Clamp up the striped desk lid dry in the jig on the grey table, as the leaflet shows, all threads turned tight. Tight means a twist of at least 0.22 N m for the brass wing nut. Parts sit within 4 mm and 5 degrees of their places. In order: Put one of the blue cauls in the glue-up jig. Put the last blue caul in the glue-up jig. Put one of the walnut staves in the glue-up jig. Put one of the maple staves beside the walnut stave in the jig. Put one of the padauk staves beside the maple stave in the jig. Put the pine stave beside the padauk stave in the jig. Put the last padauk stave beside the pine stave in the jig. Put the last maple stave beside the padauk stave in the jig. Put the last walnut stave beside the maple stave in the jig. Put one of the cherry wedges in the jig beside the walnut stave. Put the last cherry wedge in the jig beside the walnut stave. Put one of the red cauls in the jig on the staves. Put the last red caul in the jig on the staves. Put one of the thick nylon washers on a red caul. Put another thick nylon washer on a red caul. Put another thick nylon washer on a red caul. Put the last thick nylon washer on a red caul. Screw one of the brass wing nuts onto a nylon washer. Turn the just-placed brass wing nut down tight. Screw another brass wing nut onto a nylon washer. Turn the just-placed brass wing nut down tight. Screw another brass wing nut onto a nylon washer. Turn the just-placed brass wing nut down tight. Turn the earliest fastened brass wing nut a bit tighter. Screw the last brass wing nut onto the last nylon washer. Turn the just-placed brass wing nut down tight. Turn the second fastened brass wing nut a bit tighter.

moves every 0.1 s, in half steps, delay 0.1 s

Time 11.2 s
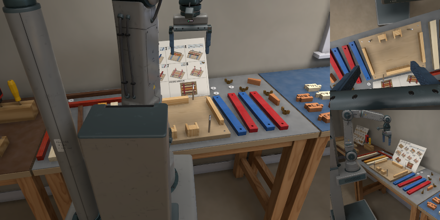C533 R520580468500600499400500504110e485510387

hold
B504500506
B512500521
B523501541
R498502504 B531502556
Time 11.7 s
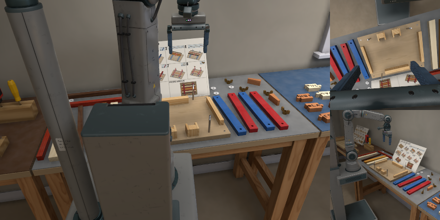C533 R515580473500600500400500499110e485510391

B533502558
R498500501 B528501547
B517501528
hold
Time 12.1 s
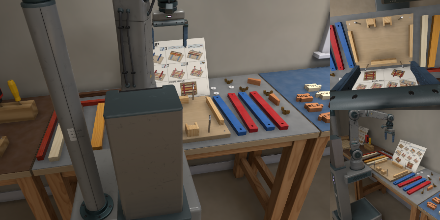C533 R500580489500600499401500485110e482510403

R502498496
hold
hold
hold
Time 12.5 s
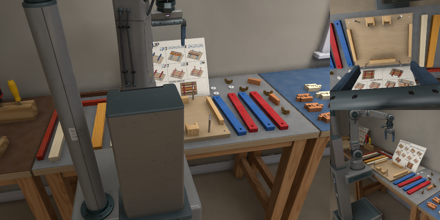C533 R501580488500600499401500486110e482510403

hold
hold
R504500502
R510502505
R522506513499500498500
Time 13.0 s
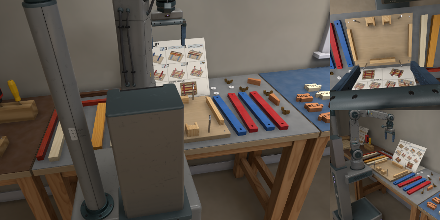C533 R501580489500600499401500486110e482510403

R536510520498500497500
R552514527498500497500
R567518529500500496500
R583524532500500496500
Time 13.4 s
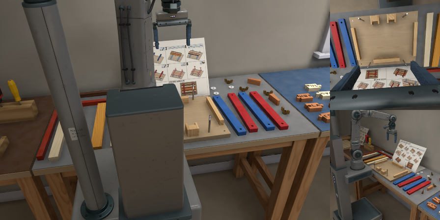C533 R509582493502600498401501486110e483511411

R596528531498498497500e529510559
R608536528496498498500e545514562
R624542523498500497500e555518560
R631546516498500497500e563522558
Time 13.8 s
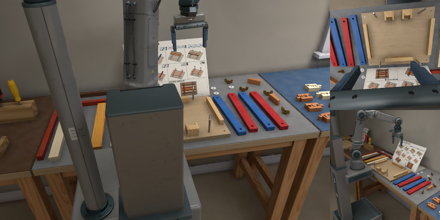C533 R529589499504600496401503485110e491514424

R637550506497498499500e572526550
R641554494e582530542
R646558482501500502500e586534530
R641560470e589536519
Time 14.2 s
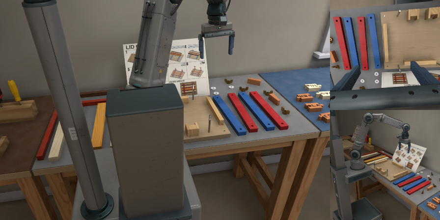C533 R558599499504600495401503484110e508520433

R634560463502500503500e589538507
R625558455504500502500e585538497
R613554450504502502500e578538490
R600548449504502502500e570534483
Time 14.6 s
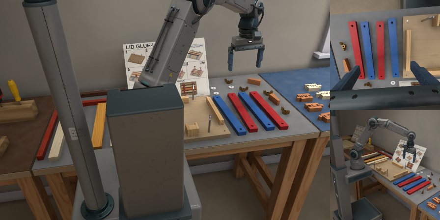C533 R585612491501600497401501484110e525528433

R584542453504502502500e560530482
R568536458e547526481
R549528465503500501500
R532516476503500501500
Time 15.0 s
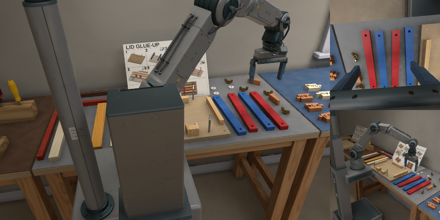C533 R601620482499600499401499485110e536534430

R516508488
hold
hold
hold
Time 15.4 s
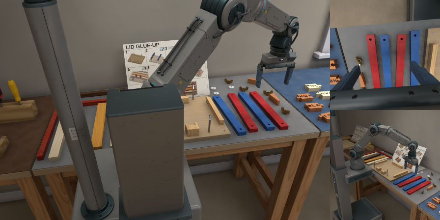C533 R604622479499600500401499485110e538535429

R499506498e499504498
R498520501e499518498
R498534501e499534498
R500546500e500544500
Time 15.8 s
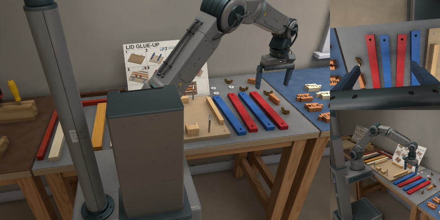C533 R604626479499600500401499485110e538538429

R500556500e502546499
R500552500e502544499
R500546500e500542500
R500538500e497540499
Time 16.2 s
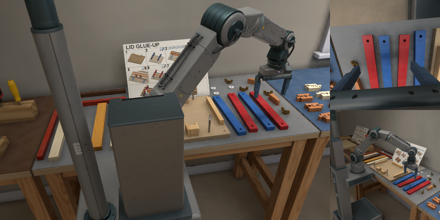C533 R604636479499600500401499485110e538547429

R500538500e497540499
R500540500e499540498
R500540500e499540498
R500542500e500540500
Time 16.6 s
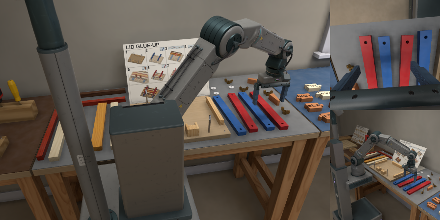C533 R604644479499600500401499485110e538556429

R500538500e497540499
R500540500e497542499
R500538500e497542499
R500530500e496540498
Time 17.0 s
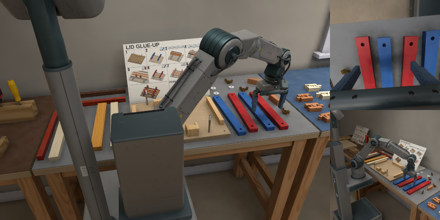C533 R604653479499600500401499485110e538564429

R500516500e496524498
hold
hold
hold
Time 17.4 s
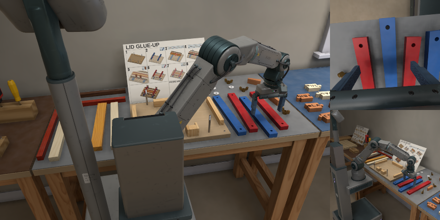C533 R604655479499600500401499485110e537567429

hold
hold
R492500486
R485500472
R481502465499502498500
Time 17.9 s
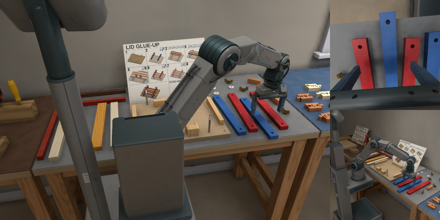C533 R603655477499600500401499485110e536565427

R485504472
R491504485
R496502493
hold
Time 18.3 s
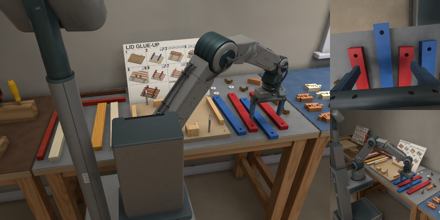C533 R600655473499600499401499486110e534563425

hold
R504500476
R508500455
R507500461
hold
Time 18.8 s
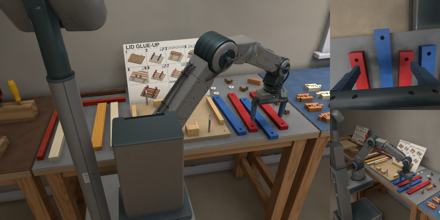C533 R601655467499600499401499486110e533562423

R500502500
hold
hold
hold
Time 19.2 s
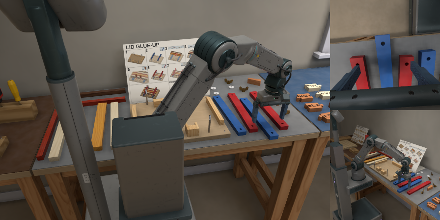C533 R602655466499600499401499486110e533562423

R499518517501498502460
R498534532501498502460
R498546532500500500460
R497542518501500497477
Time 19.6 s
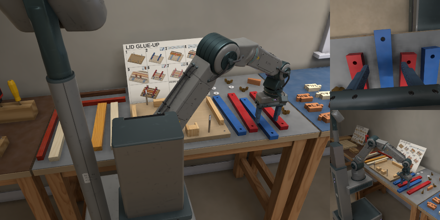C533 R601661471499600499401499485050e536565425

R497538507
R501530502500500500500
R500518500
hold
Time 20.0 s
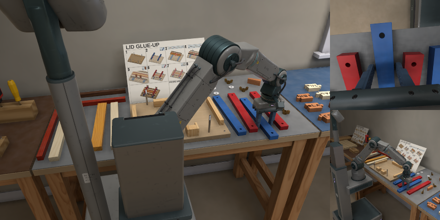C533 R601667472499600500401499485047e538567427

hold
hold
R500500500500500500460
R500500500500500500460
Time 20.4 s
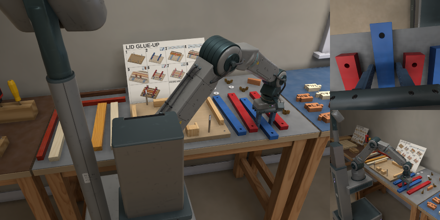C533 R601668472499600500401499485043e538566427

R500500500500500500460
R500500500500500500490
R500500500500500500490
R500500500500500500490
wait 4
R500474500
R500446500
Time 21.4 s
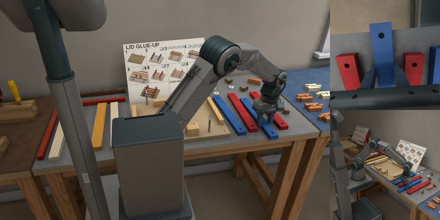C533 R601666472499600499401499485035e537566427

R500414500
R500400500
R500392500
R500394500
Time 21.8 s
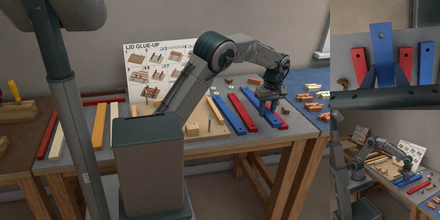C533 R601647472499600499401499485035e532561424

R500414500
R500438500
R500468500
R500486500
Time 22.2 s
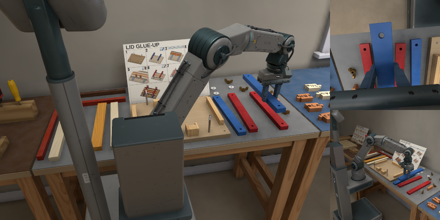C533 R601634472499600499401499485035e529559424

hold
hold
B496500503
B485500511
B469499525
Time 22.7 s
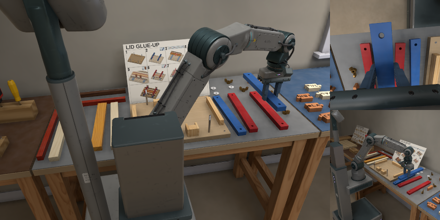C533 R601634471499600499401499485035e529559422

R499498498503500501500 B454498542
B444496554
B441496555
B444496551
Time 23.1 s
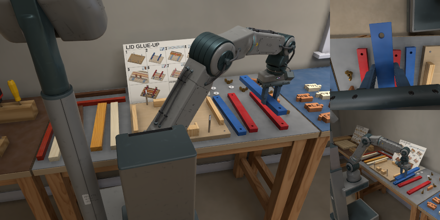C533 R596633464499600500403499476035e529559406

B453496542
B467497531
B484498515
R501500502 B503498503
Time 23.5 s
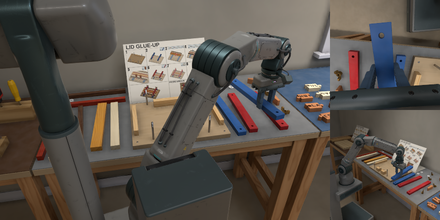C533 R590633458499600500406499466035e529559396

B522498497
B538498497
B545498499
B541498501
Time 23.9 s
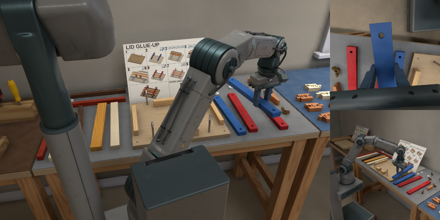C533 R588633467499600500406499466035e525559407

B527498502
B513498500
B511498488
B520497466
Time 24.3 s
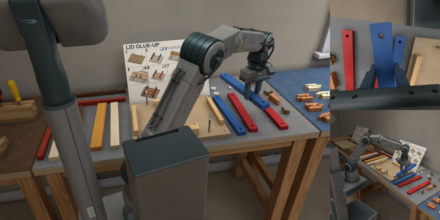C533 R584634476499600500406499466035e523559415

R500500500 B532496447
B537496445
B535497454
R500498500 B527498468
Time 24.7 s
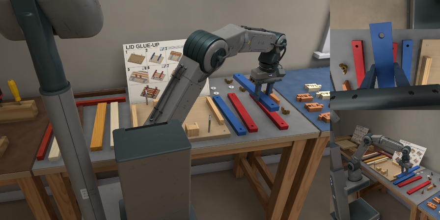C533 R596634471499600500402499481035e526559421

B514498486
R498498501
hold
hold
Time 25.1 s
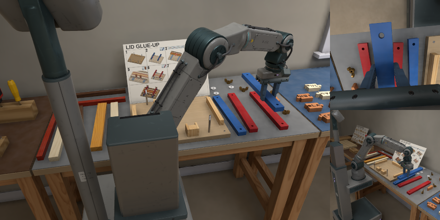C533 R599633473499600500401499485035e527559424

hold
hold
hold
hold
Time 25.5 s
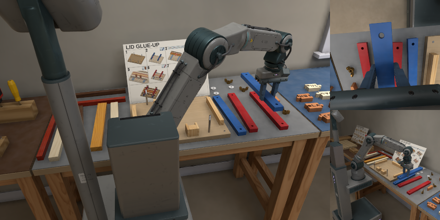C533 R599633472499600500401499485035e527559423

hold
hold
R469500503 B500500500
R433500506
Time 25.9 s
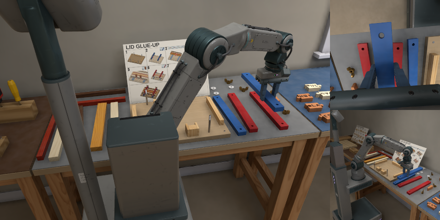C533 R599634472499600500401499486035e526559423

R399500508
R386502509
R380504510
R378502511
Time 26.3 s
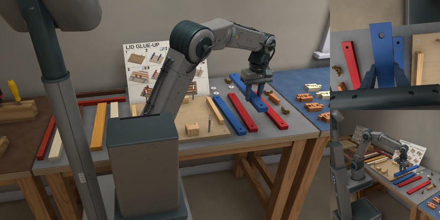C533 R579634473499600500401499486035e510550419

R377502509
R379504508
R381504509
R389506509
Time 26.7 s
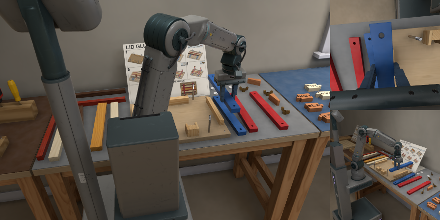C533 R554635475500600500401500486035e494545414

R414510505
R444514504
R473510502
hold
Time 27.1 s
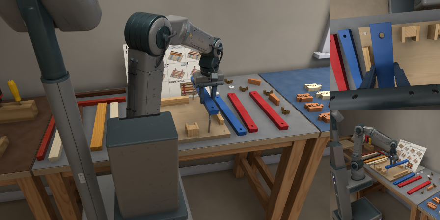C533 R538637476499600500401499486035e488544412

hold
hold
hold
R503506501
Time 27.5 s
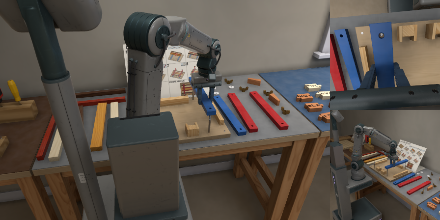C533 R537637476499600500401499486035e488544412

R503514501
R502524499
R500524500
R500516500
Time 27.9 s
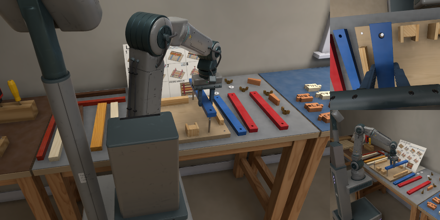C533 R538641476499600500401499486035e489544413

hold
hold
hold
R500510500
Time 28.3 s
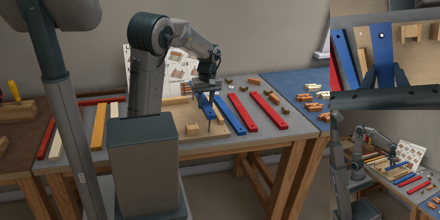C533 R538642476499600500401499486035e490544413

R500520500
R500526500
R498524501
R498514501
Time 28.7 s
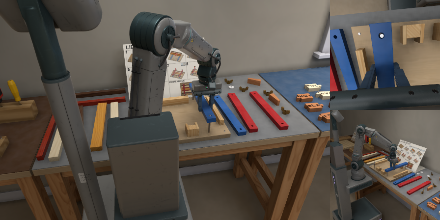C533 R538647476499600500401499486035e491545415

hold
hold
R500522500
R500544500
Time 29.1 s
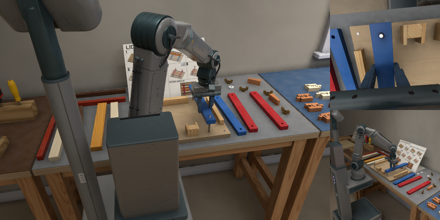C533 R538649476499600500401499486035e492545415

R500558500
R500552500
R500540500
R500526500
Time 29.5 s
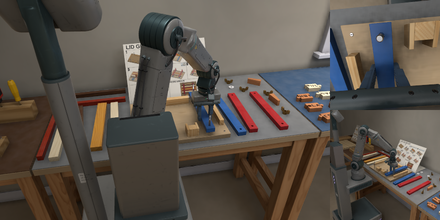C533 R538660476499600500401499486035e497547419

R500512500
hold
hold
R500500500500500500512
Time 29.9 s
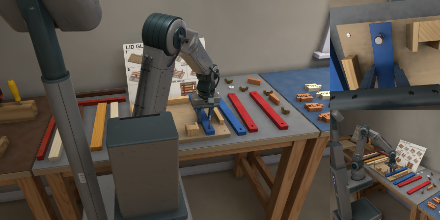C533 R538661476499600500401499486035e498547420

hold
hold
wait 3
R500474500
R503444501
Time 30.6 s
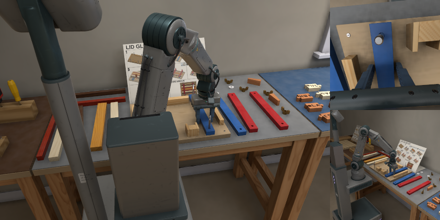C533 R538661476499600500401499486047e497547419

R511414498
R527406498
R565422495500498500500
R601452492e544508506
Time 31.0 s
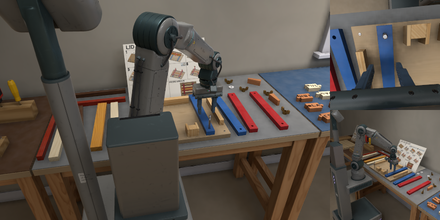C533 R541644476499600500401499486047e493545415

R625490490498498501500
R632516490500498500500
R626540491500496500500
R616554490
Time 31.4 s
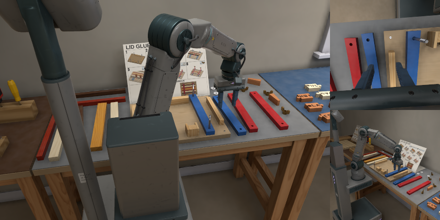C533 R566643474499600500401499484047e509550420

R585560493
R549556496499498498500
R519536500
hold
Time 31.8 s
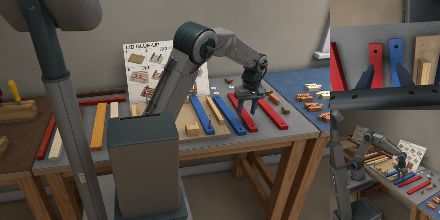C533 R581654473498600499402498482047e521556424

R500502500
hold
B500500499
B496500492
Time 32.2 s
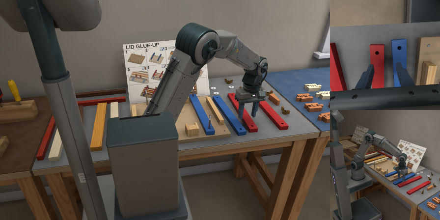C533 R582655473499600499402499482047e521556424

B489500479
R501500497 B480501461
R502498496 B472501444
R502498496 B466502433
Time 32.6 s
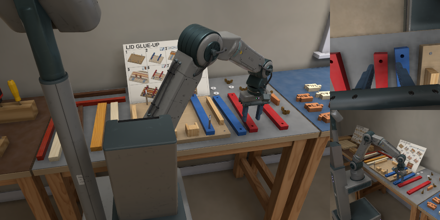C533 R588655461499600499401499489047e524556413

B463503426
R501500497 B461503420
B460503420
B460503424
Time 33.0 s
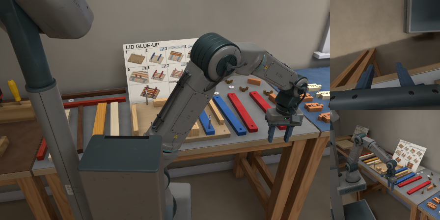C533 R602655422499600500400499509047e530556387

B464503430
B469503440
R499500503 B476502454
B484501471
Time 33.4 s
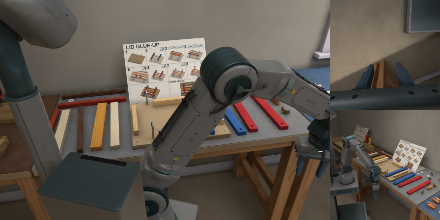C533 R607655383499600500404499528047e530556365

B492501487
R500500507500500500500 B492501498
B481501501
B464501501
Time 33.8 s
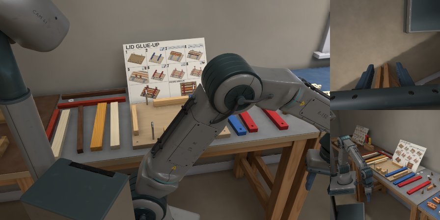C533 R606655375499600500405499532047e528556360

R499498494 B450501501
B442501502
B442501503
B447500503
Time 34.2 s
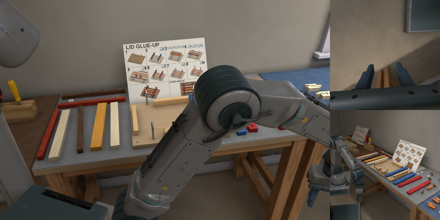C533 R599655355499600500405499532047e521556339

B459500503
B475500502
B493500503
B509501510
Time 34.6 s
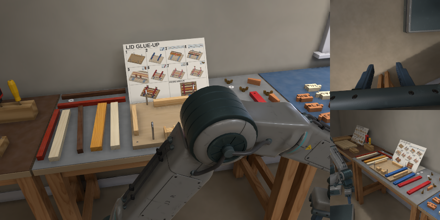C533 R594655342499600500405499532047e516556328

B523501521
B535501532
R500502504 B546502541
B555502552
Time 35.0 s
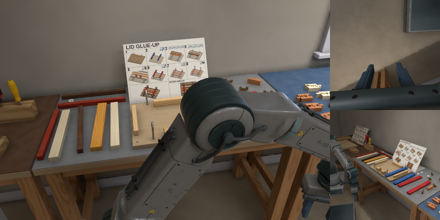C533 R594655362499600500403499524047e519556345

B562503561
B566504566
R498498501 B568504571
B567504569
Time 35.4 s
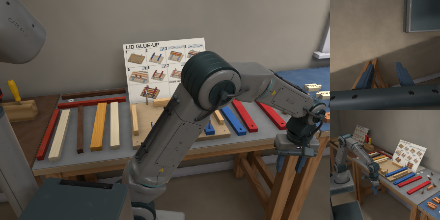C533 R591655410499600500400499506047e519556381

B563504564
B557503559
B548503549
R501500497 B538502538
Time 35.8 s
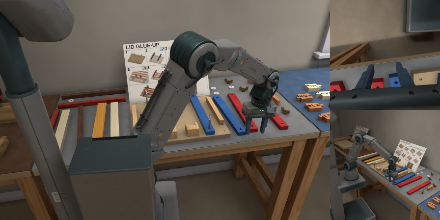C533 R578655456499600499401499488047e514556413

B526501526
B513501511
R502500496
hold
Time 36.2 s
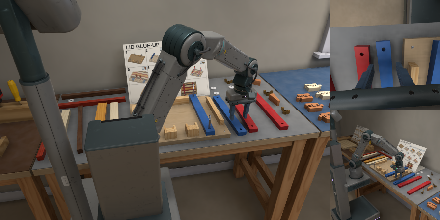C533 R572655472499600499402499482047e511556422

hold
hold
hold
hold
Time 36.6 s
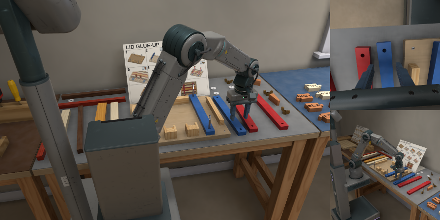C533 R572655471499600500402499482047e511556421

hold
hold
hold
R495512526500500500504 B500500500
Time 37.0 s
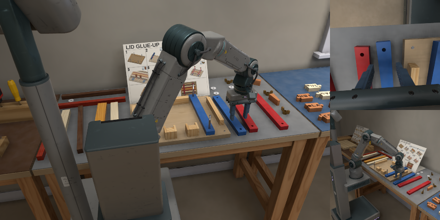C533 R572655471499600500402499482047e511556422

R491524550
R490540553
R494546532
R498544515
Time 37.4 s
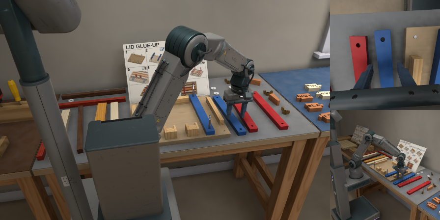C533 R571661479499600499402499482051e515560427

R499536505
R500522500
hold
R500500500
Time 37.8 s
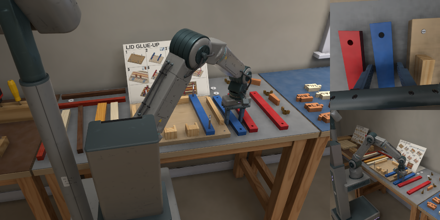C533 R570667480499600499402499482051e517561429

hold
hold
hold
R500500500500500500460
R500500500500500500460
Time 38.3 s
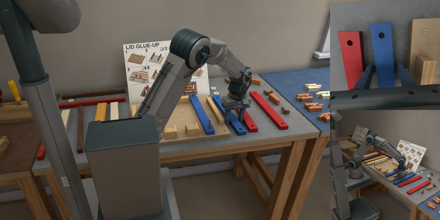C533 R570667480499600499402499482035e516561429

R500500500500500500465
hold
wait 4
R500474500
R500446500
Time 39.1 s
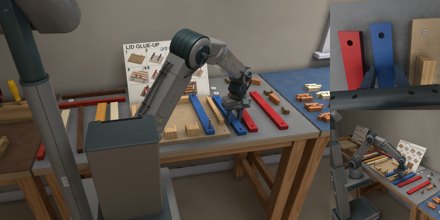C533 R570666480499600499402499482035e516561428

R500414500
R500400500
R500392500
R500394500
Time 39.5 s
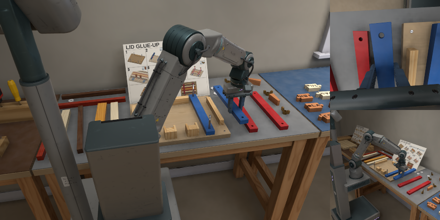C533 R571647480499600499402499482035e510556425

R500414500
R500438500
R500468500
hold
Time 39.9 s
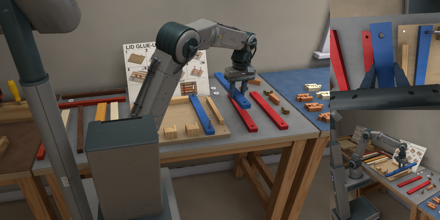C533 R571633480499600499402499482035e507554423

R500498500
hold
hold
B502500501
B503500501
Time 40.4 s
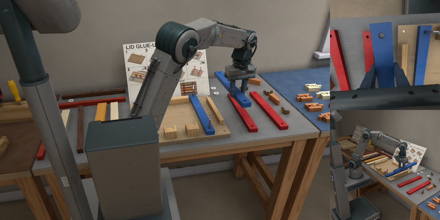C533 R571633480499600499402499482035e507554423

R498500501
hold
hold
hold
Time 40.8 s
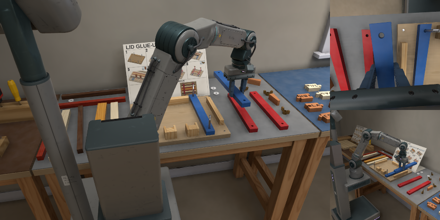C533 R570633481499600499402499482035e506554424

hold
R469500495
R436500492
R401498488
R385500484500502500500
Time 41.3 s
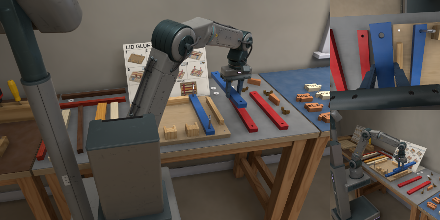C533 R562633480499600499402499482035e498550421

R374502481
R372502482501502502500
R374502481501502502500
R375504483
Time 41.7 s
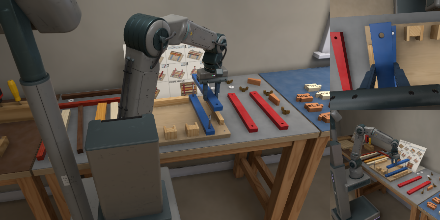C533 R537634476499600500401499483035e481544412

R372504482
R372504482500502500500
R374502481
R375504483
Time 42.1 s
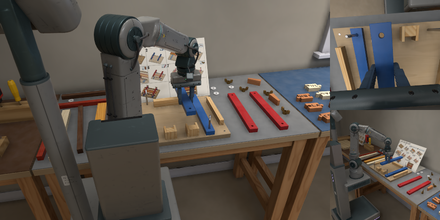C533 R511635473500600500401500485035e466543401

R376506484501502502500e439506453
R383508485e446508458
R408512488e463506471
R441516491e482504483
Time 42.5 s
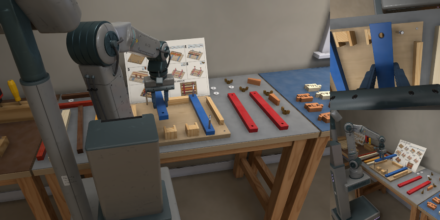C533 R486636469500600500401500486035e455544392

R473512498e494502494
hold
hold
hold
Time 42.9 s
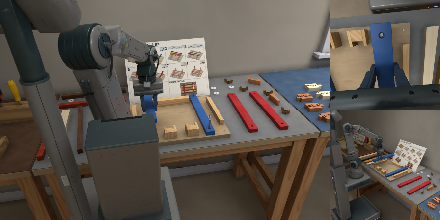C533 R481638468499600500401499486035e454544392

hold
R500500500
R500506500
R500514500
R501520502
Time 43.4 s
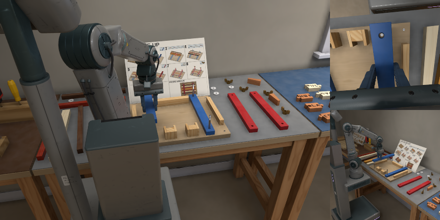C533 R481639468499600500401499486035e455544392

R501516502
hold
hold
hold
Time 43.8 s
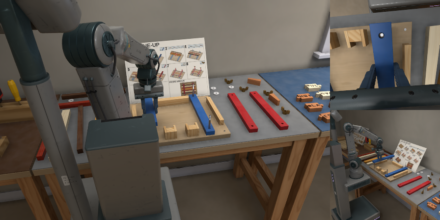C533 R481642469499600500401499486035e456544393

R500510500
R500520500
R500526500
R500524500
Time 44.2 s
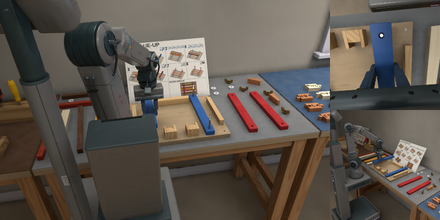C533 R481645469499600500401499486035e457544395

hold
R500504500
hold
hold
R500522500
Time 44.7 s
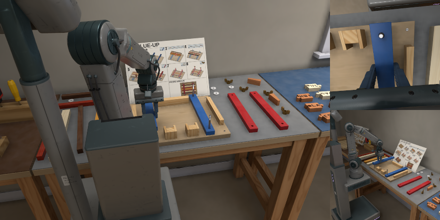C533 R481647468499600500401499486035e458544396

R500544500
R501558502
R500554500
R500540500
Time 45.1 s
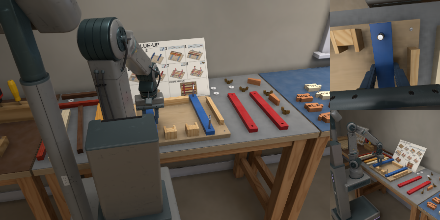C533 R481657468499600499401499486035e464543402

R500526500
hold
hold
hold
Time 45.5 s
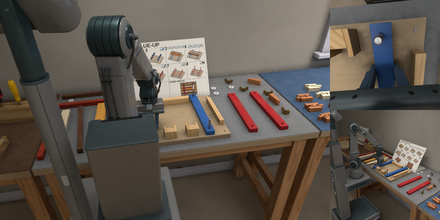C533 R480661468499600500401499486035e466543404

R500500500500500500512
hold
hold
hold
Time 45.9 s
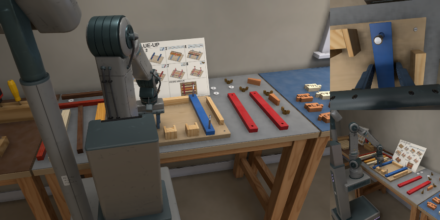C533 R480661468499600500401499486047e466543404

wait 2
R501476502
R499448503500502500500
R491420508500506500500
R476406519496510500500
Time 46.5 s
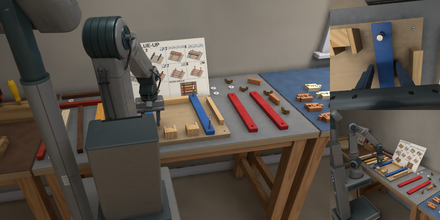C533 R480654469499600500401499487047e461543399

R453410543490522499500
R433426562486534499500
R414452578484542500500
R406472583483546503500
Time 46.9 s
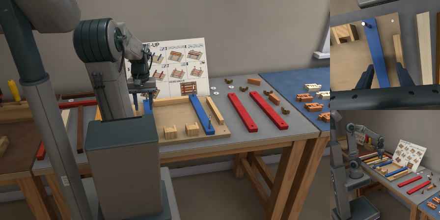C533 R470637478499600493400499505047e464543404

R400488586482546504500
R400498589483548506500
R400502589484548508500e555542637
R397504589485548509500
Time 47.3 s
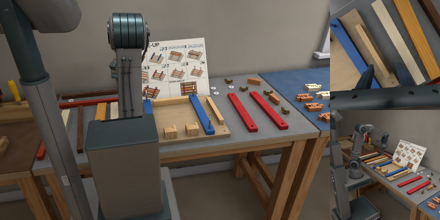C533 R450635496493598481407500537047e478548430

R398506590486548511500
R396510591486548511500
R398512590487548513500
R398512590488548514500
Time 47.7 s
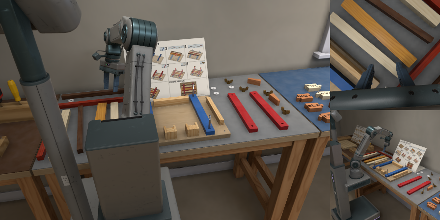C533 R429636514479595475424501565047e477560454

R396512591490548515500
R397514593490548515500
R398518595492548517500e459570572
R398522595494548518500e458572565
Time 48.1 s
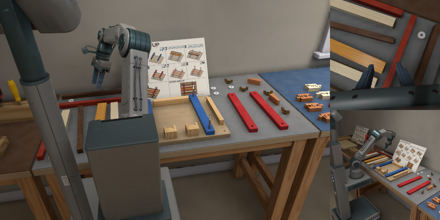C533 R408639532463590476450502586047e469574470

R401526595496548516500
R405530591499544517500
R426536571499536514500
R452538548499524510500
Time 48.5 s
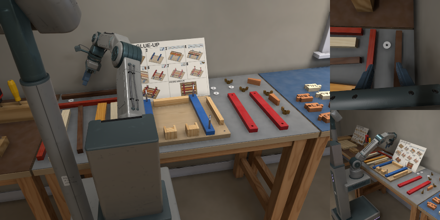C533 R388645551448584487479501598047e459588481

R478522525501512506500
hold
R501498502
hold
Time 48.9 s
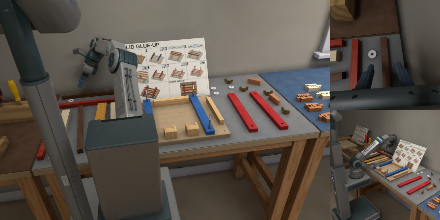C533 R384649555444583492486501599047e458591482

R503502501501500497488
R513506502502500487500
R521514504503500477500
R530522503506500464500
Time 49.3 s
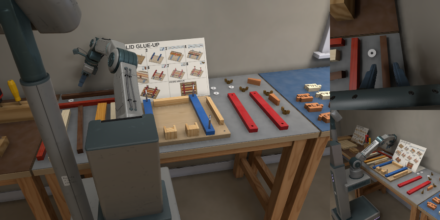C533 R385650555449586492486501599035e455591482

R543528505506500452500
R547532504507500446500
R548536506507500446500
R543536505507500454500
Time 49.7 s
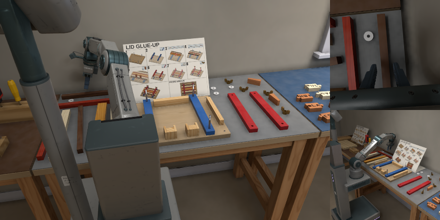C533 R394656556479598496486501599035e445591480

R531536505504500465500
R518538503504500479500
R507536500
R502522499
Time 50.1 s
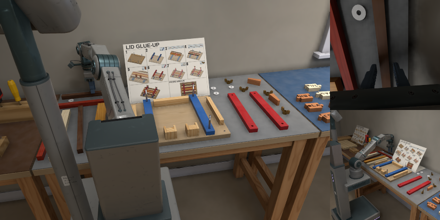C533 R399664557500600499486501599035e440594480

hold
hold
hold
R500500500500500500465
hold
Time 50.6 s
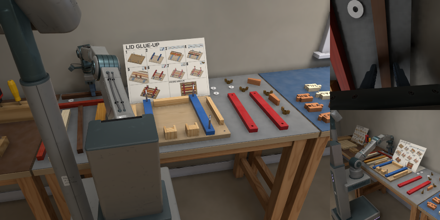C533 R399666557500600500486500599035e440594480

hold
hold
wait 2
R502468492
R504436479
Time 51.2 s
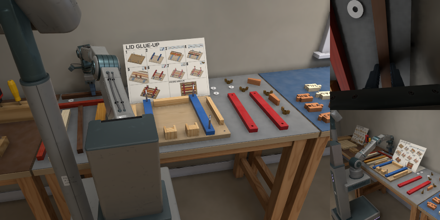C533 R399665557501600500486500599021e441593479

R508408451
R511406425e535402441
R514412400
R519426390
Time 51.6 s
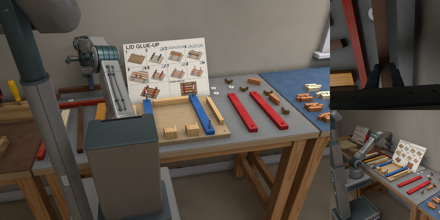C533 R401648546500600500486500599021e447575468

R537442388
R560450395
R590462413
R607474430
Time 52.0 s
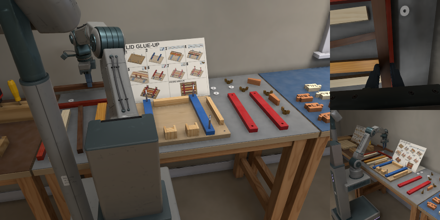C533 R410636524500600500486500599021e456556447

R621486449
R629490461
R633496473
R632500478
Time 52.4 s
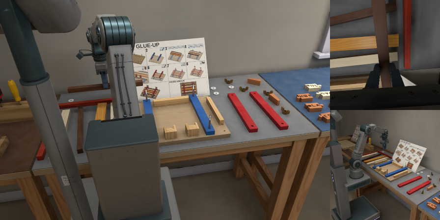C533 R435633514500600500486500599021e465549433

R633504484
R633504487
R635506491
R633510492
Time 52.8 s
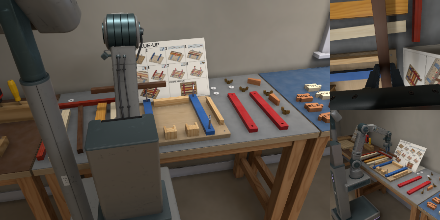C533 R462634511499600500486500599021e471547427

R633514492
R630520491
R628530490e539508514
R617540492
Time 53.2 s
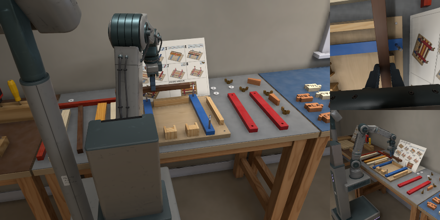C533 R489637509499600500486500599021e477547428

R583548494
R543548497
R513532499
R504512500
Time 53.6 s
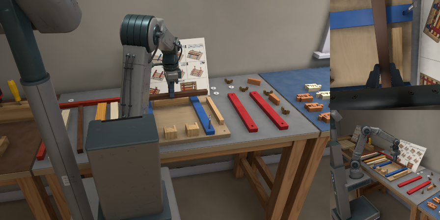C533 R504647508499600499486500599021e482549432

hold
hold
R498504501
R498510501498498501500
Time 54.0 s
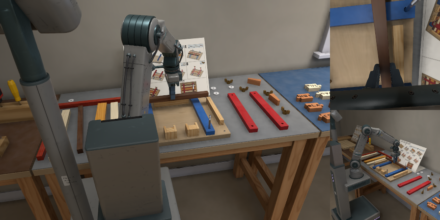C533 R504648508500600500486500599021e482549432

R498518501
R500522500500500500500
R499524498
R500524500
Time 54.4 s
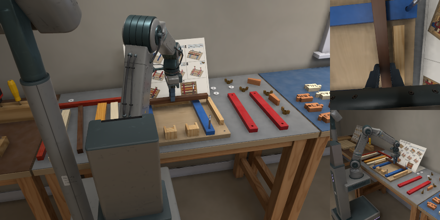C533 R504651508499600499486501599021e482550434

R500518500
R500510500
hold
hold
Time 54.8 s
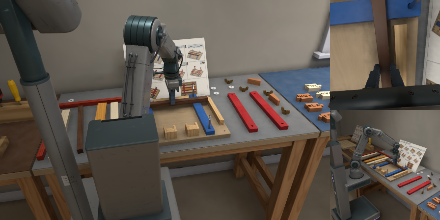C533 R504654508500600499486501599021e483551435

R500502500500500500510
R500502500500500500504
hold
hold
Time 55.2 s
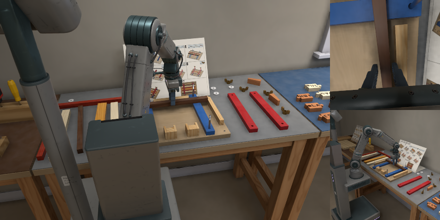C533 R504655508500600499486501599025e483551435

hold
hold
R500486500
R496470498500498500500
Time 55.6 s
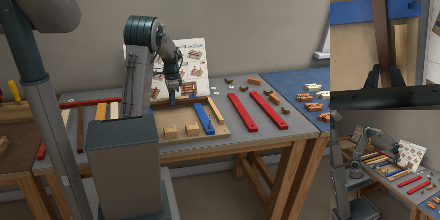C533 R504654508499600499486501599025e483551434

R477458488500486500500
R449458475500470500500
R414468459500452500500
R390480446500438500500
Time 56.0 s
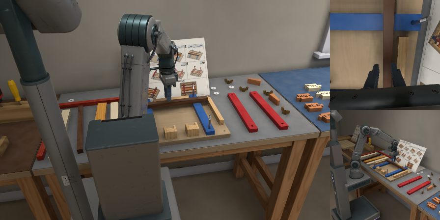C533 R495646503500600500467500595025e478547426

R377494437498428501500
R377500432498426501500
R381504427500422500500
R387508422500420500500
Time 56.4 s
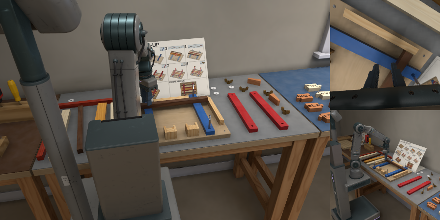C533 R470645490500600499424500565025e469544412

R396512414500418500500
R405516410498418501500
R417518406498420501500
R429522407498426501500
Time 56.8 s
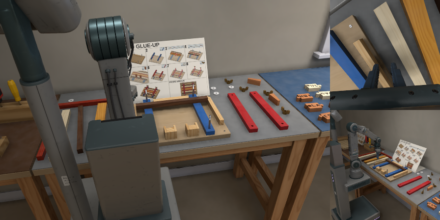C533 R450648471500600499401500513025e464543398

R453528419498444501500
R473528437498464501500
R489518467498482501500
R497506488
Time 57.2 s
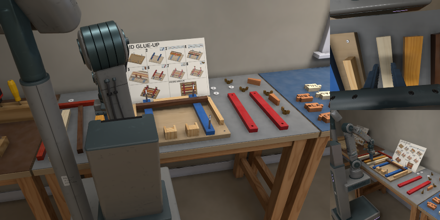C533 R443653458500600499401500483025e464544389

hold
hold
R495504531501502502524
R490508565
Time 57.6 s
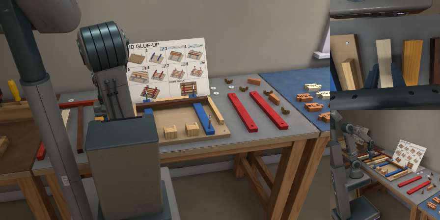C533 R443653459500600499401500483033e464544391

R485514598
R482520609
R483530602
R486538581
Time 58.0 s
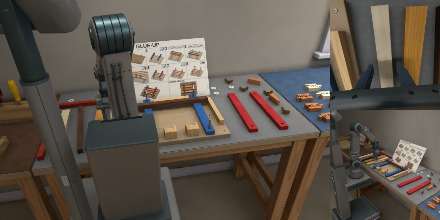C533 R440658480500600498401499484049e466544416

R492538545
R497534518
R501520502
hold
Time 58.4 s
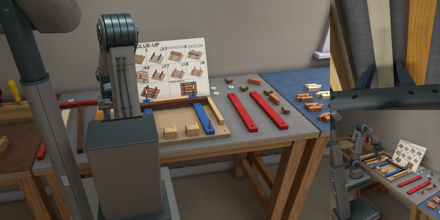C533 R438665486500600499401499484049e466547426

hold
hold
R500500500500500500460
R500500500500500500460
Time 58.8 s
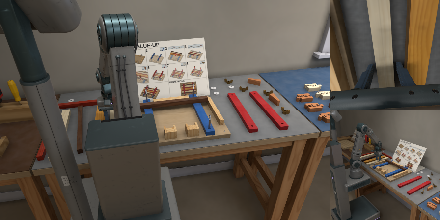C533 R439665486500600499401499484049e466547426

R500500500500500500460
R500500500500500500490
R500500500500500500490
R500500500500500500490
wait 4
R505468501500504500500
R512434504500510500500
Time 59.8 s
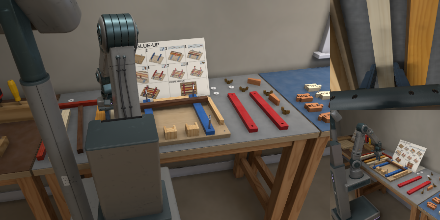C533 R439664486500600499401499484035e466546425

R532402511502524499500
R555392521500538500500
R576396529500556500500
R591408534500566500500
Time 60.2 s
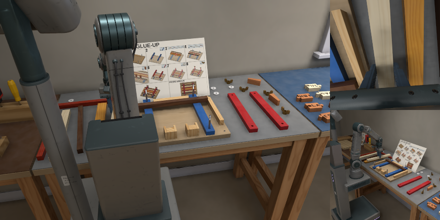C533 R447645489499600499400499504035e467544413

R603428535500574500500
R611444533500578500500
R616466525499580498500
R618486517499580498500
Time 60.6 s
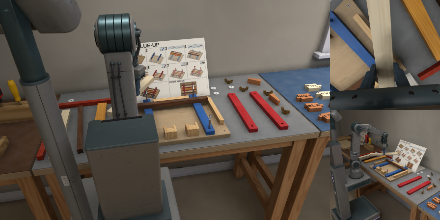C533 R468631496499600499416500555035e469544412

R623510509500580500500
R624530504502578499500
R618548501500574500500
R603560500499566498500
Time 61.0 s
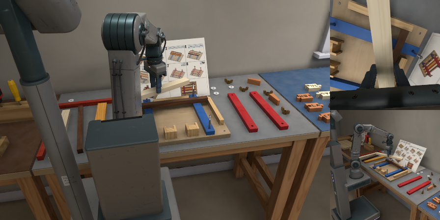C533 R493634497499600499459500591035e474545418

R571564501499544498500
R538558500502522499500e526508527
R511536498502508499500
hold
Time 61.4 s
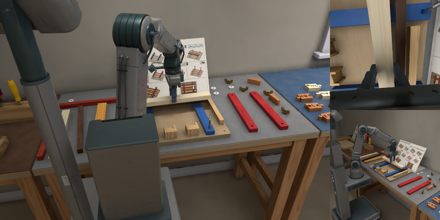C533 R506647497499600499486501599035e479547424

hold
hold
R498502501
R499508503
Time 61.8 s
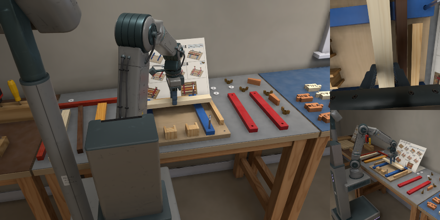C533 R506647497500600499486501599035e479547424

R498518501
R500522500
R499524498
R501524502
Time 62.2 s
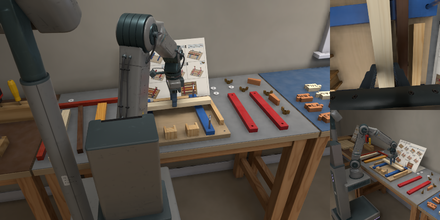C533 R506651497500600499486501599035e480547426

R499518505
R498508513
R498500515
R498500515
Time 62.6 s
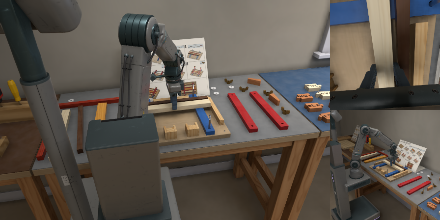C533 R505654499500600499486501599035e481548429

hold
hold
hold
R500500500500500500510
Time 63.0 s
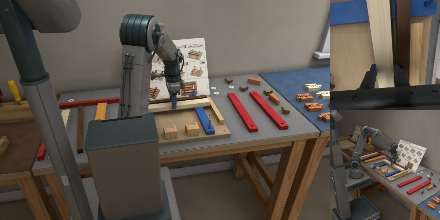C533 R505654501500600499486501599035e481548430

R500500500500498500504
hold
R501500502500500500500
R500500500
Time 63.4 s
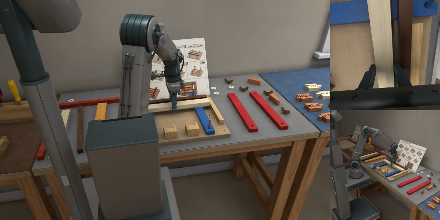C533 R505654501500600499486501599039e481548430

hold
hold
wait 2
R500486500
R495474499
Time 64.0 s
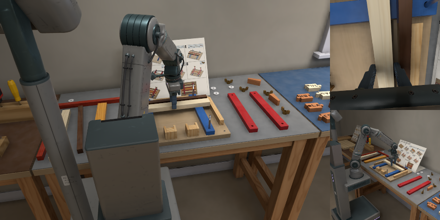C533 R505654501500600499486501599039e481548429

R468472494
R435482486
R400488479
R378492473
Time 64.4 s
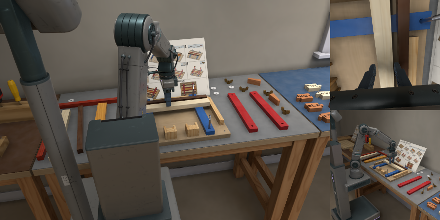C533 R493649498500600499486501599039e476546424

R367494473
R365496475
R366498481
R364500489
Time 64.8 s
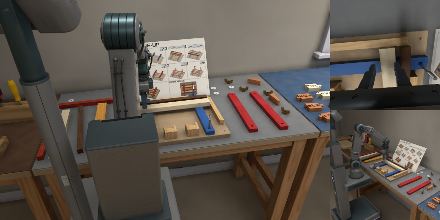C533 R466648493500600499486501599039e470544417

R364500503
R364502515
R367502527
R369504538
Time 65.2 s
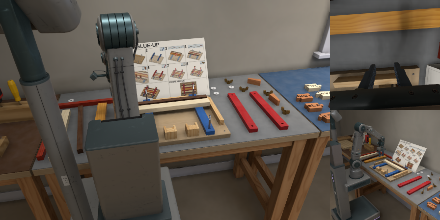C533 R438649496500600499486501599039e465546424

R372504548
R374504555
R379504562e460542588
R382506567
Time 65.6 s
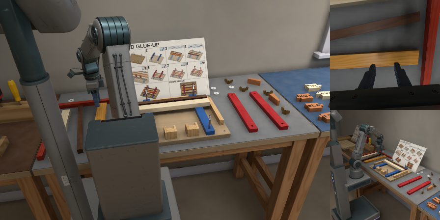C533 R412649506501600499486501599039e458553441

R384508571
R382508572
R384510571
R389510568
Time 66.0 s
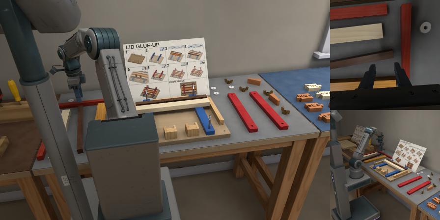C533 R388651521501600499486502599039e444566458

R409514555
R434514542
R467510523
hold
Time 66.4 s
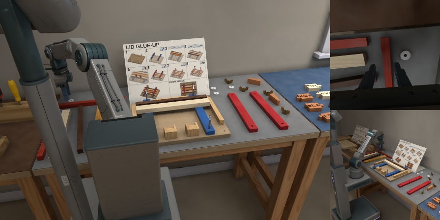C533 R374654529501600499486501599039e432580466

R500498500
hold
hold
R531506505500500500495
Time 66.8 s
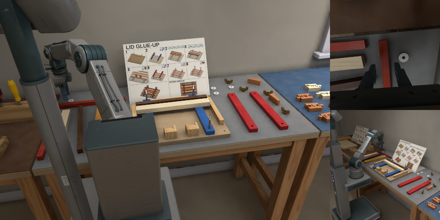C533 R373654529501600499485501599039e432579466

R565512510
R597518513e564466498
R609522513e571466497
R606530513e562474498
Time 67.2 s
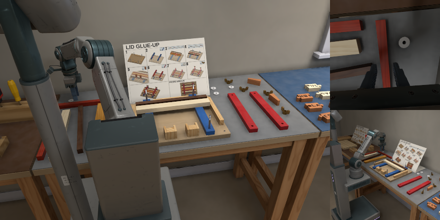C533 R390658532500600499486501599034e443574466

R586532511e544486499
R548534506e525496503
R518532503
R503522501
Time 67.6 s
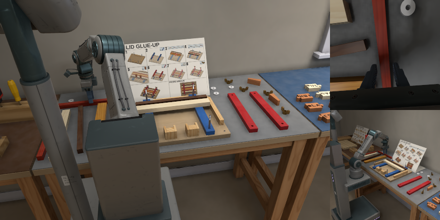C533 R402664533500600499486501599034e449572466

hold
hold
hold
R500500500502500499466
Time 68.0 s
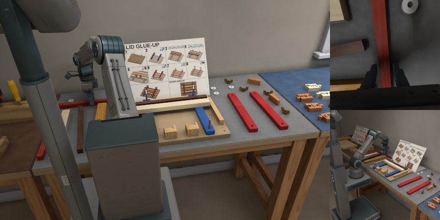C533 R402665533500600499486501599034e449573467

hold
R499500498500500500500
hold
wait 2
R500468493
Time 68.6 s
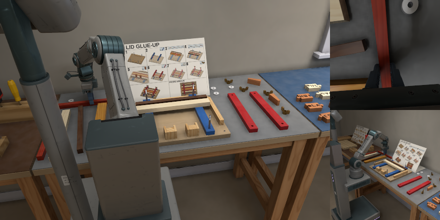C533 R402665533501600499486501599021e449572466

R502434480
R508408451
R514406423
R529416405
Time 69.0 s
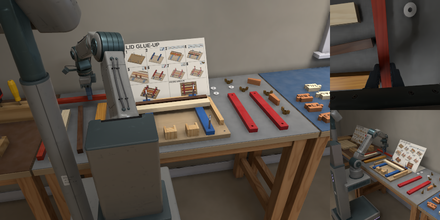C533 R403652527500600499486501599021e452563456

R546432399
R577456411
R603472428
R624484446
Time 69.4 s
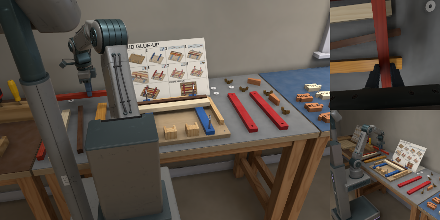C533 R415640508500600500486500599021e460550435

R630492456
R634498465
R636502473
R635504479
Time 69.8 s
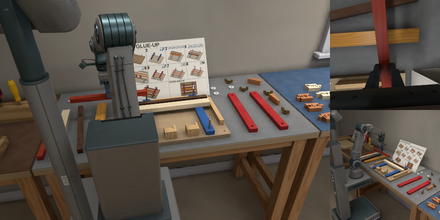C533 R441638499500600499486500599021e467545420

R635506479
R633508480
R634508482500500500500
R635510483
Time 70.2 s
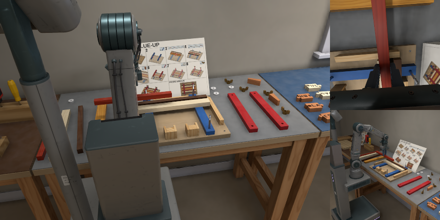C533 R468640495499600499486500599021e470544415

R634512482
R632516483
R624518485
R596524488
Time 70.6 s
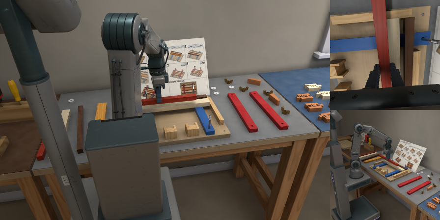C533 R496643492499600499486500599021e474544416

R560528491
R527520495
hold
R500500500
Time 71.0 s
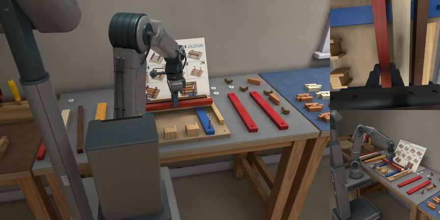C533 R507647490499600499486500599021e477545419

hold
hold
hold
R498504501
R498508501
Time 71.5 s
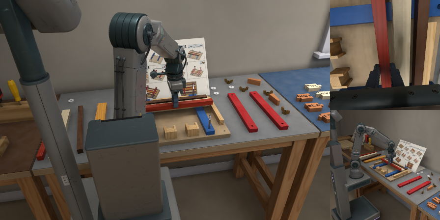C533 R507648490499600499486500599021e477545419

R500516500
R500522500
R500528500
R501526502e513506511
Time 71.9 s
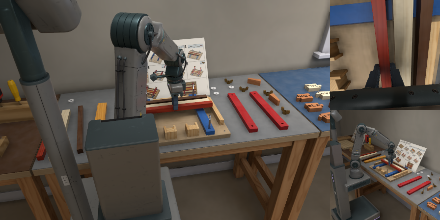C533 R507652490499600499486500599021e478546421

R500516507
R500506512
R496502516
R498502515
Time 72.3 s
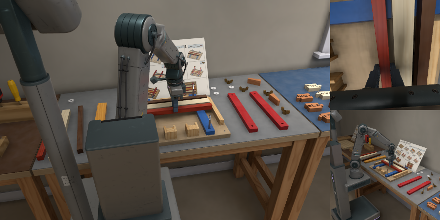C533 R507654492500600499486501599021e479547424

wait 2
R498500501
hold
R498502501500500500510
R500502500500500500504
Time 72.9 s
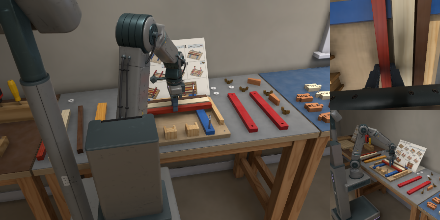C533 R506654493500600499486501599021e480547424

hold
hold
hold
hold
R500486500
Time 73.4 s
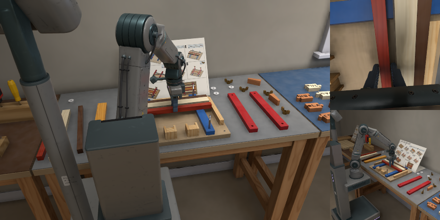C533 R506655493500600499486501599025e480547425

R497474499500498500500
R479466492500488500500
R455468480500476500500
R424472464500460500500
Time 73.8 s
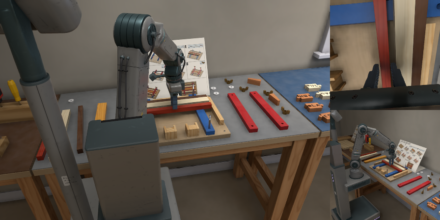C533 R504650492500600500481500598025e477545419

R399480454500446500500
R384488449500438500500
R383494447498436501500
R383498447498436501500
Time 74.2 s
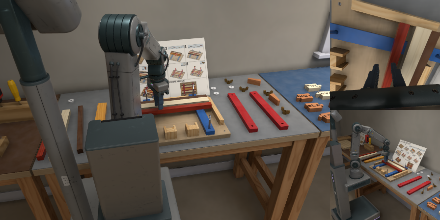C533 R483646483500600500445500584025e469543406

R382502448498436501500
R381504446500436500500
R383506447501436502500
R383510447499436503500
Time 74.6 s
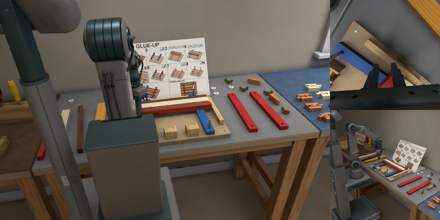C533 R459646472500600500414500551025e465543394

R384514449498436501500
R384518449498438501500
R391520452498442501500
R413526461498454501500
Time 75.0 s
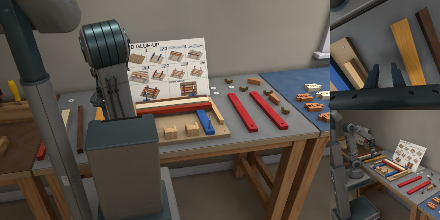C533 R436649461500600500400500509025e464543393

R440528475499468503500
R469518488499484503500
R488506496
hold
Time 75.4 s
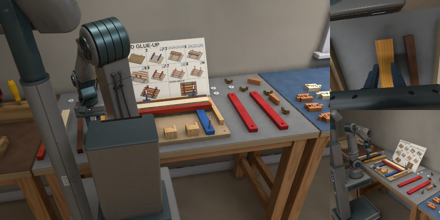C533 R425653457500600499401500489025e464543396

hold
R498506532500500500532
R493512565
R489520598
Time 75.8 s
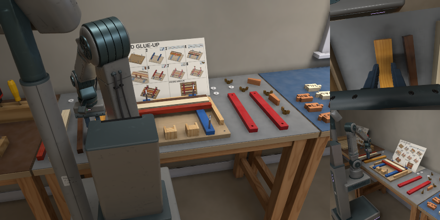C533 R425654460500600499401500489045e464543404

R487524609
R488530603
R491534585502498499500
R494534548
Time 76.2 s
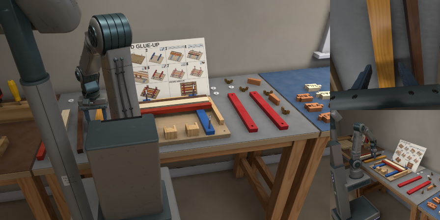C533 R422660481500600498401500489057e462547427

R497532518
R499520503
R500506500501500502500
hold
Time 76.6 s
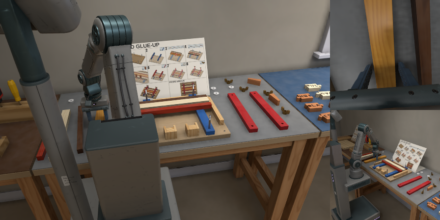C533 R422665485500600499401500488057e462549431

hold
R500500500500500500460
R500500500500500500460
R500500500500500500460
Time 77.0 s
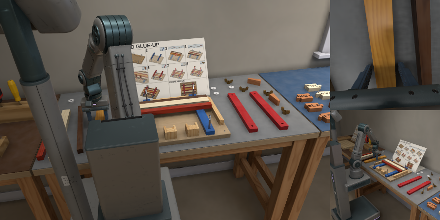C533 R422665485500600499401500488043e462549431

R500500500500500500490
R500500500500500500490
R500500500500500500490
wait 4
R513468494500506500500
R530436488500514500500
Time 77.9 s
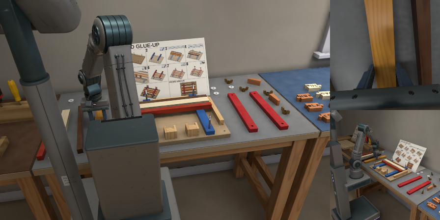C533 R422663485500600499401500489043e462548429

R563416476500530500500
R592418467500546500500
R613428459500556500500
R624442457500560500500
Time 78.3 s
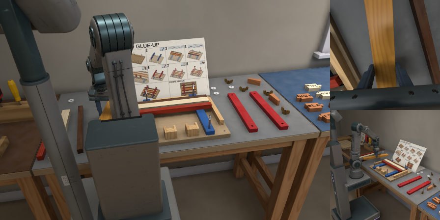C533 R439647479499600500402499518043e465543407

R629456461499564498500
R634464470499568498500
R639474483499570498500
R642484498499572498500
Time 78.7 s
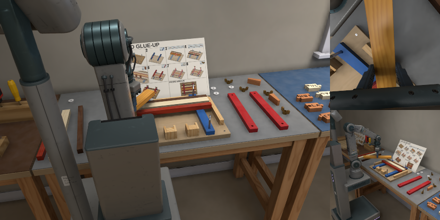C533 R466639473499600500420499560043e465543392

R643496516499574498500
R642508529499574498500
R638520538500572500500
R627528540500568500500
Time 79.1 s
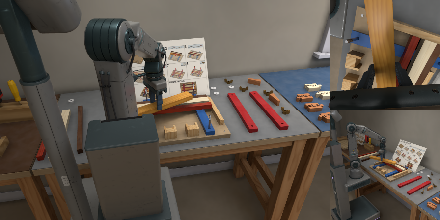C533 R494640478499600500460500592043e469543402

R596538531499550498500
R562542521499532498500
R530528510501516497500
hold
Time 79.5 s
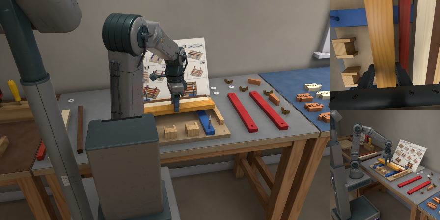C533 R508647482499600499486501599043e475544413

hold
R500500500
hold
hold
R500504500
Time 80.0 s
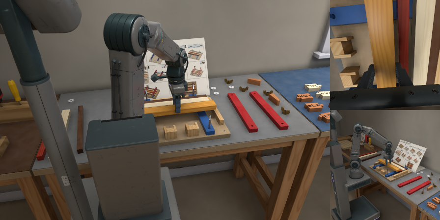C533 R508647482500600500486500599043e475544413

R500510500
R500518500498500501500
R500524500
R500526500
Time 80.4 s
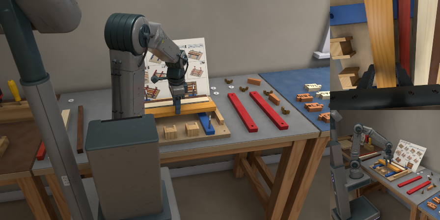C533 R508650482500600499486501599043e476544415

R498524501
R499516505
R498506513
R498502515
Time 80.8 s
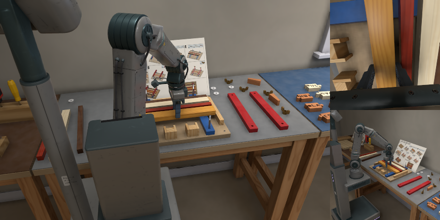C533 R508654483500600499486501599043e477545418

R498502515
R497502511
R499500505
hold
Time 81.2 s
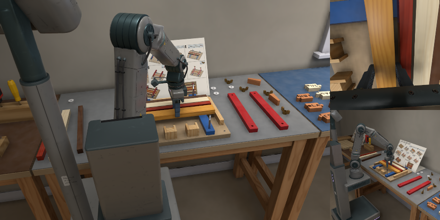C533 R508654485500600499486501599043e477545419

hold
R500502500500500500510
R500502500500500500504
hold
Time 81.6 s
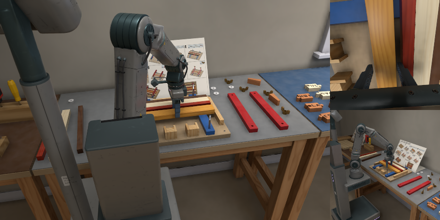C533 R508654485500600499486501599047e477545419

hold
hold
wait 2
R502486499
R496472498500498500500
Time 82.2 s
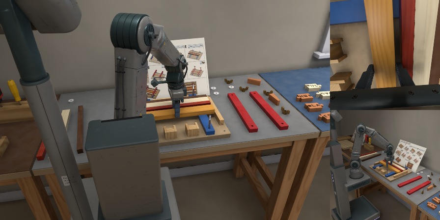C533 R508654485500600499486501599047e477545419

R471466492500490500500
R438470484500480500500
R404476474500468500500
R383482466500460500500
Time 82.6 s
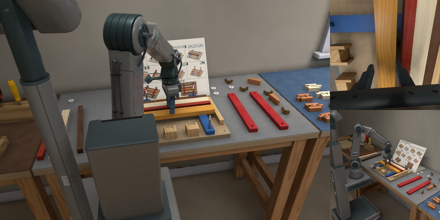C533 R497648482500600499473501596047e472544410

R369490462500456500500
R367494462500456500500
R367496462499456503500e470500448
R368496461499456503500
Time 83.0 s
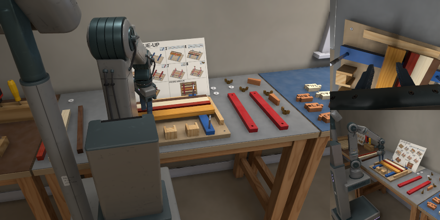C533 R470646474500600499445501583047e466543398

R369498462498456501500
R368500464500456500500
R368502464499456503500
R367504462499456503500
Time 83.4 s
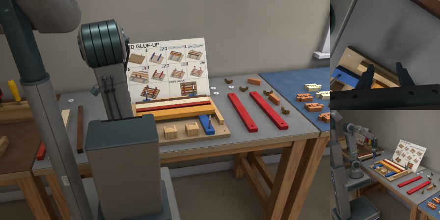C533 R443646467500600499422501563047e463544392

R368504464498456501500
R366506465500456500500
R365508463499456503500
R365510463499456503500
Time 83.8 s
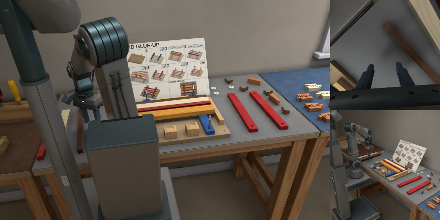C533 R416647459501600499406501535047e463543399

R366510465499456503500
R366512465499456503500
R366514465498456501500
R371518466500458500500
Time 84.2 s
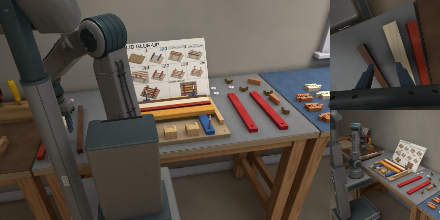C533 R389649451501600499400501505047e457545418

R396522472501466502500
R426524479499476503500
R462516491499488503500
hold
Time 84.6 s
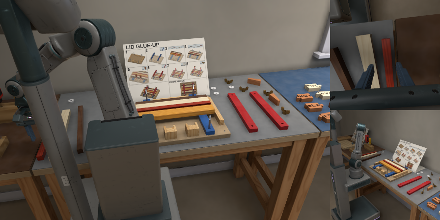C533 R373654446501600499401501486047e448551431

hold
hold
hold
hold
R497506530500500500486
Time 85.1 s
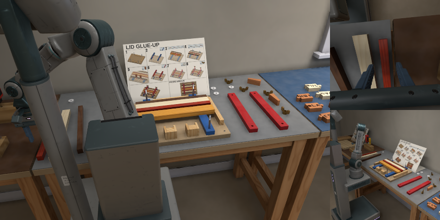C533 R373654447500600499401500486047e448550430

R492512564
R486520595
R484524608e482538574
R487530602e483540571
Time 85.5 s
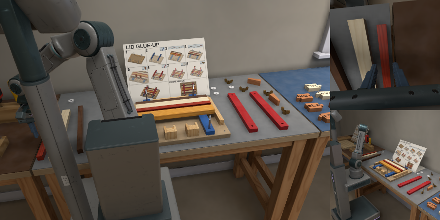C533 R371657460501600499401500486033e445556441

R490532583e484538559
R493532546
R497530518
R499520503
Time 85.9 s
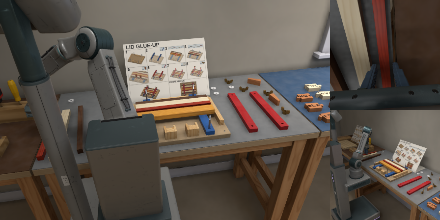C533 R369663474501600499401501486033e442562450

hold
hold
hold
hold
R502500499500500500467
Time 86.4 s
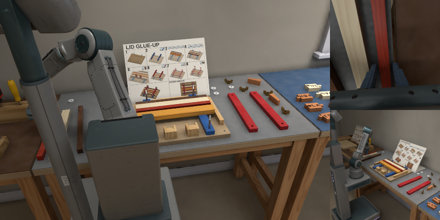C533 R369665475501600499401501486033e442562450

hold
R500500500
hold
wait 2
R501468495
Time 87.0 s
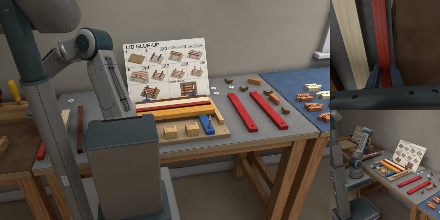C533 R369665474501600499401501486021e442562450

R502436485
R507408458
R518404437500502500500
R556420438500514500500
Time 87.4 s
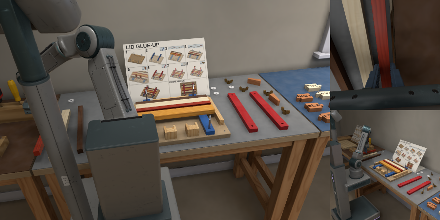C533 R370652469500600499401500486021e447555440

R597446455499528498500
R624472481499538498500
R631486493499542498500
R635494502500544500500
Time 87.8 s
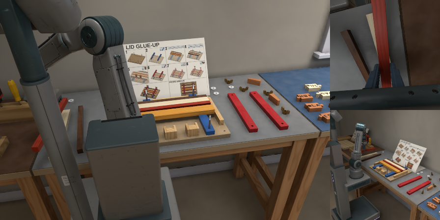C533 R389642462500600499400500506021e459545417

R636496508500544500500
R636498511500544500500
R635500514499544498500
R635500514499544498500
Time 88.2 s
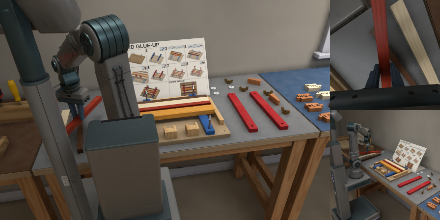C533 R417641463499600499407499537021e463543396

R633502515499544498500
R634504517500544500500e490504464
R634504517500544500500
R634504517499544498500
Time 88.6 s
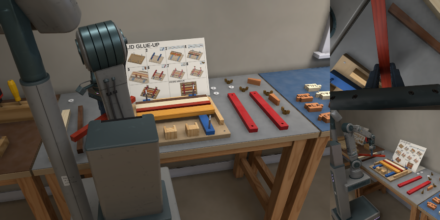C533 R444641466498600499423499563021e462544388

R634504517501542497500
R635504518501542497500
R635504518499544498500
R635506518499544498500
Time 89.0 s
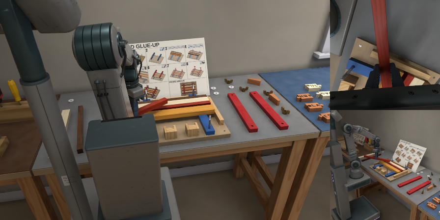C533 R470642469498600499445500583021e463544392

R635508518499544498500
R634508517499544498500
R627510516499540498500
R600516514501530497500
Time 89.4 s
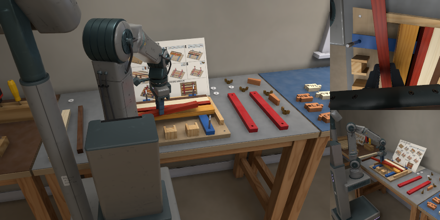C533 R497644472498600499473501596021e469543402

R566520509501520497500
R535516504499512498500
hold
hold
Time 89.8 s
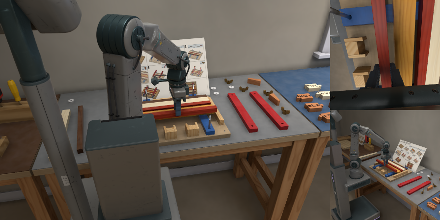C533 R509647474499600499486501599021e473543407

hold
R498504501502500499500
R498510501
R498516501
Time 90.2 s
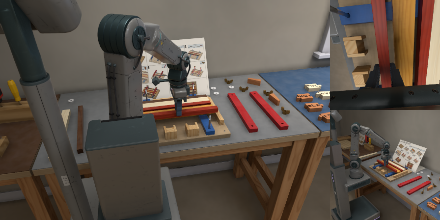C533 R509648474499600500486500599021e473543407

R500522500
R500526500
R500526500
R500518507
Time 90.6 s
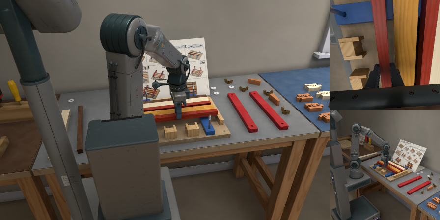C533 R509652474500600500486500599021e474544410

R498508513
R498500515
R498500515
R497500511
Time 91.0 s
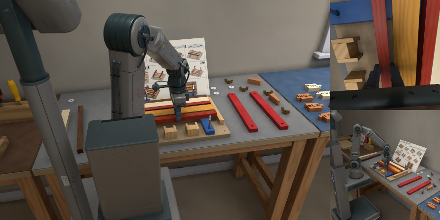C533 R509654476500600499486500599021e475544413

hold
R500500500
hold
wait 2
R500500500500500500510
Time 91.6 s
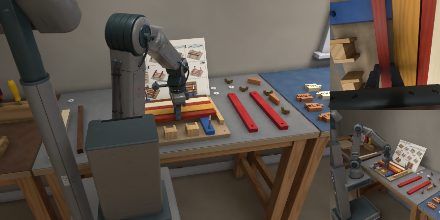C533 R509654477499600500486500599021e476544413

R500500500500500500504
hold
hold
hold
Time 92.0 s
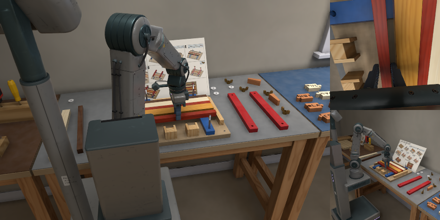C533 R509654477499600500486500599025e476544413

hold
R500486500
R495474499500498500500
R470472493500488500500
R437478485500476500500
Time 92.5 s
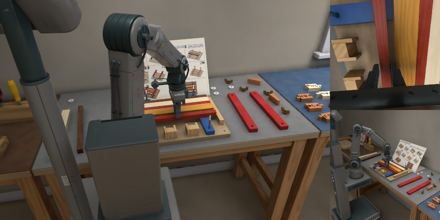C533 R506650477499600500483500599025e474544410

R403484475500464500500
R380490468500456500500
R370496467500450500500
R368498468500450500500
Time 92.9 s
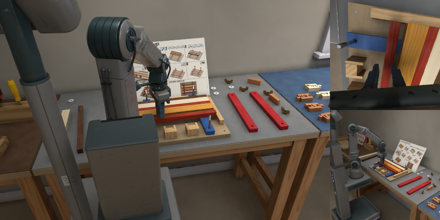C533 R484648471500600500455500589025e466543398

R367500466498450501500
R365502467498450501500
R367502466499450503500
R367502466499450503500e491502477
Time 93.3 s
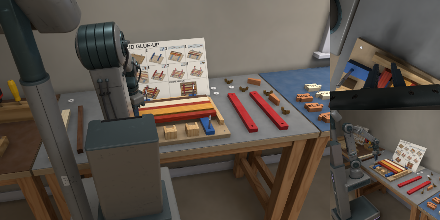C533 R457648464500600499427500569025e463544389

R366504465501450502500
R366506465500450500500
R366506465498450501500
R367506466498450501500
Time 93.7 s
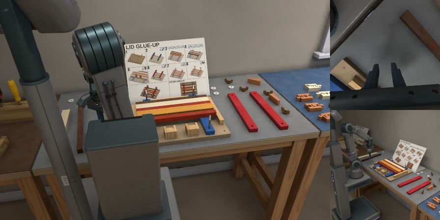C533 R430649457501600500408501539025e462544389

R366506465499450503500
R366506465499450503500
R366510465499450503500
R371512466499452503500
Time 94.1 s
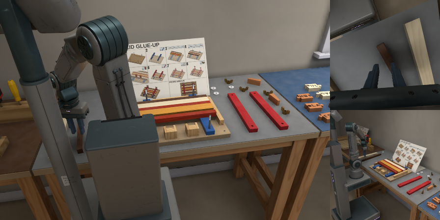C533 R403650449501600500400501505025e461543404

R393516471499462503500
R422516480499472503500
R457512491
R485504498500494500500
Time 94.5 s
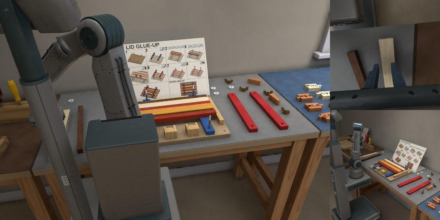C533 R387654445500600499401500484025e456546420

hold
R500500500
R499502505498502501524
R495506531
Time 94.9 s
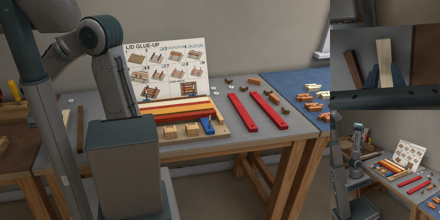C533 R387654445500600499401500483039e456546421

R491510562
R485518591
R483524606
R484530601
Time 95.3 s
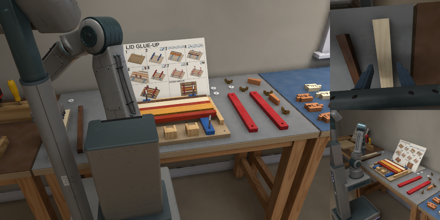C533 R384657461500600498401500484049e453551434

R487532583
R491534547
R495532519
R498520501
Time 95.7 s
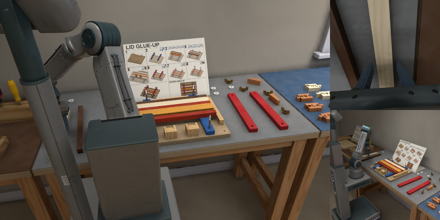C533 R382664473501600498401500484049e449556444

hold
R502500499
hold
hold
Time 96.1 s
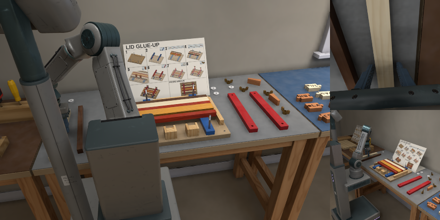C533 R382665472500600499401500484049e449556444

hold
R500500500501500502460
R500500500501500502460
R500500500500500500460
R500500500500500500490
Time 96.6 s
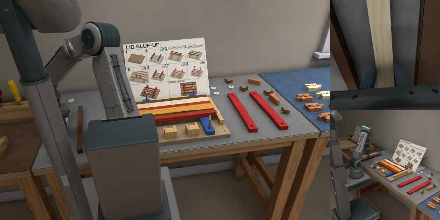C533 R382665472500600499401500484035e449556444

R500500500500500500490
R500500500500500500490
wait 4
R513468499500504500500
R529436498500510500500e536474459
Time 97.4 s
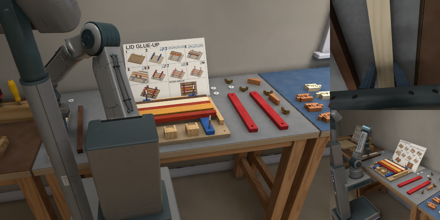C533 R382665472500600499401500484035e450555443

R563414496500522500500
R594416497500532500500
R613426494500540500500
R625438494500544500500
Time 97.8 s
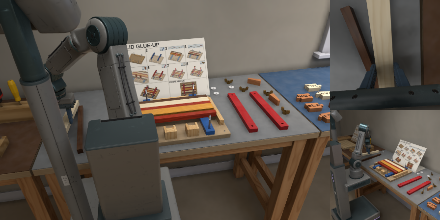C533 R396648472499600499400499501035e461546423

R631450495499546498500
R632456494499548498500
R634464493499548498500
R637470494500550500500
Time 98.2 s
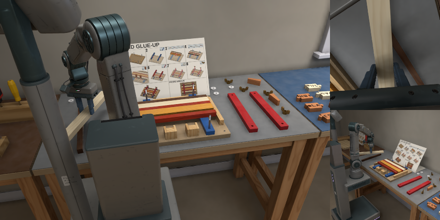C533 R422638471499600499406499533035e462543399

R640476495500550500500
R641482494500550500500
R641490494499550498500
R641496494499550498500
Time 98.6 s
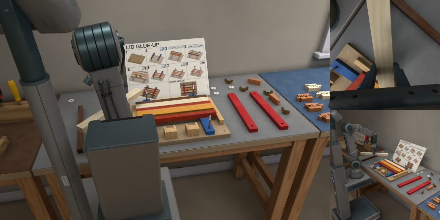C533 R451634470498600500423499564035e460544387

R641504496499550498500
R641512494499550498500
R641518494499550498500
R640522495502550499500
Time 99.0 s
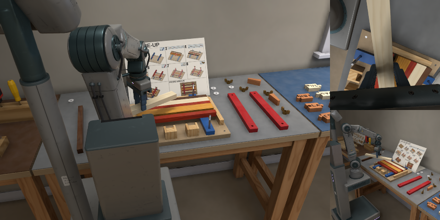C533 R479635468498600499450500586035e461544389

R638528496500548500500
R629536496499544498500
R597544497499534498500
R559546497501520497500
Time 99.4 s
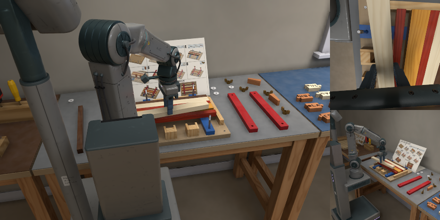C533 R505642467498600500480500598035e468543400

R527530498501510497500
hold
R500500500500500500500
hold
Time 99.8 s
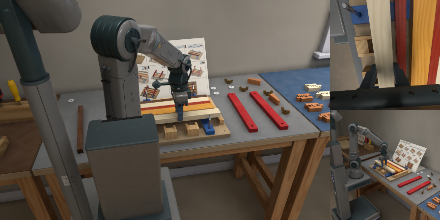C533 R510647467499600500486500599035e470543402

hold
R501504502
R501508502
R501516502
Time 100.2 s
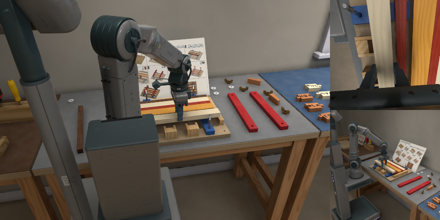C533 R510648467499600500486500599035e470543403

R500522500
R499526498
R500524500
R500516504
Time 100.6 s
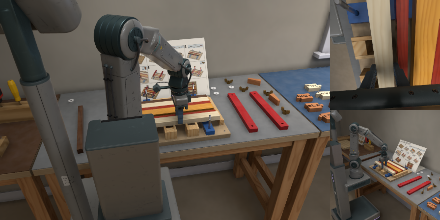C533 R510652467499600500486500599035e472543406

R500506512
R498502515
R497502514
R498500508
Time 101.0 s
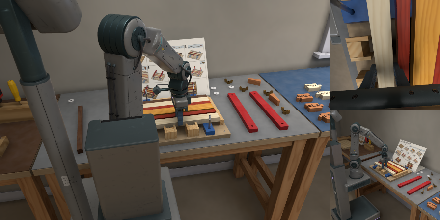C533 R510654469499600500486500599035e473543408

hold
hold
R500500500
R500500500498500501510
R500500500498500501504
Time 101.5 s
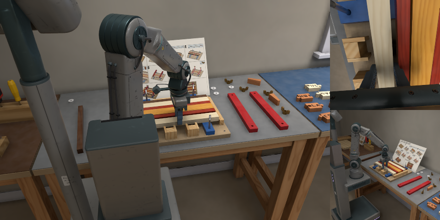C533 R509654470499600500486500599035e473544408

hold
hold
hold
hold
R500484500
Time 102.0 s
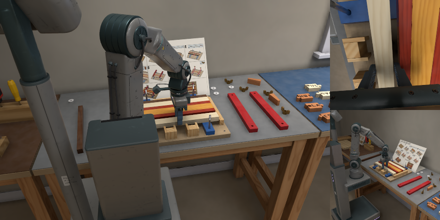C533 R509654470499600499486501599039e474544409

R501468497
R502468485
R506480468
R510492443
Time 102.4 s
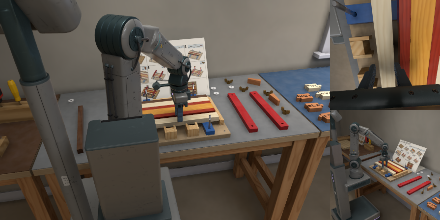C533 R510649467499600499486500599039e471543404

R510504428
R505522447
R502534480
R500528507
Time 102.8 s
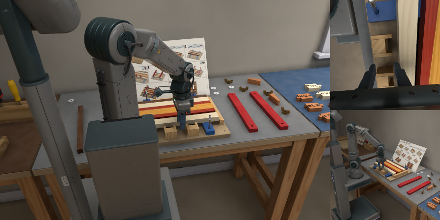C533 R511652457499600500486500599039e468543399

R498512515
R496500521
R497500523
R498500515
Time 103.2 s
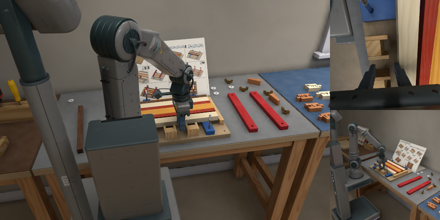C533 R511654461499600499486501599039e470543402

hold
hold
R501500497
R501496495
R499474494
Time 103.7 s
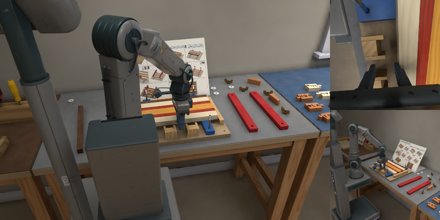C533 R511654461499600499486501599039e470543402

R493446497500498500500
R476418498500488500500e455502453
R451404497500476500500e445504440
R417418494500462500500
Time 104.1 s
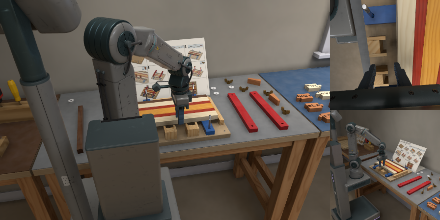C533 R508642461499600500480500598039e462544393

R388442493500448500500
R371472492500440500500
R365490491500436500500
R365502491498436501500e510512447
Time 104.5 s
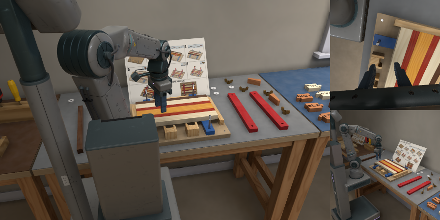C533 R485631459500600500447500585039e455546379

R368508491499438503500e524506462
R367514492499438503500e527502479
R365520493499436503500
R365526493500436500500
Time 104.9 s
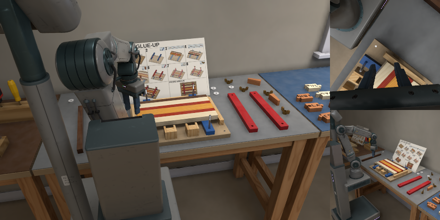C533 R458632457500600499416500554039e459547373

R367530492500436500500
R365534493499436503500
R367538492499438503500
R372550494499440503500
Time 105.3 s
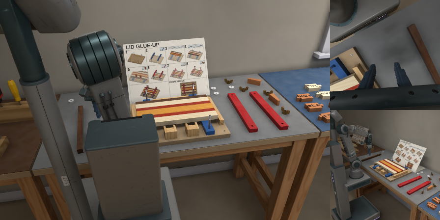C533 R431638456500600499401500512039e463545383

R381560493501444502500
R409564497499458503500
R442560498499474503500
R473540498
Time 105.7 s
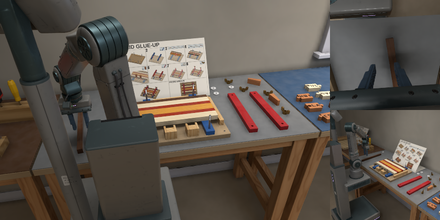C533 R410650454501600499403500478039e462543404

R490518499
hold
hold
R493506530500500500495
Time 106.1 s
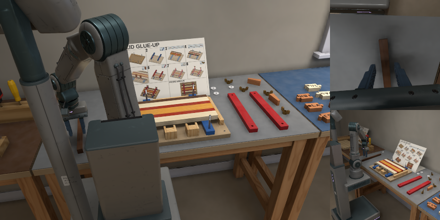C533 R408653454500600499403500475039e462543406

R485510560
R477516593
R473520605
R474526600
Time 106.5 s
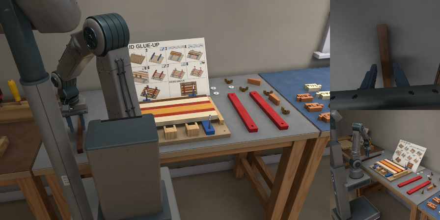C533 R405656468500600499403500475034e460547425

R480528582
R489528547
R495528519
R499520503
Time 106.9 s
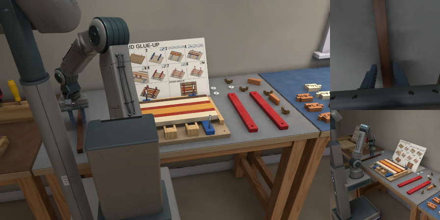C533 R401662482500600498403500475034e457552438

hold
hold
hold
R501500497500500500466
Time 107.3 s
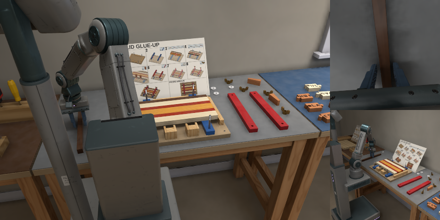C533 R401664482500600499403500475034e457552439

hold
hold
hold
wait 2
R513472499500506500500
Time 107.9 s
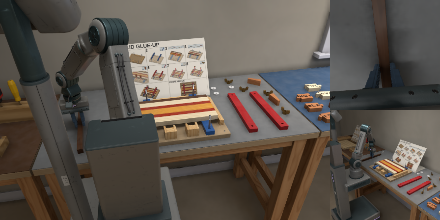C533 R401664481500600499403500475021e457552439

R533446496500514500500
R566430490501528502500
R595436487500542500500
R614444484500550500500
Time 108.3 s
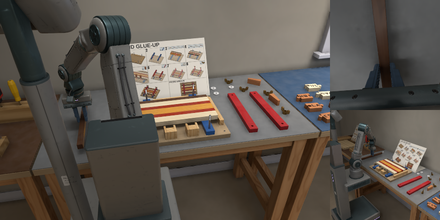C533 R410653480499600499401499489021e462546423

R620454481499552498500
R622462482499554498500
R625468482500556500500
R627474481500556500500
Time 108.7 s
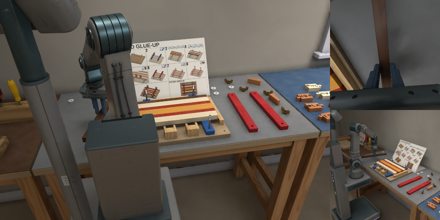C533 R434644477499600499403499526021e464543403

R628480480499556498500
R628484480499556498500
R630490482499556498500e486502469
R630494482499556498500
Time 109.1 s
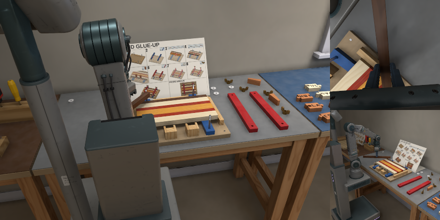C533 R461640473499600500421499562021e463543392

R630500482499558498500
R631506481499556498500
R631510481499556498500
R628512483499556498500
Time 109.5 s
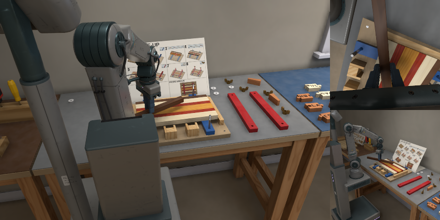C533 R487640469499600500452500587021e463543394

R622516484499552498500
R593522488499540498500
R561526493499526498500
R529518498501512497500
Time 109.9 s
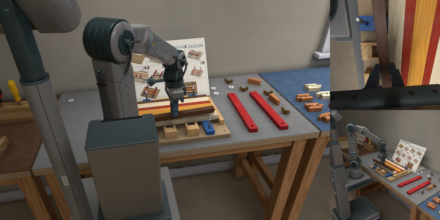C533 R508644466499600500483500598021e468543400

hold
hold
R500498500
R500500500
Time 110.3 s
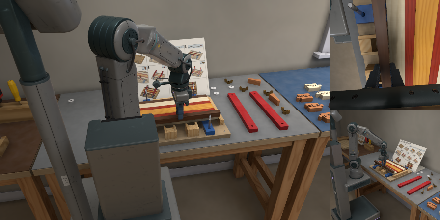C533 R510646466500600500486500599021e469543401

R500504500
R500510500
R500522500
R500530500
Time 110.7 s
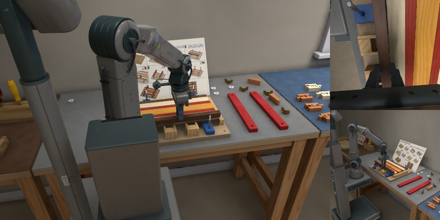C533 R510648465500600500486500599021e469543402

R499526503
R500512504
hold
hold
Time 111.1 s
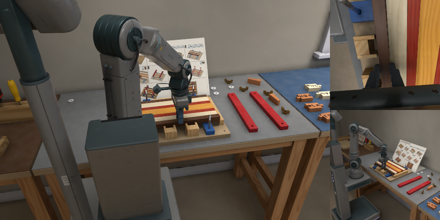C533 R510651466500600500486500599021e471543404

hold
R500500500500500500510
R500500500500500500504
hold
hold
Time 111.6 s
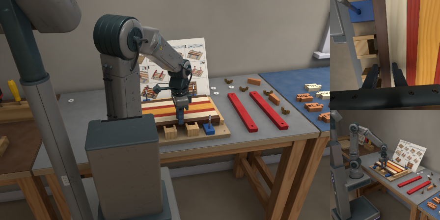C533 R510651466500600500486500599025e471543404

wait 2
R500488500
R500470500
R500446500
R500430500
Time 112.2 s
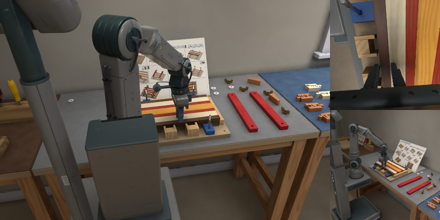C533 R510647466500600500486500599025e469543401

R500424500
R500432500
R500458500
hold
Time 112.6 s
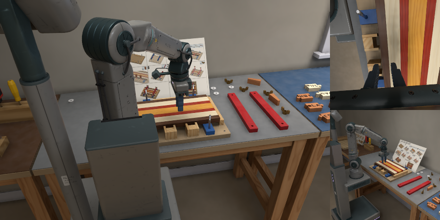C533 R510633466500600500486500599025e465543396

hold
hold
hold
B499500504
B497500512
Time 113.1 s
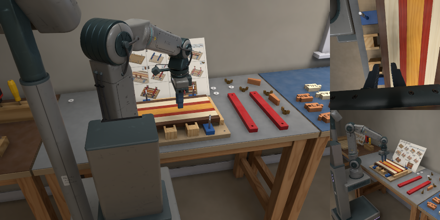C533 R510633466499600500486500599025e465543396

B495500522
B493500532
R498500501 B492500540
B490499548
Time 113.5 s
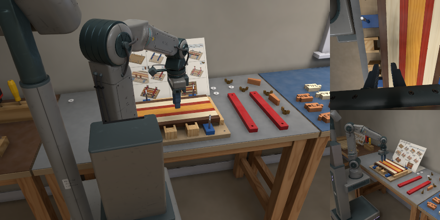C533 R506633467499600500479500598025e465543393

B488499556
B486499562
B485499567
B484499573
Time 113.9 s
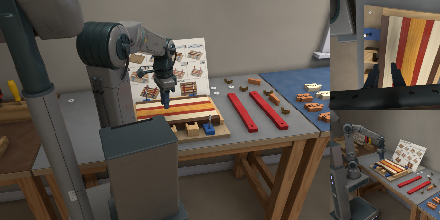C533 R493633466500600500464500593025e465543387

B483499578
B482499582
B481498585
B480498588
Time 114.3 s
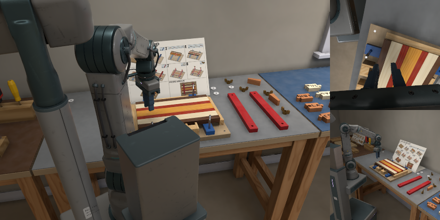C533 R476633462500600500444500583025e466543379

B480498588
R500500500 B481498587
B481498586
B481498585
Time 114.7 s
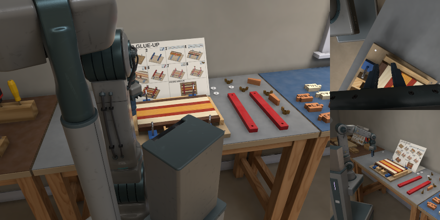C533 R459633453500600500425500566025e470543370

B482498581
R500500500 B483498577
B484499572
B485499567
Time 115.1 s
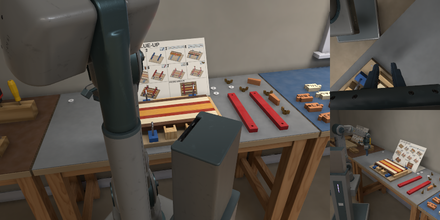C533 R445633442500600499412500547025e476543363

B486499561
B488499555
B490499547
B492499539
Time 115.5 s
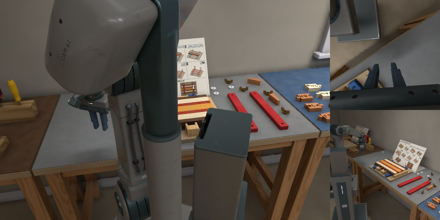C533 R438633431500600500405500532025e480543359

R501500502 B493499531
B495499522
B497499512
B498499504
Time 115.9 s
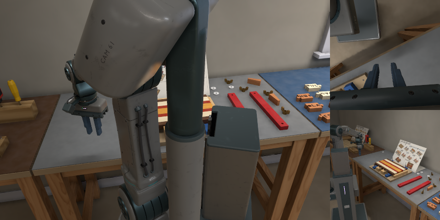C533 R435633426500600500403500524025e482543358

B494499501
B487499500
B477499499
B469500497
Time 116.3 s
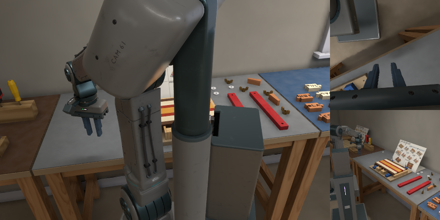C533 R437633424500600499403500523025e487543357

B461500495
B454500495
B447500496
B441500495
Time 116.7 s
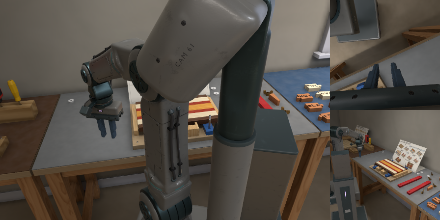C533 R453633421500600499403500523025e505543353

B436501495
B431501496
B428501497
B426501498
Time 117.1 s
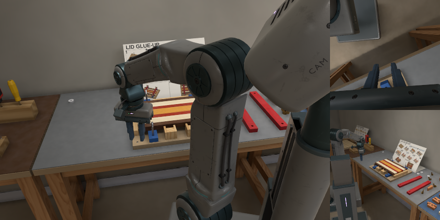C533 R480633415500600499403500523025e532543346

B425501498
B425501499
B425501500
B427501501
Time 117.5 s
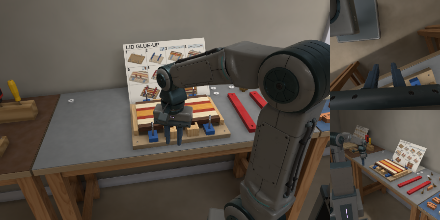C533 R510633408500600499403500524025e562543339

B429501501
B433500502
B438500502
B444500502
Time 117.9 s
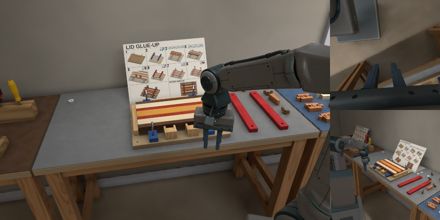C533 R538633401500600499403500524025e589543333

B450500500
B456500500
B464500500
B472500500
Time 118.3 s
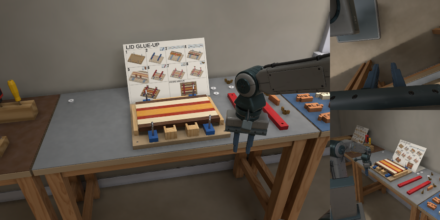C533 R557633396500600499403500524025e607543328

B481500500
B489500500
B497500499
B504500493
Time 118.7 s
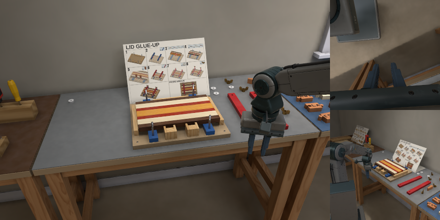C533 R564633395500600499403500524025e612543327

B509500485
B514500474
R501500502 B519500466
B525499457
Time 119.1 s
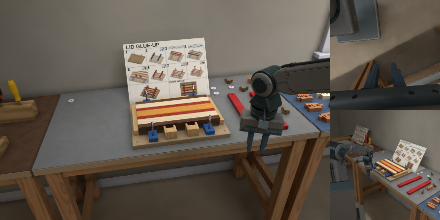C533 R563633398500600500404500528025e607543329

B529499449
B533499442
B537498437
B540498430
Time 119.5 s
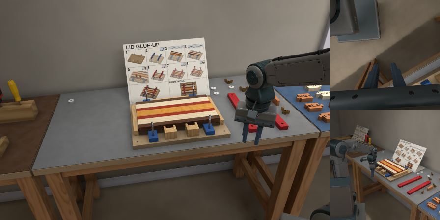C533 R563633410500600500409500542025e595543336

R501500502 B543497423
B545497420
R501500502498502501500 B548496416
B550496414
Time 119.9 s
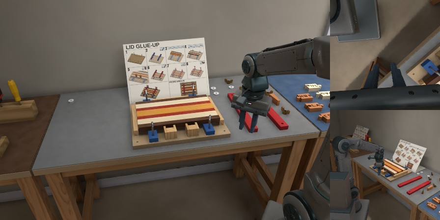C533 R565632428500600500420500561025e580543348

B551496412
B550496412
B550496412
B550496413
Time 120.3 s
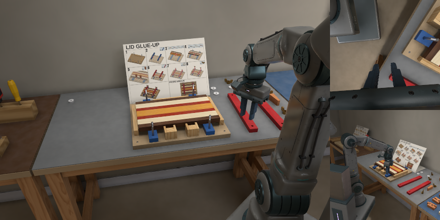C533 R573633446499600499439500579025e567543366

B549496416
B547496420
B544496424
B541497430
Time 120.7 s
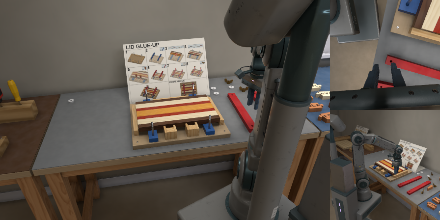C533 R584633462499600499459500591025e559543385

B538497436
B535497442
B531498448
B526498457
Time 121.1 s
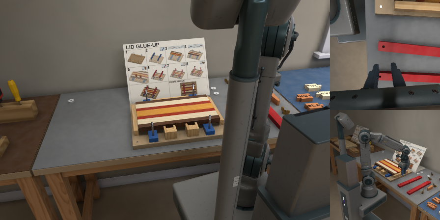C533 R595633472499600500477500597025e557543400

R499500498 B521498466
B516499472
R498500501500498500500 B511499481
B506499489
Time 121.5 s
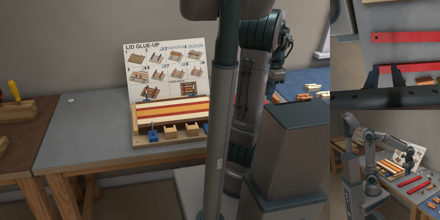C533 R601633477499600500486500599025e556543408

hold
hold
hold
R508502516500486496515 B500500500
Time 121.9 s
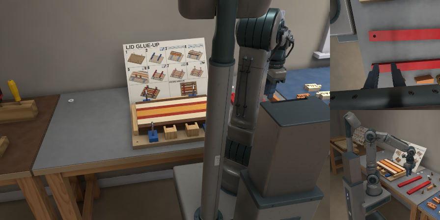C533 R602633478499600500486500599025e556543409

R516506537502470492500
R526510562504452488500
R531512575507440484500
R534512587509432480500
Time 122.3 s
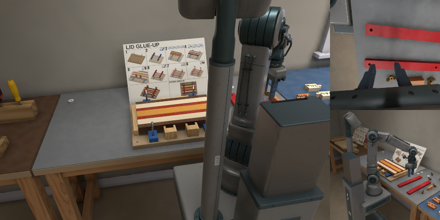C533 R605634486505600502463500593040e561543415

R535512591512430481500
R534512594516428483500
R535514596518428487500
R533514597520428488500
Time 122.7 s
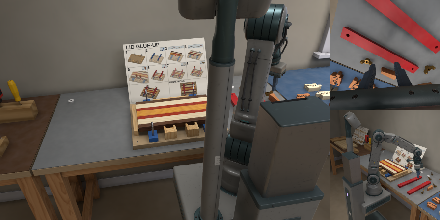C533 R612637505513598515423500563040e567544426

R530512596522428489500
R529512594523426491500
R528514596523426495500
R528516596522428498500e581532549
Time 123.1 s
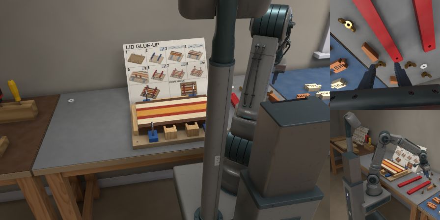C533 R618640524506594534401500517040e577548436

R527514594523428503500
R526516592524428504500
R523518591523426507500
R522520590521426511500
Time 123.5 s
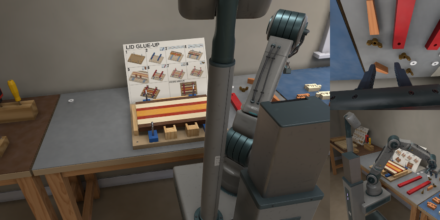C533 R623644544483588545406500466040e597558447

R523522587520428514500
R521528581518432515500
R519532573516438514500
R514536554511452510500
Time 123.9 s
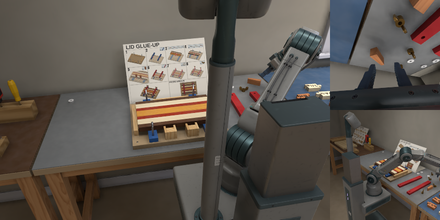C533 R627649561453579540434499425040e618584464

R510538536507468507500
R503522517
R501510506501496502500
hold
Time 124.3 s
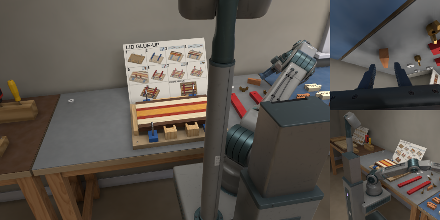C533 R629656567442575532451499413040e621597472

R500498500
R498500501
R485508507
R475522513500498500500
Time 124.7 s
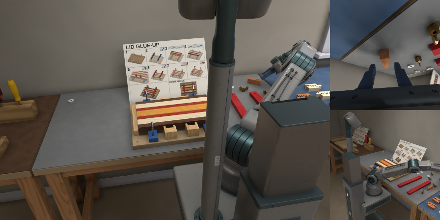C533 R628656568442575532450499413040e621597472

R476534515
R486542508
R494540501501500502500
R498532501
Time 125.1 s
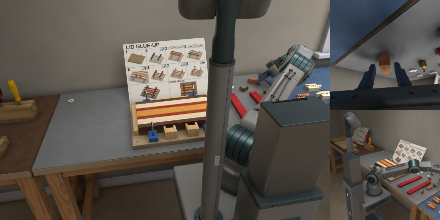C533 R625664570442575532452499413040e621600474

R500516500
hold
hold
hold
R500500500500500500460
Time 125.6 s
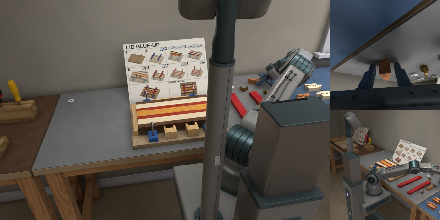C533 R625666570441574532451499413040e621600474

hold
hold
hold
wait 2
R489470490498498497500
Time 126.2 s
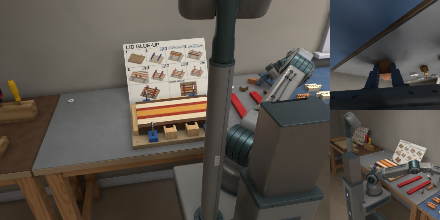C533 R625666570441574532451499413023e621600474

R475442478497498490500
R450422456494496483500
R430428435488492477500
R414438421488490472500
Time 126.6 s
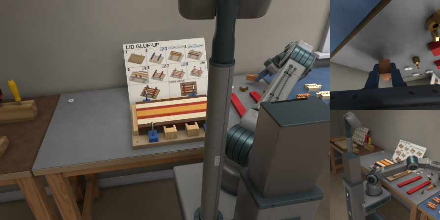C533 R618655564447580529453501412023e613582466

R407450414487490471500
R404460411487488468500
R404464411487488468500
R404468411487488468500
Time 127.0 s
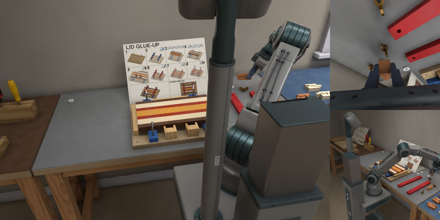C533 R599644546464591518460503408023e594560453

R405472410489488467500
R404474411489488467500
R404476411491488466500
R404478411491488466500
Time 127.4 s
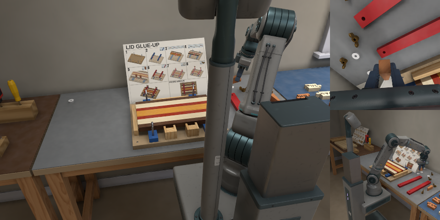C533 R580638528485598509469504405023e574548438

R404480411493488465500
R402484412493486465500
R402486412493486465500
R403490414494488464500
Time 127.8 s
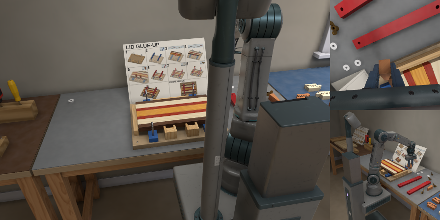C533 R560634510510599505479507402023e559544423

R403492414495488465500
R402494412495486465500
R403496414495486465500
R403500414497486464500
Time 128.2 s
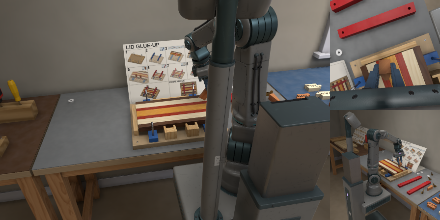C533 R540633492534594504491508401023e553543415

R401502415500486465500
R401504415500486465500
R400504416500488465500
R402506419500488465500
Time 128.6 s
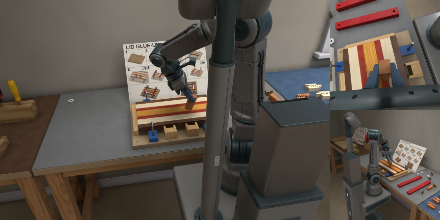C533 R520633474557582509503509400023e551545428

R405508422501488467500
R425516438501490474500
R451522457499494482500e434540568
R479516480499498491500e465524538
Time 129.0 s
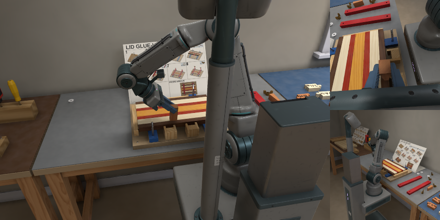C533 R503635460572568516514508401023e537553448

R494508494
hold
R500500500498500501500
hold
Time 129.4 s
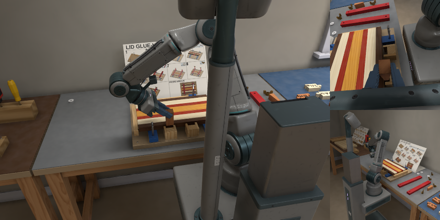C533 R501637458573566516514508401023e535554450

hold
R498502501
R497502502498500501500
R498504501
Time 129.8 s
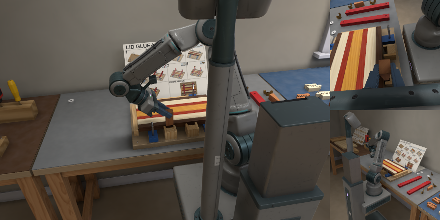C533 R500637458573567515514507401023e535555451

R500508500
R501514502
R501518502
R500514500
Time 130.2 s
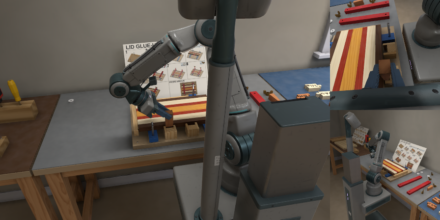C533 R501639459573566515514507401023e534555452

hold
R498510501
R499510503498500501500
hold
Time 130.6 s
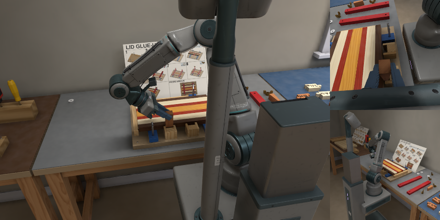C533 R501639458574566515514507401023e534556452

R501508502
R500498500
R500486500
R500482500
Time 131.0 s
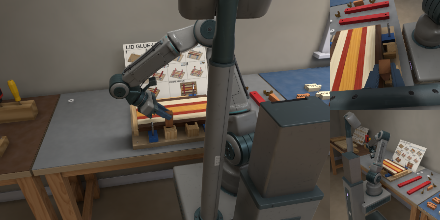C533 R500638458573566515514506401023e534555451

R502488499497500499500
R500496500
hold
hold
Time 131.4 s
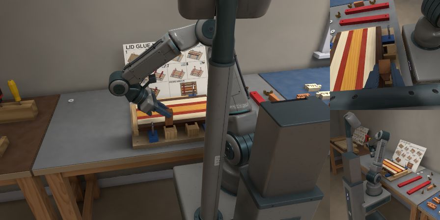C533 R500637458573566514514505401023e535555451

hold
R500502500502500499500
R502508499
R500516500
R501522502
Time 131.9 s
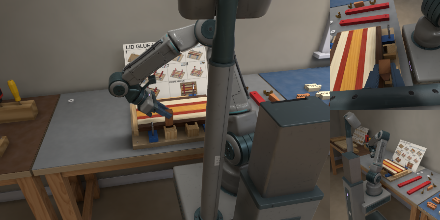C533 R500638458574566515514506401023e534555451

R501518502
R500510500
hold
hold
R500498500
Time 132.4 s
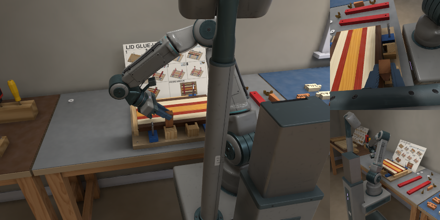C533 R501639458574565515514506401023e533556452

R500486500
R500482500500500500500
R502488499502500499500
R500496500
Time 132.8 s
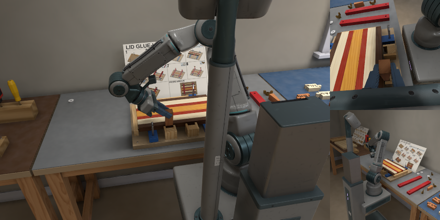C533 R500637458574566515514506401023e534555451

hold
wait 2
R503502501
R503508501
R503516501
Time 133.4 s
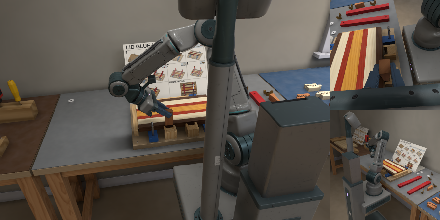C533 R501637458574565515514506401023e534555451

R500522500
R500516500
R500508500
hold
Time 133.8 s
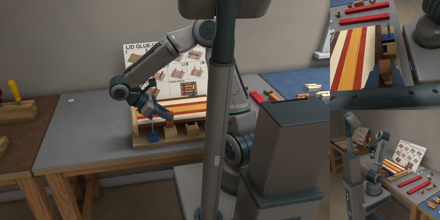C533 R501640458574565515514506401023e533556452

hold
hold
hold
R498522504
R496544505
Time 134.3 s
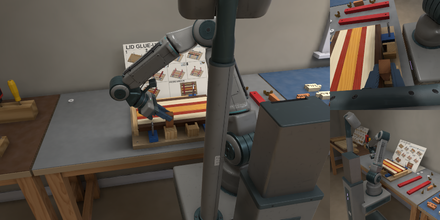C533 R501642458574565515514506401023e532557453

R498546504
R500532500498500501500e490516522
R500516500
hold
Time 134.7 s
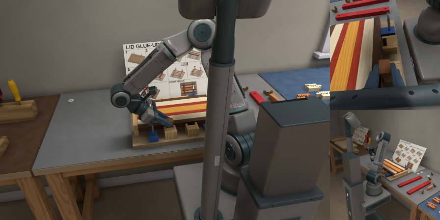C533 R501649459574565515514506401023e530560457

hold
R500502500501500502510
R500502500500500500508
hold
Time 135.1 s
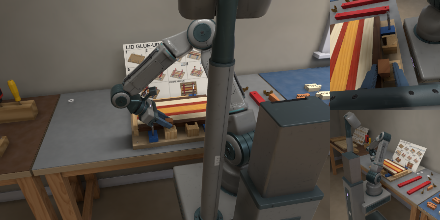C533 R501649459574565515514506401032e529560457

hold
hold
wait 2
Re499492487
Re494484466
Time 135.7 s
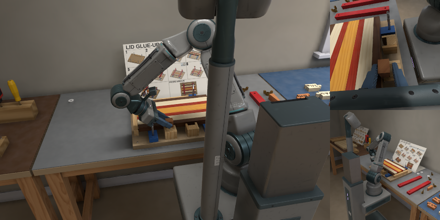C533 R501649459574565515514506401031e529560457

Re489478451
Re487478447
Re488482449
Re488486453
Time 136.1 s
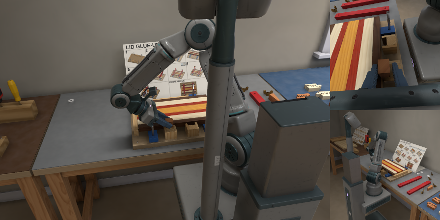C533 R501649459574565515514506401031e527556447

Re487488456
Re488488458
R500500500498500501500e488490461
R500500500e493494474
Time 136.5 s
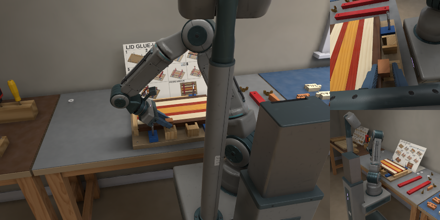C533 R501649459574565515514506401031e524554438

hold
hold
hold
R500472500
R503442501
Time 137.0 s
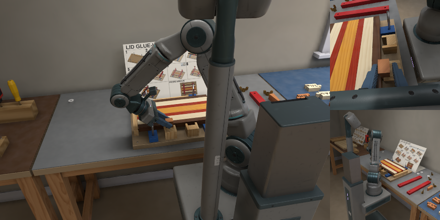C533 R501649459574565514514505401031e524553436

R508408502501502502500
R519390505500506500500
R541382510500514500500
R565388519500520500500
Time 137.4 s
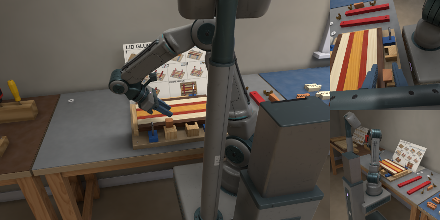C533 R503629460574566512511506401031e536547429

R591410526498528501500
R608432530498534501500
R620458535499540503500
R623476537499540503500
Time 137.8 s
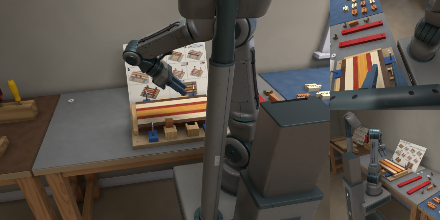C533 R522612466574567496491505401031e549544420

R627492540499540503500
R625502543499540503500
R624510546499540503500
R620514551499540503500
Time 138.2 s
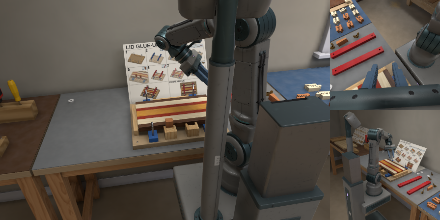C533 R547611474568569475462503407031e555543418

R617518558501540502500
R615522561501538502500
R613526567501538502500
R610530569501536502500
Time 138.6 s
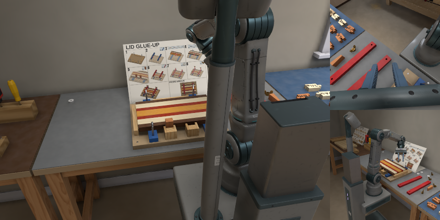C533 R571614485556571457438502422031e555545430

R606534574501536502500
R603536577501536502500
R601540581501534502500
R599544582503534501500
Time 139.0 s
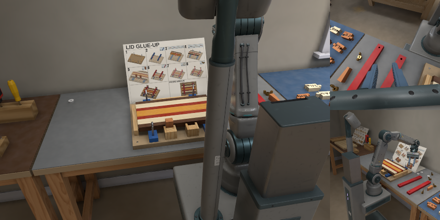C533 R592621500542572444420501441031e558552452

R597548582503532501500
R595552583503532501500
R591560580501532502500
R587568578501530502500
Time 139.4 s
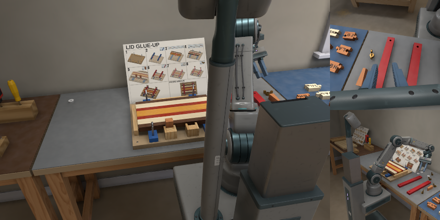C533 R612630516527573437408501461031e568567475

R581582572503528501500
R569594563503524501500
R547592542503516501500
R525578525500508500500
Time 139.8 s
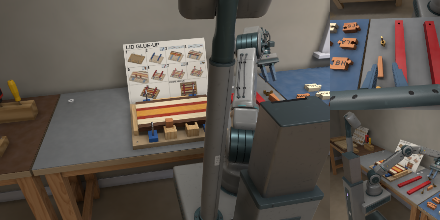C533 R627646529514574434402500479031e581589490

R508546509
hold
R500502500502500499500
hold
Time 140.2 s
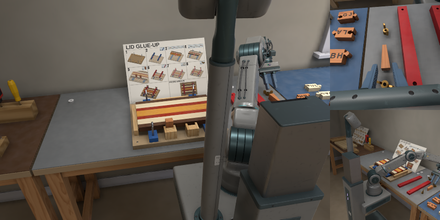C533 R629654531513573433402500481031e583593492

R499504498501500502509
R502512485
R506522471500502500500
R505534474
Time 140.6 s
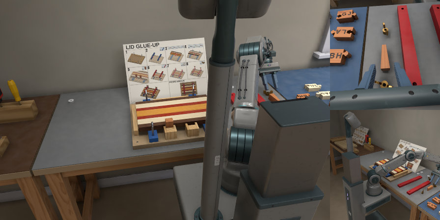C533 R629656529512574434402500481040e583591491

R502542485
R500540496
R499530498
R500518500
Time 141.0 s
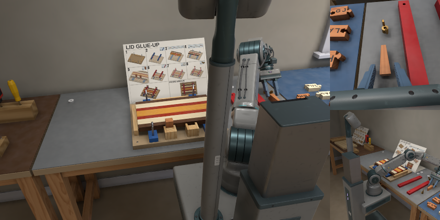C533 R630663526512574433402500482040e583591492

hold
R500500500
hold
hold
hold
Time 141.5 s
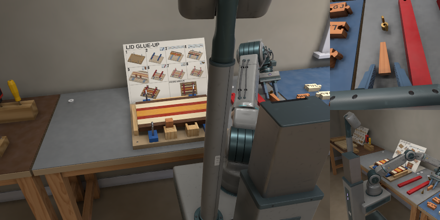C533 R630665526512574434402500482040e583592492

R500500500500500500460
hold
hold
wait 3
R497470495
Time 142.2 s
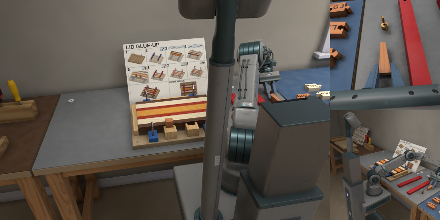C533 R630665526512574433402500482022e583592492

R493438488
R483408473
R477398458
R468394444
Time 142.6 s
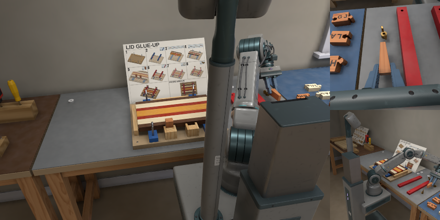C533 R628652522512574434402500482022e579581485

R464400437
R466420444
R473442456
R485470476
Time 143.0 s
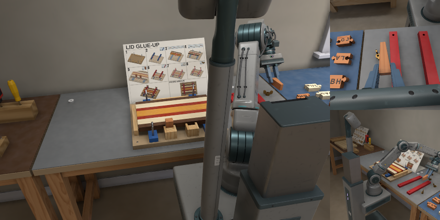C533 R621633511512574434402500482022e573566473

hold
R500500500500500500500
hold
hold
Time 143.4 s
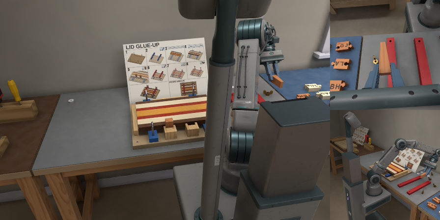C533 R620631509512574434402500482022e573565472

B499500500
B490500500
B475500500
B460500500
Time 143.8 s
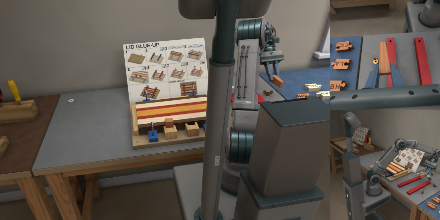C533 R620631507512574434402500482022e573565468

B452500500
B455500500
B466500500
hold
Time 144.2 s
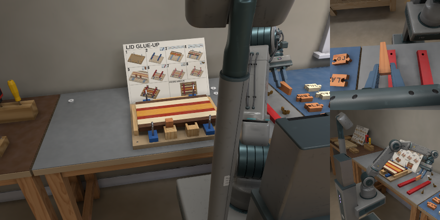C533 R623631488512574434402500482022e576565450

hold
hold
hold
hold
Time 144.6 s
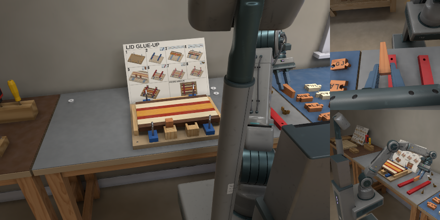C533 R623631487512574434402500482022e576565450

hold
hold
hold
R478502495511488503500
R452504490524474504500
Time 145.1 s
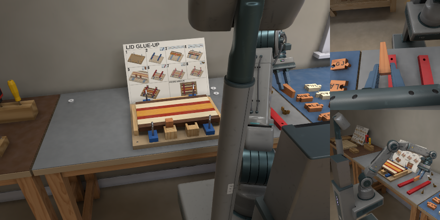C533 R623631487512574434402500482022e575564448

R424502483536460509500
R410504482542452512500
R399506480546448519500
R391504479547448523500
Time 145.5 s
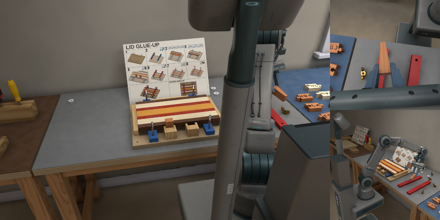C533 R607632484522589461411502454022e567549423

R390504481543448528500
R387504480540448532500
R385502476538448535500
R384502475535448537500
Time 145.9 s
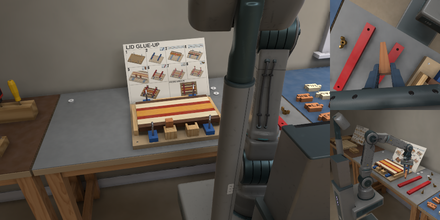C533 R584633479511599497433505426022e564543396

R382502476530448542500
R379502475527448544500
R379500471522450548500
R379500466519450550500
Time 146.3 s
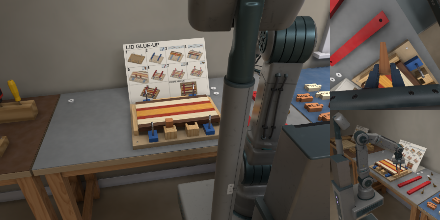C533 R560634474479596516463508408022e564543382

R379500466512448551500
R380500465508448551500
R387502464502452550500
R397506465500456547500
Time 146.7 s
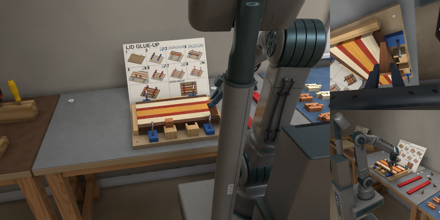C533 R536634466443582510494508401022e566543384

R423512474499468536500
R450518484497478525500
R477512493
hold
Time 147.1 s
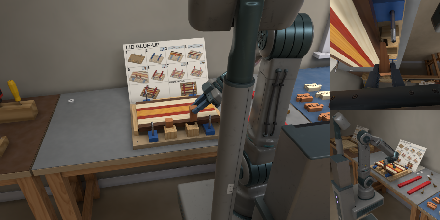C533 R521637461426567496513508401022e564543394

hold
R500500500
hold
R500502500
R501506502500498500500
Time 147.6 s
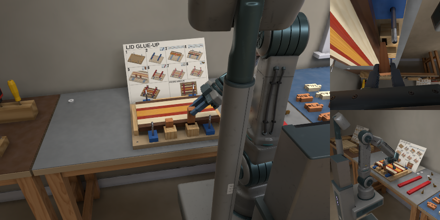C533 R521637461426567496513508401022e564543394

R501516502
R501522502
R502518499
hold
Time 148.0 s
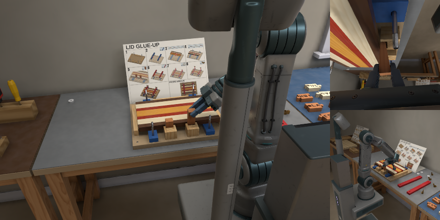C533 R521640461426567495514508401022e563543397

hold
hold
hold
R499522503
R499544505497500499500
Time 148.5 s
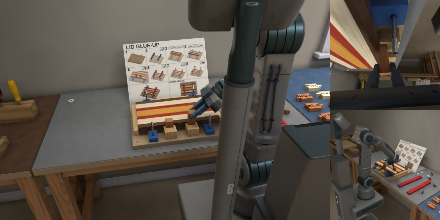C533 R521641461426567495514508401022e563543399

R499548505
R499532503500500500500
R500514500
hold
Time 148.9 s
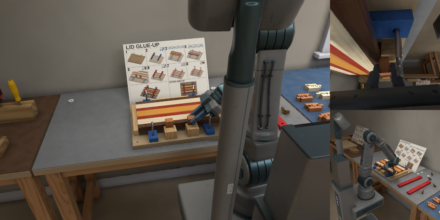C533 R521648462425566495514507401023e561544406

hold
R500506500499500498510
R500506500499500498508
R500506500
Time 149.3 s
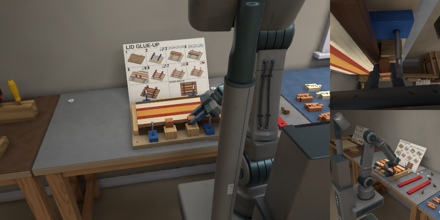C533 R521649462426567494514507401032e561544406

hold
hold
hold
R500472500
R509444499501504497500
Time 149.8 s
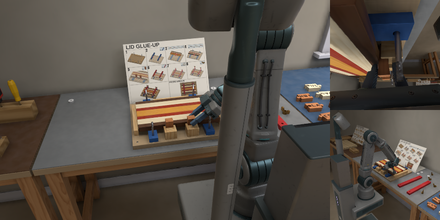C533 R521649462426567494514507401031e561544405

R543426497501520490500
R581430495500536481500
R617446492498552473500
R637470491495562468500
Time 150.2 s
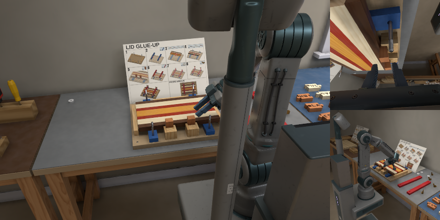C533 R532635462432573507498507400031e567543380

R647488495491566466500
R650498500486566466500
R651508509480568468500
R649516517477568470500
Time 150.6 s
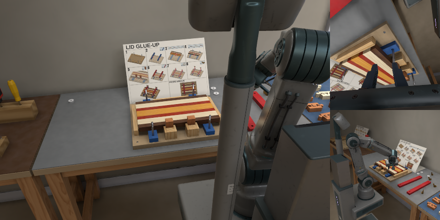C533 R562632461458587526455505411031e564546367

R644524529473568474500
R643528539472568477500
R639536547470568481500
R630544552469566484500
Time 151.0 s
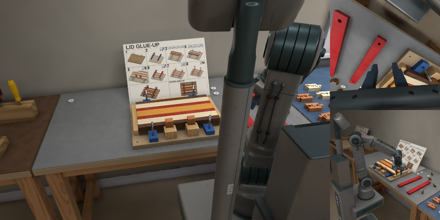C533 R591637467486597522419502441031e564543385

R622556554468562489500
R610564550470558493500
R581570537476542496500
R549564522486526497500
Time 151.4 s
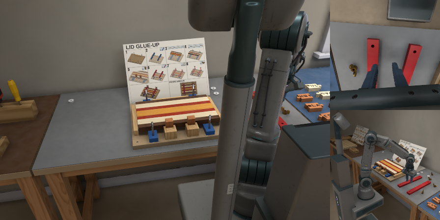C533 R614648477499600504402500479031e572546413

R521542508495512499500
R507518503
hold
hold
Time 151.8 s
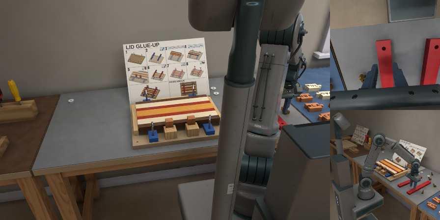C533 R619655478500600500401500487031e574548419

hold
hold
R500500500500500500518
hold
hold
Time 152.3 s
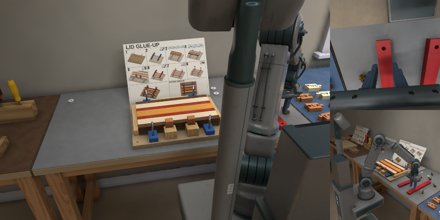C533 R619655479500600500401500487049e574548419

hold
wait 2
R496516524
R494530544
R494542548
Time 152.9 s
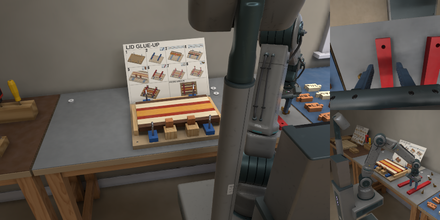C533 R618658483500600499401500487049e575550423

R497542530
R498540515
R499534505
R500520500
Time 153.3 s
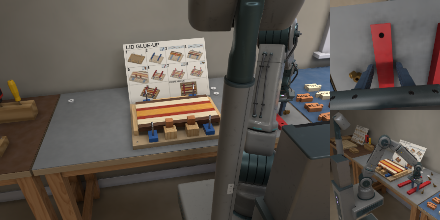C533 R617666487500600499401500487049e577553430

hold
hold
hold
R500500500500500500460
R500500500500500500460
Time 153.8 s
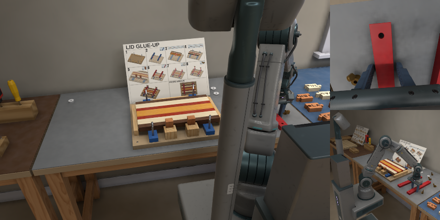C533 R617667487500600500401500487048e577553430

R500500500500500500465
hold
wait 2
R492470498
R479440496
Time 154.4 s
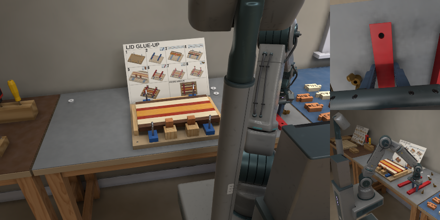C533 R617667487500600499401500487035e576553429

R449418493
R422416491
R399424489
R388438486
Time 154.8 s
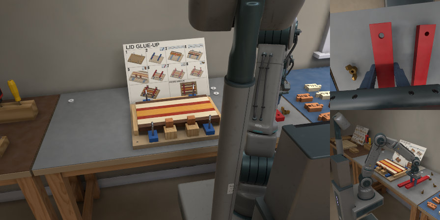C533 R606651486500600500401500487035e569547416

R381452486
R379460482
R376468482501498502500
R375476483
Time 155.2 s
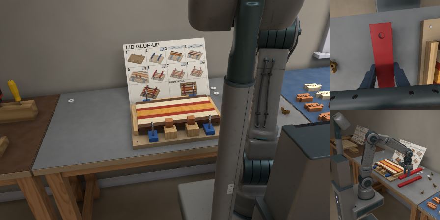C533 R581641482500600500401500487035e564544403

R373482484
R373488484
R373492484
R381494486
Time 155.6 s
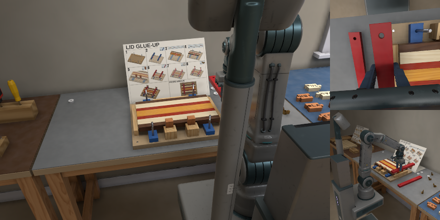C533 R555638479500600500401500486035e561543398

R406500487
R436506492
R469506495
hold
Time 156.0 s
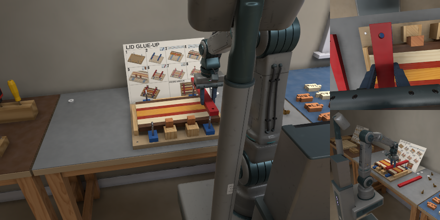C533 R538638476500600500401500486035e560543399

hold
hold
hold
R501502502
R501506502
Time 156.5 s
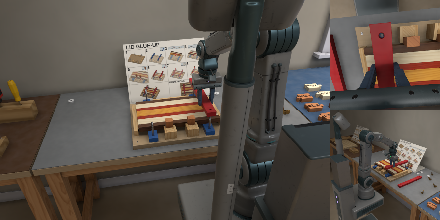C533 R538638476500600500401500486035e560543399

R501516502
R500520500
R500516500
hold
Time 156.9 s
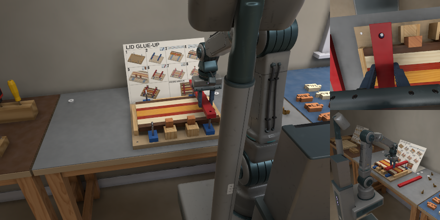C533 R538642477500600500401500486035e559544400

hold
hold
R500510500
R500520500
R500526500
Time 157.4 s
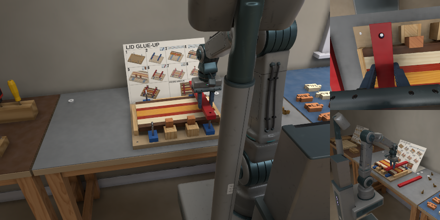C533 R538644477500600500401500486035e559544401

R500524500
hold
R500514500
hold
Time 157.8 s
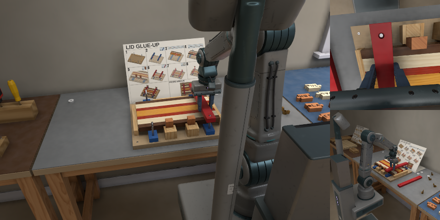C533 R538646477500600500401500486035e559544402

hold
R500506500
R500500500
hold
R500502500
R500508500
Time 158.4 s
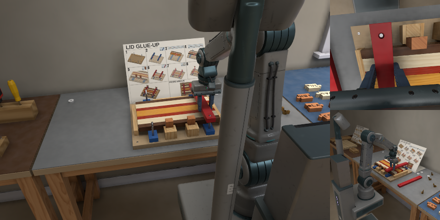C533 R538646477500600500401500486035e559544402

R500514500
hold
hold
R500506500
R500498500
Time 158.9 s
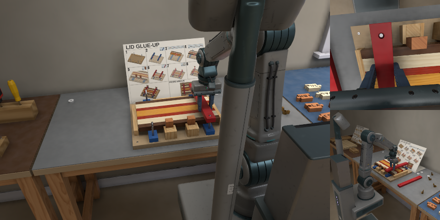C533 R538646477500600500401500486035e559544402

R502500499
hold
R501502502
hold
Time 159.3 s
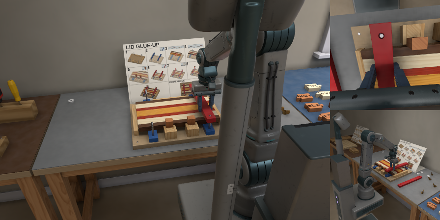C533 R538646477500600500401500486035e559544402

hold
R498498501
R497498499
hold
hold
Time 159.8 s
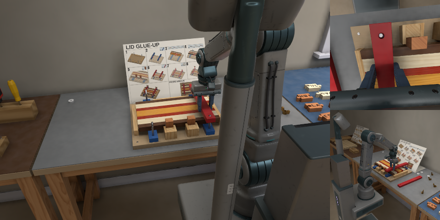C533 R537646477500600500401500486035e559544402

R501500497
R502500499
hold
R503498501
R503498501
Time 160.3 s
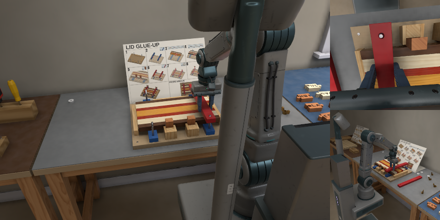C533 R538646476500600500401500486035e559544402

hold
R498500501
R498506501
R498510501
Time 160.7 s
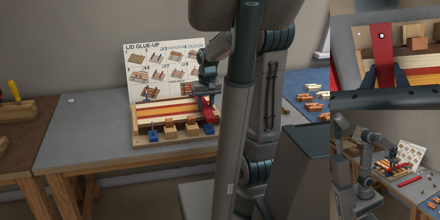C533 R538646477500600500401500486035e559544402

R500508500
hold
R500500500
hold
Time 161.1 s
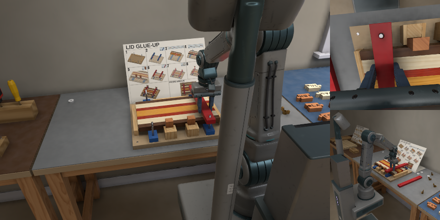C533 R538648477500600500401500486035e559544403

R500502500
R500512500
R500520500
R500516500
hold
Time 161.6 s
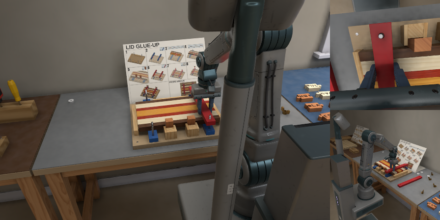C533 R538651477500600500401500486035e558544405

hold
hold
R500500500500500500512
hold
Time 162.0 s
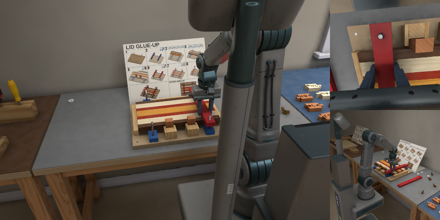C533 R538651477500600500401500486040e558544405

hold
hold
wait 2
R500480500
R500458500
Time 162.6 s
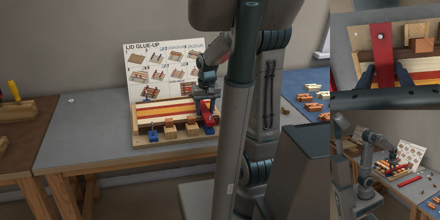C533 R538650477500600500401500486047e559544404

R502438499
R500432500
R500434500
R500448500
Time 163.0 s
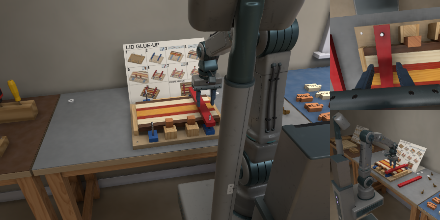C533 R538637477500600500401500486047e560543398

R500470500
hold
hold
hold
B500500502
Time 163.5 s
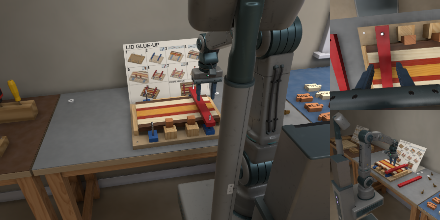C533 R538633477500600500401500486047e560543397

B499500508
B497500517
B494500527
B492500536
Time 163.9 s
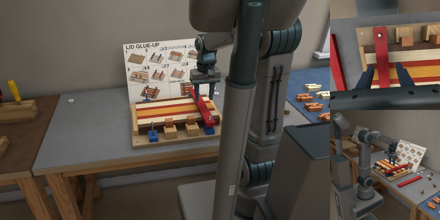C533 R534633475500600500402500482047e560543395

B490500544
B489499552
R499498498 B488499559
B486499565
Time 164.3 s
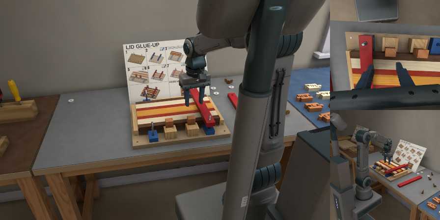C533 R521633465500600500405500469047e558543390

R500500500500498500500 B485499570
R500500500 B483499576
B483499581
B482499584
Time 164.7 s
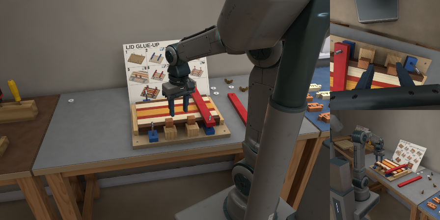C533 R505633447500600500414500449047e556543382

B482498587
R500500500 B481498588
B481498589
B481498587
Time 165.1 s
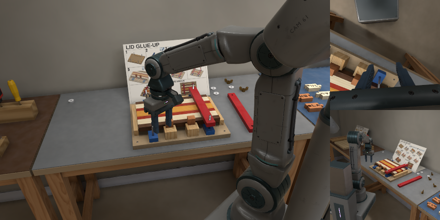C533 R490633423500600500429500429047e557543372

R500500500 B481498587
B482498584
B483498580
B484498576
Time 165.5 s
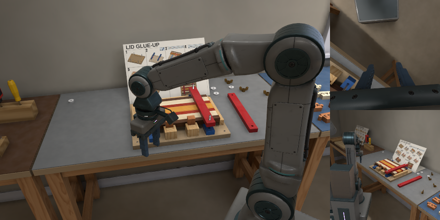C533 R483633396500600500449500414047e559543363

B484499571
B485499565
R501500502 B487499558
B489499552
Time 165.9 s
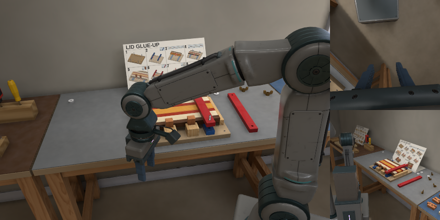C533 R482633375500600500466500406047e563543357

B491499545
B493499537
B494499528
R499500503 B496499519
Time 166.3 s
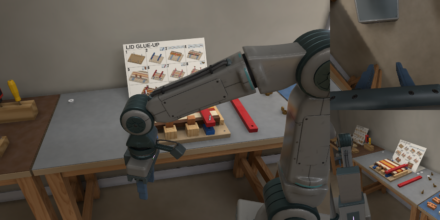C533 R483633362500600500476500403047e566543353

B498499510
R499500503500502500500 B502499503
B509499500
B519499500
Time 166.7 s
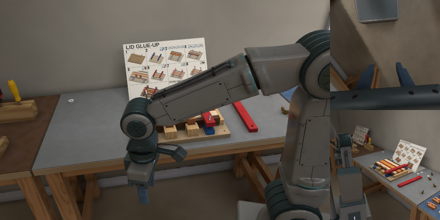C533 R483633361500600500477500403047e565543353

B529499502
B539500505
B547500507
B554500506
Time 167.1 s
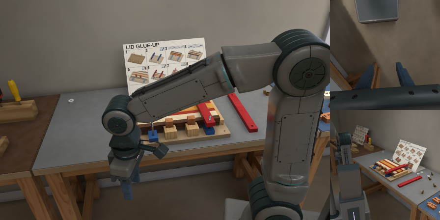C533 R468633365500600500476500403047e551543357

B560500504
B566501504
B570501504
B572501503
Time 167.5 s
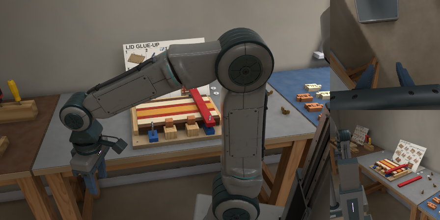C533 R443633371500600500477500403047e525543363

B574501502
B574501502
B573501501
B569501500
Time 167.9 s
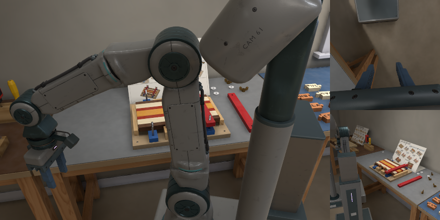C533 R413633378500600500477500403047e496543370

B565501499
B560501499
B554501498
B547501498
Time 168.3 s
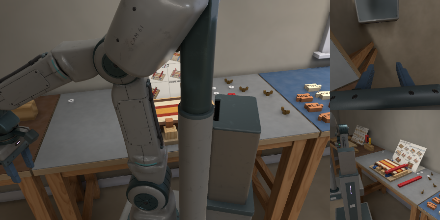C533 R388633383500600500477500403047e471543375

B539500498
B529500498
B519500498
B510500499
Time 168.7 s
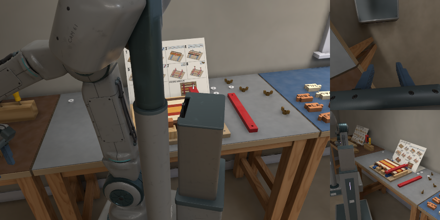C533 R376633386500600500477500403047e459543378

B503500497
B500500491
B501500482
B503500471
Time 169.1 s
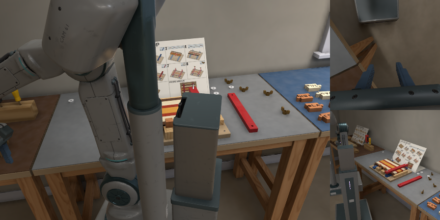C533 R376633389500600500475500403047e458543379

B504500462
R501500502 B504500454
B504500447
B505500440
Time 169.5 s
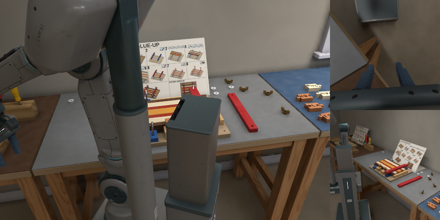C533 R377633402500600500463500407047e457543382

B506500434
B507500428
R501500502 B507500423
B507500418
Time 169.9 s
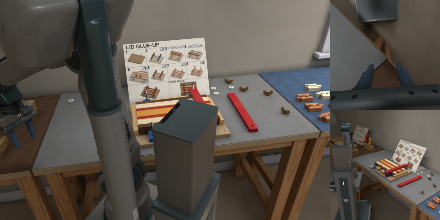C533 R382633423500600500446500416047e457543387

B507500415
B508500412
B508500411
B508500410
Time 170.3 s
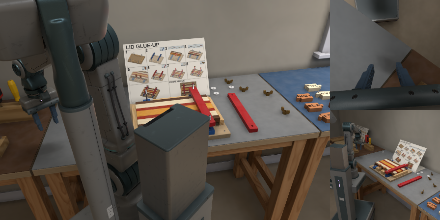C533 R393633446500600500427500432047e458543393

B508500411
B508500412
B508500415
B507500418
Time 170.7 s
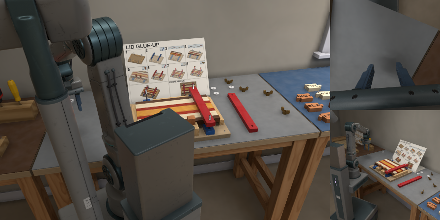C533 R410633466500600500413500451047e460543399

B507500423
B506500428
B506500435
B505500441
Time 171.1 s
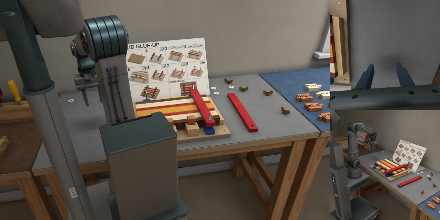C533 R428633479500600500405500470047e463543404

B505500449
B504500457
R498500501 B504500466
B503500475
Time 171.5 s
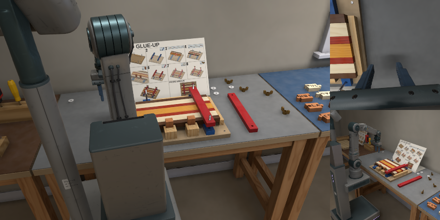C533 R440633485500600500402500483047e465543406

B502500484
R499500498
hold
hold
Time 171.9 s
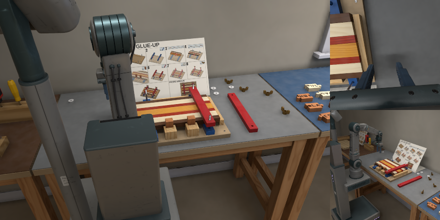C533 R443633487500600500401500486047e466543407

hold
hold
R537504496 B500500500
R577506495
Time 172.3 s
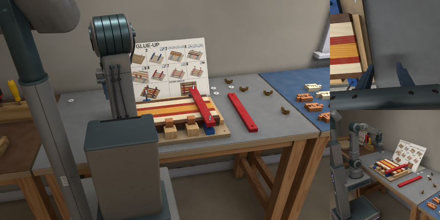C533 R445633486500600500401500485047e466543406

R615510493500502500500
R630512491
R639514490500502500500
R641512489
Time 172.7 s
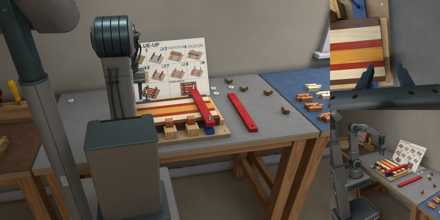C533 R470635485499600500401499486047e469543403

R640512492
R641512489499502498500
R641512489
R642514491
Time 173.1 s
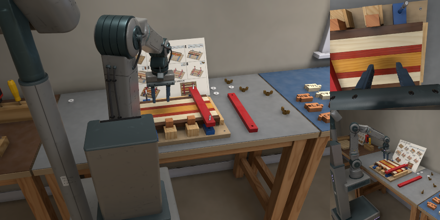C533 R499638482499600500401499487047e471543407

R640514492499502498500
R640512492
R640512492502502499500
R642514491502502499500
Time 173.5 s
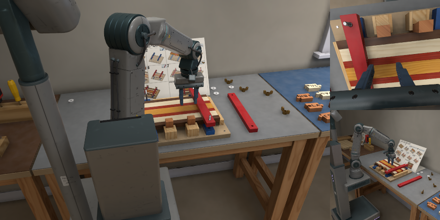C533 R528640481499600499401499489047e477545419

R642516491
R639518490499502498500
R639520490
R639524490
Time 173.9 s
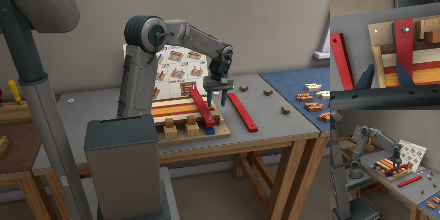C533 R557644478499600499401499490047e489551433

R637530491
R629536492502502499500
R600542495
R568542496
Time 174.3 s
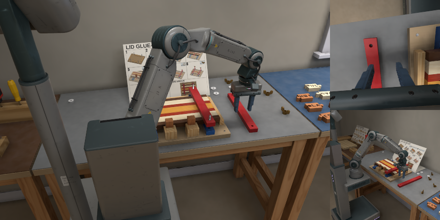C533 R582651476499600499400499491047e507562443

R532528499
hold
hold
hold
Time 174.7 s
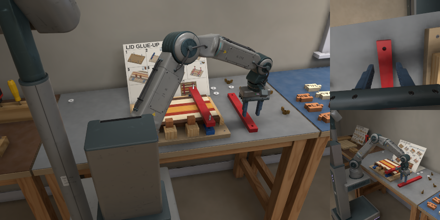C533 R587655476499600500400499491047e510565444

hold
hold
R498514524499502498504
R496530547
R495544550
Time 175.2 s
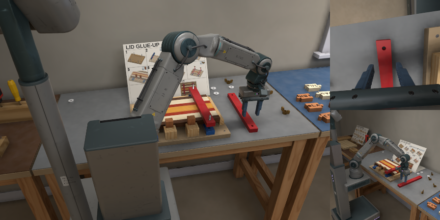C533 R586657479500600499400500492051e511567447

R498544532
R498540513
R499534505
R500518500
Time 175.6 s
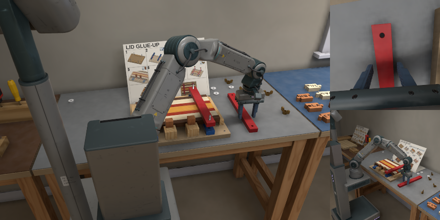C533 R586665485500600499400500491051e512571451

R502506499
R500500500
hold
R500500500500500500460
R500498500500500500460
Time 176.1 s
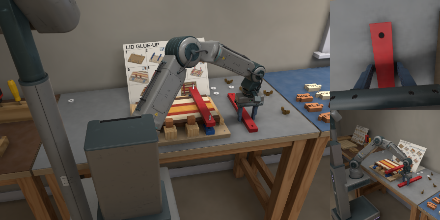C533 R586667485500600499400500491051e513571451

R500500500500500500460
hold
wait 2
R492470498
R479438496
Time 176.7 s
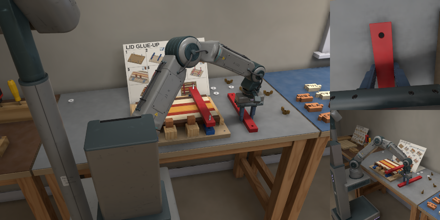C533 R586667485500600499400500491035e512570450

R451412492
R424410487
R402416485
R389428483499498503500
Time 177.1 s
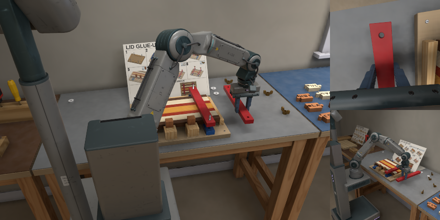C533 R575650483501600499400501492035e499558442

R382442483
R378450481501498502500
R375458480500498500500
R373464479500498500500
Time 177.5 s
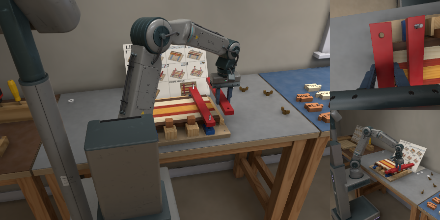C533 R551638479500600500400500490035e483548426

R372472482
R371478480501498502500
R370486479499496503500
R368492480
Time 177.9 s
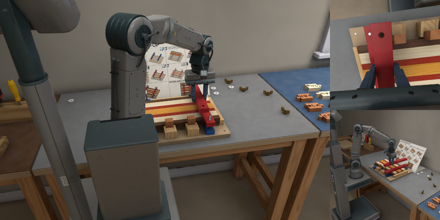C533 R525633475500600499401500489035e473543407

R368500480
R369506481500498500500
R371512480
R379516482501498502500
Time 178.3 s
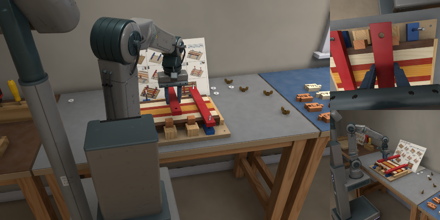C533 R498633471500600499401500487035e470543392

R407522486
R441524491501498502500
R472518496
hold
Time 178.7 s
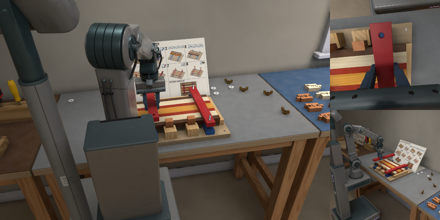C533 R481638469500600499401500486035e469544389

hold
hold
hold
R501502502
R501506502
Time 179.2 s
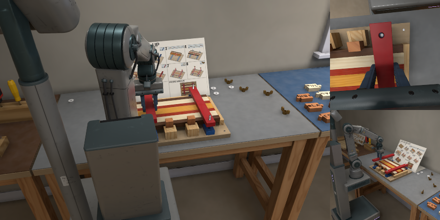C533 R481638468500600499401500486035e469544389

R501514502
R500520500
R500516500
hold
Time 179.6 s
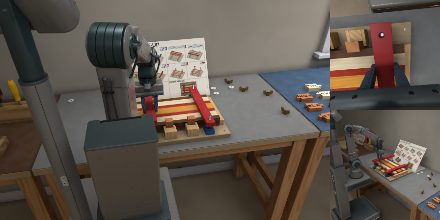C533 R481642469500600499401500486035e469543391

R500500500
hold
R500500500
R500510500
R500520500
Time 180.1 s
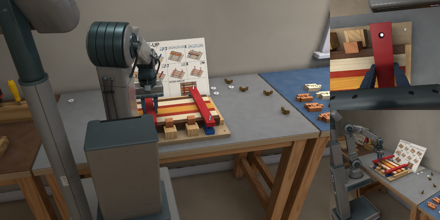C533 R481643469500600499401500486035e469543391

R500526500
R498524501
R500514500
R500504500
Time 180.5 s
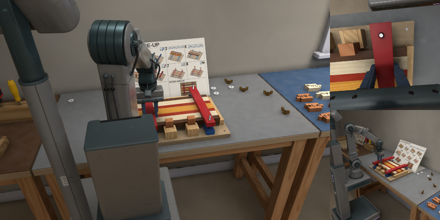C533 R481647469500600499401500486035e469543394

hold
hold
R500512500
R500522500
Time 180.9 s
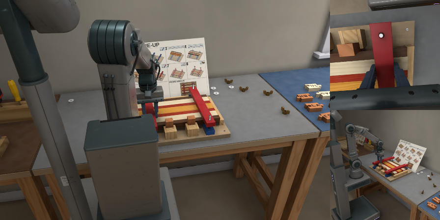C533 R481648468500600499401500486035e469543394

R501518502
R500506500
hold
hold
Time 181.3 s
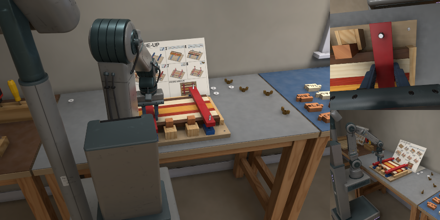C533 R481651468500600499401500486035e469543396

R500500500500500500512
hold
hold
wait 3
R500474500
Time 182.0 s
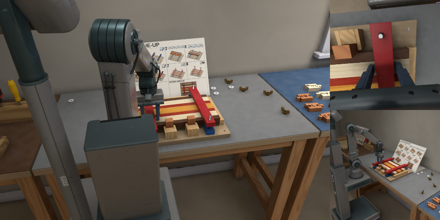C533 R481651468500600499401500486047e469543396

R499448503
R492420510
R481408523
R462410549
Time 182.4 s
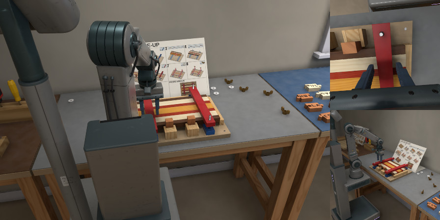C533 R480639470500600499401500486047e469543390

R444426574
R429450595
R421472602
R417490602
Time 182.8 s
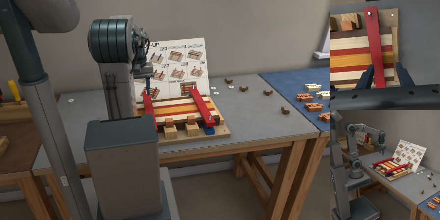C533 R468625485500600499401500486047e468543403

R414500601
R408506596
R403510590
R396516582
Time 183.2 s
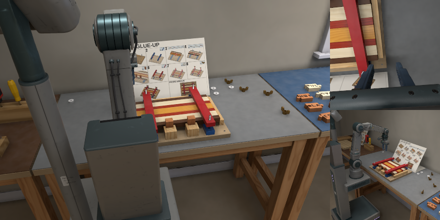C533 R450625506500600499401500486047e464546424

R393518574
R389522568
R385524561
R381528554
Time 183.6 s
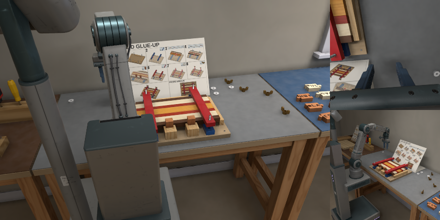C533 R428629520501600499401500486047e456553441

R379530548
R382532544
R380536541
R380540538
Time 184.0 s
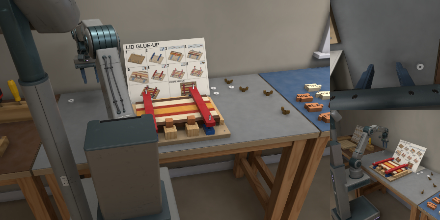C533 R403636530501600499401501486047e443565455

R383546539
R389558537
R400568533
R429568522
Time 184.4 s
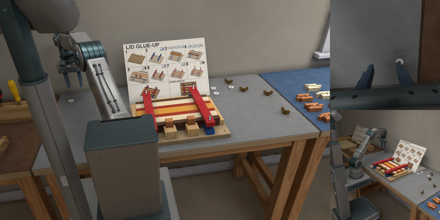C533 R380646538501600499401501486047e428583467

R461558512
R487534506
hold
R500500500
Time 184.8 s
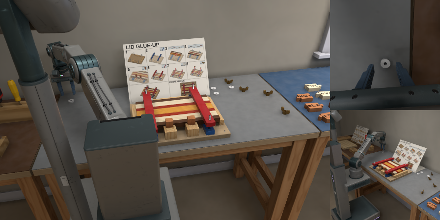C533 R372656540501600499401501486047e424590469

hold
R499504503500500500494
R500526512
R500552519
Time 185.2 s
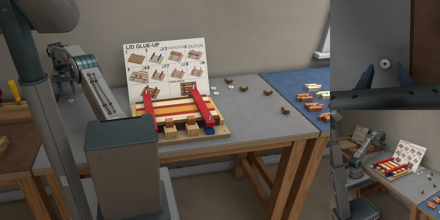C533 R372657540501600500401501486041e423591470

R499560517
R500546507
R500524500
hold
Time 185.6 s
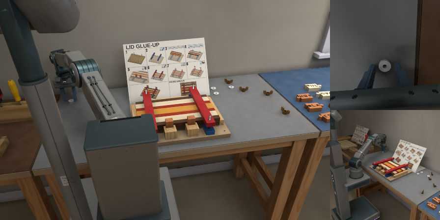C533 R372667543501600499401501486041e423596472

R500500500
hold
R500500500501500502460
hold
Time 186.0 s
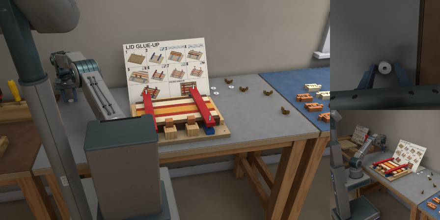C533 R372668543501600499401501486037e423595472

R502498499500500500500
hold
R500500500
hold
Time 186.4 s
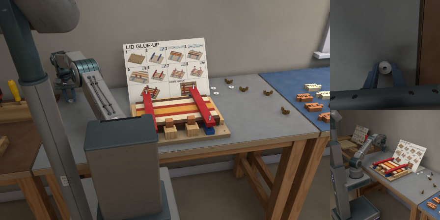C533 R372668542501600500401501486027e423595472

hold
R512468497
R531436493
R565416484500504500500
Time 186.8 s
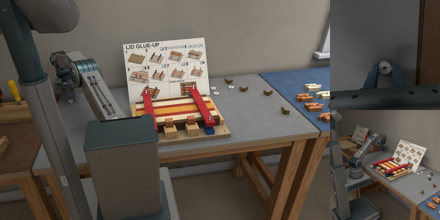C533 R373664542501600500401501486027e425591471

R594422478
R617432473500506500500
R625442471500506500500
R628456469499506498500
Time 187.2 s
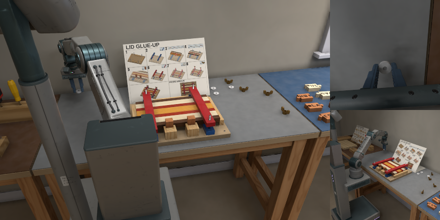C533 R393649538500600500401500489027e439571462

R630464468497506499500
R633470468498506501500
R635474467500508500500
R635480467499508498500
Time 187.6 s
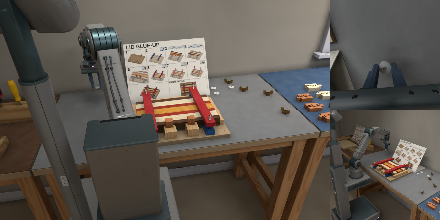C533 R420642532499600500400499494027e453559450

R635486467499506498500
R636490469500506500500
R635490467500506500500
R633492468499506498500
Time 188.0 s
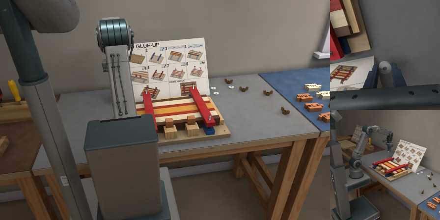C533 R447639525499600500400499499027e464552440

R628496469499506498500
R602504475500506500500
R572508484500504500500
R537508492
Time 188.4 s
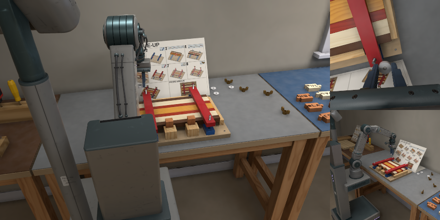C533 R471638519499600500400499503027e469550435

hold
hold
hold
hold
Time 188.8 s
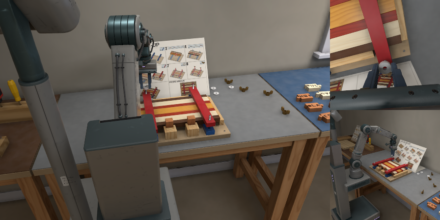C533 R474639518500600499400500503027e470550435

hold
R500502500
R500506500500502500500
R500512500
R500514500
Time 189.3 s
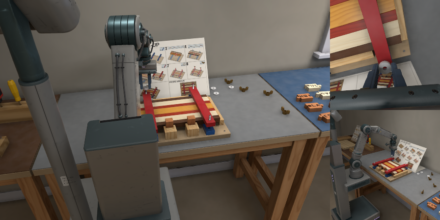C533 R474640518500600499400500504027e470550436

R501510502
hold
hold
hold
R499518498
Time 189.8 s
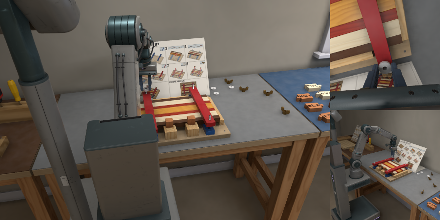C533 R474642518500600499400500504027e470550436

R499532498
R500528500
hold
R500500500
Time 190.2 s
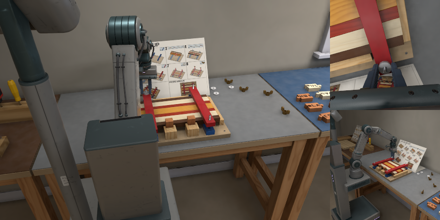C533 R474646518500600499400500504027e470551438

hold
R500500500500500500510
R500500500500500500509
hold
hold
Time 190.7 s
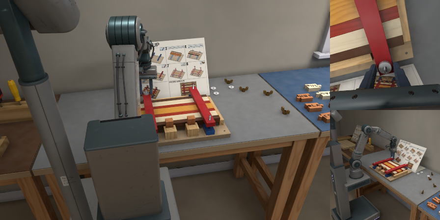C533 R474646518500600499400500504036e470551438

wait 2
R500474500
R500448500
R500432500
R500440500
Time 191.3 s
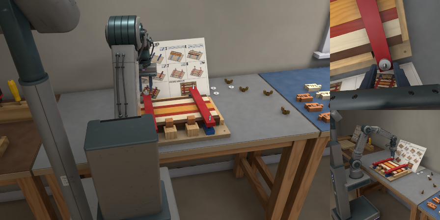C533 R474640518500600500400500504036e469550435

R500462500
R500484500
hold
hold
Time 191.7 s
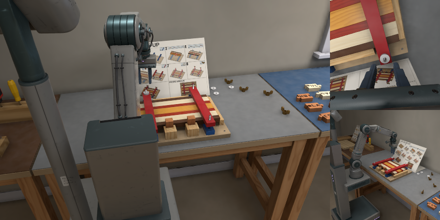C533 R474633519500600499400500504036e469549434

hold
B499500504
B498500511
B496500521
B494500530
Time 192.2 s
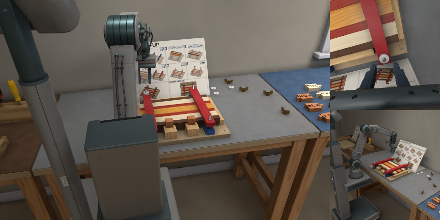C533 R472633518500600499400500502036e468549433

R497500499 B492500538
B491500545
B490499553
B488499559
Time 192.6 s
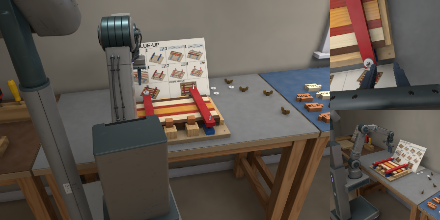C533 R457633514500600499400500491036e463549429

B487499565
B486499570
R500500500 B485499576
R499500498500498500500 B484499580
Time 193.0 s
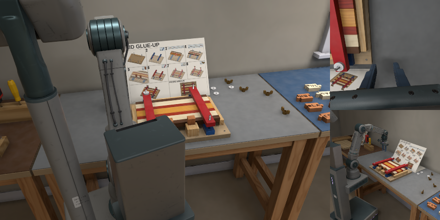C533 R435633504500600499404500473036e456549421

R499500498 B483499583
B483498586
B482498589
B482498590
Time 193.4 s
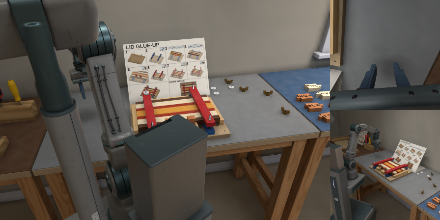C533 R409633486500600499413500450036e450549410

B482498588
B483498587
B483498586
B483498583
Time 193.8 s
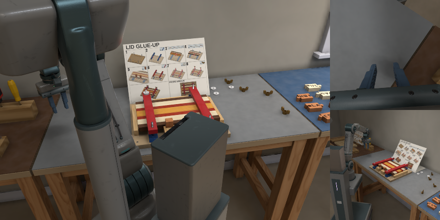C533 R388633460500600499429500430036e446549397

B484498580
B485498575
B486499571
B486499565
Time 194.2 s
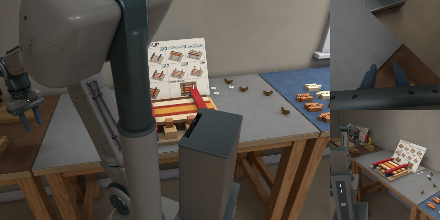C533 R374633433500600499447500415036e446549385

B488499560
B489499554
R501500502 B491499547
B492499539
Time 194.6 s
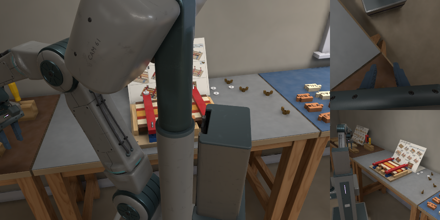C533 R369633412501600500461500408036e447549377

B494499531
B496499523
R499500503500502500500 B498499515
B499499507
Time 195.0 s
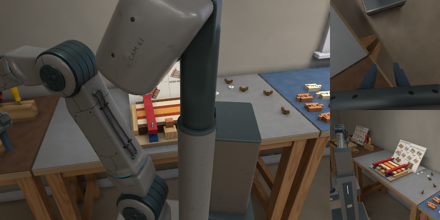C533 R368633401500600500469500405036e448549373

B496499502
B489499500
B480499499
B471499497
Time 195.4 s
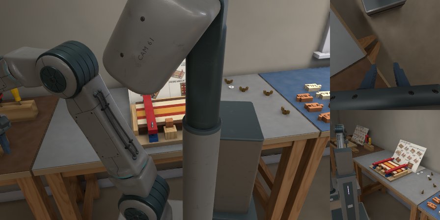C533 R370633399501600500470500405036e452549372

B463500494
B456500493
B450500494
B443500495
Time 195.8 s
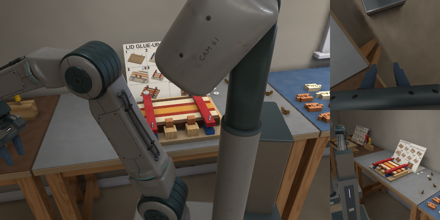C533 R385633397501600500470500405036e469549370

B438501495
B433501494
B430501495
B427501497
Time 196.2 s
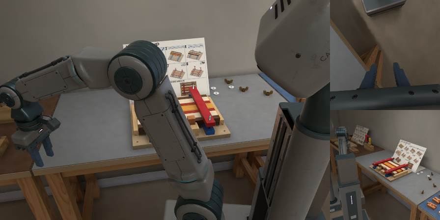C533 R411633394501600500469500405036e495549367

B425501498
B424501498
B424501499
B425501499
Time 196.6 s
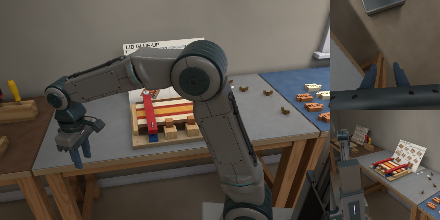C533 R442633391501600500469500405036e526549363

B428501500
B431501501
B435501502
B439501502
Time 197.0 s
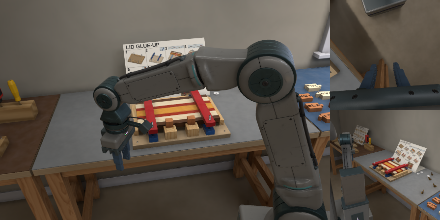C533 R471633387500600500469500405036e555549359

B445501502
B451501502
B458500503
B466500503
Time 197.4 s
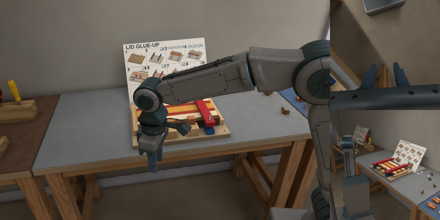C533 R493633385500600500469500405036e575549356

B474500502
B483500500
B491500500
B498500497
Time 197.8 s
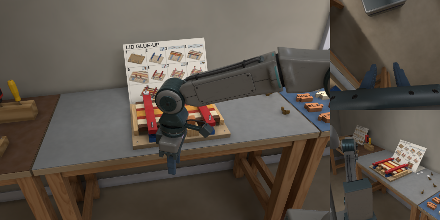C533 R503633383500600500469500405036e583549355

B503500491
B507500482
B510500473
R501500502 B513500465
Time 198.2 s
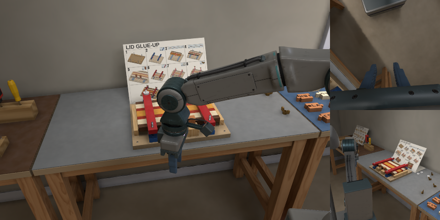C533 R502633386500600500467500406036e581549357

B517500457
R501500502 B520500450
R499500503 B522499443
B524499436
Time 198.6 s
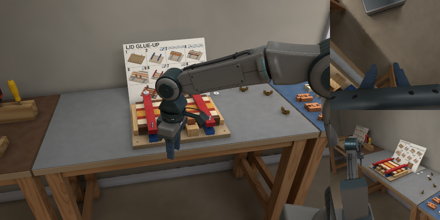C533 R502633403500600500455500410036e576549365

B527499430
B530498425
B532498419
R501500502 B533497414
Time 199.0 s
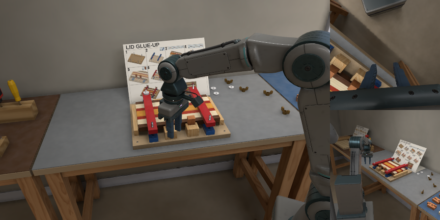C533 R505633429500600500439500421036e570549378

B533497413
B534497410
B535497411
B536497410
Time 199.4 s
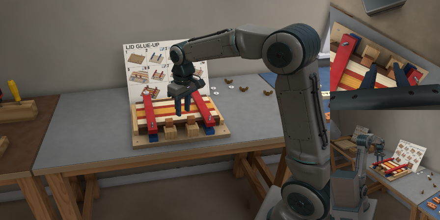C533 R516633460500600499422500438036e567549395

B536497410
B535496411
B534497413
B533497417
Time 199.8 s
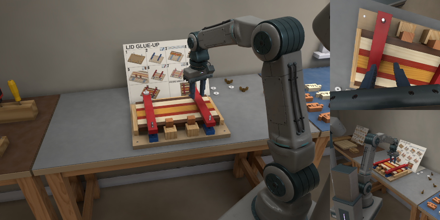C533 R536633489500600499408500460036e569549413

B532497423
B530497425
B528497432
B526498438
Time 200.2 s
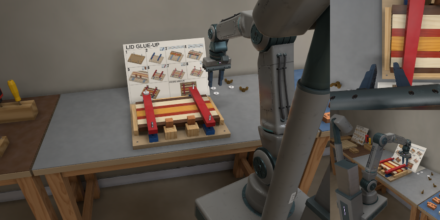C533 R558633509500600499402500481036e573549427

B523498445
B520498451
R499500498 B517498457
B514499465
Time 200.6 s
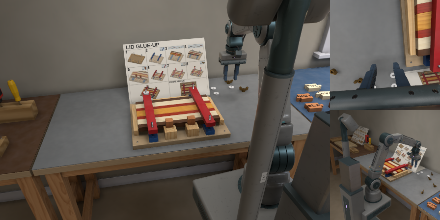C533 R576633521500600499400500497036e578549437

B511499474
B508499481
B505499488
R498500501
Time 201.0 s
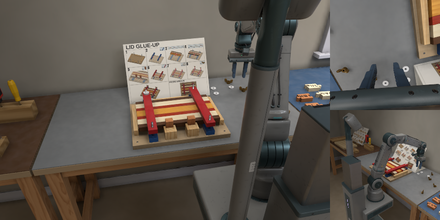C533 R585633525500600499400500504036e580549440

hold
hold
hold
R492506517504484500506 B500500500
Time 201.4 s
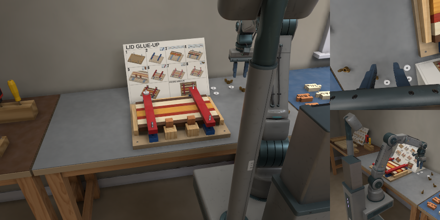C533 R585633525500600499400500504036e580549440

R480514536507466500500
R469522556513448502500
R463526567516438504500
R458528573518430506500
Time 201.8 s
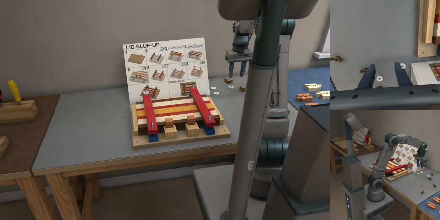C533 R580636533498600505403499478042e580552446

R454532575516428507500
R454536577515426510500
R454540575514426512500
R456544569513430513500
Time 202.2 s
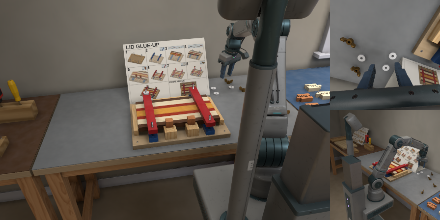C533 R571643549487598512426499432042e583559459

R459546563511436514500
R468548548507452512500
R481546530505468509500
R489528513502484503500
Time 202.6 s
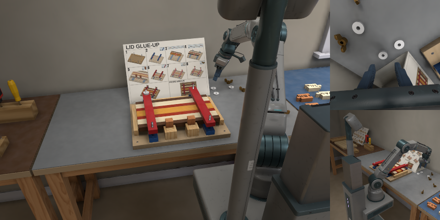C533 R563653560474596510459498409042e588569471

hold
hold
hold
R496530500
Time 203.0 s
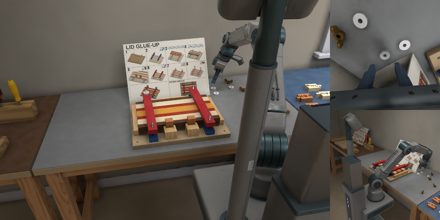C533 R563655561473596510463499407042e588570472

R491556501
R492564502
R497546502
R500526500
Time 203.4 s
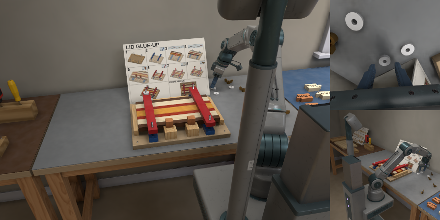C533 R561665561473596510463499407042e588573476

R500508500502500499500
hold
hold
R500500500500500500460
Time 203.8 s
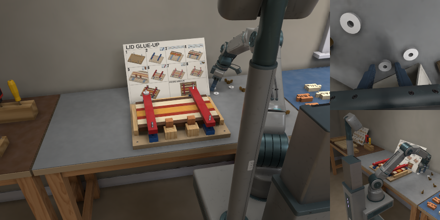C533 R561667561473596510463500407042e588573476

R500500500500500500460
R500500500500500500473
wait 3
R499478487500496500500
R498456471500488500500
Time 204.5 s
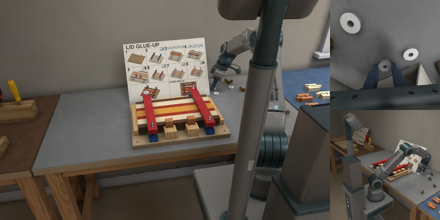C533 R561667561473596510463500407027e588572475

R494452436500470500500
R491470405500454500500
R489494385498446501500
R490510387498446501500
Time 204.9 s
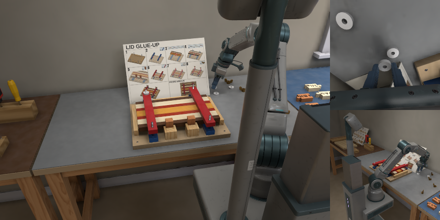C533 R560659547471596504486500401027e591563464

R493526411498456501500
R495532438500470500500
R497532469500484500500
R498528489
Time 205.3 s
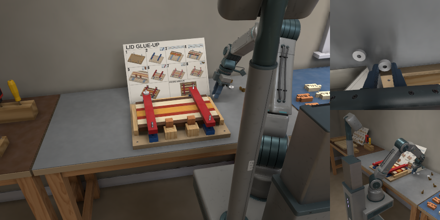C533 R558664530470595496513500401027e593560460

R500518500
hold
hold
R500502500500500500515
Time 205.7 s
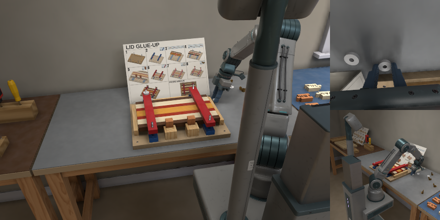C533 R558667530470595496514500401027e593561461

hold
hold
hold
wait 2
R500478500
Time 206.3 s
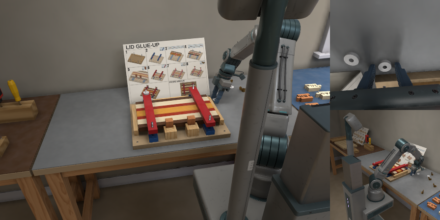C533 R558667530470595496514500401042e593561461

R500458500499500498500
R505454501501500490500
R510464501502500480500
R513474502503500470500
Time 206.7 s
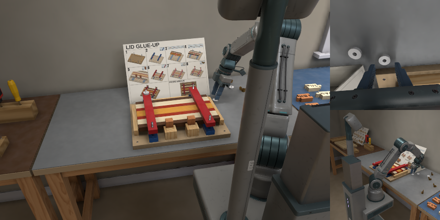C533 R559660530475597496514499401042e590558457

R515480502504500465500
R514488503505500469500
R511492503504500476500
hold
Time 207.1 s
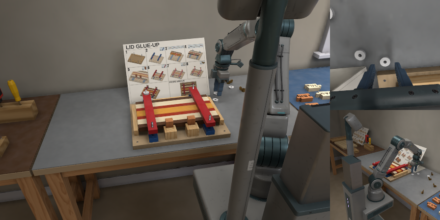C533 R562656530496600498514499401042e583556455

hold
hold
R492528498
R482554497
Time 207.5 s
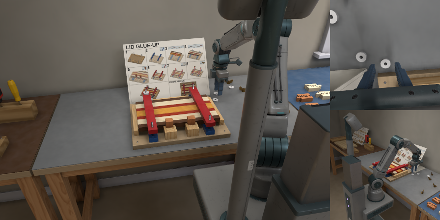C533 R562656530499600499514499401042e583556456

R484560496499500498500
R492546498
R499524498
R500510500
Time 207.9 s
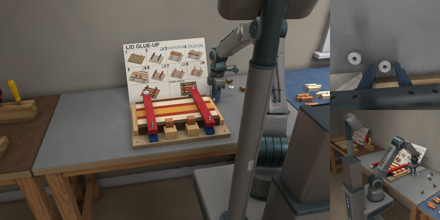C533 R560667530500600499514499401042e582559460

hold
hold
R500500500500500500460
R500500500500500500460
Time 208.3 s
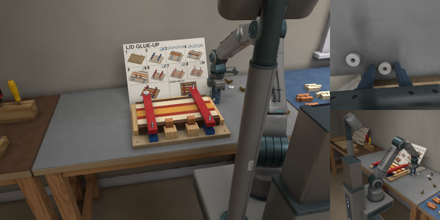C533 R560668530500600499514499401042e582559460

R500500500500500500462
hold
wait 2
R498466497
R492430491
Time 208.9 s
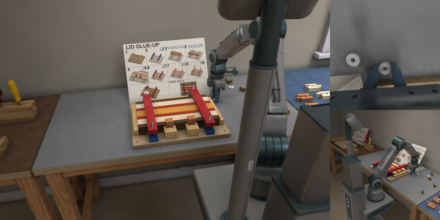C533 R560667530500600499514499401027e581559459

R474402473
R457398456
R434410435500500500500
R422428419
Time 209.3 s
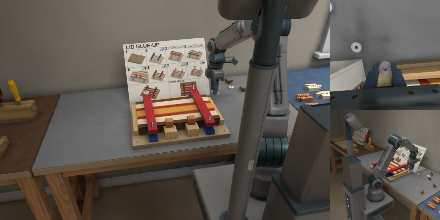C533 R553648524500600499514499401027e578551445

R412452409
R409468405
R407478405
R406482403
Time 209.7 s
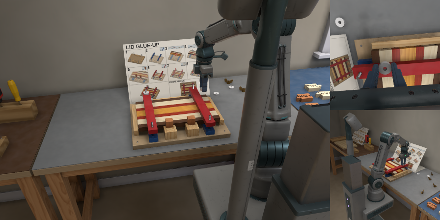C533 R535639505500600500514499401027e574546431

R405486401
R406490403
R406494403
R406496403
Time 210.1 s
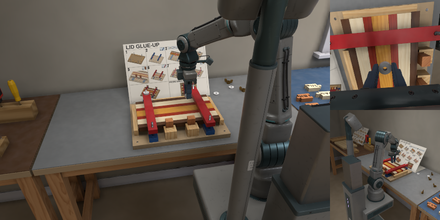C533 R516636485500600499514499401027e570545423

R406500403
R406504403
R407506405
R412508409
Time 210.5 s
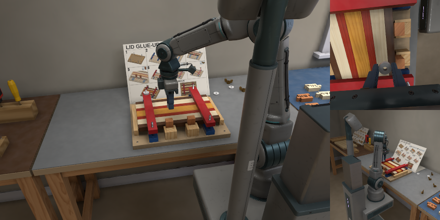C533 R497636465501600499514499401027e566545423

R430512428
R452516452
R478512479
R493506493
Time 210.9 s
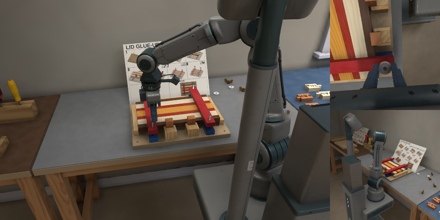C533 R484639452501600499514499401027e561547426

hold
hold
R501502502
R499506503
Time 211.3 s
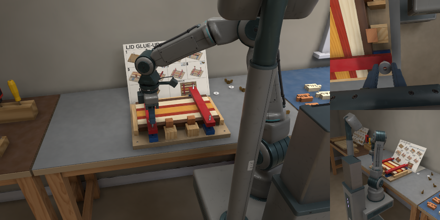C533 R483639451500600499514499401027e561547426

R499512503
R500514500
R502510499
hold
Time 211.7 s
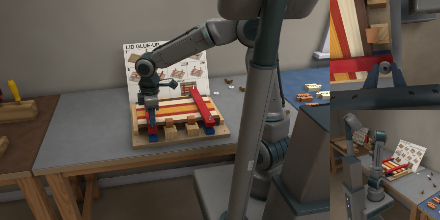C533 R483641452501600499514499401027e560547427

hold
R500500500
R500502500
R500518500
R500530500
R500526500
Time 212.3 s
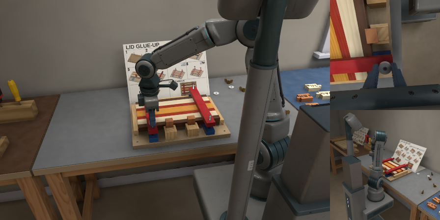C533 R483644452500600499514499401027e559547429

hold
hold
hold
R501500502500500500510
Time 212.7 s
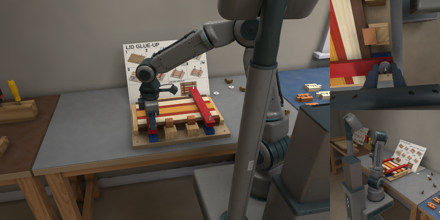C533 R483646451501600499514499401027e559548429

R501500502500500500509
hold
hold
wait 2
R500474500
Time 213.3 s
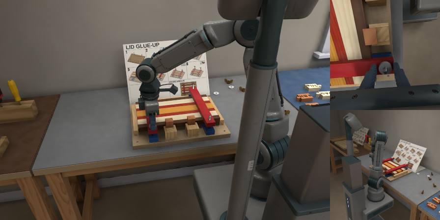C533 R483646452501600499514499401036e559548429

R501446502
R517422513
R538416528
R570428549
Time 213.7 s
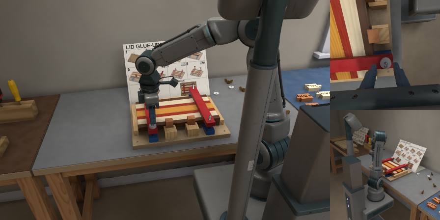C533 R485635454500600499514499401036e564545422

R592450566
R605472576
R607484580
R608494582
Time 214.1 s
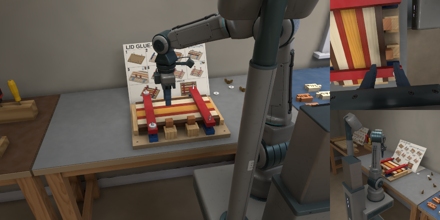C533 R504625467500600499514499401036e571543413

R607502583
R604506586
R601508588
R598512592
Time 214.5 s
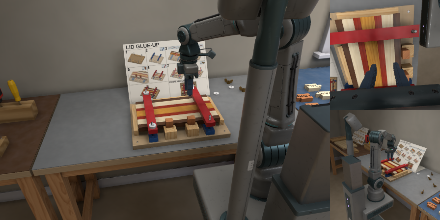C533 R526625484500600499514499401036e573543415

R595514594
R592516596
R590518597
R587520601
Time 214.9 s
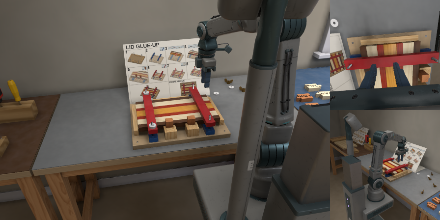C533 R545629504500600499514499401036e575545426

R586524602
R582526604
R580526604
R578528605e534540590
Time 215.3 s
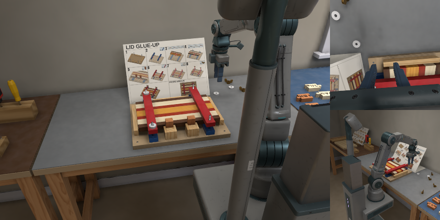C533 R562634525500600499514499401036e579551444

R576532606
R576538606
R572544603
R569554598
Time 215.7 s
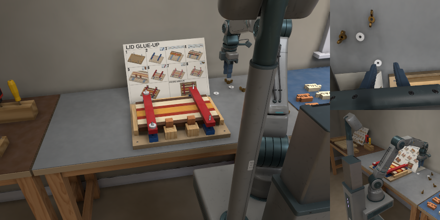C533 R578641546500600498514498401036e586562464

R563562588
R546564563
R527558537
R509536515
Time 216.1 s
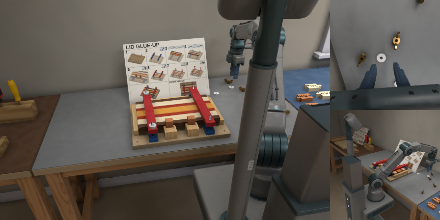C533 R590653562500600498514498401036e591575477

hold
R498500501
hold
R497504499500500500506
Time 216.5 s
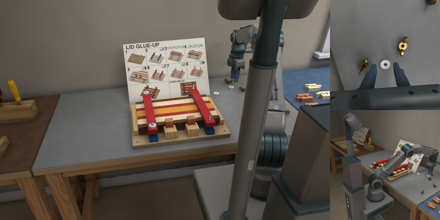C533 R590656563500600499514499401036e591576478

R487526498
R477550497501500502500
R482558497
R493546497
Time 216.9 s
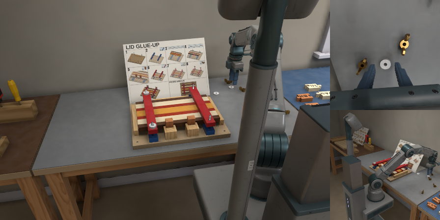C533 R587663562500600499514499401042e590577479

R499526498
hold
hold
hold
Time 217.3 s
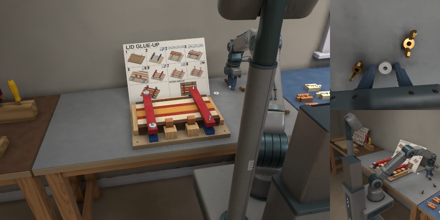C533 R587668562500600499514499401042e590578480

R500500500500500500460
R500500500500500500460
R500500500500500500466
hold
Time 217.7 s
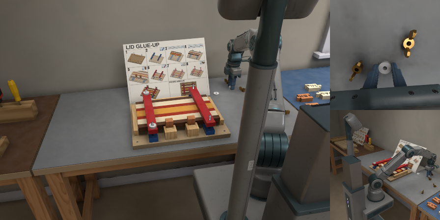C533 R587668562500600499514499401027e590578480

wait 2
R495470489
R489440474
R475422443
R462426418
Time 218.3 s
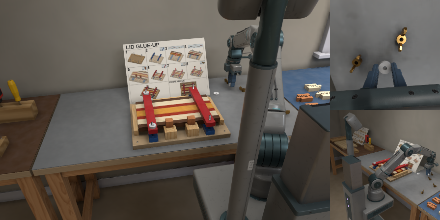C533 R584658557500600500514500401027e589571473

R454434397
R448444389
R446458385
R445464383
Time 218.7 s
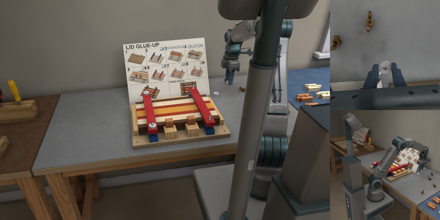C533 R575647535500600500514500401027e584555453

R445470379
R445474379
R443480380
R443484380
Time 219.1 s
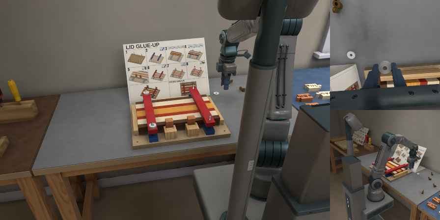C533 R564641511499600500514500401027e579546431

R442486378
R444488377
R442492378
R442494378
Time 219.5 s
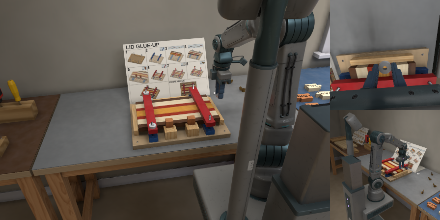C533 R552638486499600500514500401027e575543408

R443494380
R446496385
R458504408
R470508436
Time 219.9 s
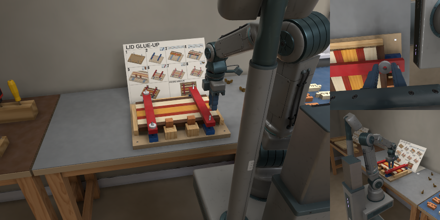C533 R542638464499600500514500401027e574545388

R485506467
R493502488
hold
hold
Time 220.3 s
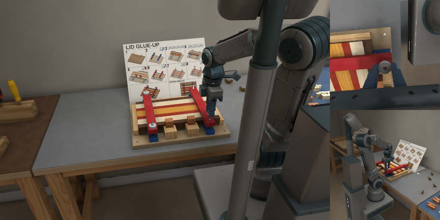C533 R540639459499600499514500401027e574545386

R498502501
R498506501
R500512500
R500514500
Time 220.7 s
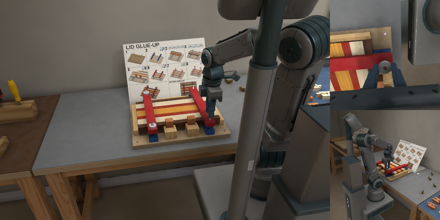C533 R540640459499600499514499401027e574545386

R500510500
hold
hold
hold
R501518502
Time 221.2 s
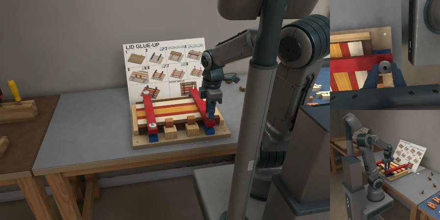C533 R540641459499600499514500401027e574545387

R500532500
R500528500
hold
hold
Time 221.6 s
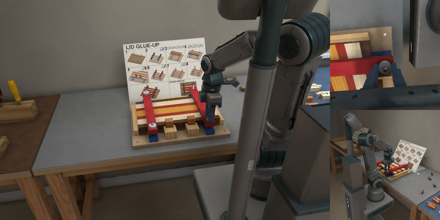C533 R540646459499600499514499401027e574544390

hold
R500500500500500500510
R500500500500500500509
hold
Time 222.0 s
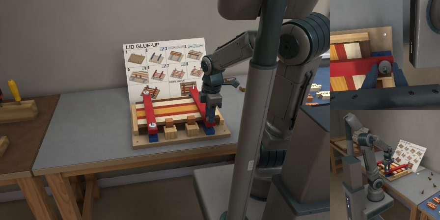C533 R540646459499600499514500401036e574544390

hold
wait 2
R500472500
R502442503500502500500
R506416522500508500500
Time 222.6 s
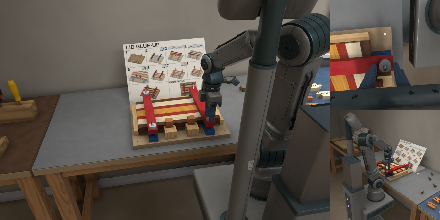C533 R540640460499600500514500401036e575545387

R515410547500518500500
R527426587500530500500
R535452615500540500500
R540482635497546499500
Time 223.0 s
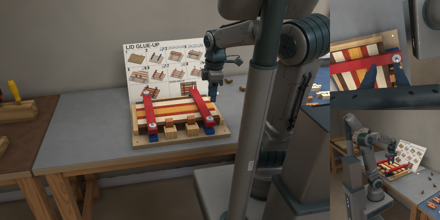C533 R544625475499600500495500400036e574544395

R542500638499548498500
R543514636500548500500
R543524636502548499500
R542534634502548499500
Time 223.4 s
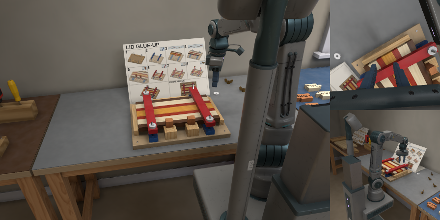C533 R553627503499600499462498408036e576544421

R539542633502546499500
R539552629502546499500
R537560625502544499500
R533576616502540499500e518556613
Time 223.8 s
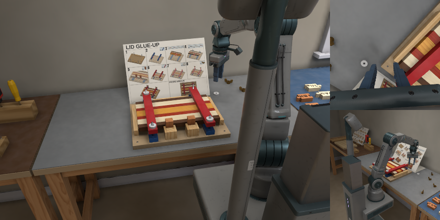C533 R561637529500600498434499425036e579552447

R529586602503536501500e514560604
R521586569501526502500
R508574537501514502500
R501544513
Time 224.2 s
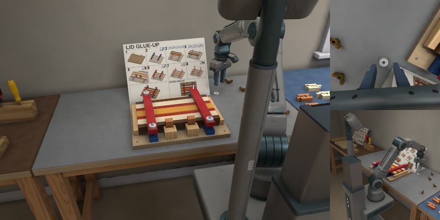C533 R565654544500600498421499438036e581562464

R502518503
R500502500502500499500
hold
hold
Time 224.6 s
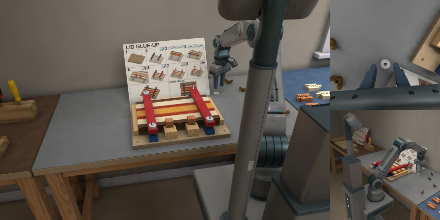C533 R565656544500600499421499439036e581563465

R494526509500500500506
R487552517
R488562514
R494548506
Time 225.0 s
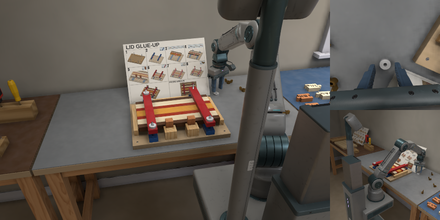C533 R564664547500600499421499439042e580566469

R499526498
hold
hold
hold
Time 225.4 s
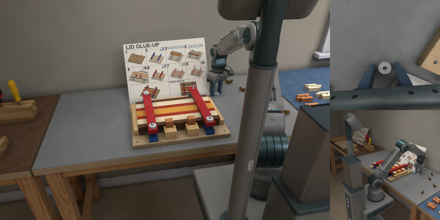C533 R563668546500600499421500439042e580567470

R500500500500500500460
R500500500500500500460
R500500500500500500469
hold
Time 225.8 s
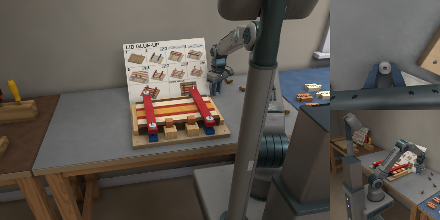C533 R563668547500600499421500439025e580567470

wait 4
R496468498
R489434493
R470402481
R448398468
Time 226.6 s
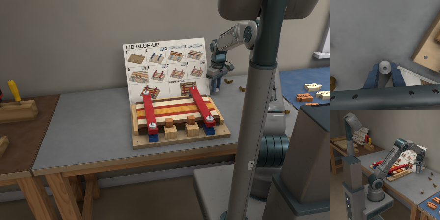C533 R561656545500600499421500439025e579563465

R425406454
R409422443
R399446438
R399468438
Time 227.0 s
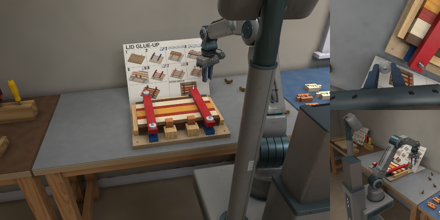C533 R543640534500600500421500439025e573556455

R419490448
R445502463
R472506482
R490504495
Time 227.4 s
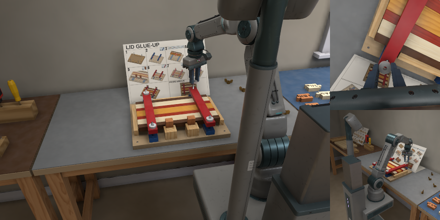C533 R531639526500600499421500439025e569554451

hold
hold
R500502500500498500500
R500506500
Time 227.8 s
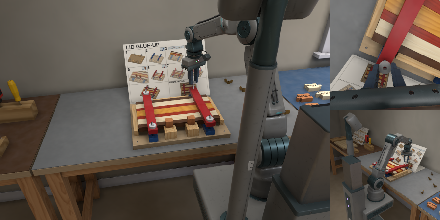C533 R530639526500600499421500438025e569555451

R503512501
R503514501
R500510500
hold
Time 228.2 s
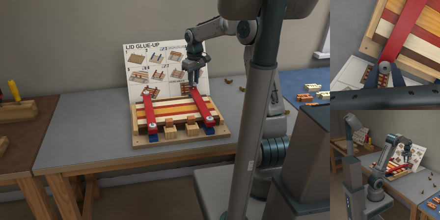C533 R531642526500600499422500438025e569555452

R500500500
hold
R500502500
R500518500
R500530500
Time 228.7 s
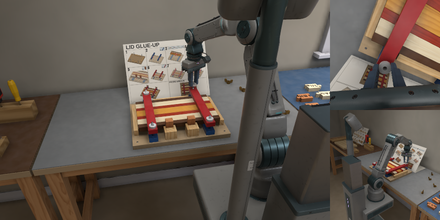C533 R531643526500600499422500438025e569555452

R500526500
hold
hold
hold
R500500500500500500511
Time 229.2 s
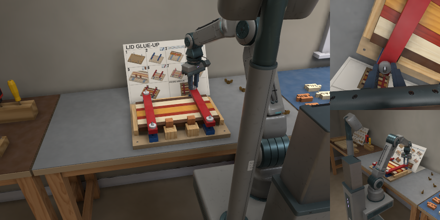C533 R531646526500600499422500438025e569556453

hold
hold
hold
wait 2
R500472500
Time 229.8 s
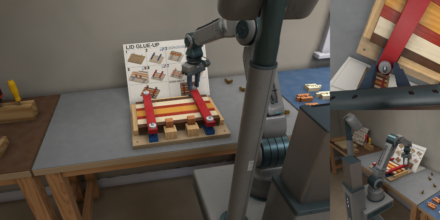C533 R531646526500600499422500438036e569556453

R504442502
R521416515500496500500
R541412533500492500500
R570434561500486500500
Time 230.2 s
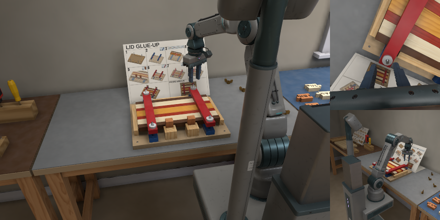C533 R534632530500600499423500436036e571554451

R593468579500480500500
R606502590500478500500
R609518590500478500500
R608530589500478500500
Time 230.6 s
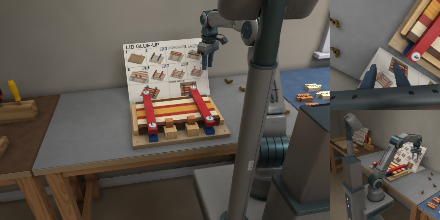C533 R554629547500600499434499425036e577561462

R606540590500478500500
R604548586500478500500
R600554584502478499500
R595566578502480499500
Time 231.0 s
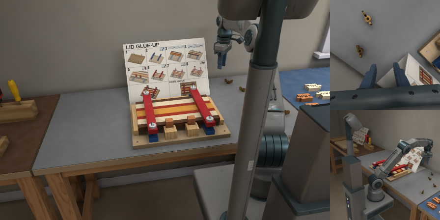C533 R576638564500600499446499416036e585574477

R583578571502482499500
R559580551502488499500
R534570529502494499500
R513540511
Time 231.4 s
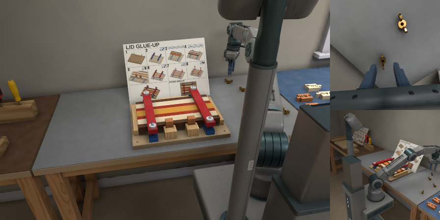C533 R589654575500600499454499411036e590589487

R502516503500498500500
hold
hold
hold
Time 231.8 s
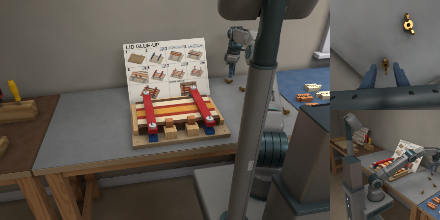C533 R589656576500600499455499411036e590590488

hold
R489528505
R480554510
R484562508500502500500
R495546503
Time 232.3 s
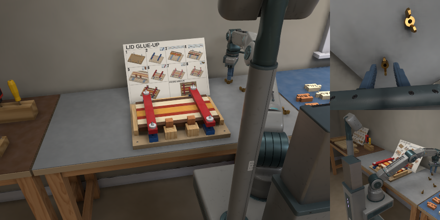C533 R586663577500600499455499411036e589593490

R502524499
hold
hold
R500498500
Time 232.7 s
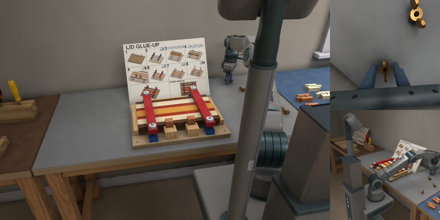C533 R586668577500600499454499411036e589593490

R500500500500500500464
hold
R500500500
hold
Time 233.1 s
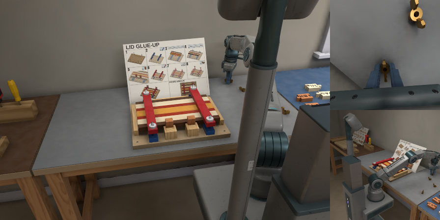C533 R586668577500600499454499411019e589593490

hold
hold
R500468496
R502434487
R505400466e512440462
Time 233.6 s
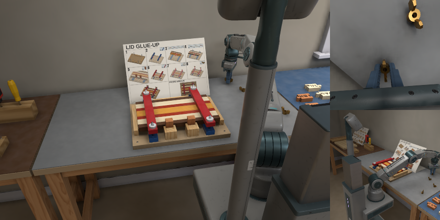C533 R586662576500600499454499411019e589591488

R503394444
R479406426
R444430419
R409456424500502500500
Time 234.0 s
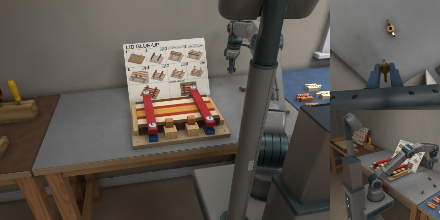C533 R582643563500600500454500411019e589573475

R391472433
R382482441
R378488446498502501500
R377492448
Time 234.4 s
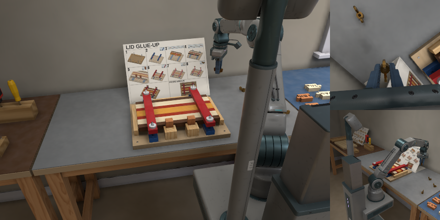C533 R559638550500600500453500412019e581563465

R375496449500502500500
R375496452500502500500
R374498455500504500500
R374498455
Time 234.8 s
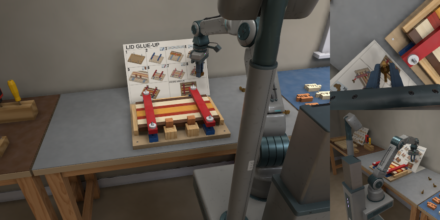C533 R533638540500600500451500413019e571561462

R374500455
R374498455498502501500
R375500457
R374500455500502500500
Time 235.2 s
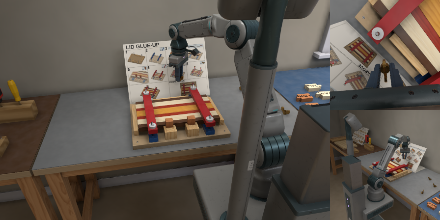C533 R507638531501600499450500414019e560562461

R374500455500502500500
R374498455500504500500
R383500459
R408506467501502502500
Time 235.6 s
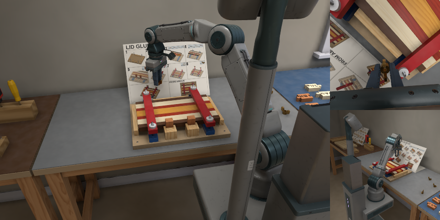C533 R482638522501600499448500415019e546568462

R437510477
R470506490
hold
hold
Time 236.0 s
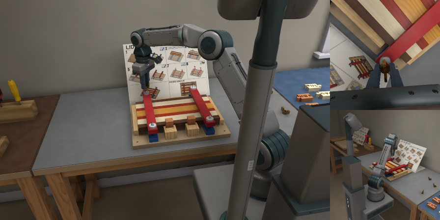C533 R473639518501600500448500415019e541570462

hold
R500502500
R500506500500502500500
R502512499
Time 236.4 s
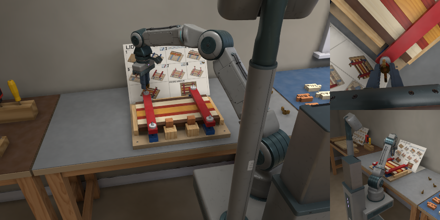C533 R474640519501600500447500415019e541570462

R502514499
R500510500
hold
hold
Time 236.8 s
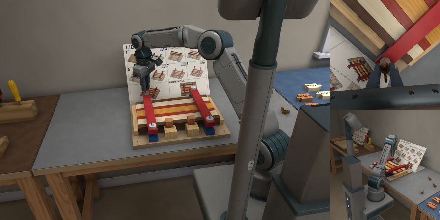C533 R474642518501600500447500415019e541571462

hold
R502506499
R502512499500506500500
R502510499500544500500
R500504500500588500500
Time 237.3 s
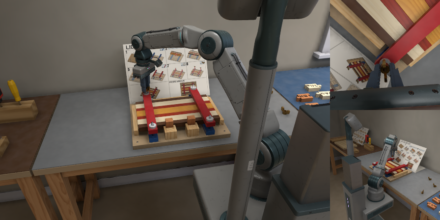C533 R474643518500600500444500417019e541570462

R500502500500612500500
R500502500498616501500
R500502500498616501500
R500502500500616500500
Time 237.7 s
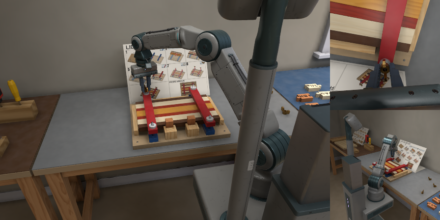C533 R474643518500600500402500480019e537570459

R500502500500616500500
R500502500500616500500
R499502498500616500500
R499502498500608500500
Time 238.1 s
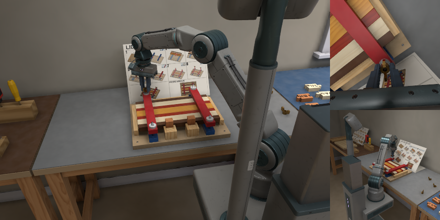C533 R474643518501600500419501558019e534569455

R499502498500570500500
R500502500498528501500
hold
R500502500500500500500
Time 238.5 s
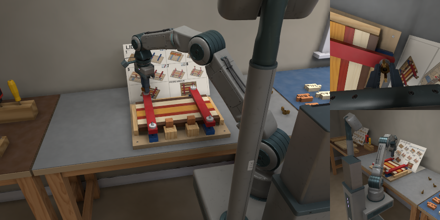C533 R474643518500600499449501586019e532569454

hold
hold
R500502500500500500540
R501498497500500500540
R502488496500498500533
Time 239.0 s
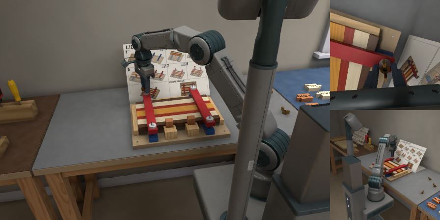C533 R474643518501600499450501586057e532569454

R509476492
R531478490
R552488485e541466482
R552494473
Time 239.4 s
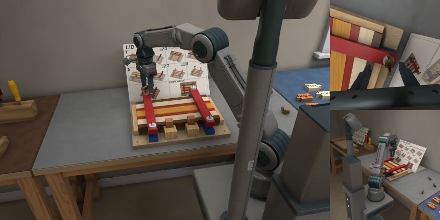C533 R479640516500600500449501586060e537565451

R535498458
R507500449
R483498449
R459500467
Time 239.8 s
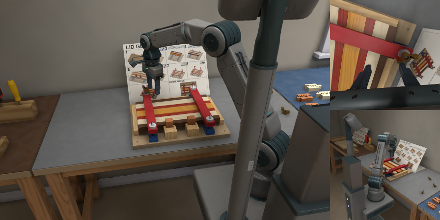C533 R482639508500600500449500586060e541559445

R448500487
R451502516
R465502538
R492500552
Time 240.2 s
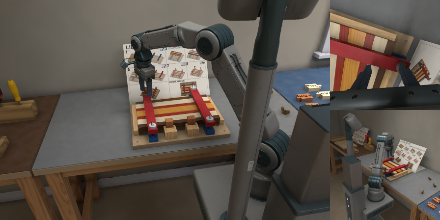C533 R473640509501600499449501586059e535564448

R516502553
R542500535
R555500513
R551500483
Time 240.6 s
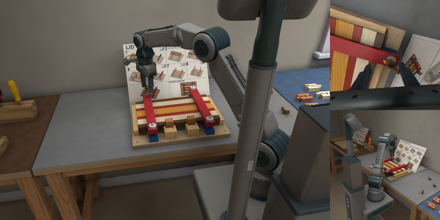C533 R479640516500600499449501586060e537565451

R536500464
R508500448
R484498447
R459500464
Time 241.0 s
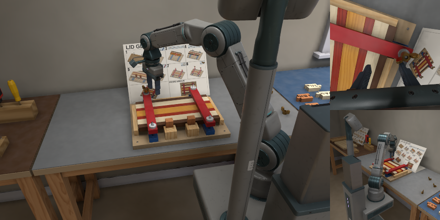C533 R482640508500600500449500586060e541559445

R448500487
R449502517
R463502539
R492500552
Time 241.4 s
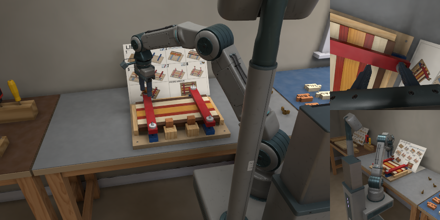C533 R473640509501600499449501586059e535564448

R517500551
R541500533
R555500513
R551500483
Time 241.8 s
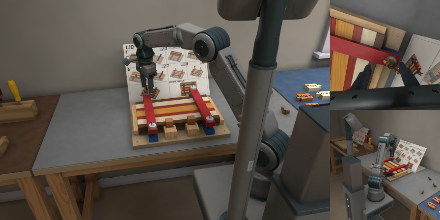C533 R479640516500600499449501586060e537565451

R538500463
R508500448
R482498448
R458500465
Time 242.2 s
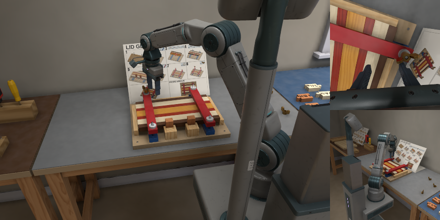C533 R482640508500600500449500586060e541560445

R448500487
R452502517
R465502538
R495500553
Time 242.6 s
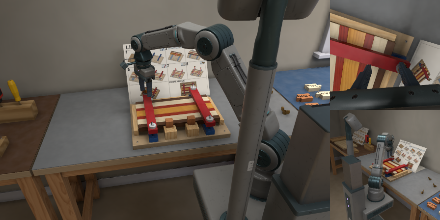C533 R473640509501600500449501586059e535564448

R518502552
R542500535
R554500512
R550498481
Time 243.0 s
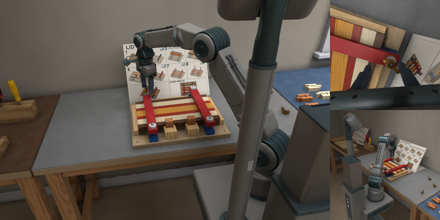C533 R479640516500600499449501586060e537565451

R537500461
R508500448
R482500448
R457500468
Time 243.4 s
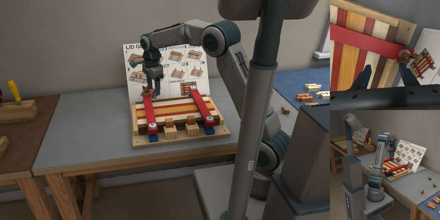C533 R482640508500600500449500586060e541560445

R449500486
R463500497
hold
hold
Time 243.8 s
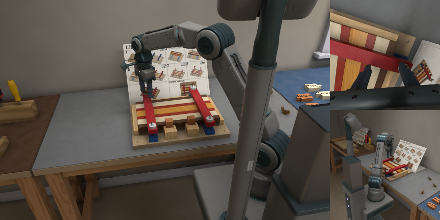C533 R475640506501600500449501586060e537562446

R501500502
R503498501500498500500
R516488500500492500500
R537478499500482500500
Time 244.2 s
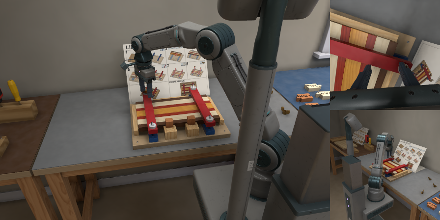C533 R476640506501600500447501585060e538561445

R573482497500462500500
R606494497500444500500
R627500497500434500500
R634500500500432500500
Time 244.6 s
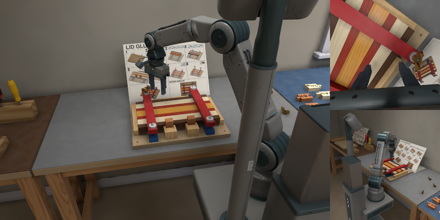C533 R495638505500600500421500562060e551554441

R634502505499430498500
R633502508499428498500
R632504513500428500500
R631504519500428500500
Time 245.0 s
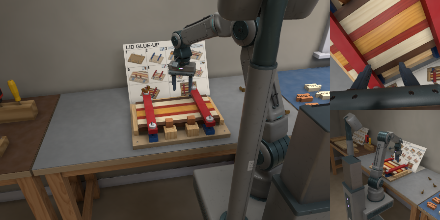C533 R523638507500600499401500517060e564548435

R631506526499428498500
R629508534501428497500
R627510540500430500500
R625512548500432500500
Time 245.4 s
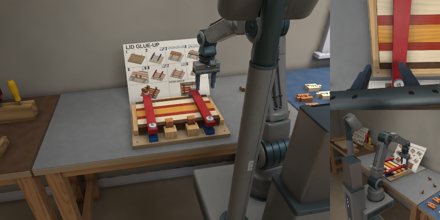C533 R549639513500600499406500467060e571547434

R620514558500432500500
R613514567502434499500
R608516573502436499500
R604518579501438497500
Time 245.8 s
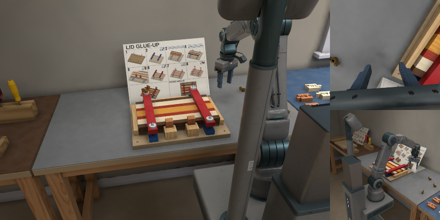C533 R573642526499600499430499428060e577551444

R602522583499438498500
R600526584500440500500
R598532581502442499500
R593538577502446499500e559554570
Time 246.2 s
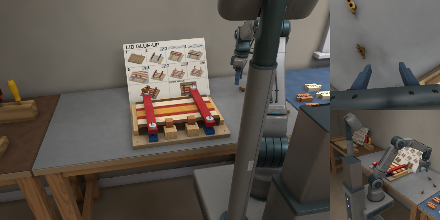C533 R593648543500600499466499406060e586560460

R571542560502458499500e550548556
R547542539501472502500e533538539
R518526517502486499500e511520519
R506510506e503506505
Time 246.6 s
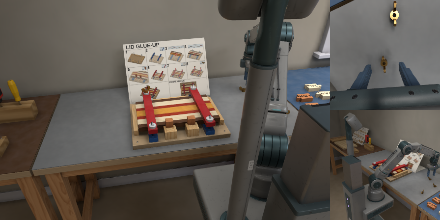C533 R604656552500600499488499401060e594568469

hold
hold
R487528501501500502474
R476554503
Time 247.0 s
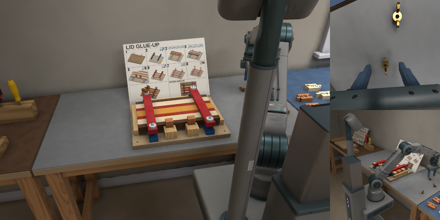C533 R604657552500600500488500401046e594568469

R480562503
R492546502
R500526500
hold
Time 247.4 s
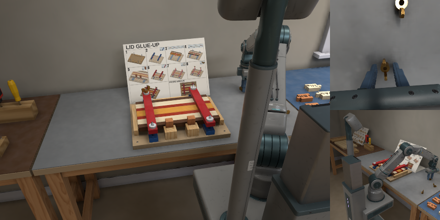C533 R601667552500600500488499401034e593571472

hold
hold
hold
R500498500500500500466
hold
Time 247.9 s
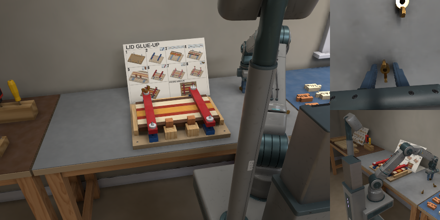C533 R601668552500600500488500401034e593571472

R500500500
hold
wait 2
R491468496
R476434491500502500500
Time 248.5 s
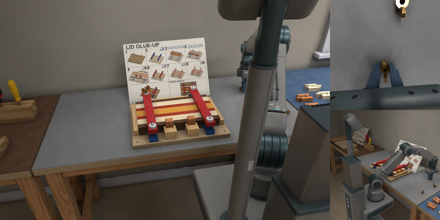C533 R601667552500600500488499401019e593570472

R444408480
R416410469500504500500
R393422460
R384436456498504501500
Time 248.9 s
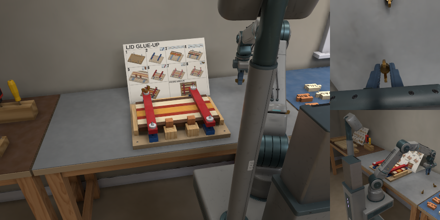C533 R588650548500600500486500401019e586561462

R377452456498504501500
R373462453498504501500
R370472453500504500500
R369480451500504500500
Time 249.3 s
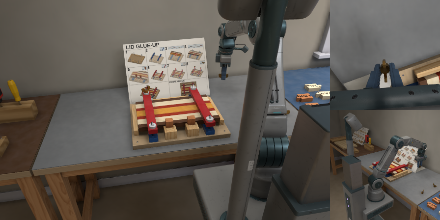C533 R563640538500600500483500401019e576555454

R369488451498504501500
R376492454498504501500
R403500463
R432506473500502500500
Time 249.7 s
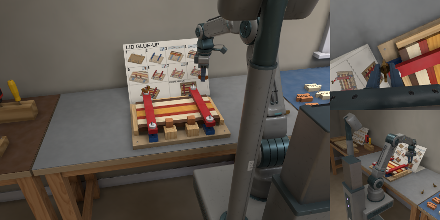C533 R537638529500600499480499402019e569554450

R466508486
R488504496
hold
R501498502
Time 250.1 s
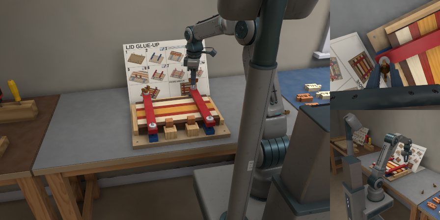C533 R531639526500600499480499402019e567554450

hold
hold
R500504500
R501506502
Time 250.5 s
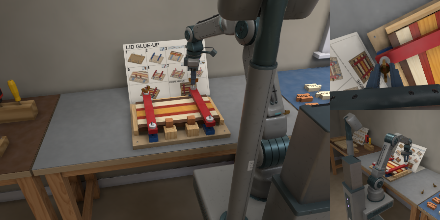C533 R531639526500600499480499402019e567554450

R501512502
R500514500
R500510500
hold
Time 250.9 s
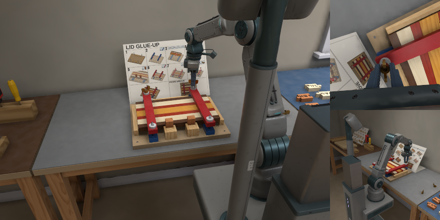C533 R531642526500600499480499402019e567555451

R500500500
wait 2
R500506500
R502512499500506500500
R502512499500544500500
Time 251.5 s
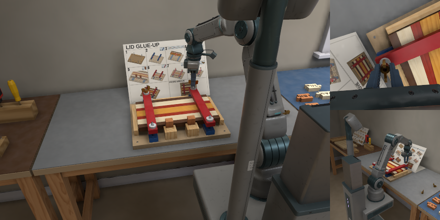C533 R531642526500600499479499402019e567555451

R500504500500588500500
R500502500499612498500
R500502500499616498500
R500502500500618500500
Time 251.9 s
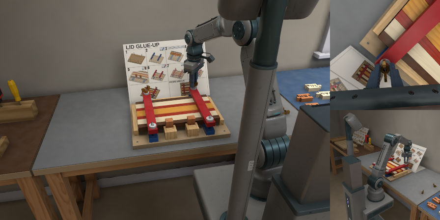C533 R531643526500600499428500431019e564555450

R500502500500618500500
R500502500500616500500
R500502500500616500500
R500502500500616500500
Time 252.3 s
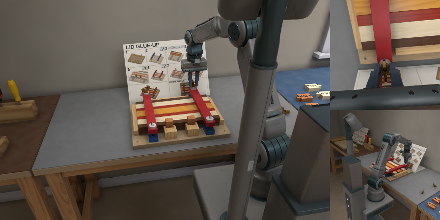C533 R531643526500600499400501506019e560555448

R500502500500608500500
R500502500500570500500
R500502500500530500500
hold
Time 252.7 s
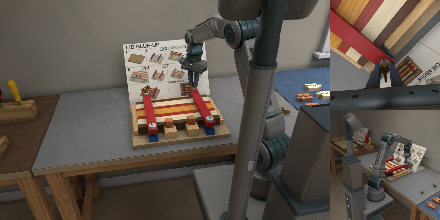C533 R531643526501600499422501562019e558555448

hold
R500502500500498500540
R500498500500498500540
R502488496500498500540
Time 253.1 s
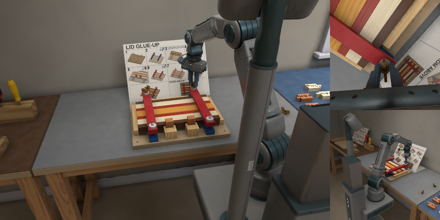C533 R531643526501600499423501563036e558555448

R511476495500500500500
R532478499
R551488504
R558496491
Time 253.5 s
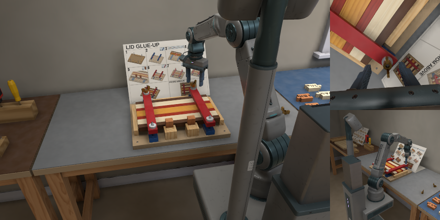C533 R535640526501600499423501563060e561553446

R549498473
R524500455
R504500449
R475500455
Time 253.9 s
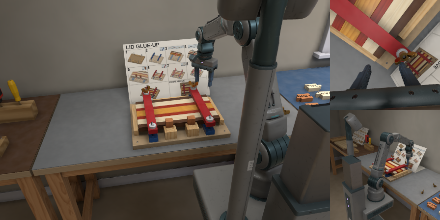C533 R543639520500600500423500564061e565550439

R456500470
R446500500
R452500525
R473502544
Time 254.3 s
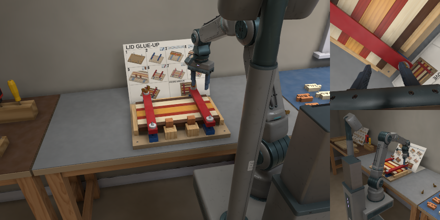C533 R535639517501600499423501564059e562550440

R497502553
R528500546
R548500529
R554500500
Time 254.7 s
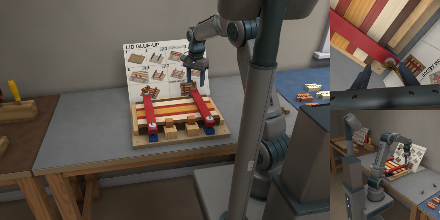C533 R535640525501600499422501563060e561553446

R545500475
R526500454
R504500446
R475500455
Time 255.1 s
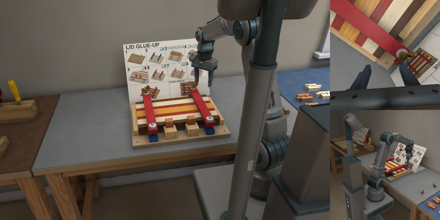C533 R543640520500600500423500564061e565550439

R453500473
R446500500
R452500525
R473502544
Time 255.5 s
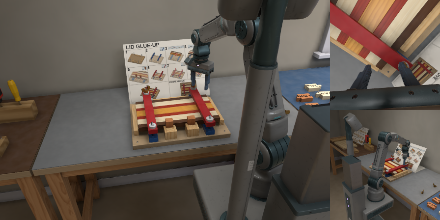C533 R535640517501600499423501564059e562551440

R496502551
R528500546
R548500529
R554500500
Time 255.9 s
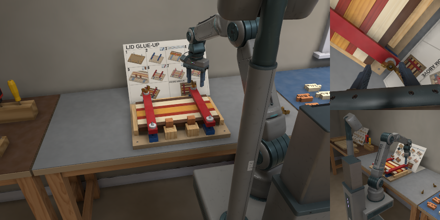C533 R535640526501600499422501563061e561553446

R546500472
R525500452
R503500447
R471500457
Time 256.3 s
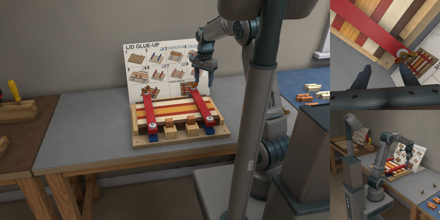C533 R543640520500600500423500564061e565550439

R453500473
R446500500
R455500525
R477500547
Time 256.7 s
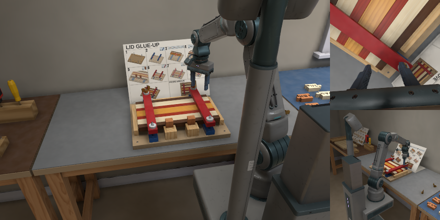C533 R535640517501600499423501564059e562551440

R497502553
R528500546
R547500527
R556500499
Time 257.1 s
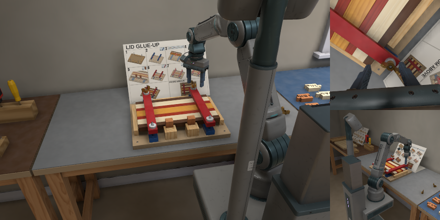C533 R535640526501600499422501563060e561553446

R547500474
R526500454
R502500445
R470500455
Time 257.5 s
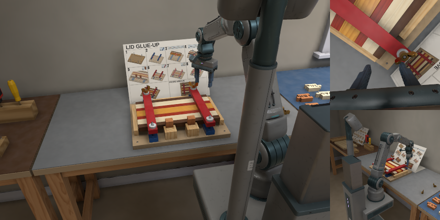C533 R543640520500600500423500564061e565550439

R455500471
R464500487
hold
hold
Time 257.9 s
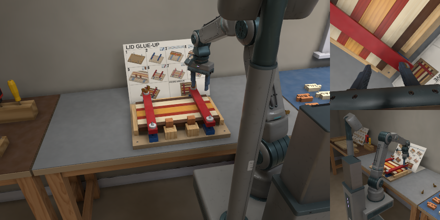C533 R536640515501600499423501563060e564549437

hold
R514482503500492500500
R531466509500480500500
R566466516501460502500
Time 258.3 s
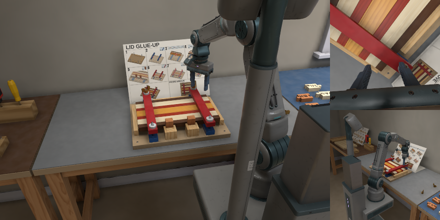C533 R538638515501600499420501560060e565549437

R597480525500440500500
R621492529500428500500
R627498532500422500500
R630504533500420500500
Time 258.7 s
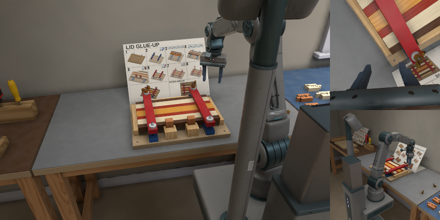C533 R558634520500600499403500522060e572548438

R630506533500418500500
R630512533499418498500
R630516533502418499500
R630522533502418499500
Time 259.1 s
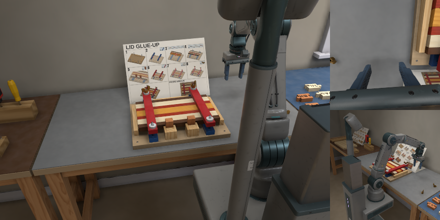C533 R585636527500600499406499466060e579551445

R629526531502418499500
R627530532499420498500
R626536533500422500500
R620546532502424499500
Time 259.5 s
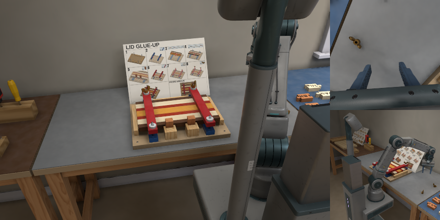C533 R611642534500600498439499421060e590557455

R610554527502430499500
R578556520502448499500
R547554511500470500500
R519534505502486499500
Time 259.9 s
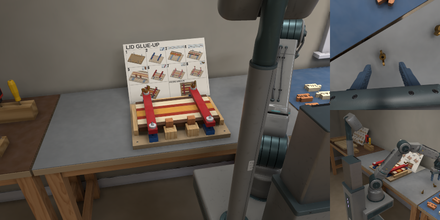C533 R631653539499600499478499403060e601564462

hold
R500500500
hold
R498506501500500500474
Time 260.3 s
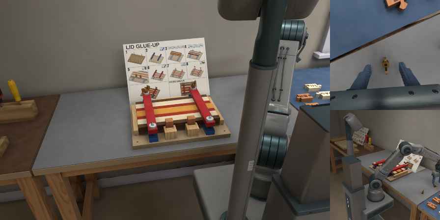C533 R632656539500600500481500402060e601565463

R487528501
R478552502
R482558501
R494546501
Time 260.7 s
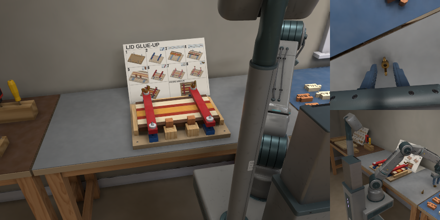C533 R629663539500600499482499402034e601566465

R500526500
R498510501
hold
R500500500
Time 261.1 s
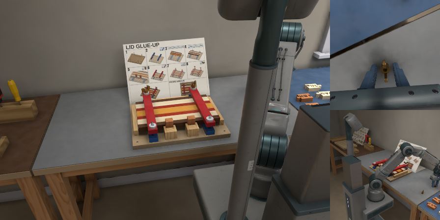C533 R629667539500600499481499402034e601567466

R500500500498500501466
hold
hold
hold
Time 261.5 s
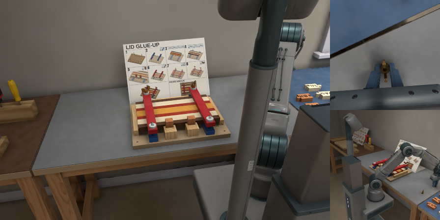C533 R629667539499600499481499402019e601568466

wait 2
R488472491
R470446481
R438430463
R412436448
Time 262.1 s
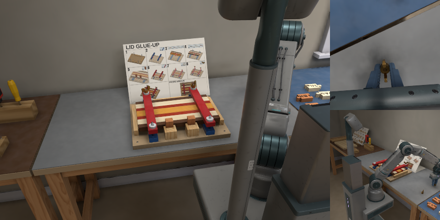C533 R625661537499600499481499402019e597562460

R397444439
R392454435
R391464433
R388468432
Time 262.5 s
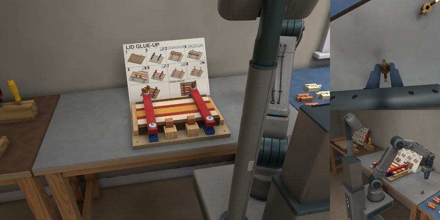C533 R604650525500600499481499402019e587551445

R387470430
R386474431500502500500
R386476431
R387480433
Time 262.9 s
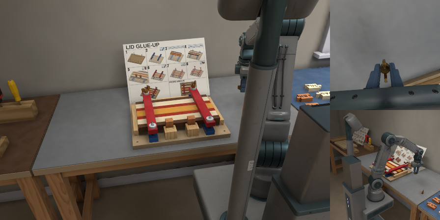C533 R581644511500600500480500402019e579546429

R387482433
R386484431
R386486431
R386488431
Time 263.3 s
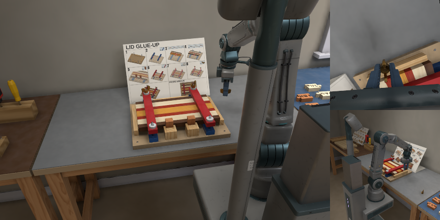C533 R558640497500600500480500402019e576544417

R386490431
R386490431498502501500
R386492431
R386494431
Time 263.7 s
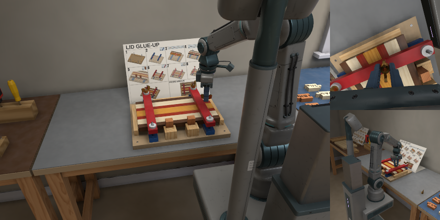C533 R534638483500600499480499402019e574543412

R386496431
R386496431
R386498431
R386498431
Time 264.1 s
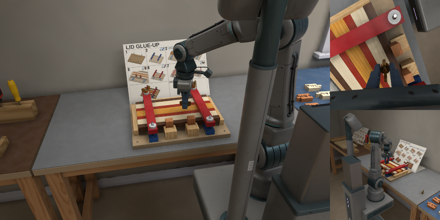C533 R511637468500600499480499402019e570544415

R387500433
R392500435
R415504449
R444508466
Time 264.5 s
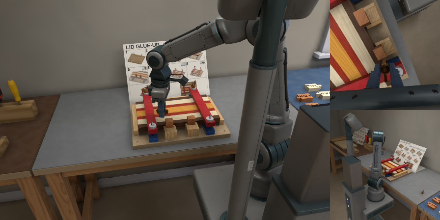C533 R488637455500600499480499402019e562546423

R473506483
R491502494500502500500
hold
R501500502
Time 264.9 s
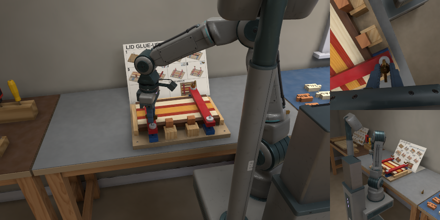C533 R483639451500600499479499402019e560547425

hold
R501502502
R501506502
R501512502
R501514502
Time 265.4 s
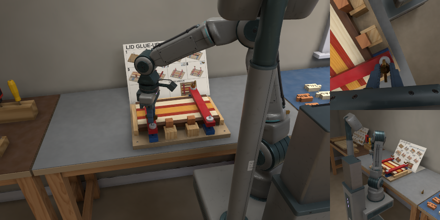C533 R483640452501600499479499402019e560547425

R500510500
hold
hold
hold
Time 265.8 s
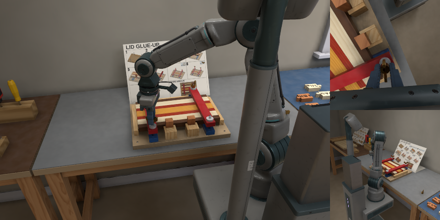C533 R483641452500600499479499402019e559547426

R503506501
R503514501500506500500
R500512500500544500500
R501504502500586500500
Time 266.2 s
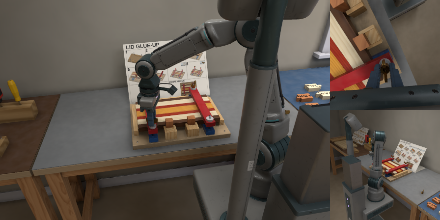C533 R483643452500600499468499405019e559547426

R501502502500612500500
R501502502500618500500
R501500502500618500500
R501500502500616500500
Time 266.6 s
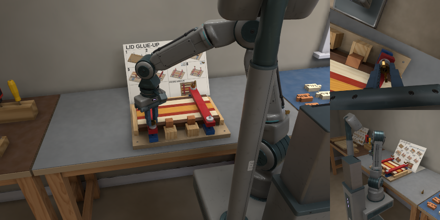C533 R483643452500600499410500457019e558547424

R501500502500616500500
R501500502500616500500
R501500502500616500500
R501500502500610500500
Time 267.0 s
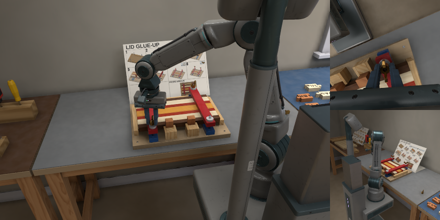C533 R483643452500600499407501536019e558547422

R501500502500572500500
hold
hold
R501500502500500500500
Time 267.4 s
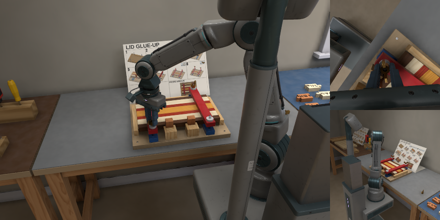C533 R483643452500600499423501564019e558547422

hold
R501500502500500500540
R501500502500500500540
R500496500500498500527
R502486496
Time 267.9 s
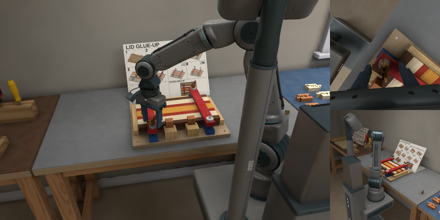C533 R483643452500600499423501564060e558547422

R511476495
R536480501500488500500
R558488507500476500500
R565496495500470500500
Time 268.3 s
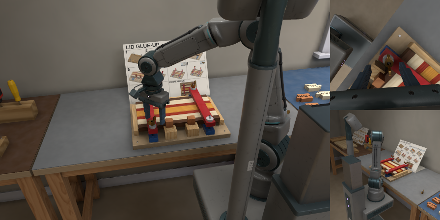C533 R490639452500600499418500557060e563545418

R553500475500470500500
R525502457499470498500
R495500454499470498500
R465500470500470500500
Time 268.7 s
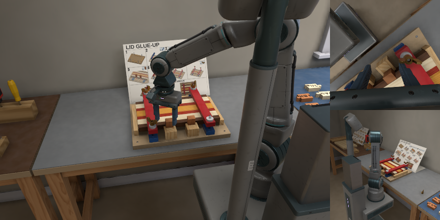C533 R495639446500600499408500539060e568544412

R451500492500470500500
R452500525500470500500
R464502548500470500500
R491502562500470500500
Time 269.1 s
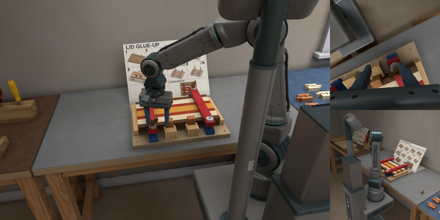C533 R487639448501600499402501518060e562545418

R521500562501470502500
R547500542501472502500
R558500514500472500500
R548500483500470500500
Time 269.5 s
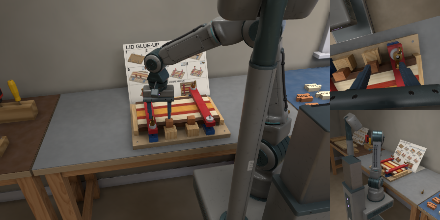C533 R493640457500600499400500497061e565545418

R527500463500470500500
R494500455500470500500
R467500461499470498500
R449500489499470498500
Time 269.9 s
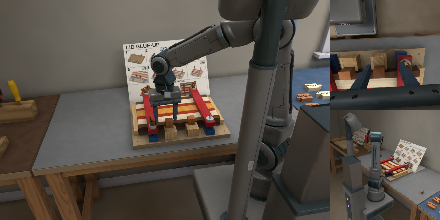C533 R494639450500600499403500477059e567544414

R442500517500470500500
R454500544501470502500
R479500562501470502500
R514500562500472500500
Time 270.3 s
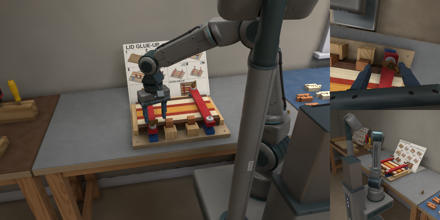C533 R486640456500600499410500456060e560546422

R535500546500472500500
R549500515500470500500
R548502487500470500500
R525500461500470500500
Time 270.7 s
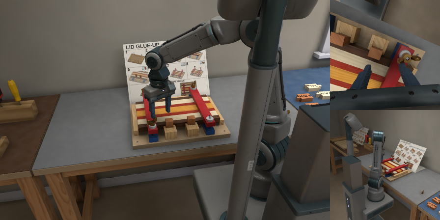C533 R494640461500600499421499438060e564545420

R499500452500470500500
R464500461500470500500
R445500479500470500500
R440500509500470500500
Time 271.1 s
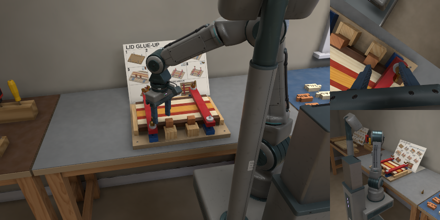C533 R489640454500600499436500423059e563545420

R446502535500470500500
R471502555500472500500
R499502559500472500500
R530500542501472502500
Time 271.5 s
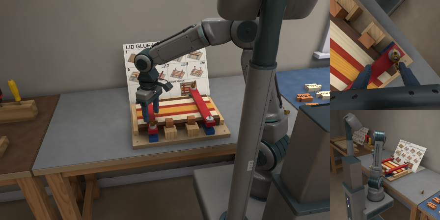C533 R483640462501600499454499411061e557548428

R546500521501470502500
R545500489500470500500
R529498463500470500500
R499500449500470500500
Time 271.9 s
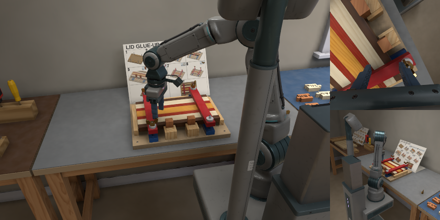C533 R490640462500600499473499404060e562546424

R473500451502470499500
R446500469499470498500
R439502488499472498500
R468514486498482501500
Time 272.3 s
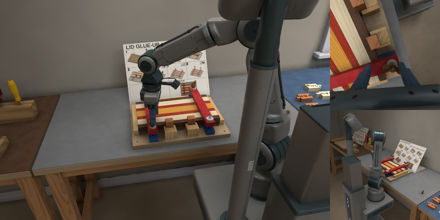C533 R482640456501600499494499400060e558547426

R505526474
R520518476
hold
R500502500
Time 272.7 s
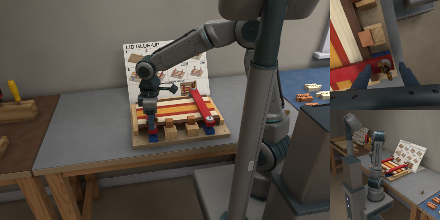C533 R483644452500600499497499400060e559547425

hold
R500500500500500500460
R500500500500500500460
R500500500500500500460
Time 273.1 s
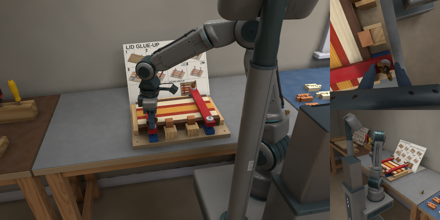C533 R483644452500600499497499400020e559547425

hold
R501500502500506500500
R501500502500542500500
R501500502500580500500
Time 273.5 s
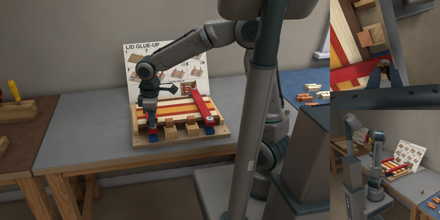C533 R483644452500600499486499401018e559547425

R501500502500602500500
R500500500500608500500
R500500500500608500500
R501500502500606500500
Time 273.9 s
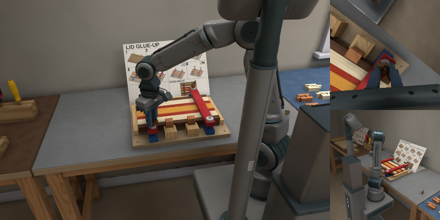C533 R483644452500600499423500436018e558547423

R501498502500606500500
R501498502500608500500
R501498502500608500500
R501498502500602500500
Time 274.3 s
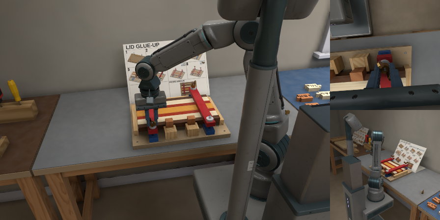C533 R483644452500600500400500505018e557547422

R501498502500566500500
R501498502500528500500
hold
hold
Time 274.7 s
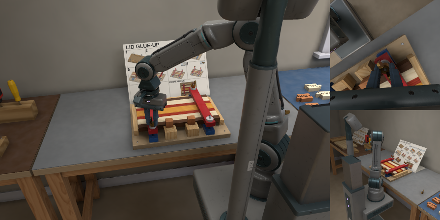C533 R483644452500600500406500533018e557547422

R501498502500528500500
R501498502500552500500
R501498502500564500500
R500498500500562500500
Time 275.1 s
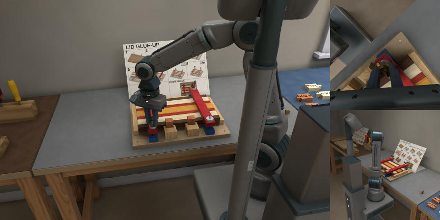C533 R483644452501600500418501557019e557547421

R500498500500544500500
hold
hold
hold
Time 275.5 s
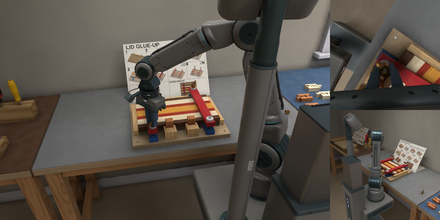C533 R483644452501600500429501570019e557547421

hold
R501498502500504500523
hold
hold
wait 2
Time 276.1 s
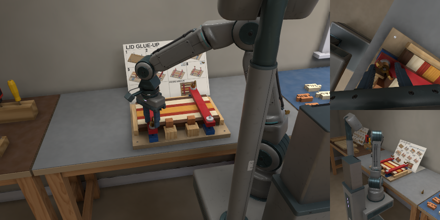C533 R483644452501600500430501571042e557547421

hold
R500474500
R500446500500498500500
R499428510500480500500
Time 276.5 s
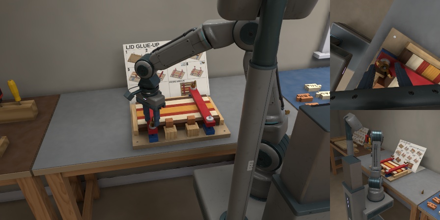C533 R483639452501600500429501571042e558546420

R497428523500458500500
R495438534500436500500
R495450538500422500500
R495464543500416500500
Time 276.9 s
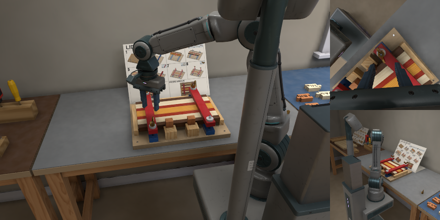C533 R482626458500600500407500537042e560546420

R495470545500416500500
R492474549500416500500
R491478555500416500500
R491484562500416500500
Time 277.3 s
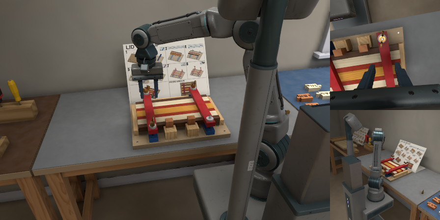C533 R481620468500600499402500479042e557547426

R492486571500416500500
R490488579500416500500
R488490587500416500500
R487494594500416500500
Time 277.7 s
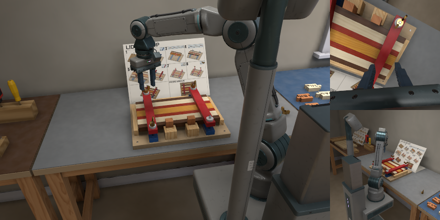C533 R478618483500600499431499428042e552551436

R487498602500416500500
R485508605500414500500
R486520607501416502500
R485548603501420502500
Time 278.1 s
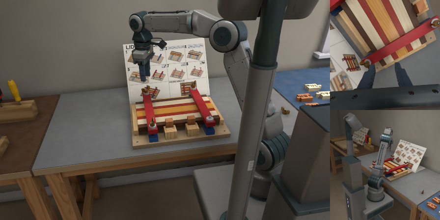C533 R475619505501600498484499401042e546561452

R488574592503430501500
R491592562502452499500
R495592531500474500500
R498578508501490502500
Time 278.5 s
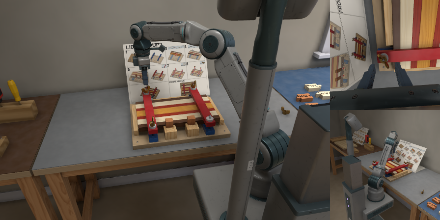C533 R474636518501600498520498402042e542571464

R501560502
R502534499
R500512500500500500500
hold
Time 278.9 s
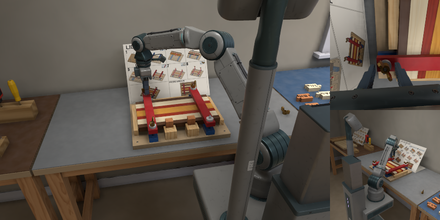C533 R474645519500600499521499402042e542572465

hold
R502498499500500500460
R502498499500500500460
R500500500500500500475
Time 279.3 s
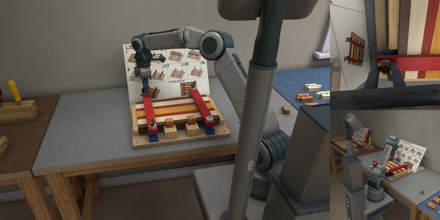C533 R474644518500600499521499402018e542572465

hold
R498500501500508500500
R498500501500542500500
R498500501500582500500
R500500500500604500500
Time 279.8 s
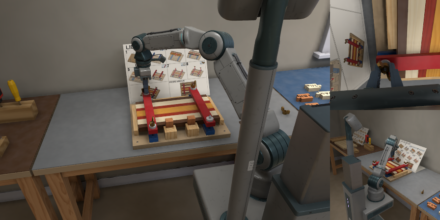C533 R474644518500600499504499400018e541572464

R500500500500610500500
R500500500500610500500
R500500500499610498500
R500500500499610498500
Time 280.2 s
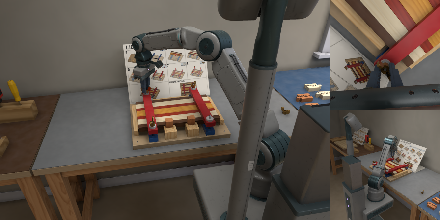C533 R474644518500600499435500424019e538570460

R500500500499610498500
R500500500500610500500
R500500500500606500500
R500500500500572500500
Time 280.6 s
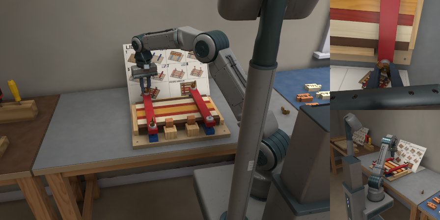C533 R474644518501600499401500488019e535570457

hold
hold
hold
R500500500500508500523
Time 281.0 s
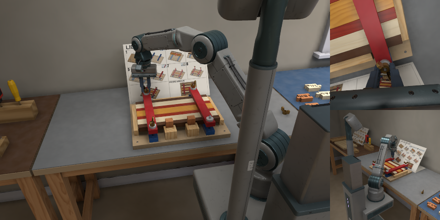C533 R474644518501600500400501507019e535570456

hold
hold
hold
hold
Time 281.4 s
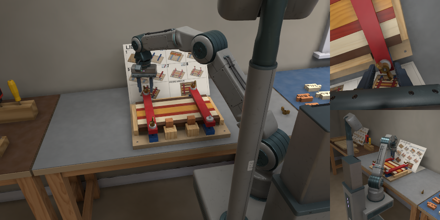C533 R474644518501600500401501510042e535570456

hold
R500474500
R501448495
R510440459
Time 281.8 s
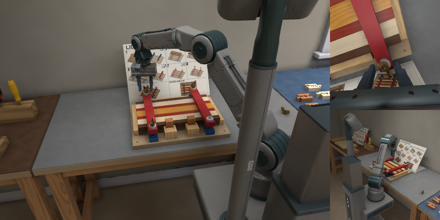C533 R474640518501600500401501510042e535569456

R524454424500498500500
R563472419500494500500
R605490438500490500500
R633504461498490501500
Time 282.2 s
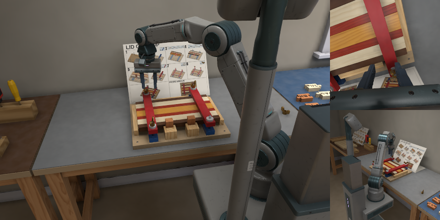C533 R485633504500600500400500507042e547556443

R638508472497488499500
R637510482499488498500
R639510486499486498500
R640510487500486500500
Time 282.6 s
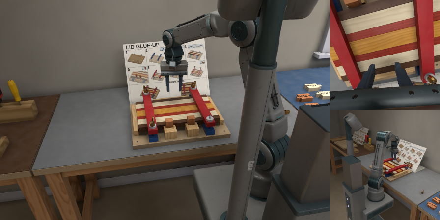C533 R514635500500600499400500498042e562548431

R639512490500488500500
R637512491499488498500
R637512491499486498500
R639512493499486498500
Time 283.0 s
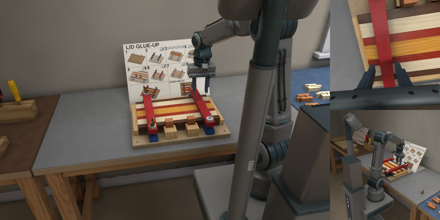C533 R542637498500600499401499489042e572544422

R639512493500488500500
R639512493502488499500
R639512493501486497500
R639512493499486498500
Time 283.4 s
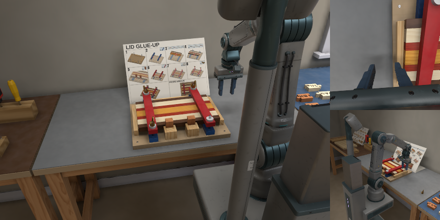C533 R571640496499600499402499479042e577544416

R637514494499488498500
R639516493500488500500
R639518493502486499500
R638520496501486497500
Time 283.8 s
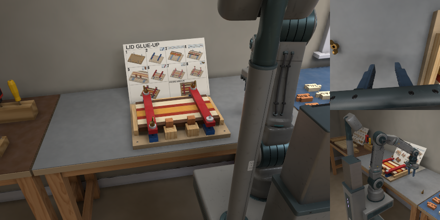C533 R599643495499600499404499471042e580544418

R637524494499486498500
R634532493499488498500
R628538495502488499500
R597544495502490499500
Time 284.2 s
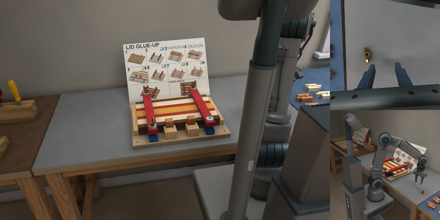C533 R626649493499600499407499462042e585546429

R564544498
R529530498499496498500
hold
hold
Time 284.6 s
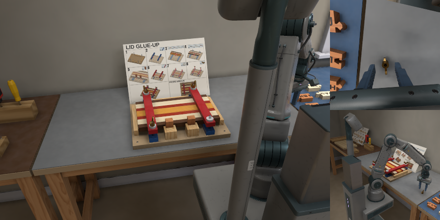C533 R635655492500600499409499459042e588548435

hold
hold
hold
R495528510500500500492
R491554520
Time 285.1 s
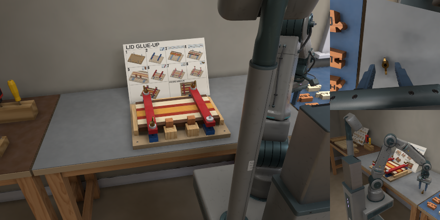C533 R635655493500600499409500459042e588548437

R493562519
R497548507
R500526500
hold
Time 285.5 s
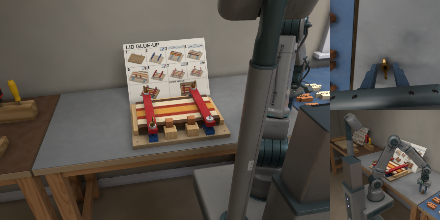C533 R633667495500600499409499459034e590551444

hold
hold
R498500501500500500466
hold
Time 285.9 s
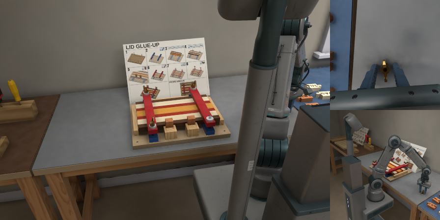C533 R633667495500600499409500459023e590551444

hold
hold
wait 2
R490470495500498500500
R475440490500496500500
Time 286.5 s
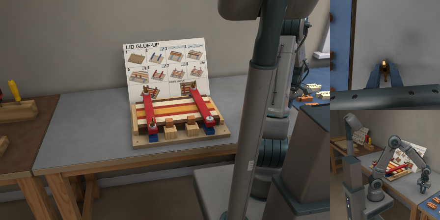C533 R633665495500600499409499459019e589551442

R444420478500490500500
R416422467500486500500
R395430459500482500500
R386442455500480500500
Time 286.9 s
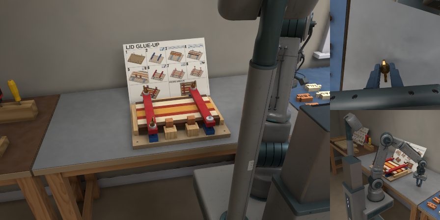C533 R617650489500600500413500451019e583544422

R381456455498478501500
R379462455499478503500
R378470453499476503500
R377476451498476501500
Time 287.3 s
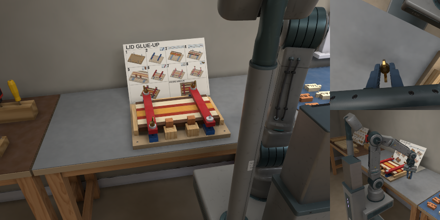C533 R593641480500600500422500437019e581543402

R374482450498478501500
R374486450498478501500
R372488451499476503500
R373492453499476503500
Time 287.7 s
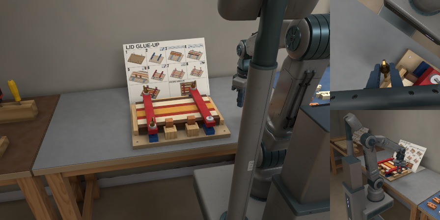C533 R568638470500600499433500426019e582545390

R375494452498478501500
R379498455498480501500
R403504463499482503500
R431508474499488503500
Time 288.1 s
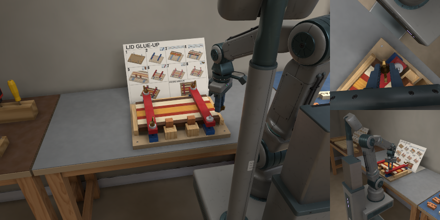C533 R545638461501600499445500417019e583545389

R464506487499494503500
hold
hold
hold
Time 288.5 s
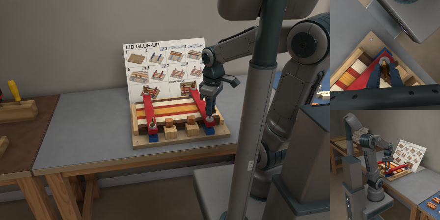C533 R540638459499600499447499415019e582545390

R498502501
R499506503499498498500
R501512502
R500514500
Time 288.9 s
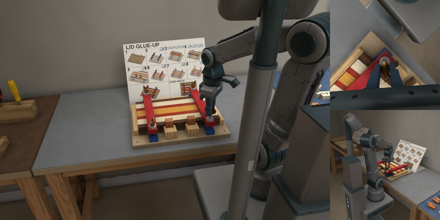C533 R540640460500600498448499415019e582544391

R500510500
hold
hold
hold
R500506500503502501500
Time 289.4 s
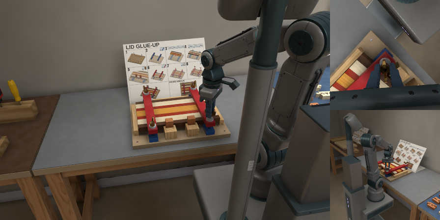C533 R540641460500600498448499415019e582544392

R500512500503510501500
R500510500500548500500
R500504500498588501500
R500502500500612500500
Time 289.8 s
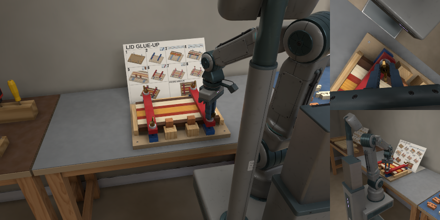C533 R540642459500600499424499435019e580544392

R500502500500616500500
R500502500500616500500
R500502500500616500500
R500502500500618500500
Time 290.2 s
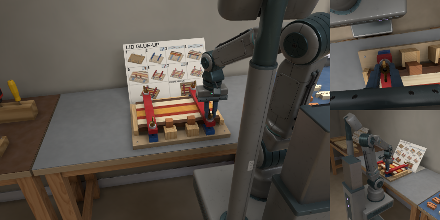C533 R540642460500600499401500511019e578544390

R500502500500618500500
R500502500500616500500
R500502500500608500500
R500502500500572500500
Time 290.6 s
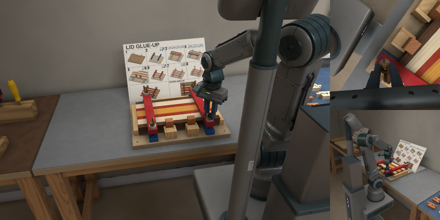C533 R540642460500600499439501579019e574545388

hold
R500502500500506500500
hold
hold
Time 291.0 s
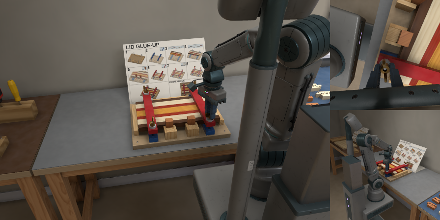C533 R540642459500600499450501587019e573545388

R498502501500500500540
R498498501500500500540
R496488505500498500540
R491476508500496500512
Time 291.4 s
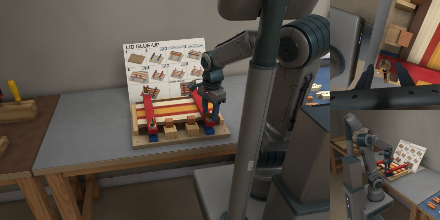C533 R540642460500600499450501587059e573545388

R467478511500486500500
R445488513500476500500
R443498525500470500500
R461500540500470500500
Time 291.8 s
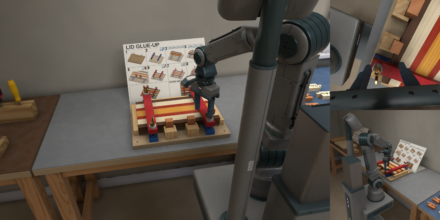C533 R531639463500600499438501579062e573544395

R491500550501470502500
R519500542501470502500
R541500517501470502500
R549500491500470500500
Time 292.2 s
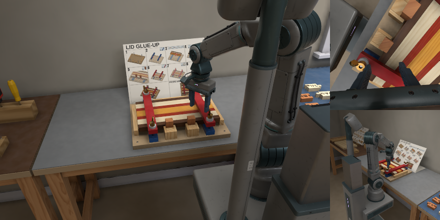C533 R533639470499600499423500564060e574543401

R537500461502470499500
R518500442502470499500
R489500439499470498500
R462502448497470499500
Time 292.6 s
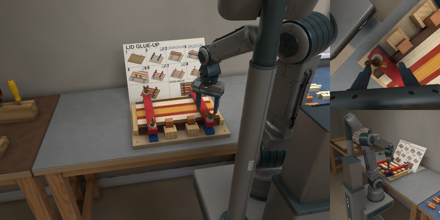C533 R536639461499600500411500546060e575545390

R444502478499470498500
R445500506500470500500
R463500535498472501500
R486500546498472501500
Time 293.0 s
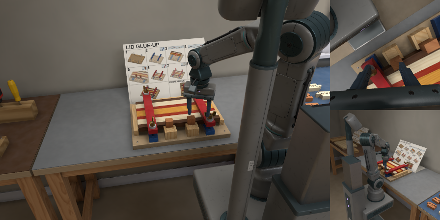C533 R527639460500600499404500527061e575544396

R519500540501470502500
R542500523501470502500
R553500491500470500500
R549500465500470500500
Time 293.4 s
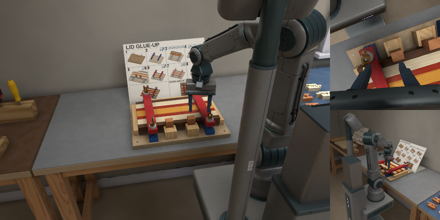C533 R533639465499600499400499506060e575544397

R527502444502470499500
R498500436502470499500
R468500447499470498500
R453500470499472498500
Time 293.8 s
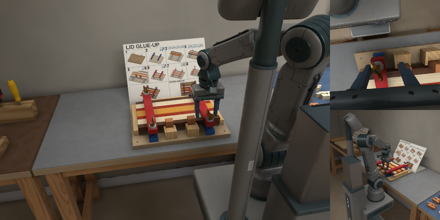C533 R534639454500600500401500484061e578545386

R450502502497472499500
R458502528498470501500
R489500544499470503500
R518500545501470502500
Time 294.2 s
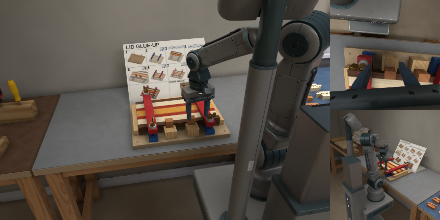C533 R527639457500600499407500464060e577544394

R544500527501470502500
R558500502500470500500
R555500471502470499500
R538500447502470499500
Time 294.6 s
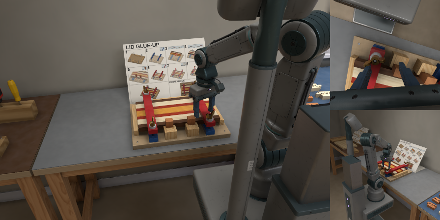C533 R536639458499600499416499445060e579545390

R506500438500470500500
R479500447499472498500e511508468
R459502471499472498500e498498504
R450500495500470500500
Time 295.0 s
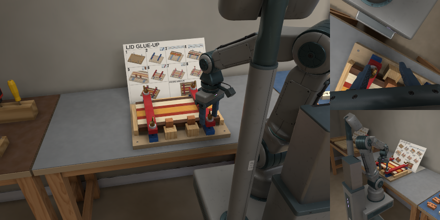C533 R534640448500600500430500429061e582546382

R465500526498470501500
R486500546498470501500
R517500548500470500500
R542500535501470502500
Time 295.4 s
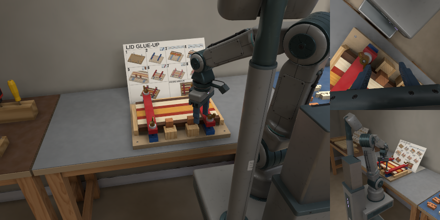C533 R531640455500600499446499416060e580544391

R559500509501470502500
R559504490500472500500
R533514501501482497500
R504524526
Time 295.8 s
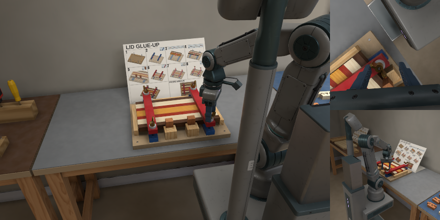C533 R541641456499600499463499407060e582545387

R490522530
hold
hold
hold
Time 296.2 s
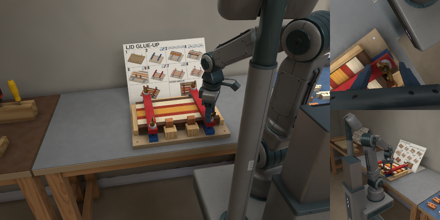C533 R540643460500600499463499407060e580544393

R500500500500500500460
R500500500500500500460
R500500500500500500460
R500500500500500500475
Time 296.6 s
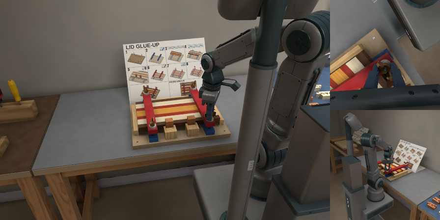C533 R540643459500600499463499407019e580544393

hold
hold
R500500500500508500500
R500500500500544500500
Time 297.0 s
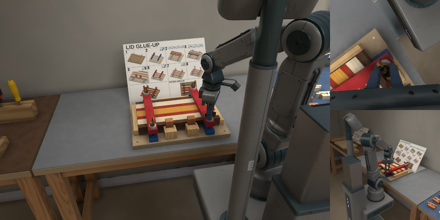C533 R540643459500600499461499408018e580544392

R500500500500584500500
R500500500500606500500
R500500500500610500500
R500500500500610500500
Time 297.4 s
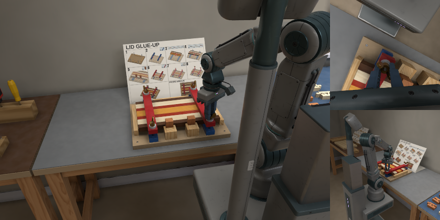C533 R540643460500600499413500451018e578544391

R500500500500610500500
R500500500500610500500
R500500500500612500500
R500500500500612500500
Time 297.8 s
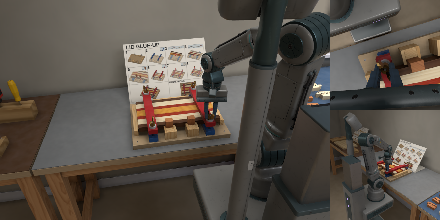C533 R540643460500600499403500526018e575544389

R500500500500604500500
R500500500500568500500
R500500500500530500500
hold
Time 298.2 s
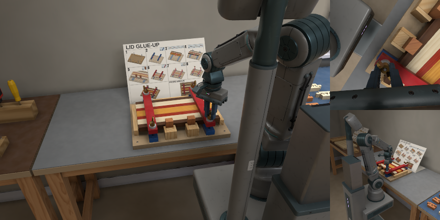C533 R540643460500600499427500569018e573545388

hold
R498500501500532500500
R500500500500564500500
R498500501500582500500
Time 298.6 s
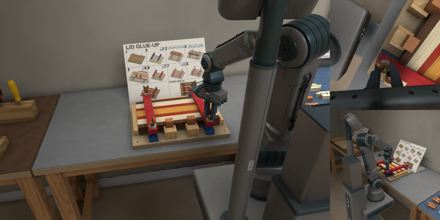C533 R540643460500600499443501582018e572545388

R498500501500580500500
R498500501500552500500
R498500501500522500500
hold
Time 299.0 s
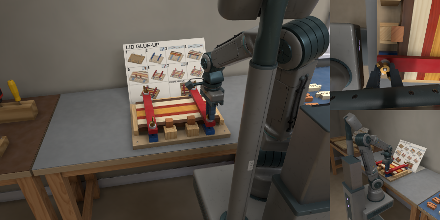C533 R540643459500600499475501597019e570545387

R498500501500504500500
hold
hold
R498500501500502500523
hold
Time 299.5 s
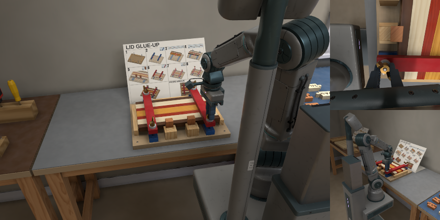C533 R540643460500600499476501597026e570545387

hold
hold
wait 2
R502474499
R501448502500498500500
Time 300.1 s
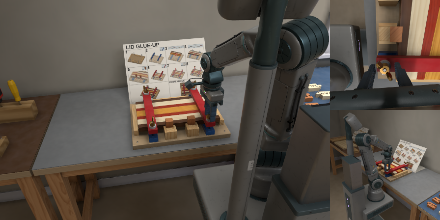C533 R540643460500600499477501597042e570546386

R500432507500480500500
R498436515500460500500
R496446524500440500500
R496456528500426500500
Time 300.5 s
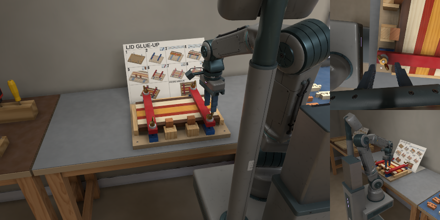C533 R540630462500600499459501591042e572546384

R496466533500420500500
R496472533500418500500
R495478531500418500500
R495480534500418500500
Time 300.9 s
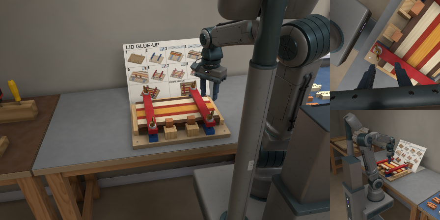C533 R539623468500600499416500555042e575544391

R496482535500418500500
R496484540500420500500
R495486545500420500500
R492486549500418500500
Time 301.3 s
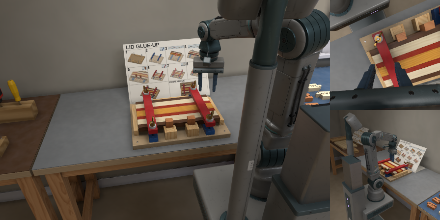C533 R538620476500600499400500501042e576543399

R492488552500418500500
R492490556500418500500
R493492561500418500500
R491494566501418502500
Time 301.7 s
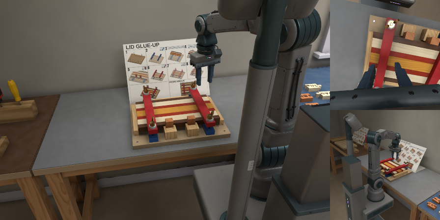C533 R536618487500600499416499446042e575543411

R491496569501418502500
R489498575500418500500
R489502577502420499500
R490506579502420499500
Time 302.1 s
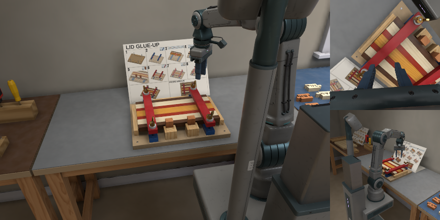C533 R534617501500600499460499408042e573545425

R490512579501418502500e501522582
R489524582500418500500
R492550580500422500500
R489572570500428500500
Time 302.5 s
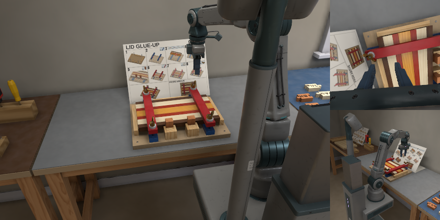C533 R532621518500600499516499401042e572550443

R492586549501450502500
R497586525503474501500
R499574505503490501500
R500558500
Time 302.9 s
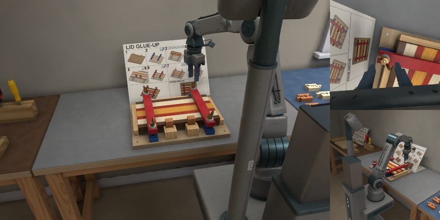C533 R531638526500600499545499411042e572555453

R500534500
hold
hold
hold
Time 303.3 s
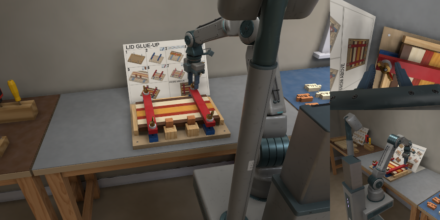C533 R531644526500600499546499411042e572556454

R502500499500500500460
R502500499500500500460
R500500500500500500460
hold
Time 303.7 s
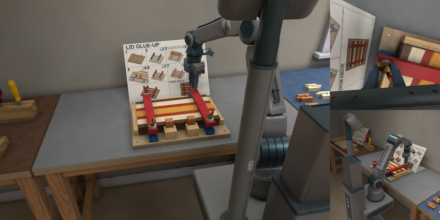C533 R531644526500600499546499411018e572556454

R500498500500508500500
R500498500500542500500
R500498500500580500500
R500498500500602500500
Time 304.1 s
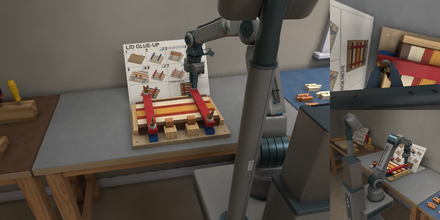C533 R531644526500600499529499404018e571555453

R500498500500608500500
R500498500498608501500
R498498501498608501500
R498498501500608500500
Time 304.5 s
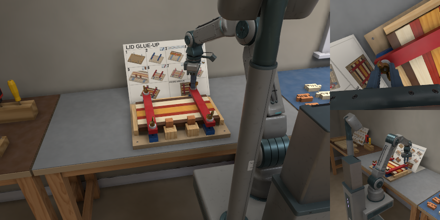C533 R531644526500600499456499410018e567555452

R498498501500608500500
R500498500500608500500
R500498500500602500500
R498498501500566500500
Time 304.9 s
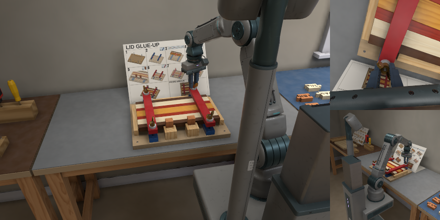C533 R531644526500600499407500464018e564555450

R498498501500528500500
hold
hold
R498498501501540502500
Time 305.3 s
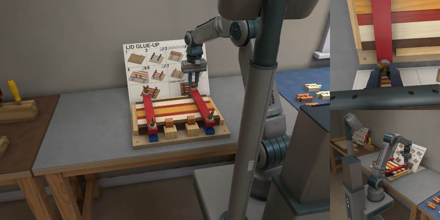C533 R531644526500600499401500483018e563555450

R498498501500574500500
R498498501500562500500
hold
hold
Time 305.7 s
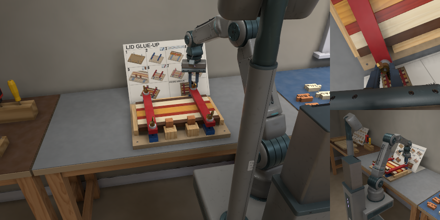C533 R531644526500600499402501518019e562555449

hold
R498498501501502502523
hold
hold
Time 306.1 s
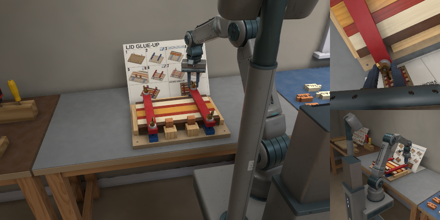C533 R530644527500600500402500519042e562555449

hold
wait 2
R502472499
R501444495
R505420466
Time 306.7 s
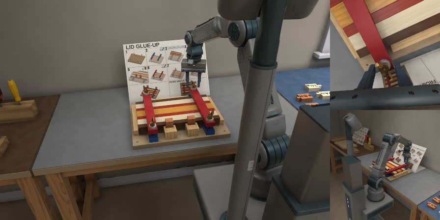C533 R531641527500600500402500519042e562554447

R509414434
R513420398
R517436377
R519450366
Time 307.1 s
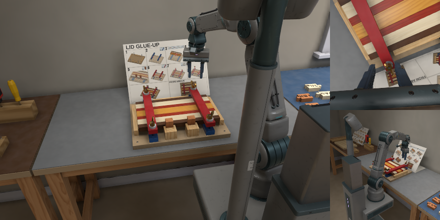C533 R532624512499600500402499519042e569546429

R519458366
R516468387
R512478416
R507488454
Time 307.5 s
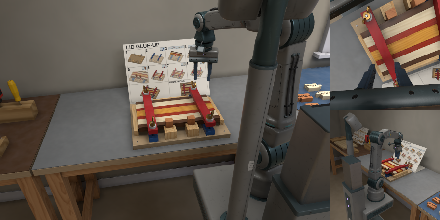C533 R536616487499600500402499519042e577543407

hold
hold
R501502502499500498500
R500500500
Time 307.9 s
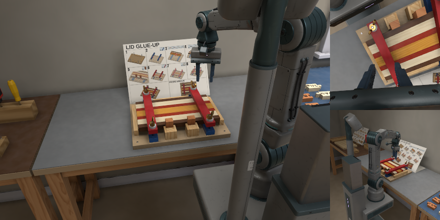C533 R537615483499600500402499519042e578543406

hold
hold
hold
hold
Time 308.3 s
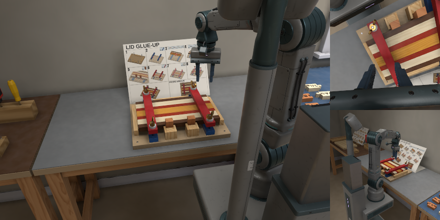C533 R536615483500600500402500519042e578543406

hold
hold
hold
hold
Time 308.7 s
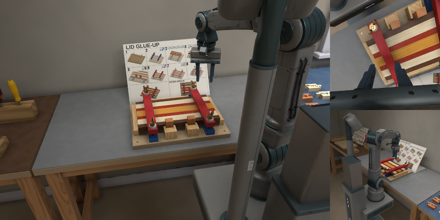C533 R536615483500600500402500519042e578543406

hold
hold
hold
hold
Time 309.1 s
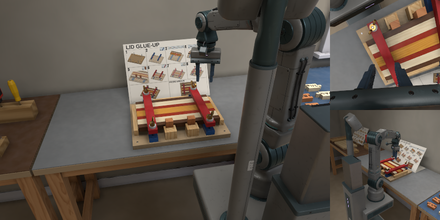C533 R536615483500600500402500519042e578543406

done
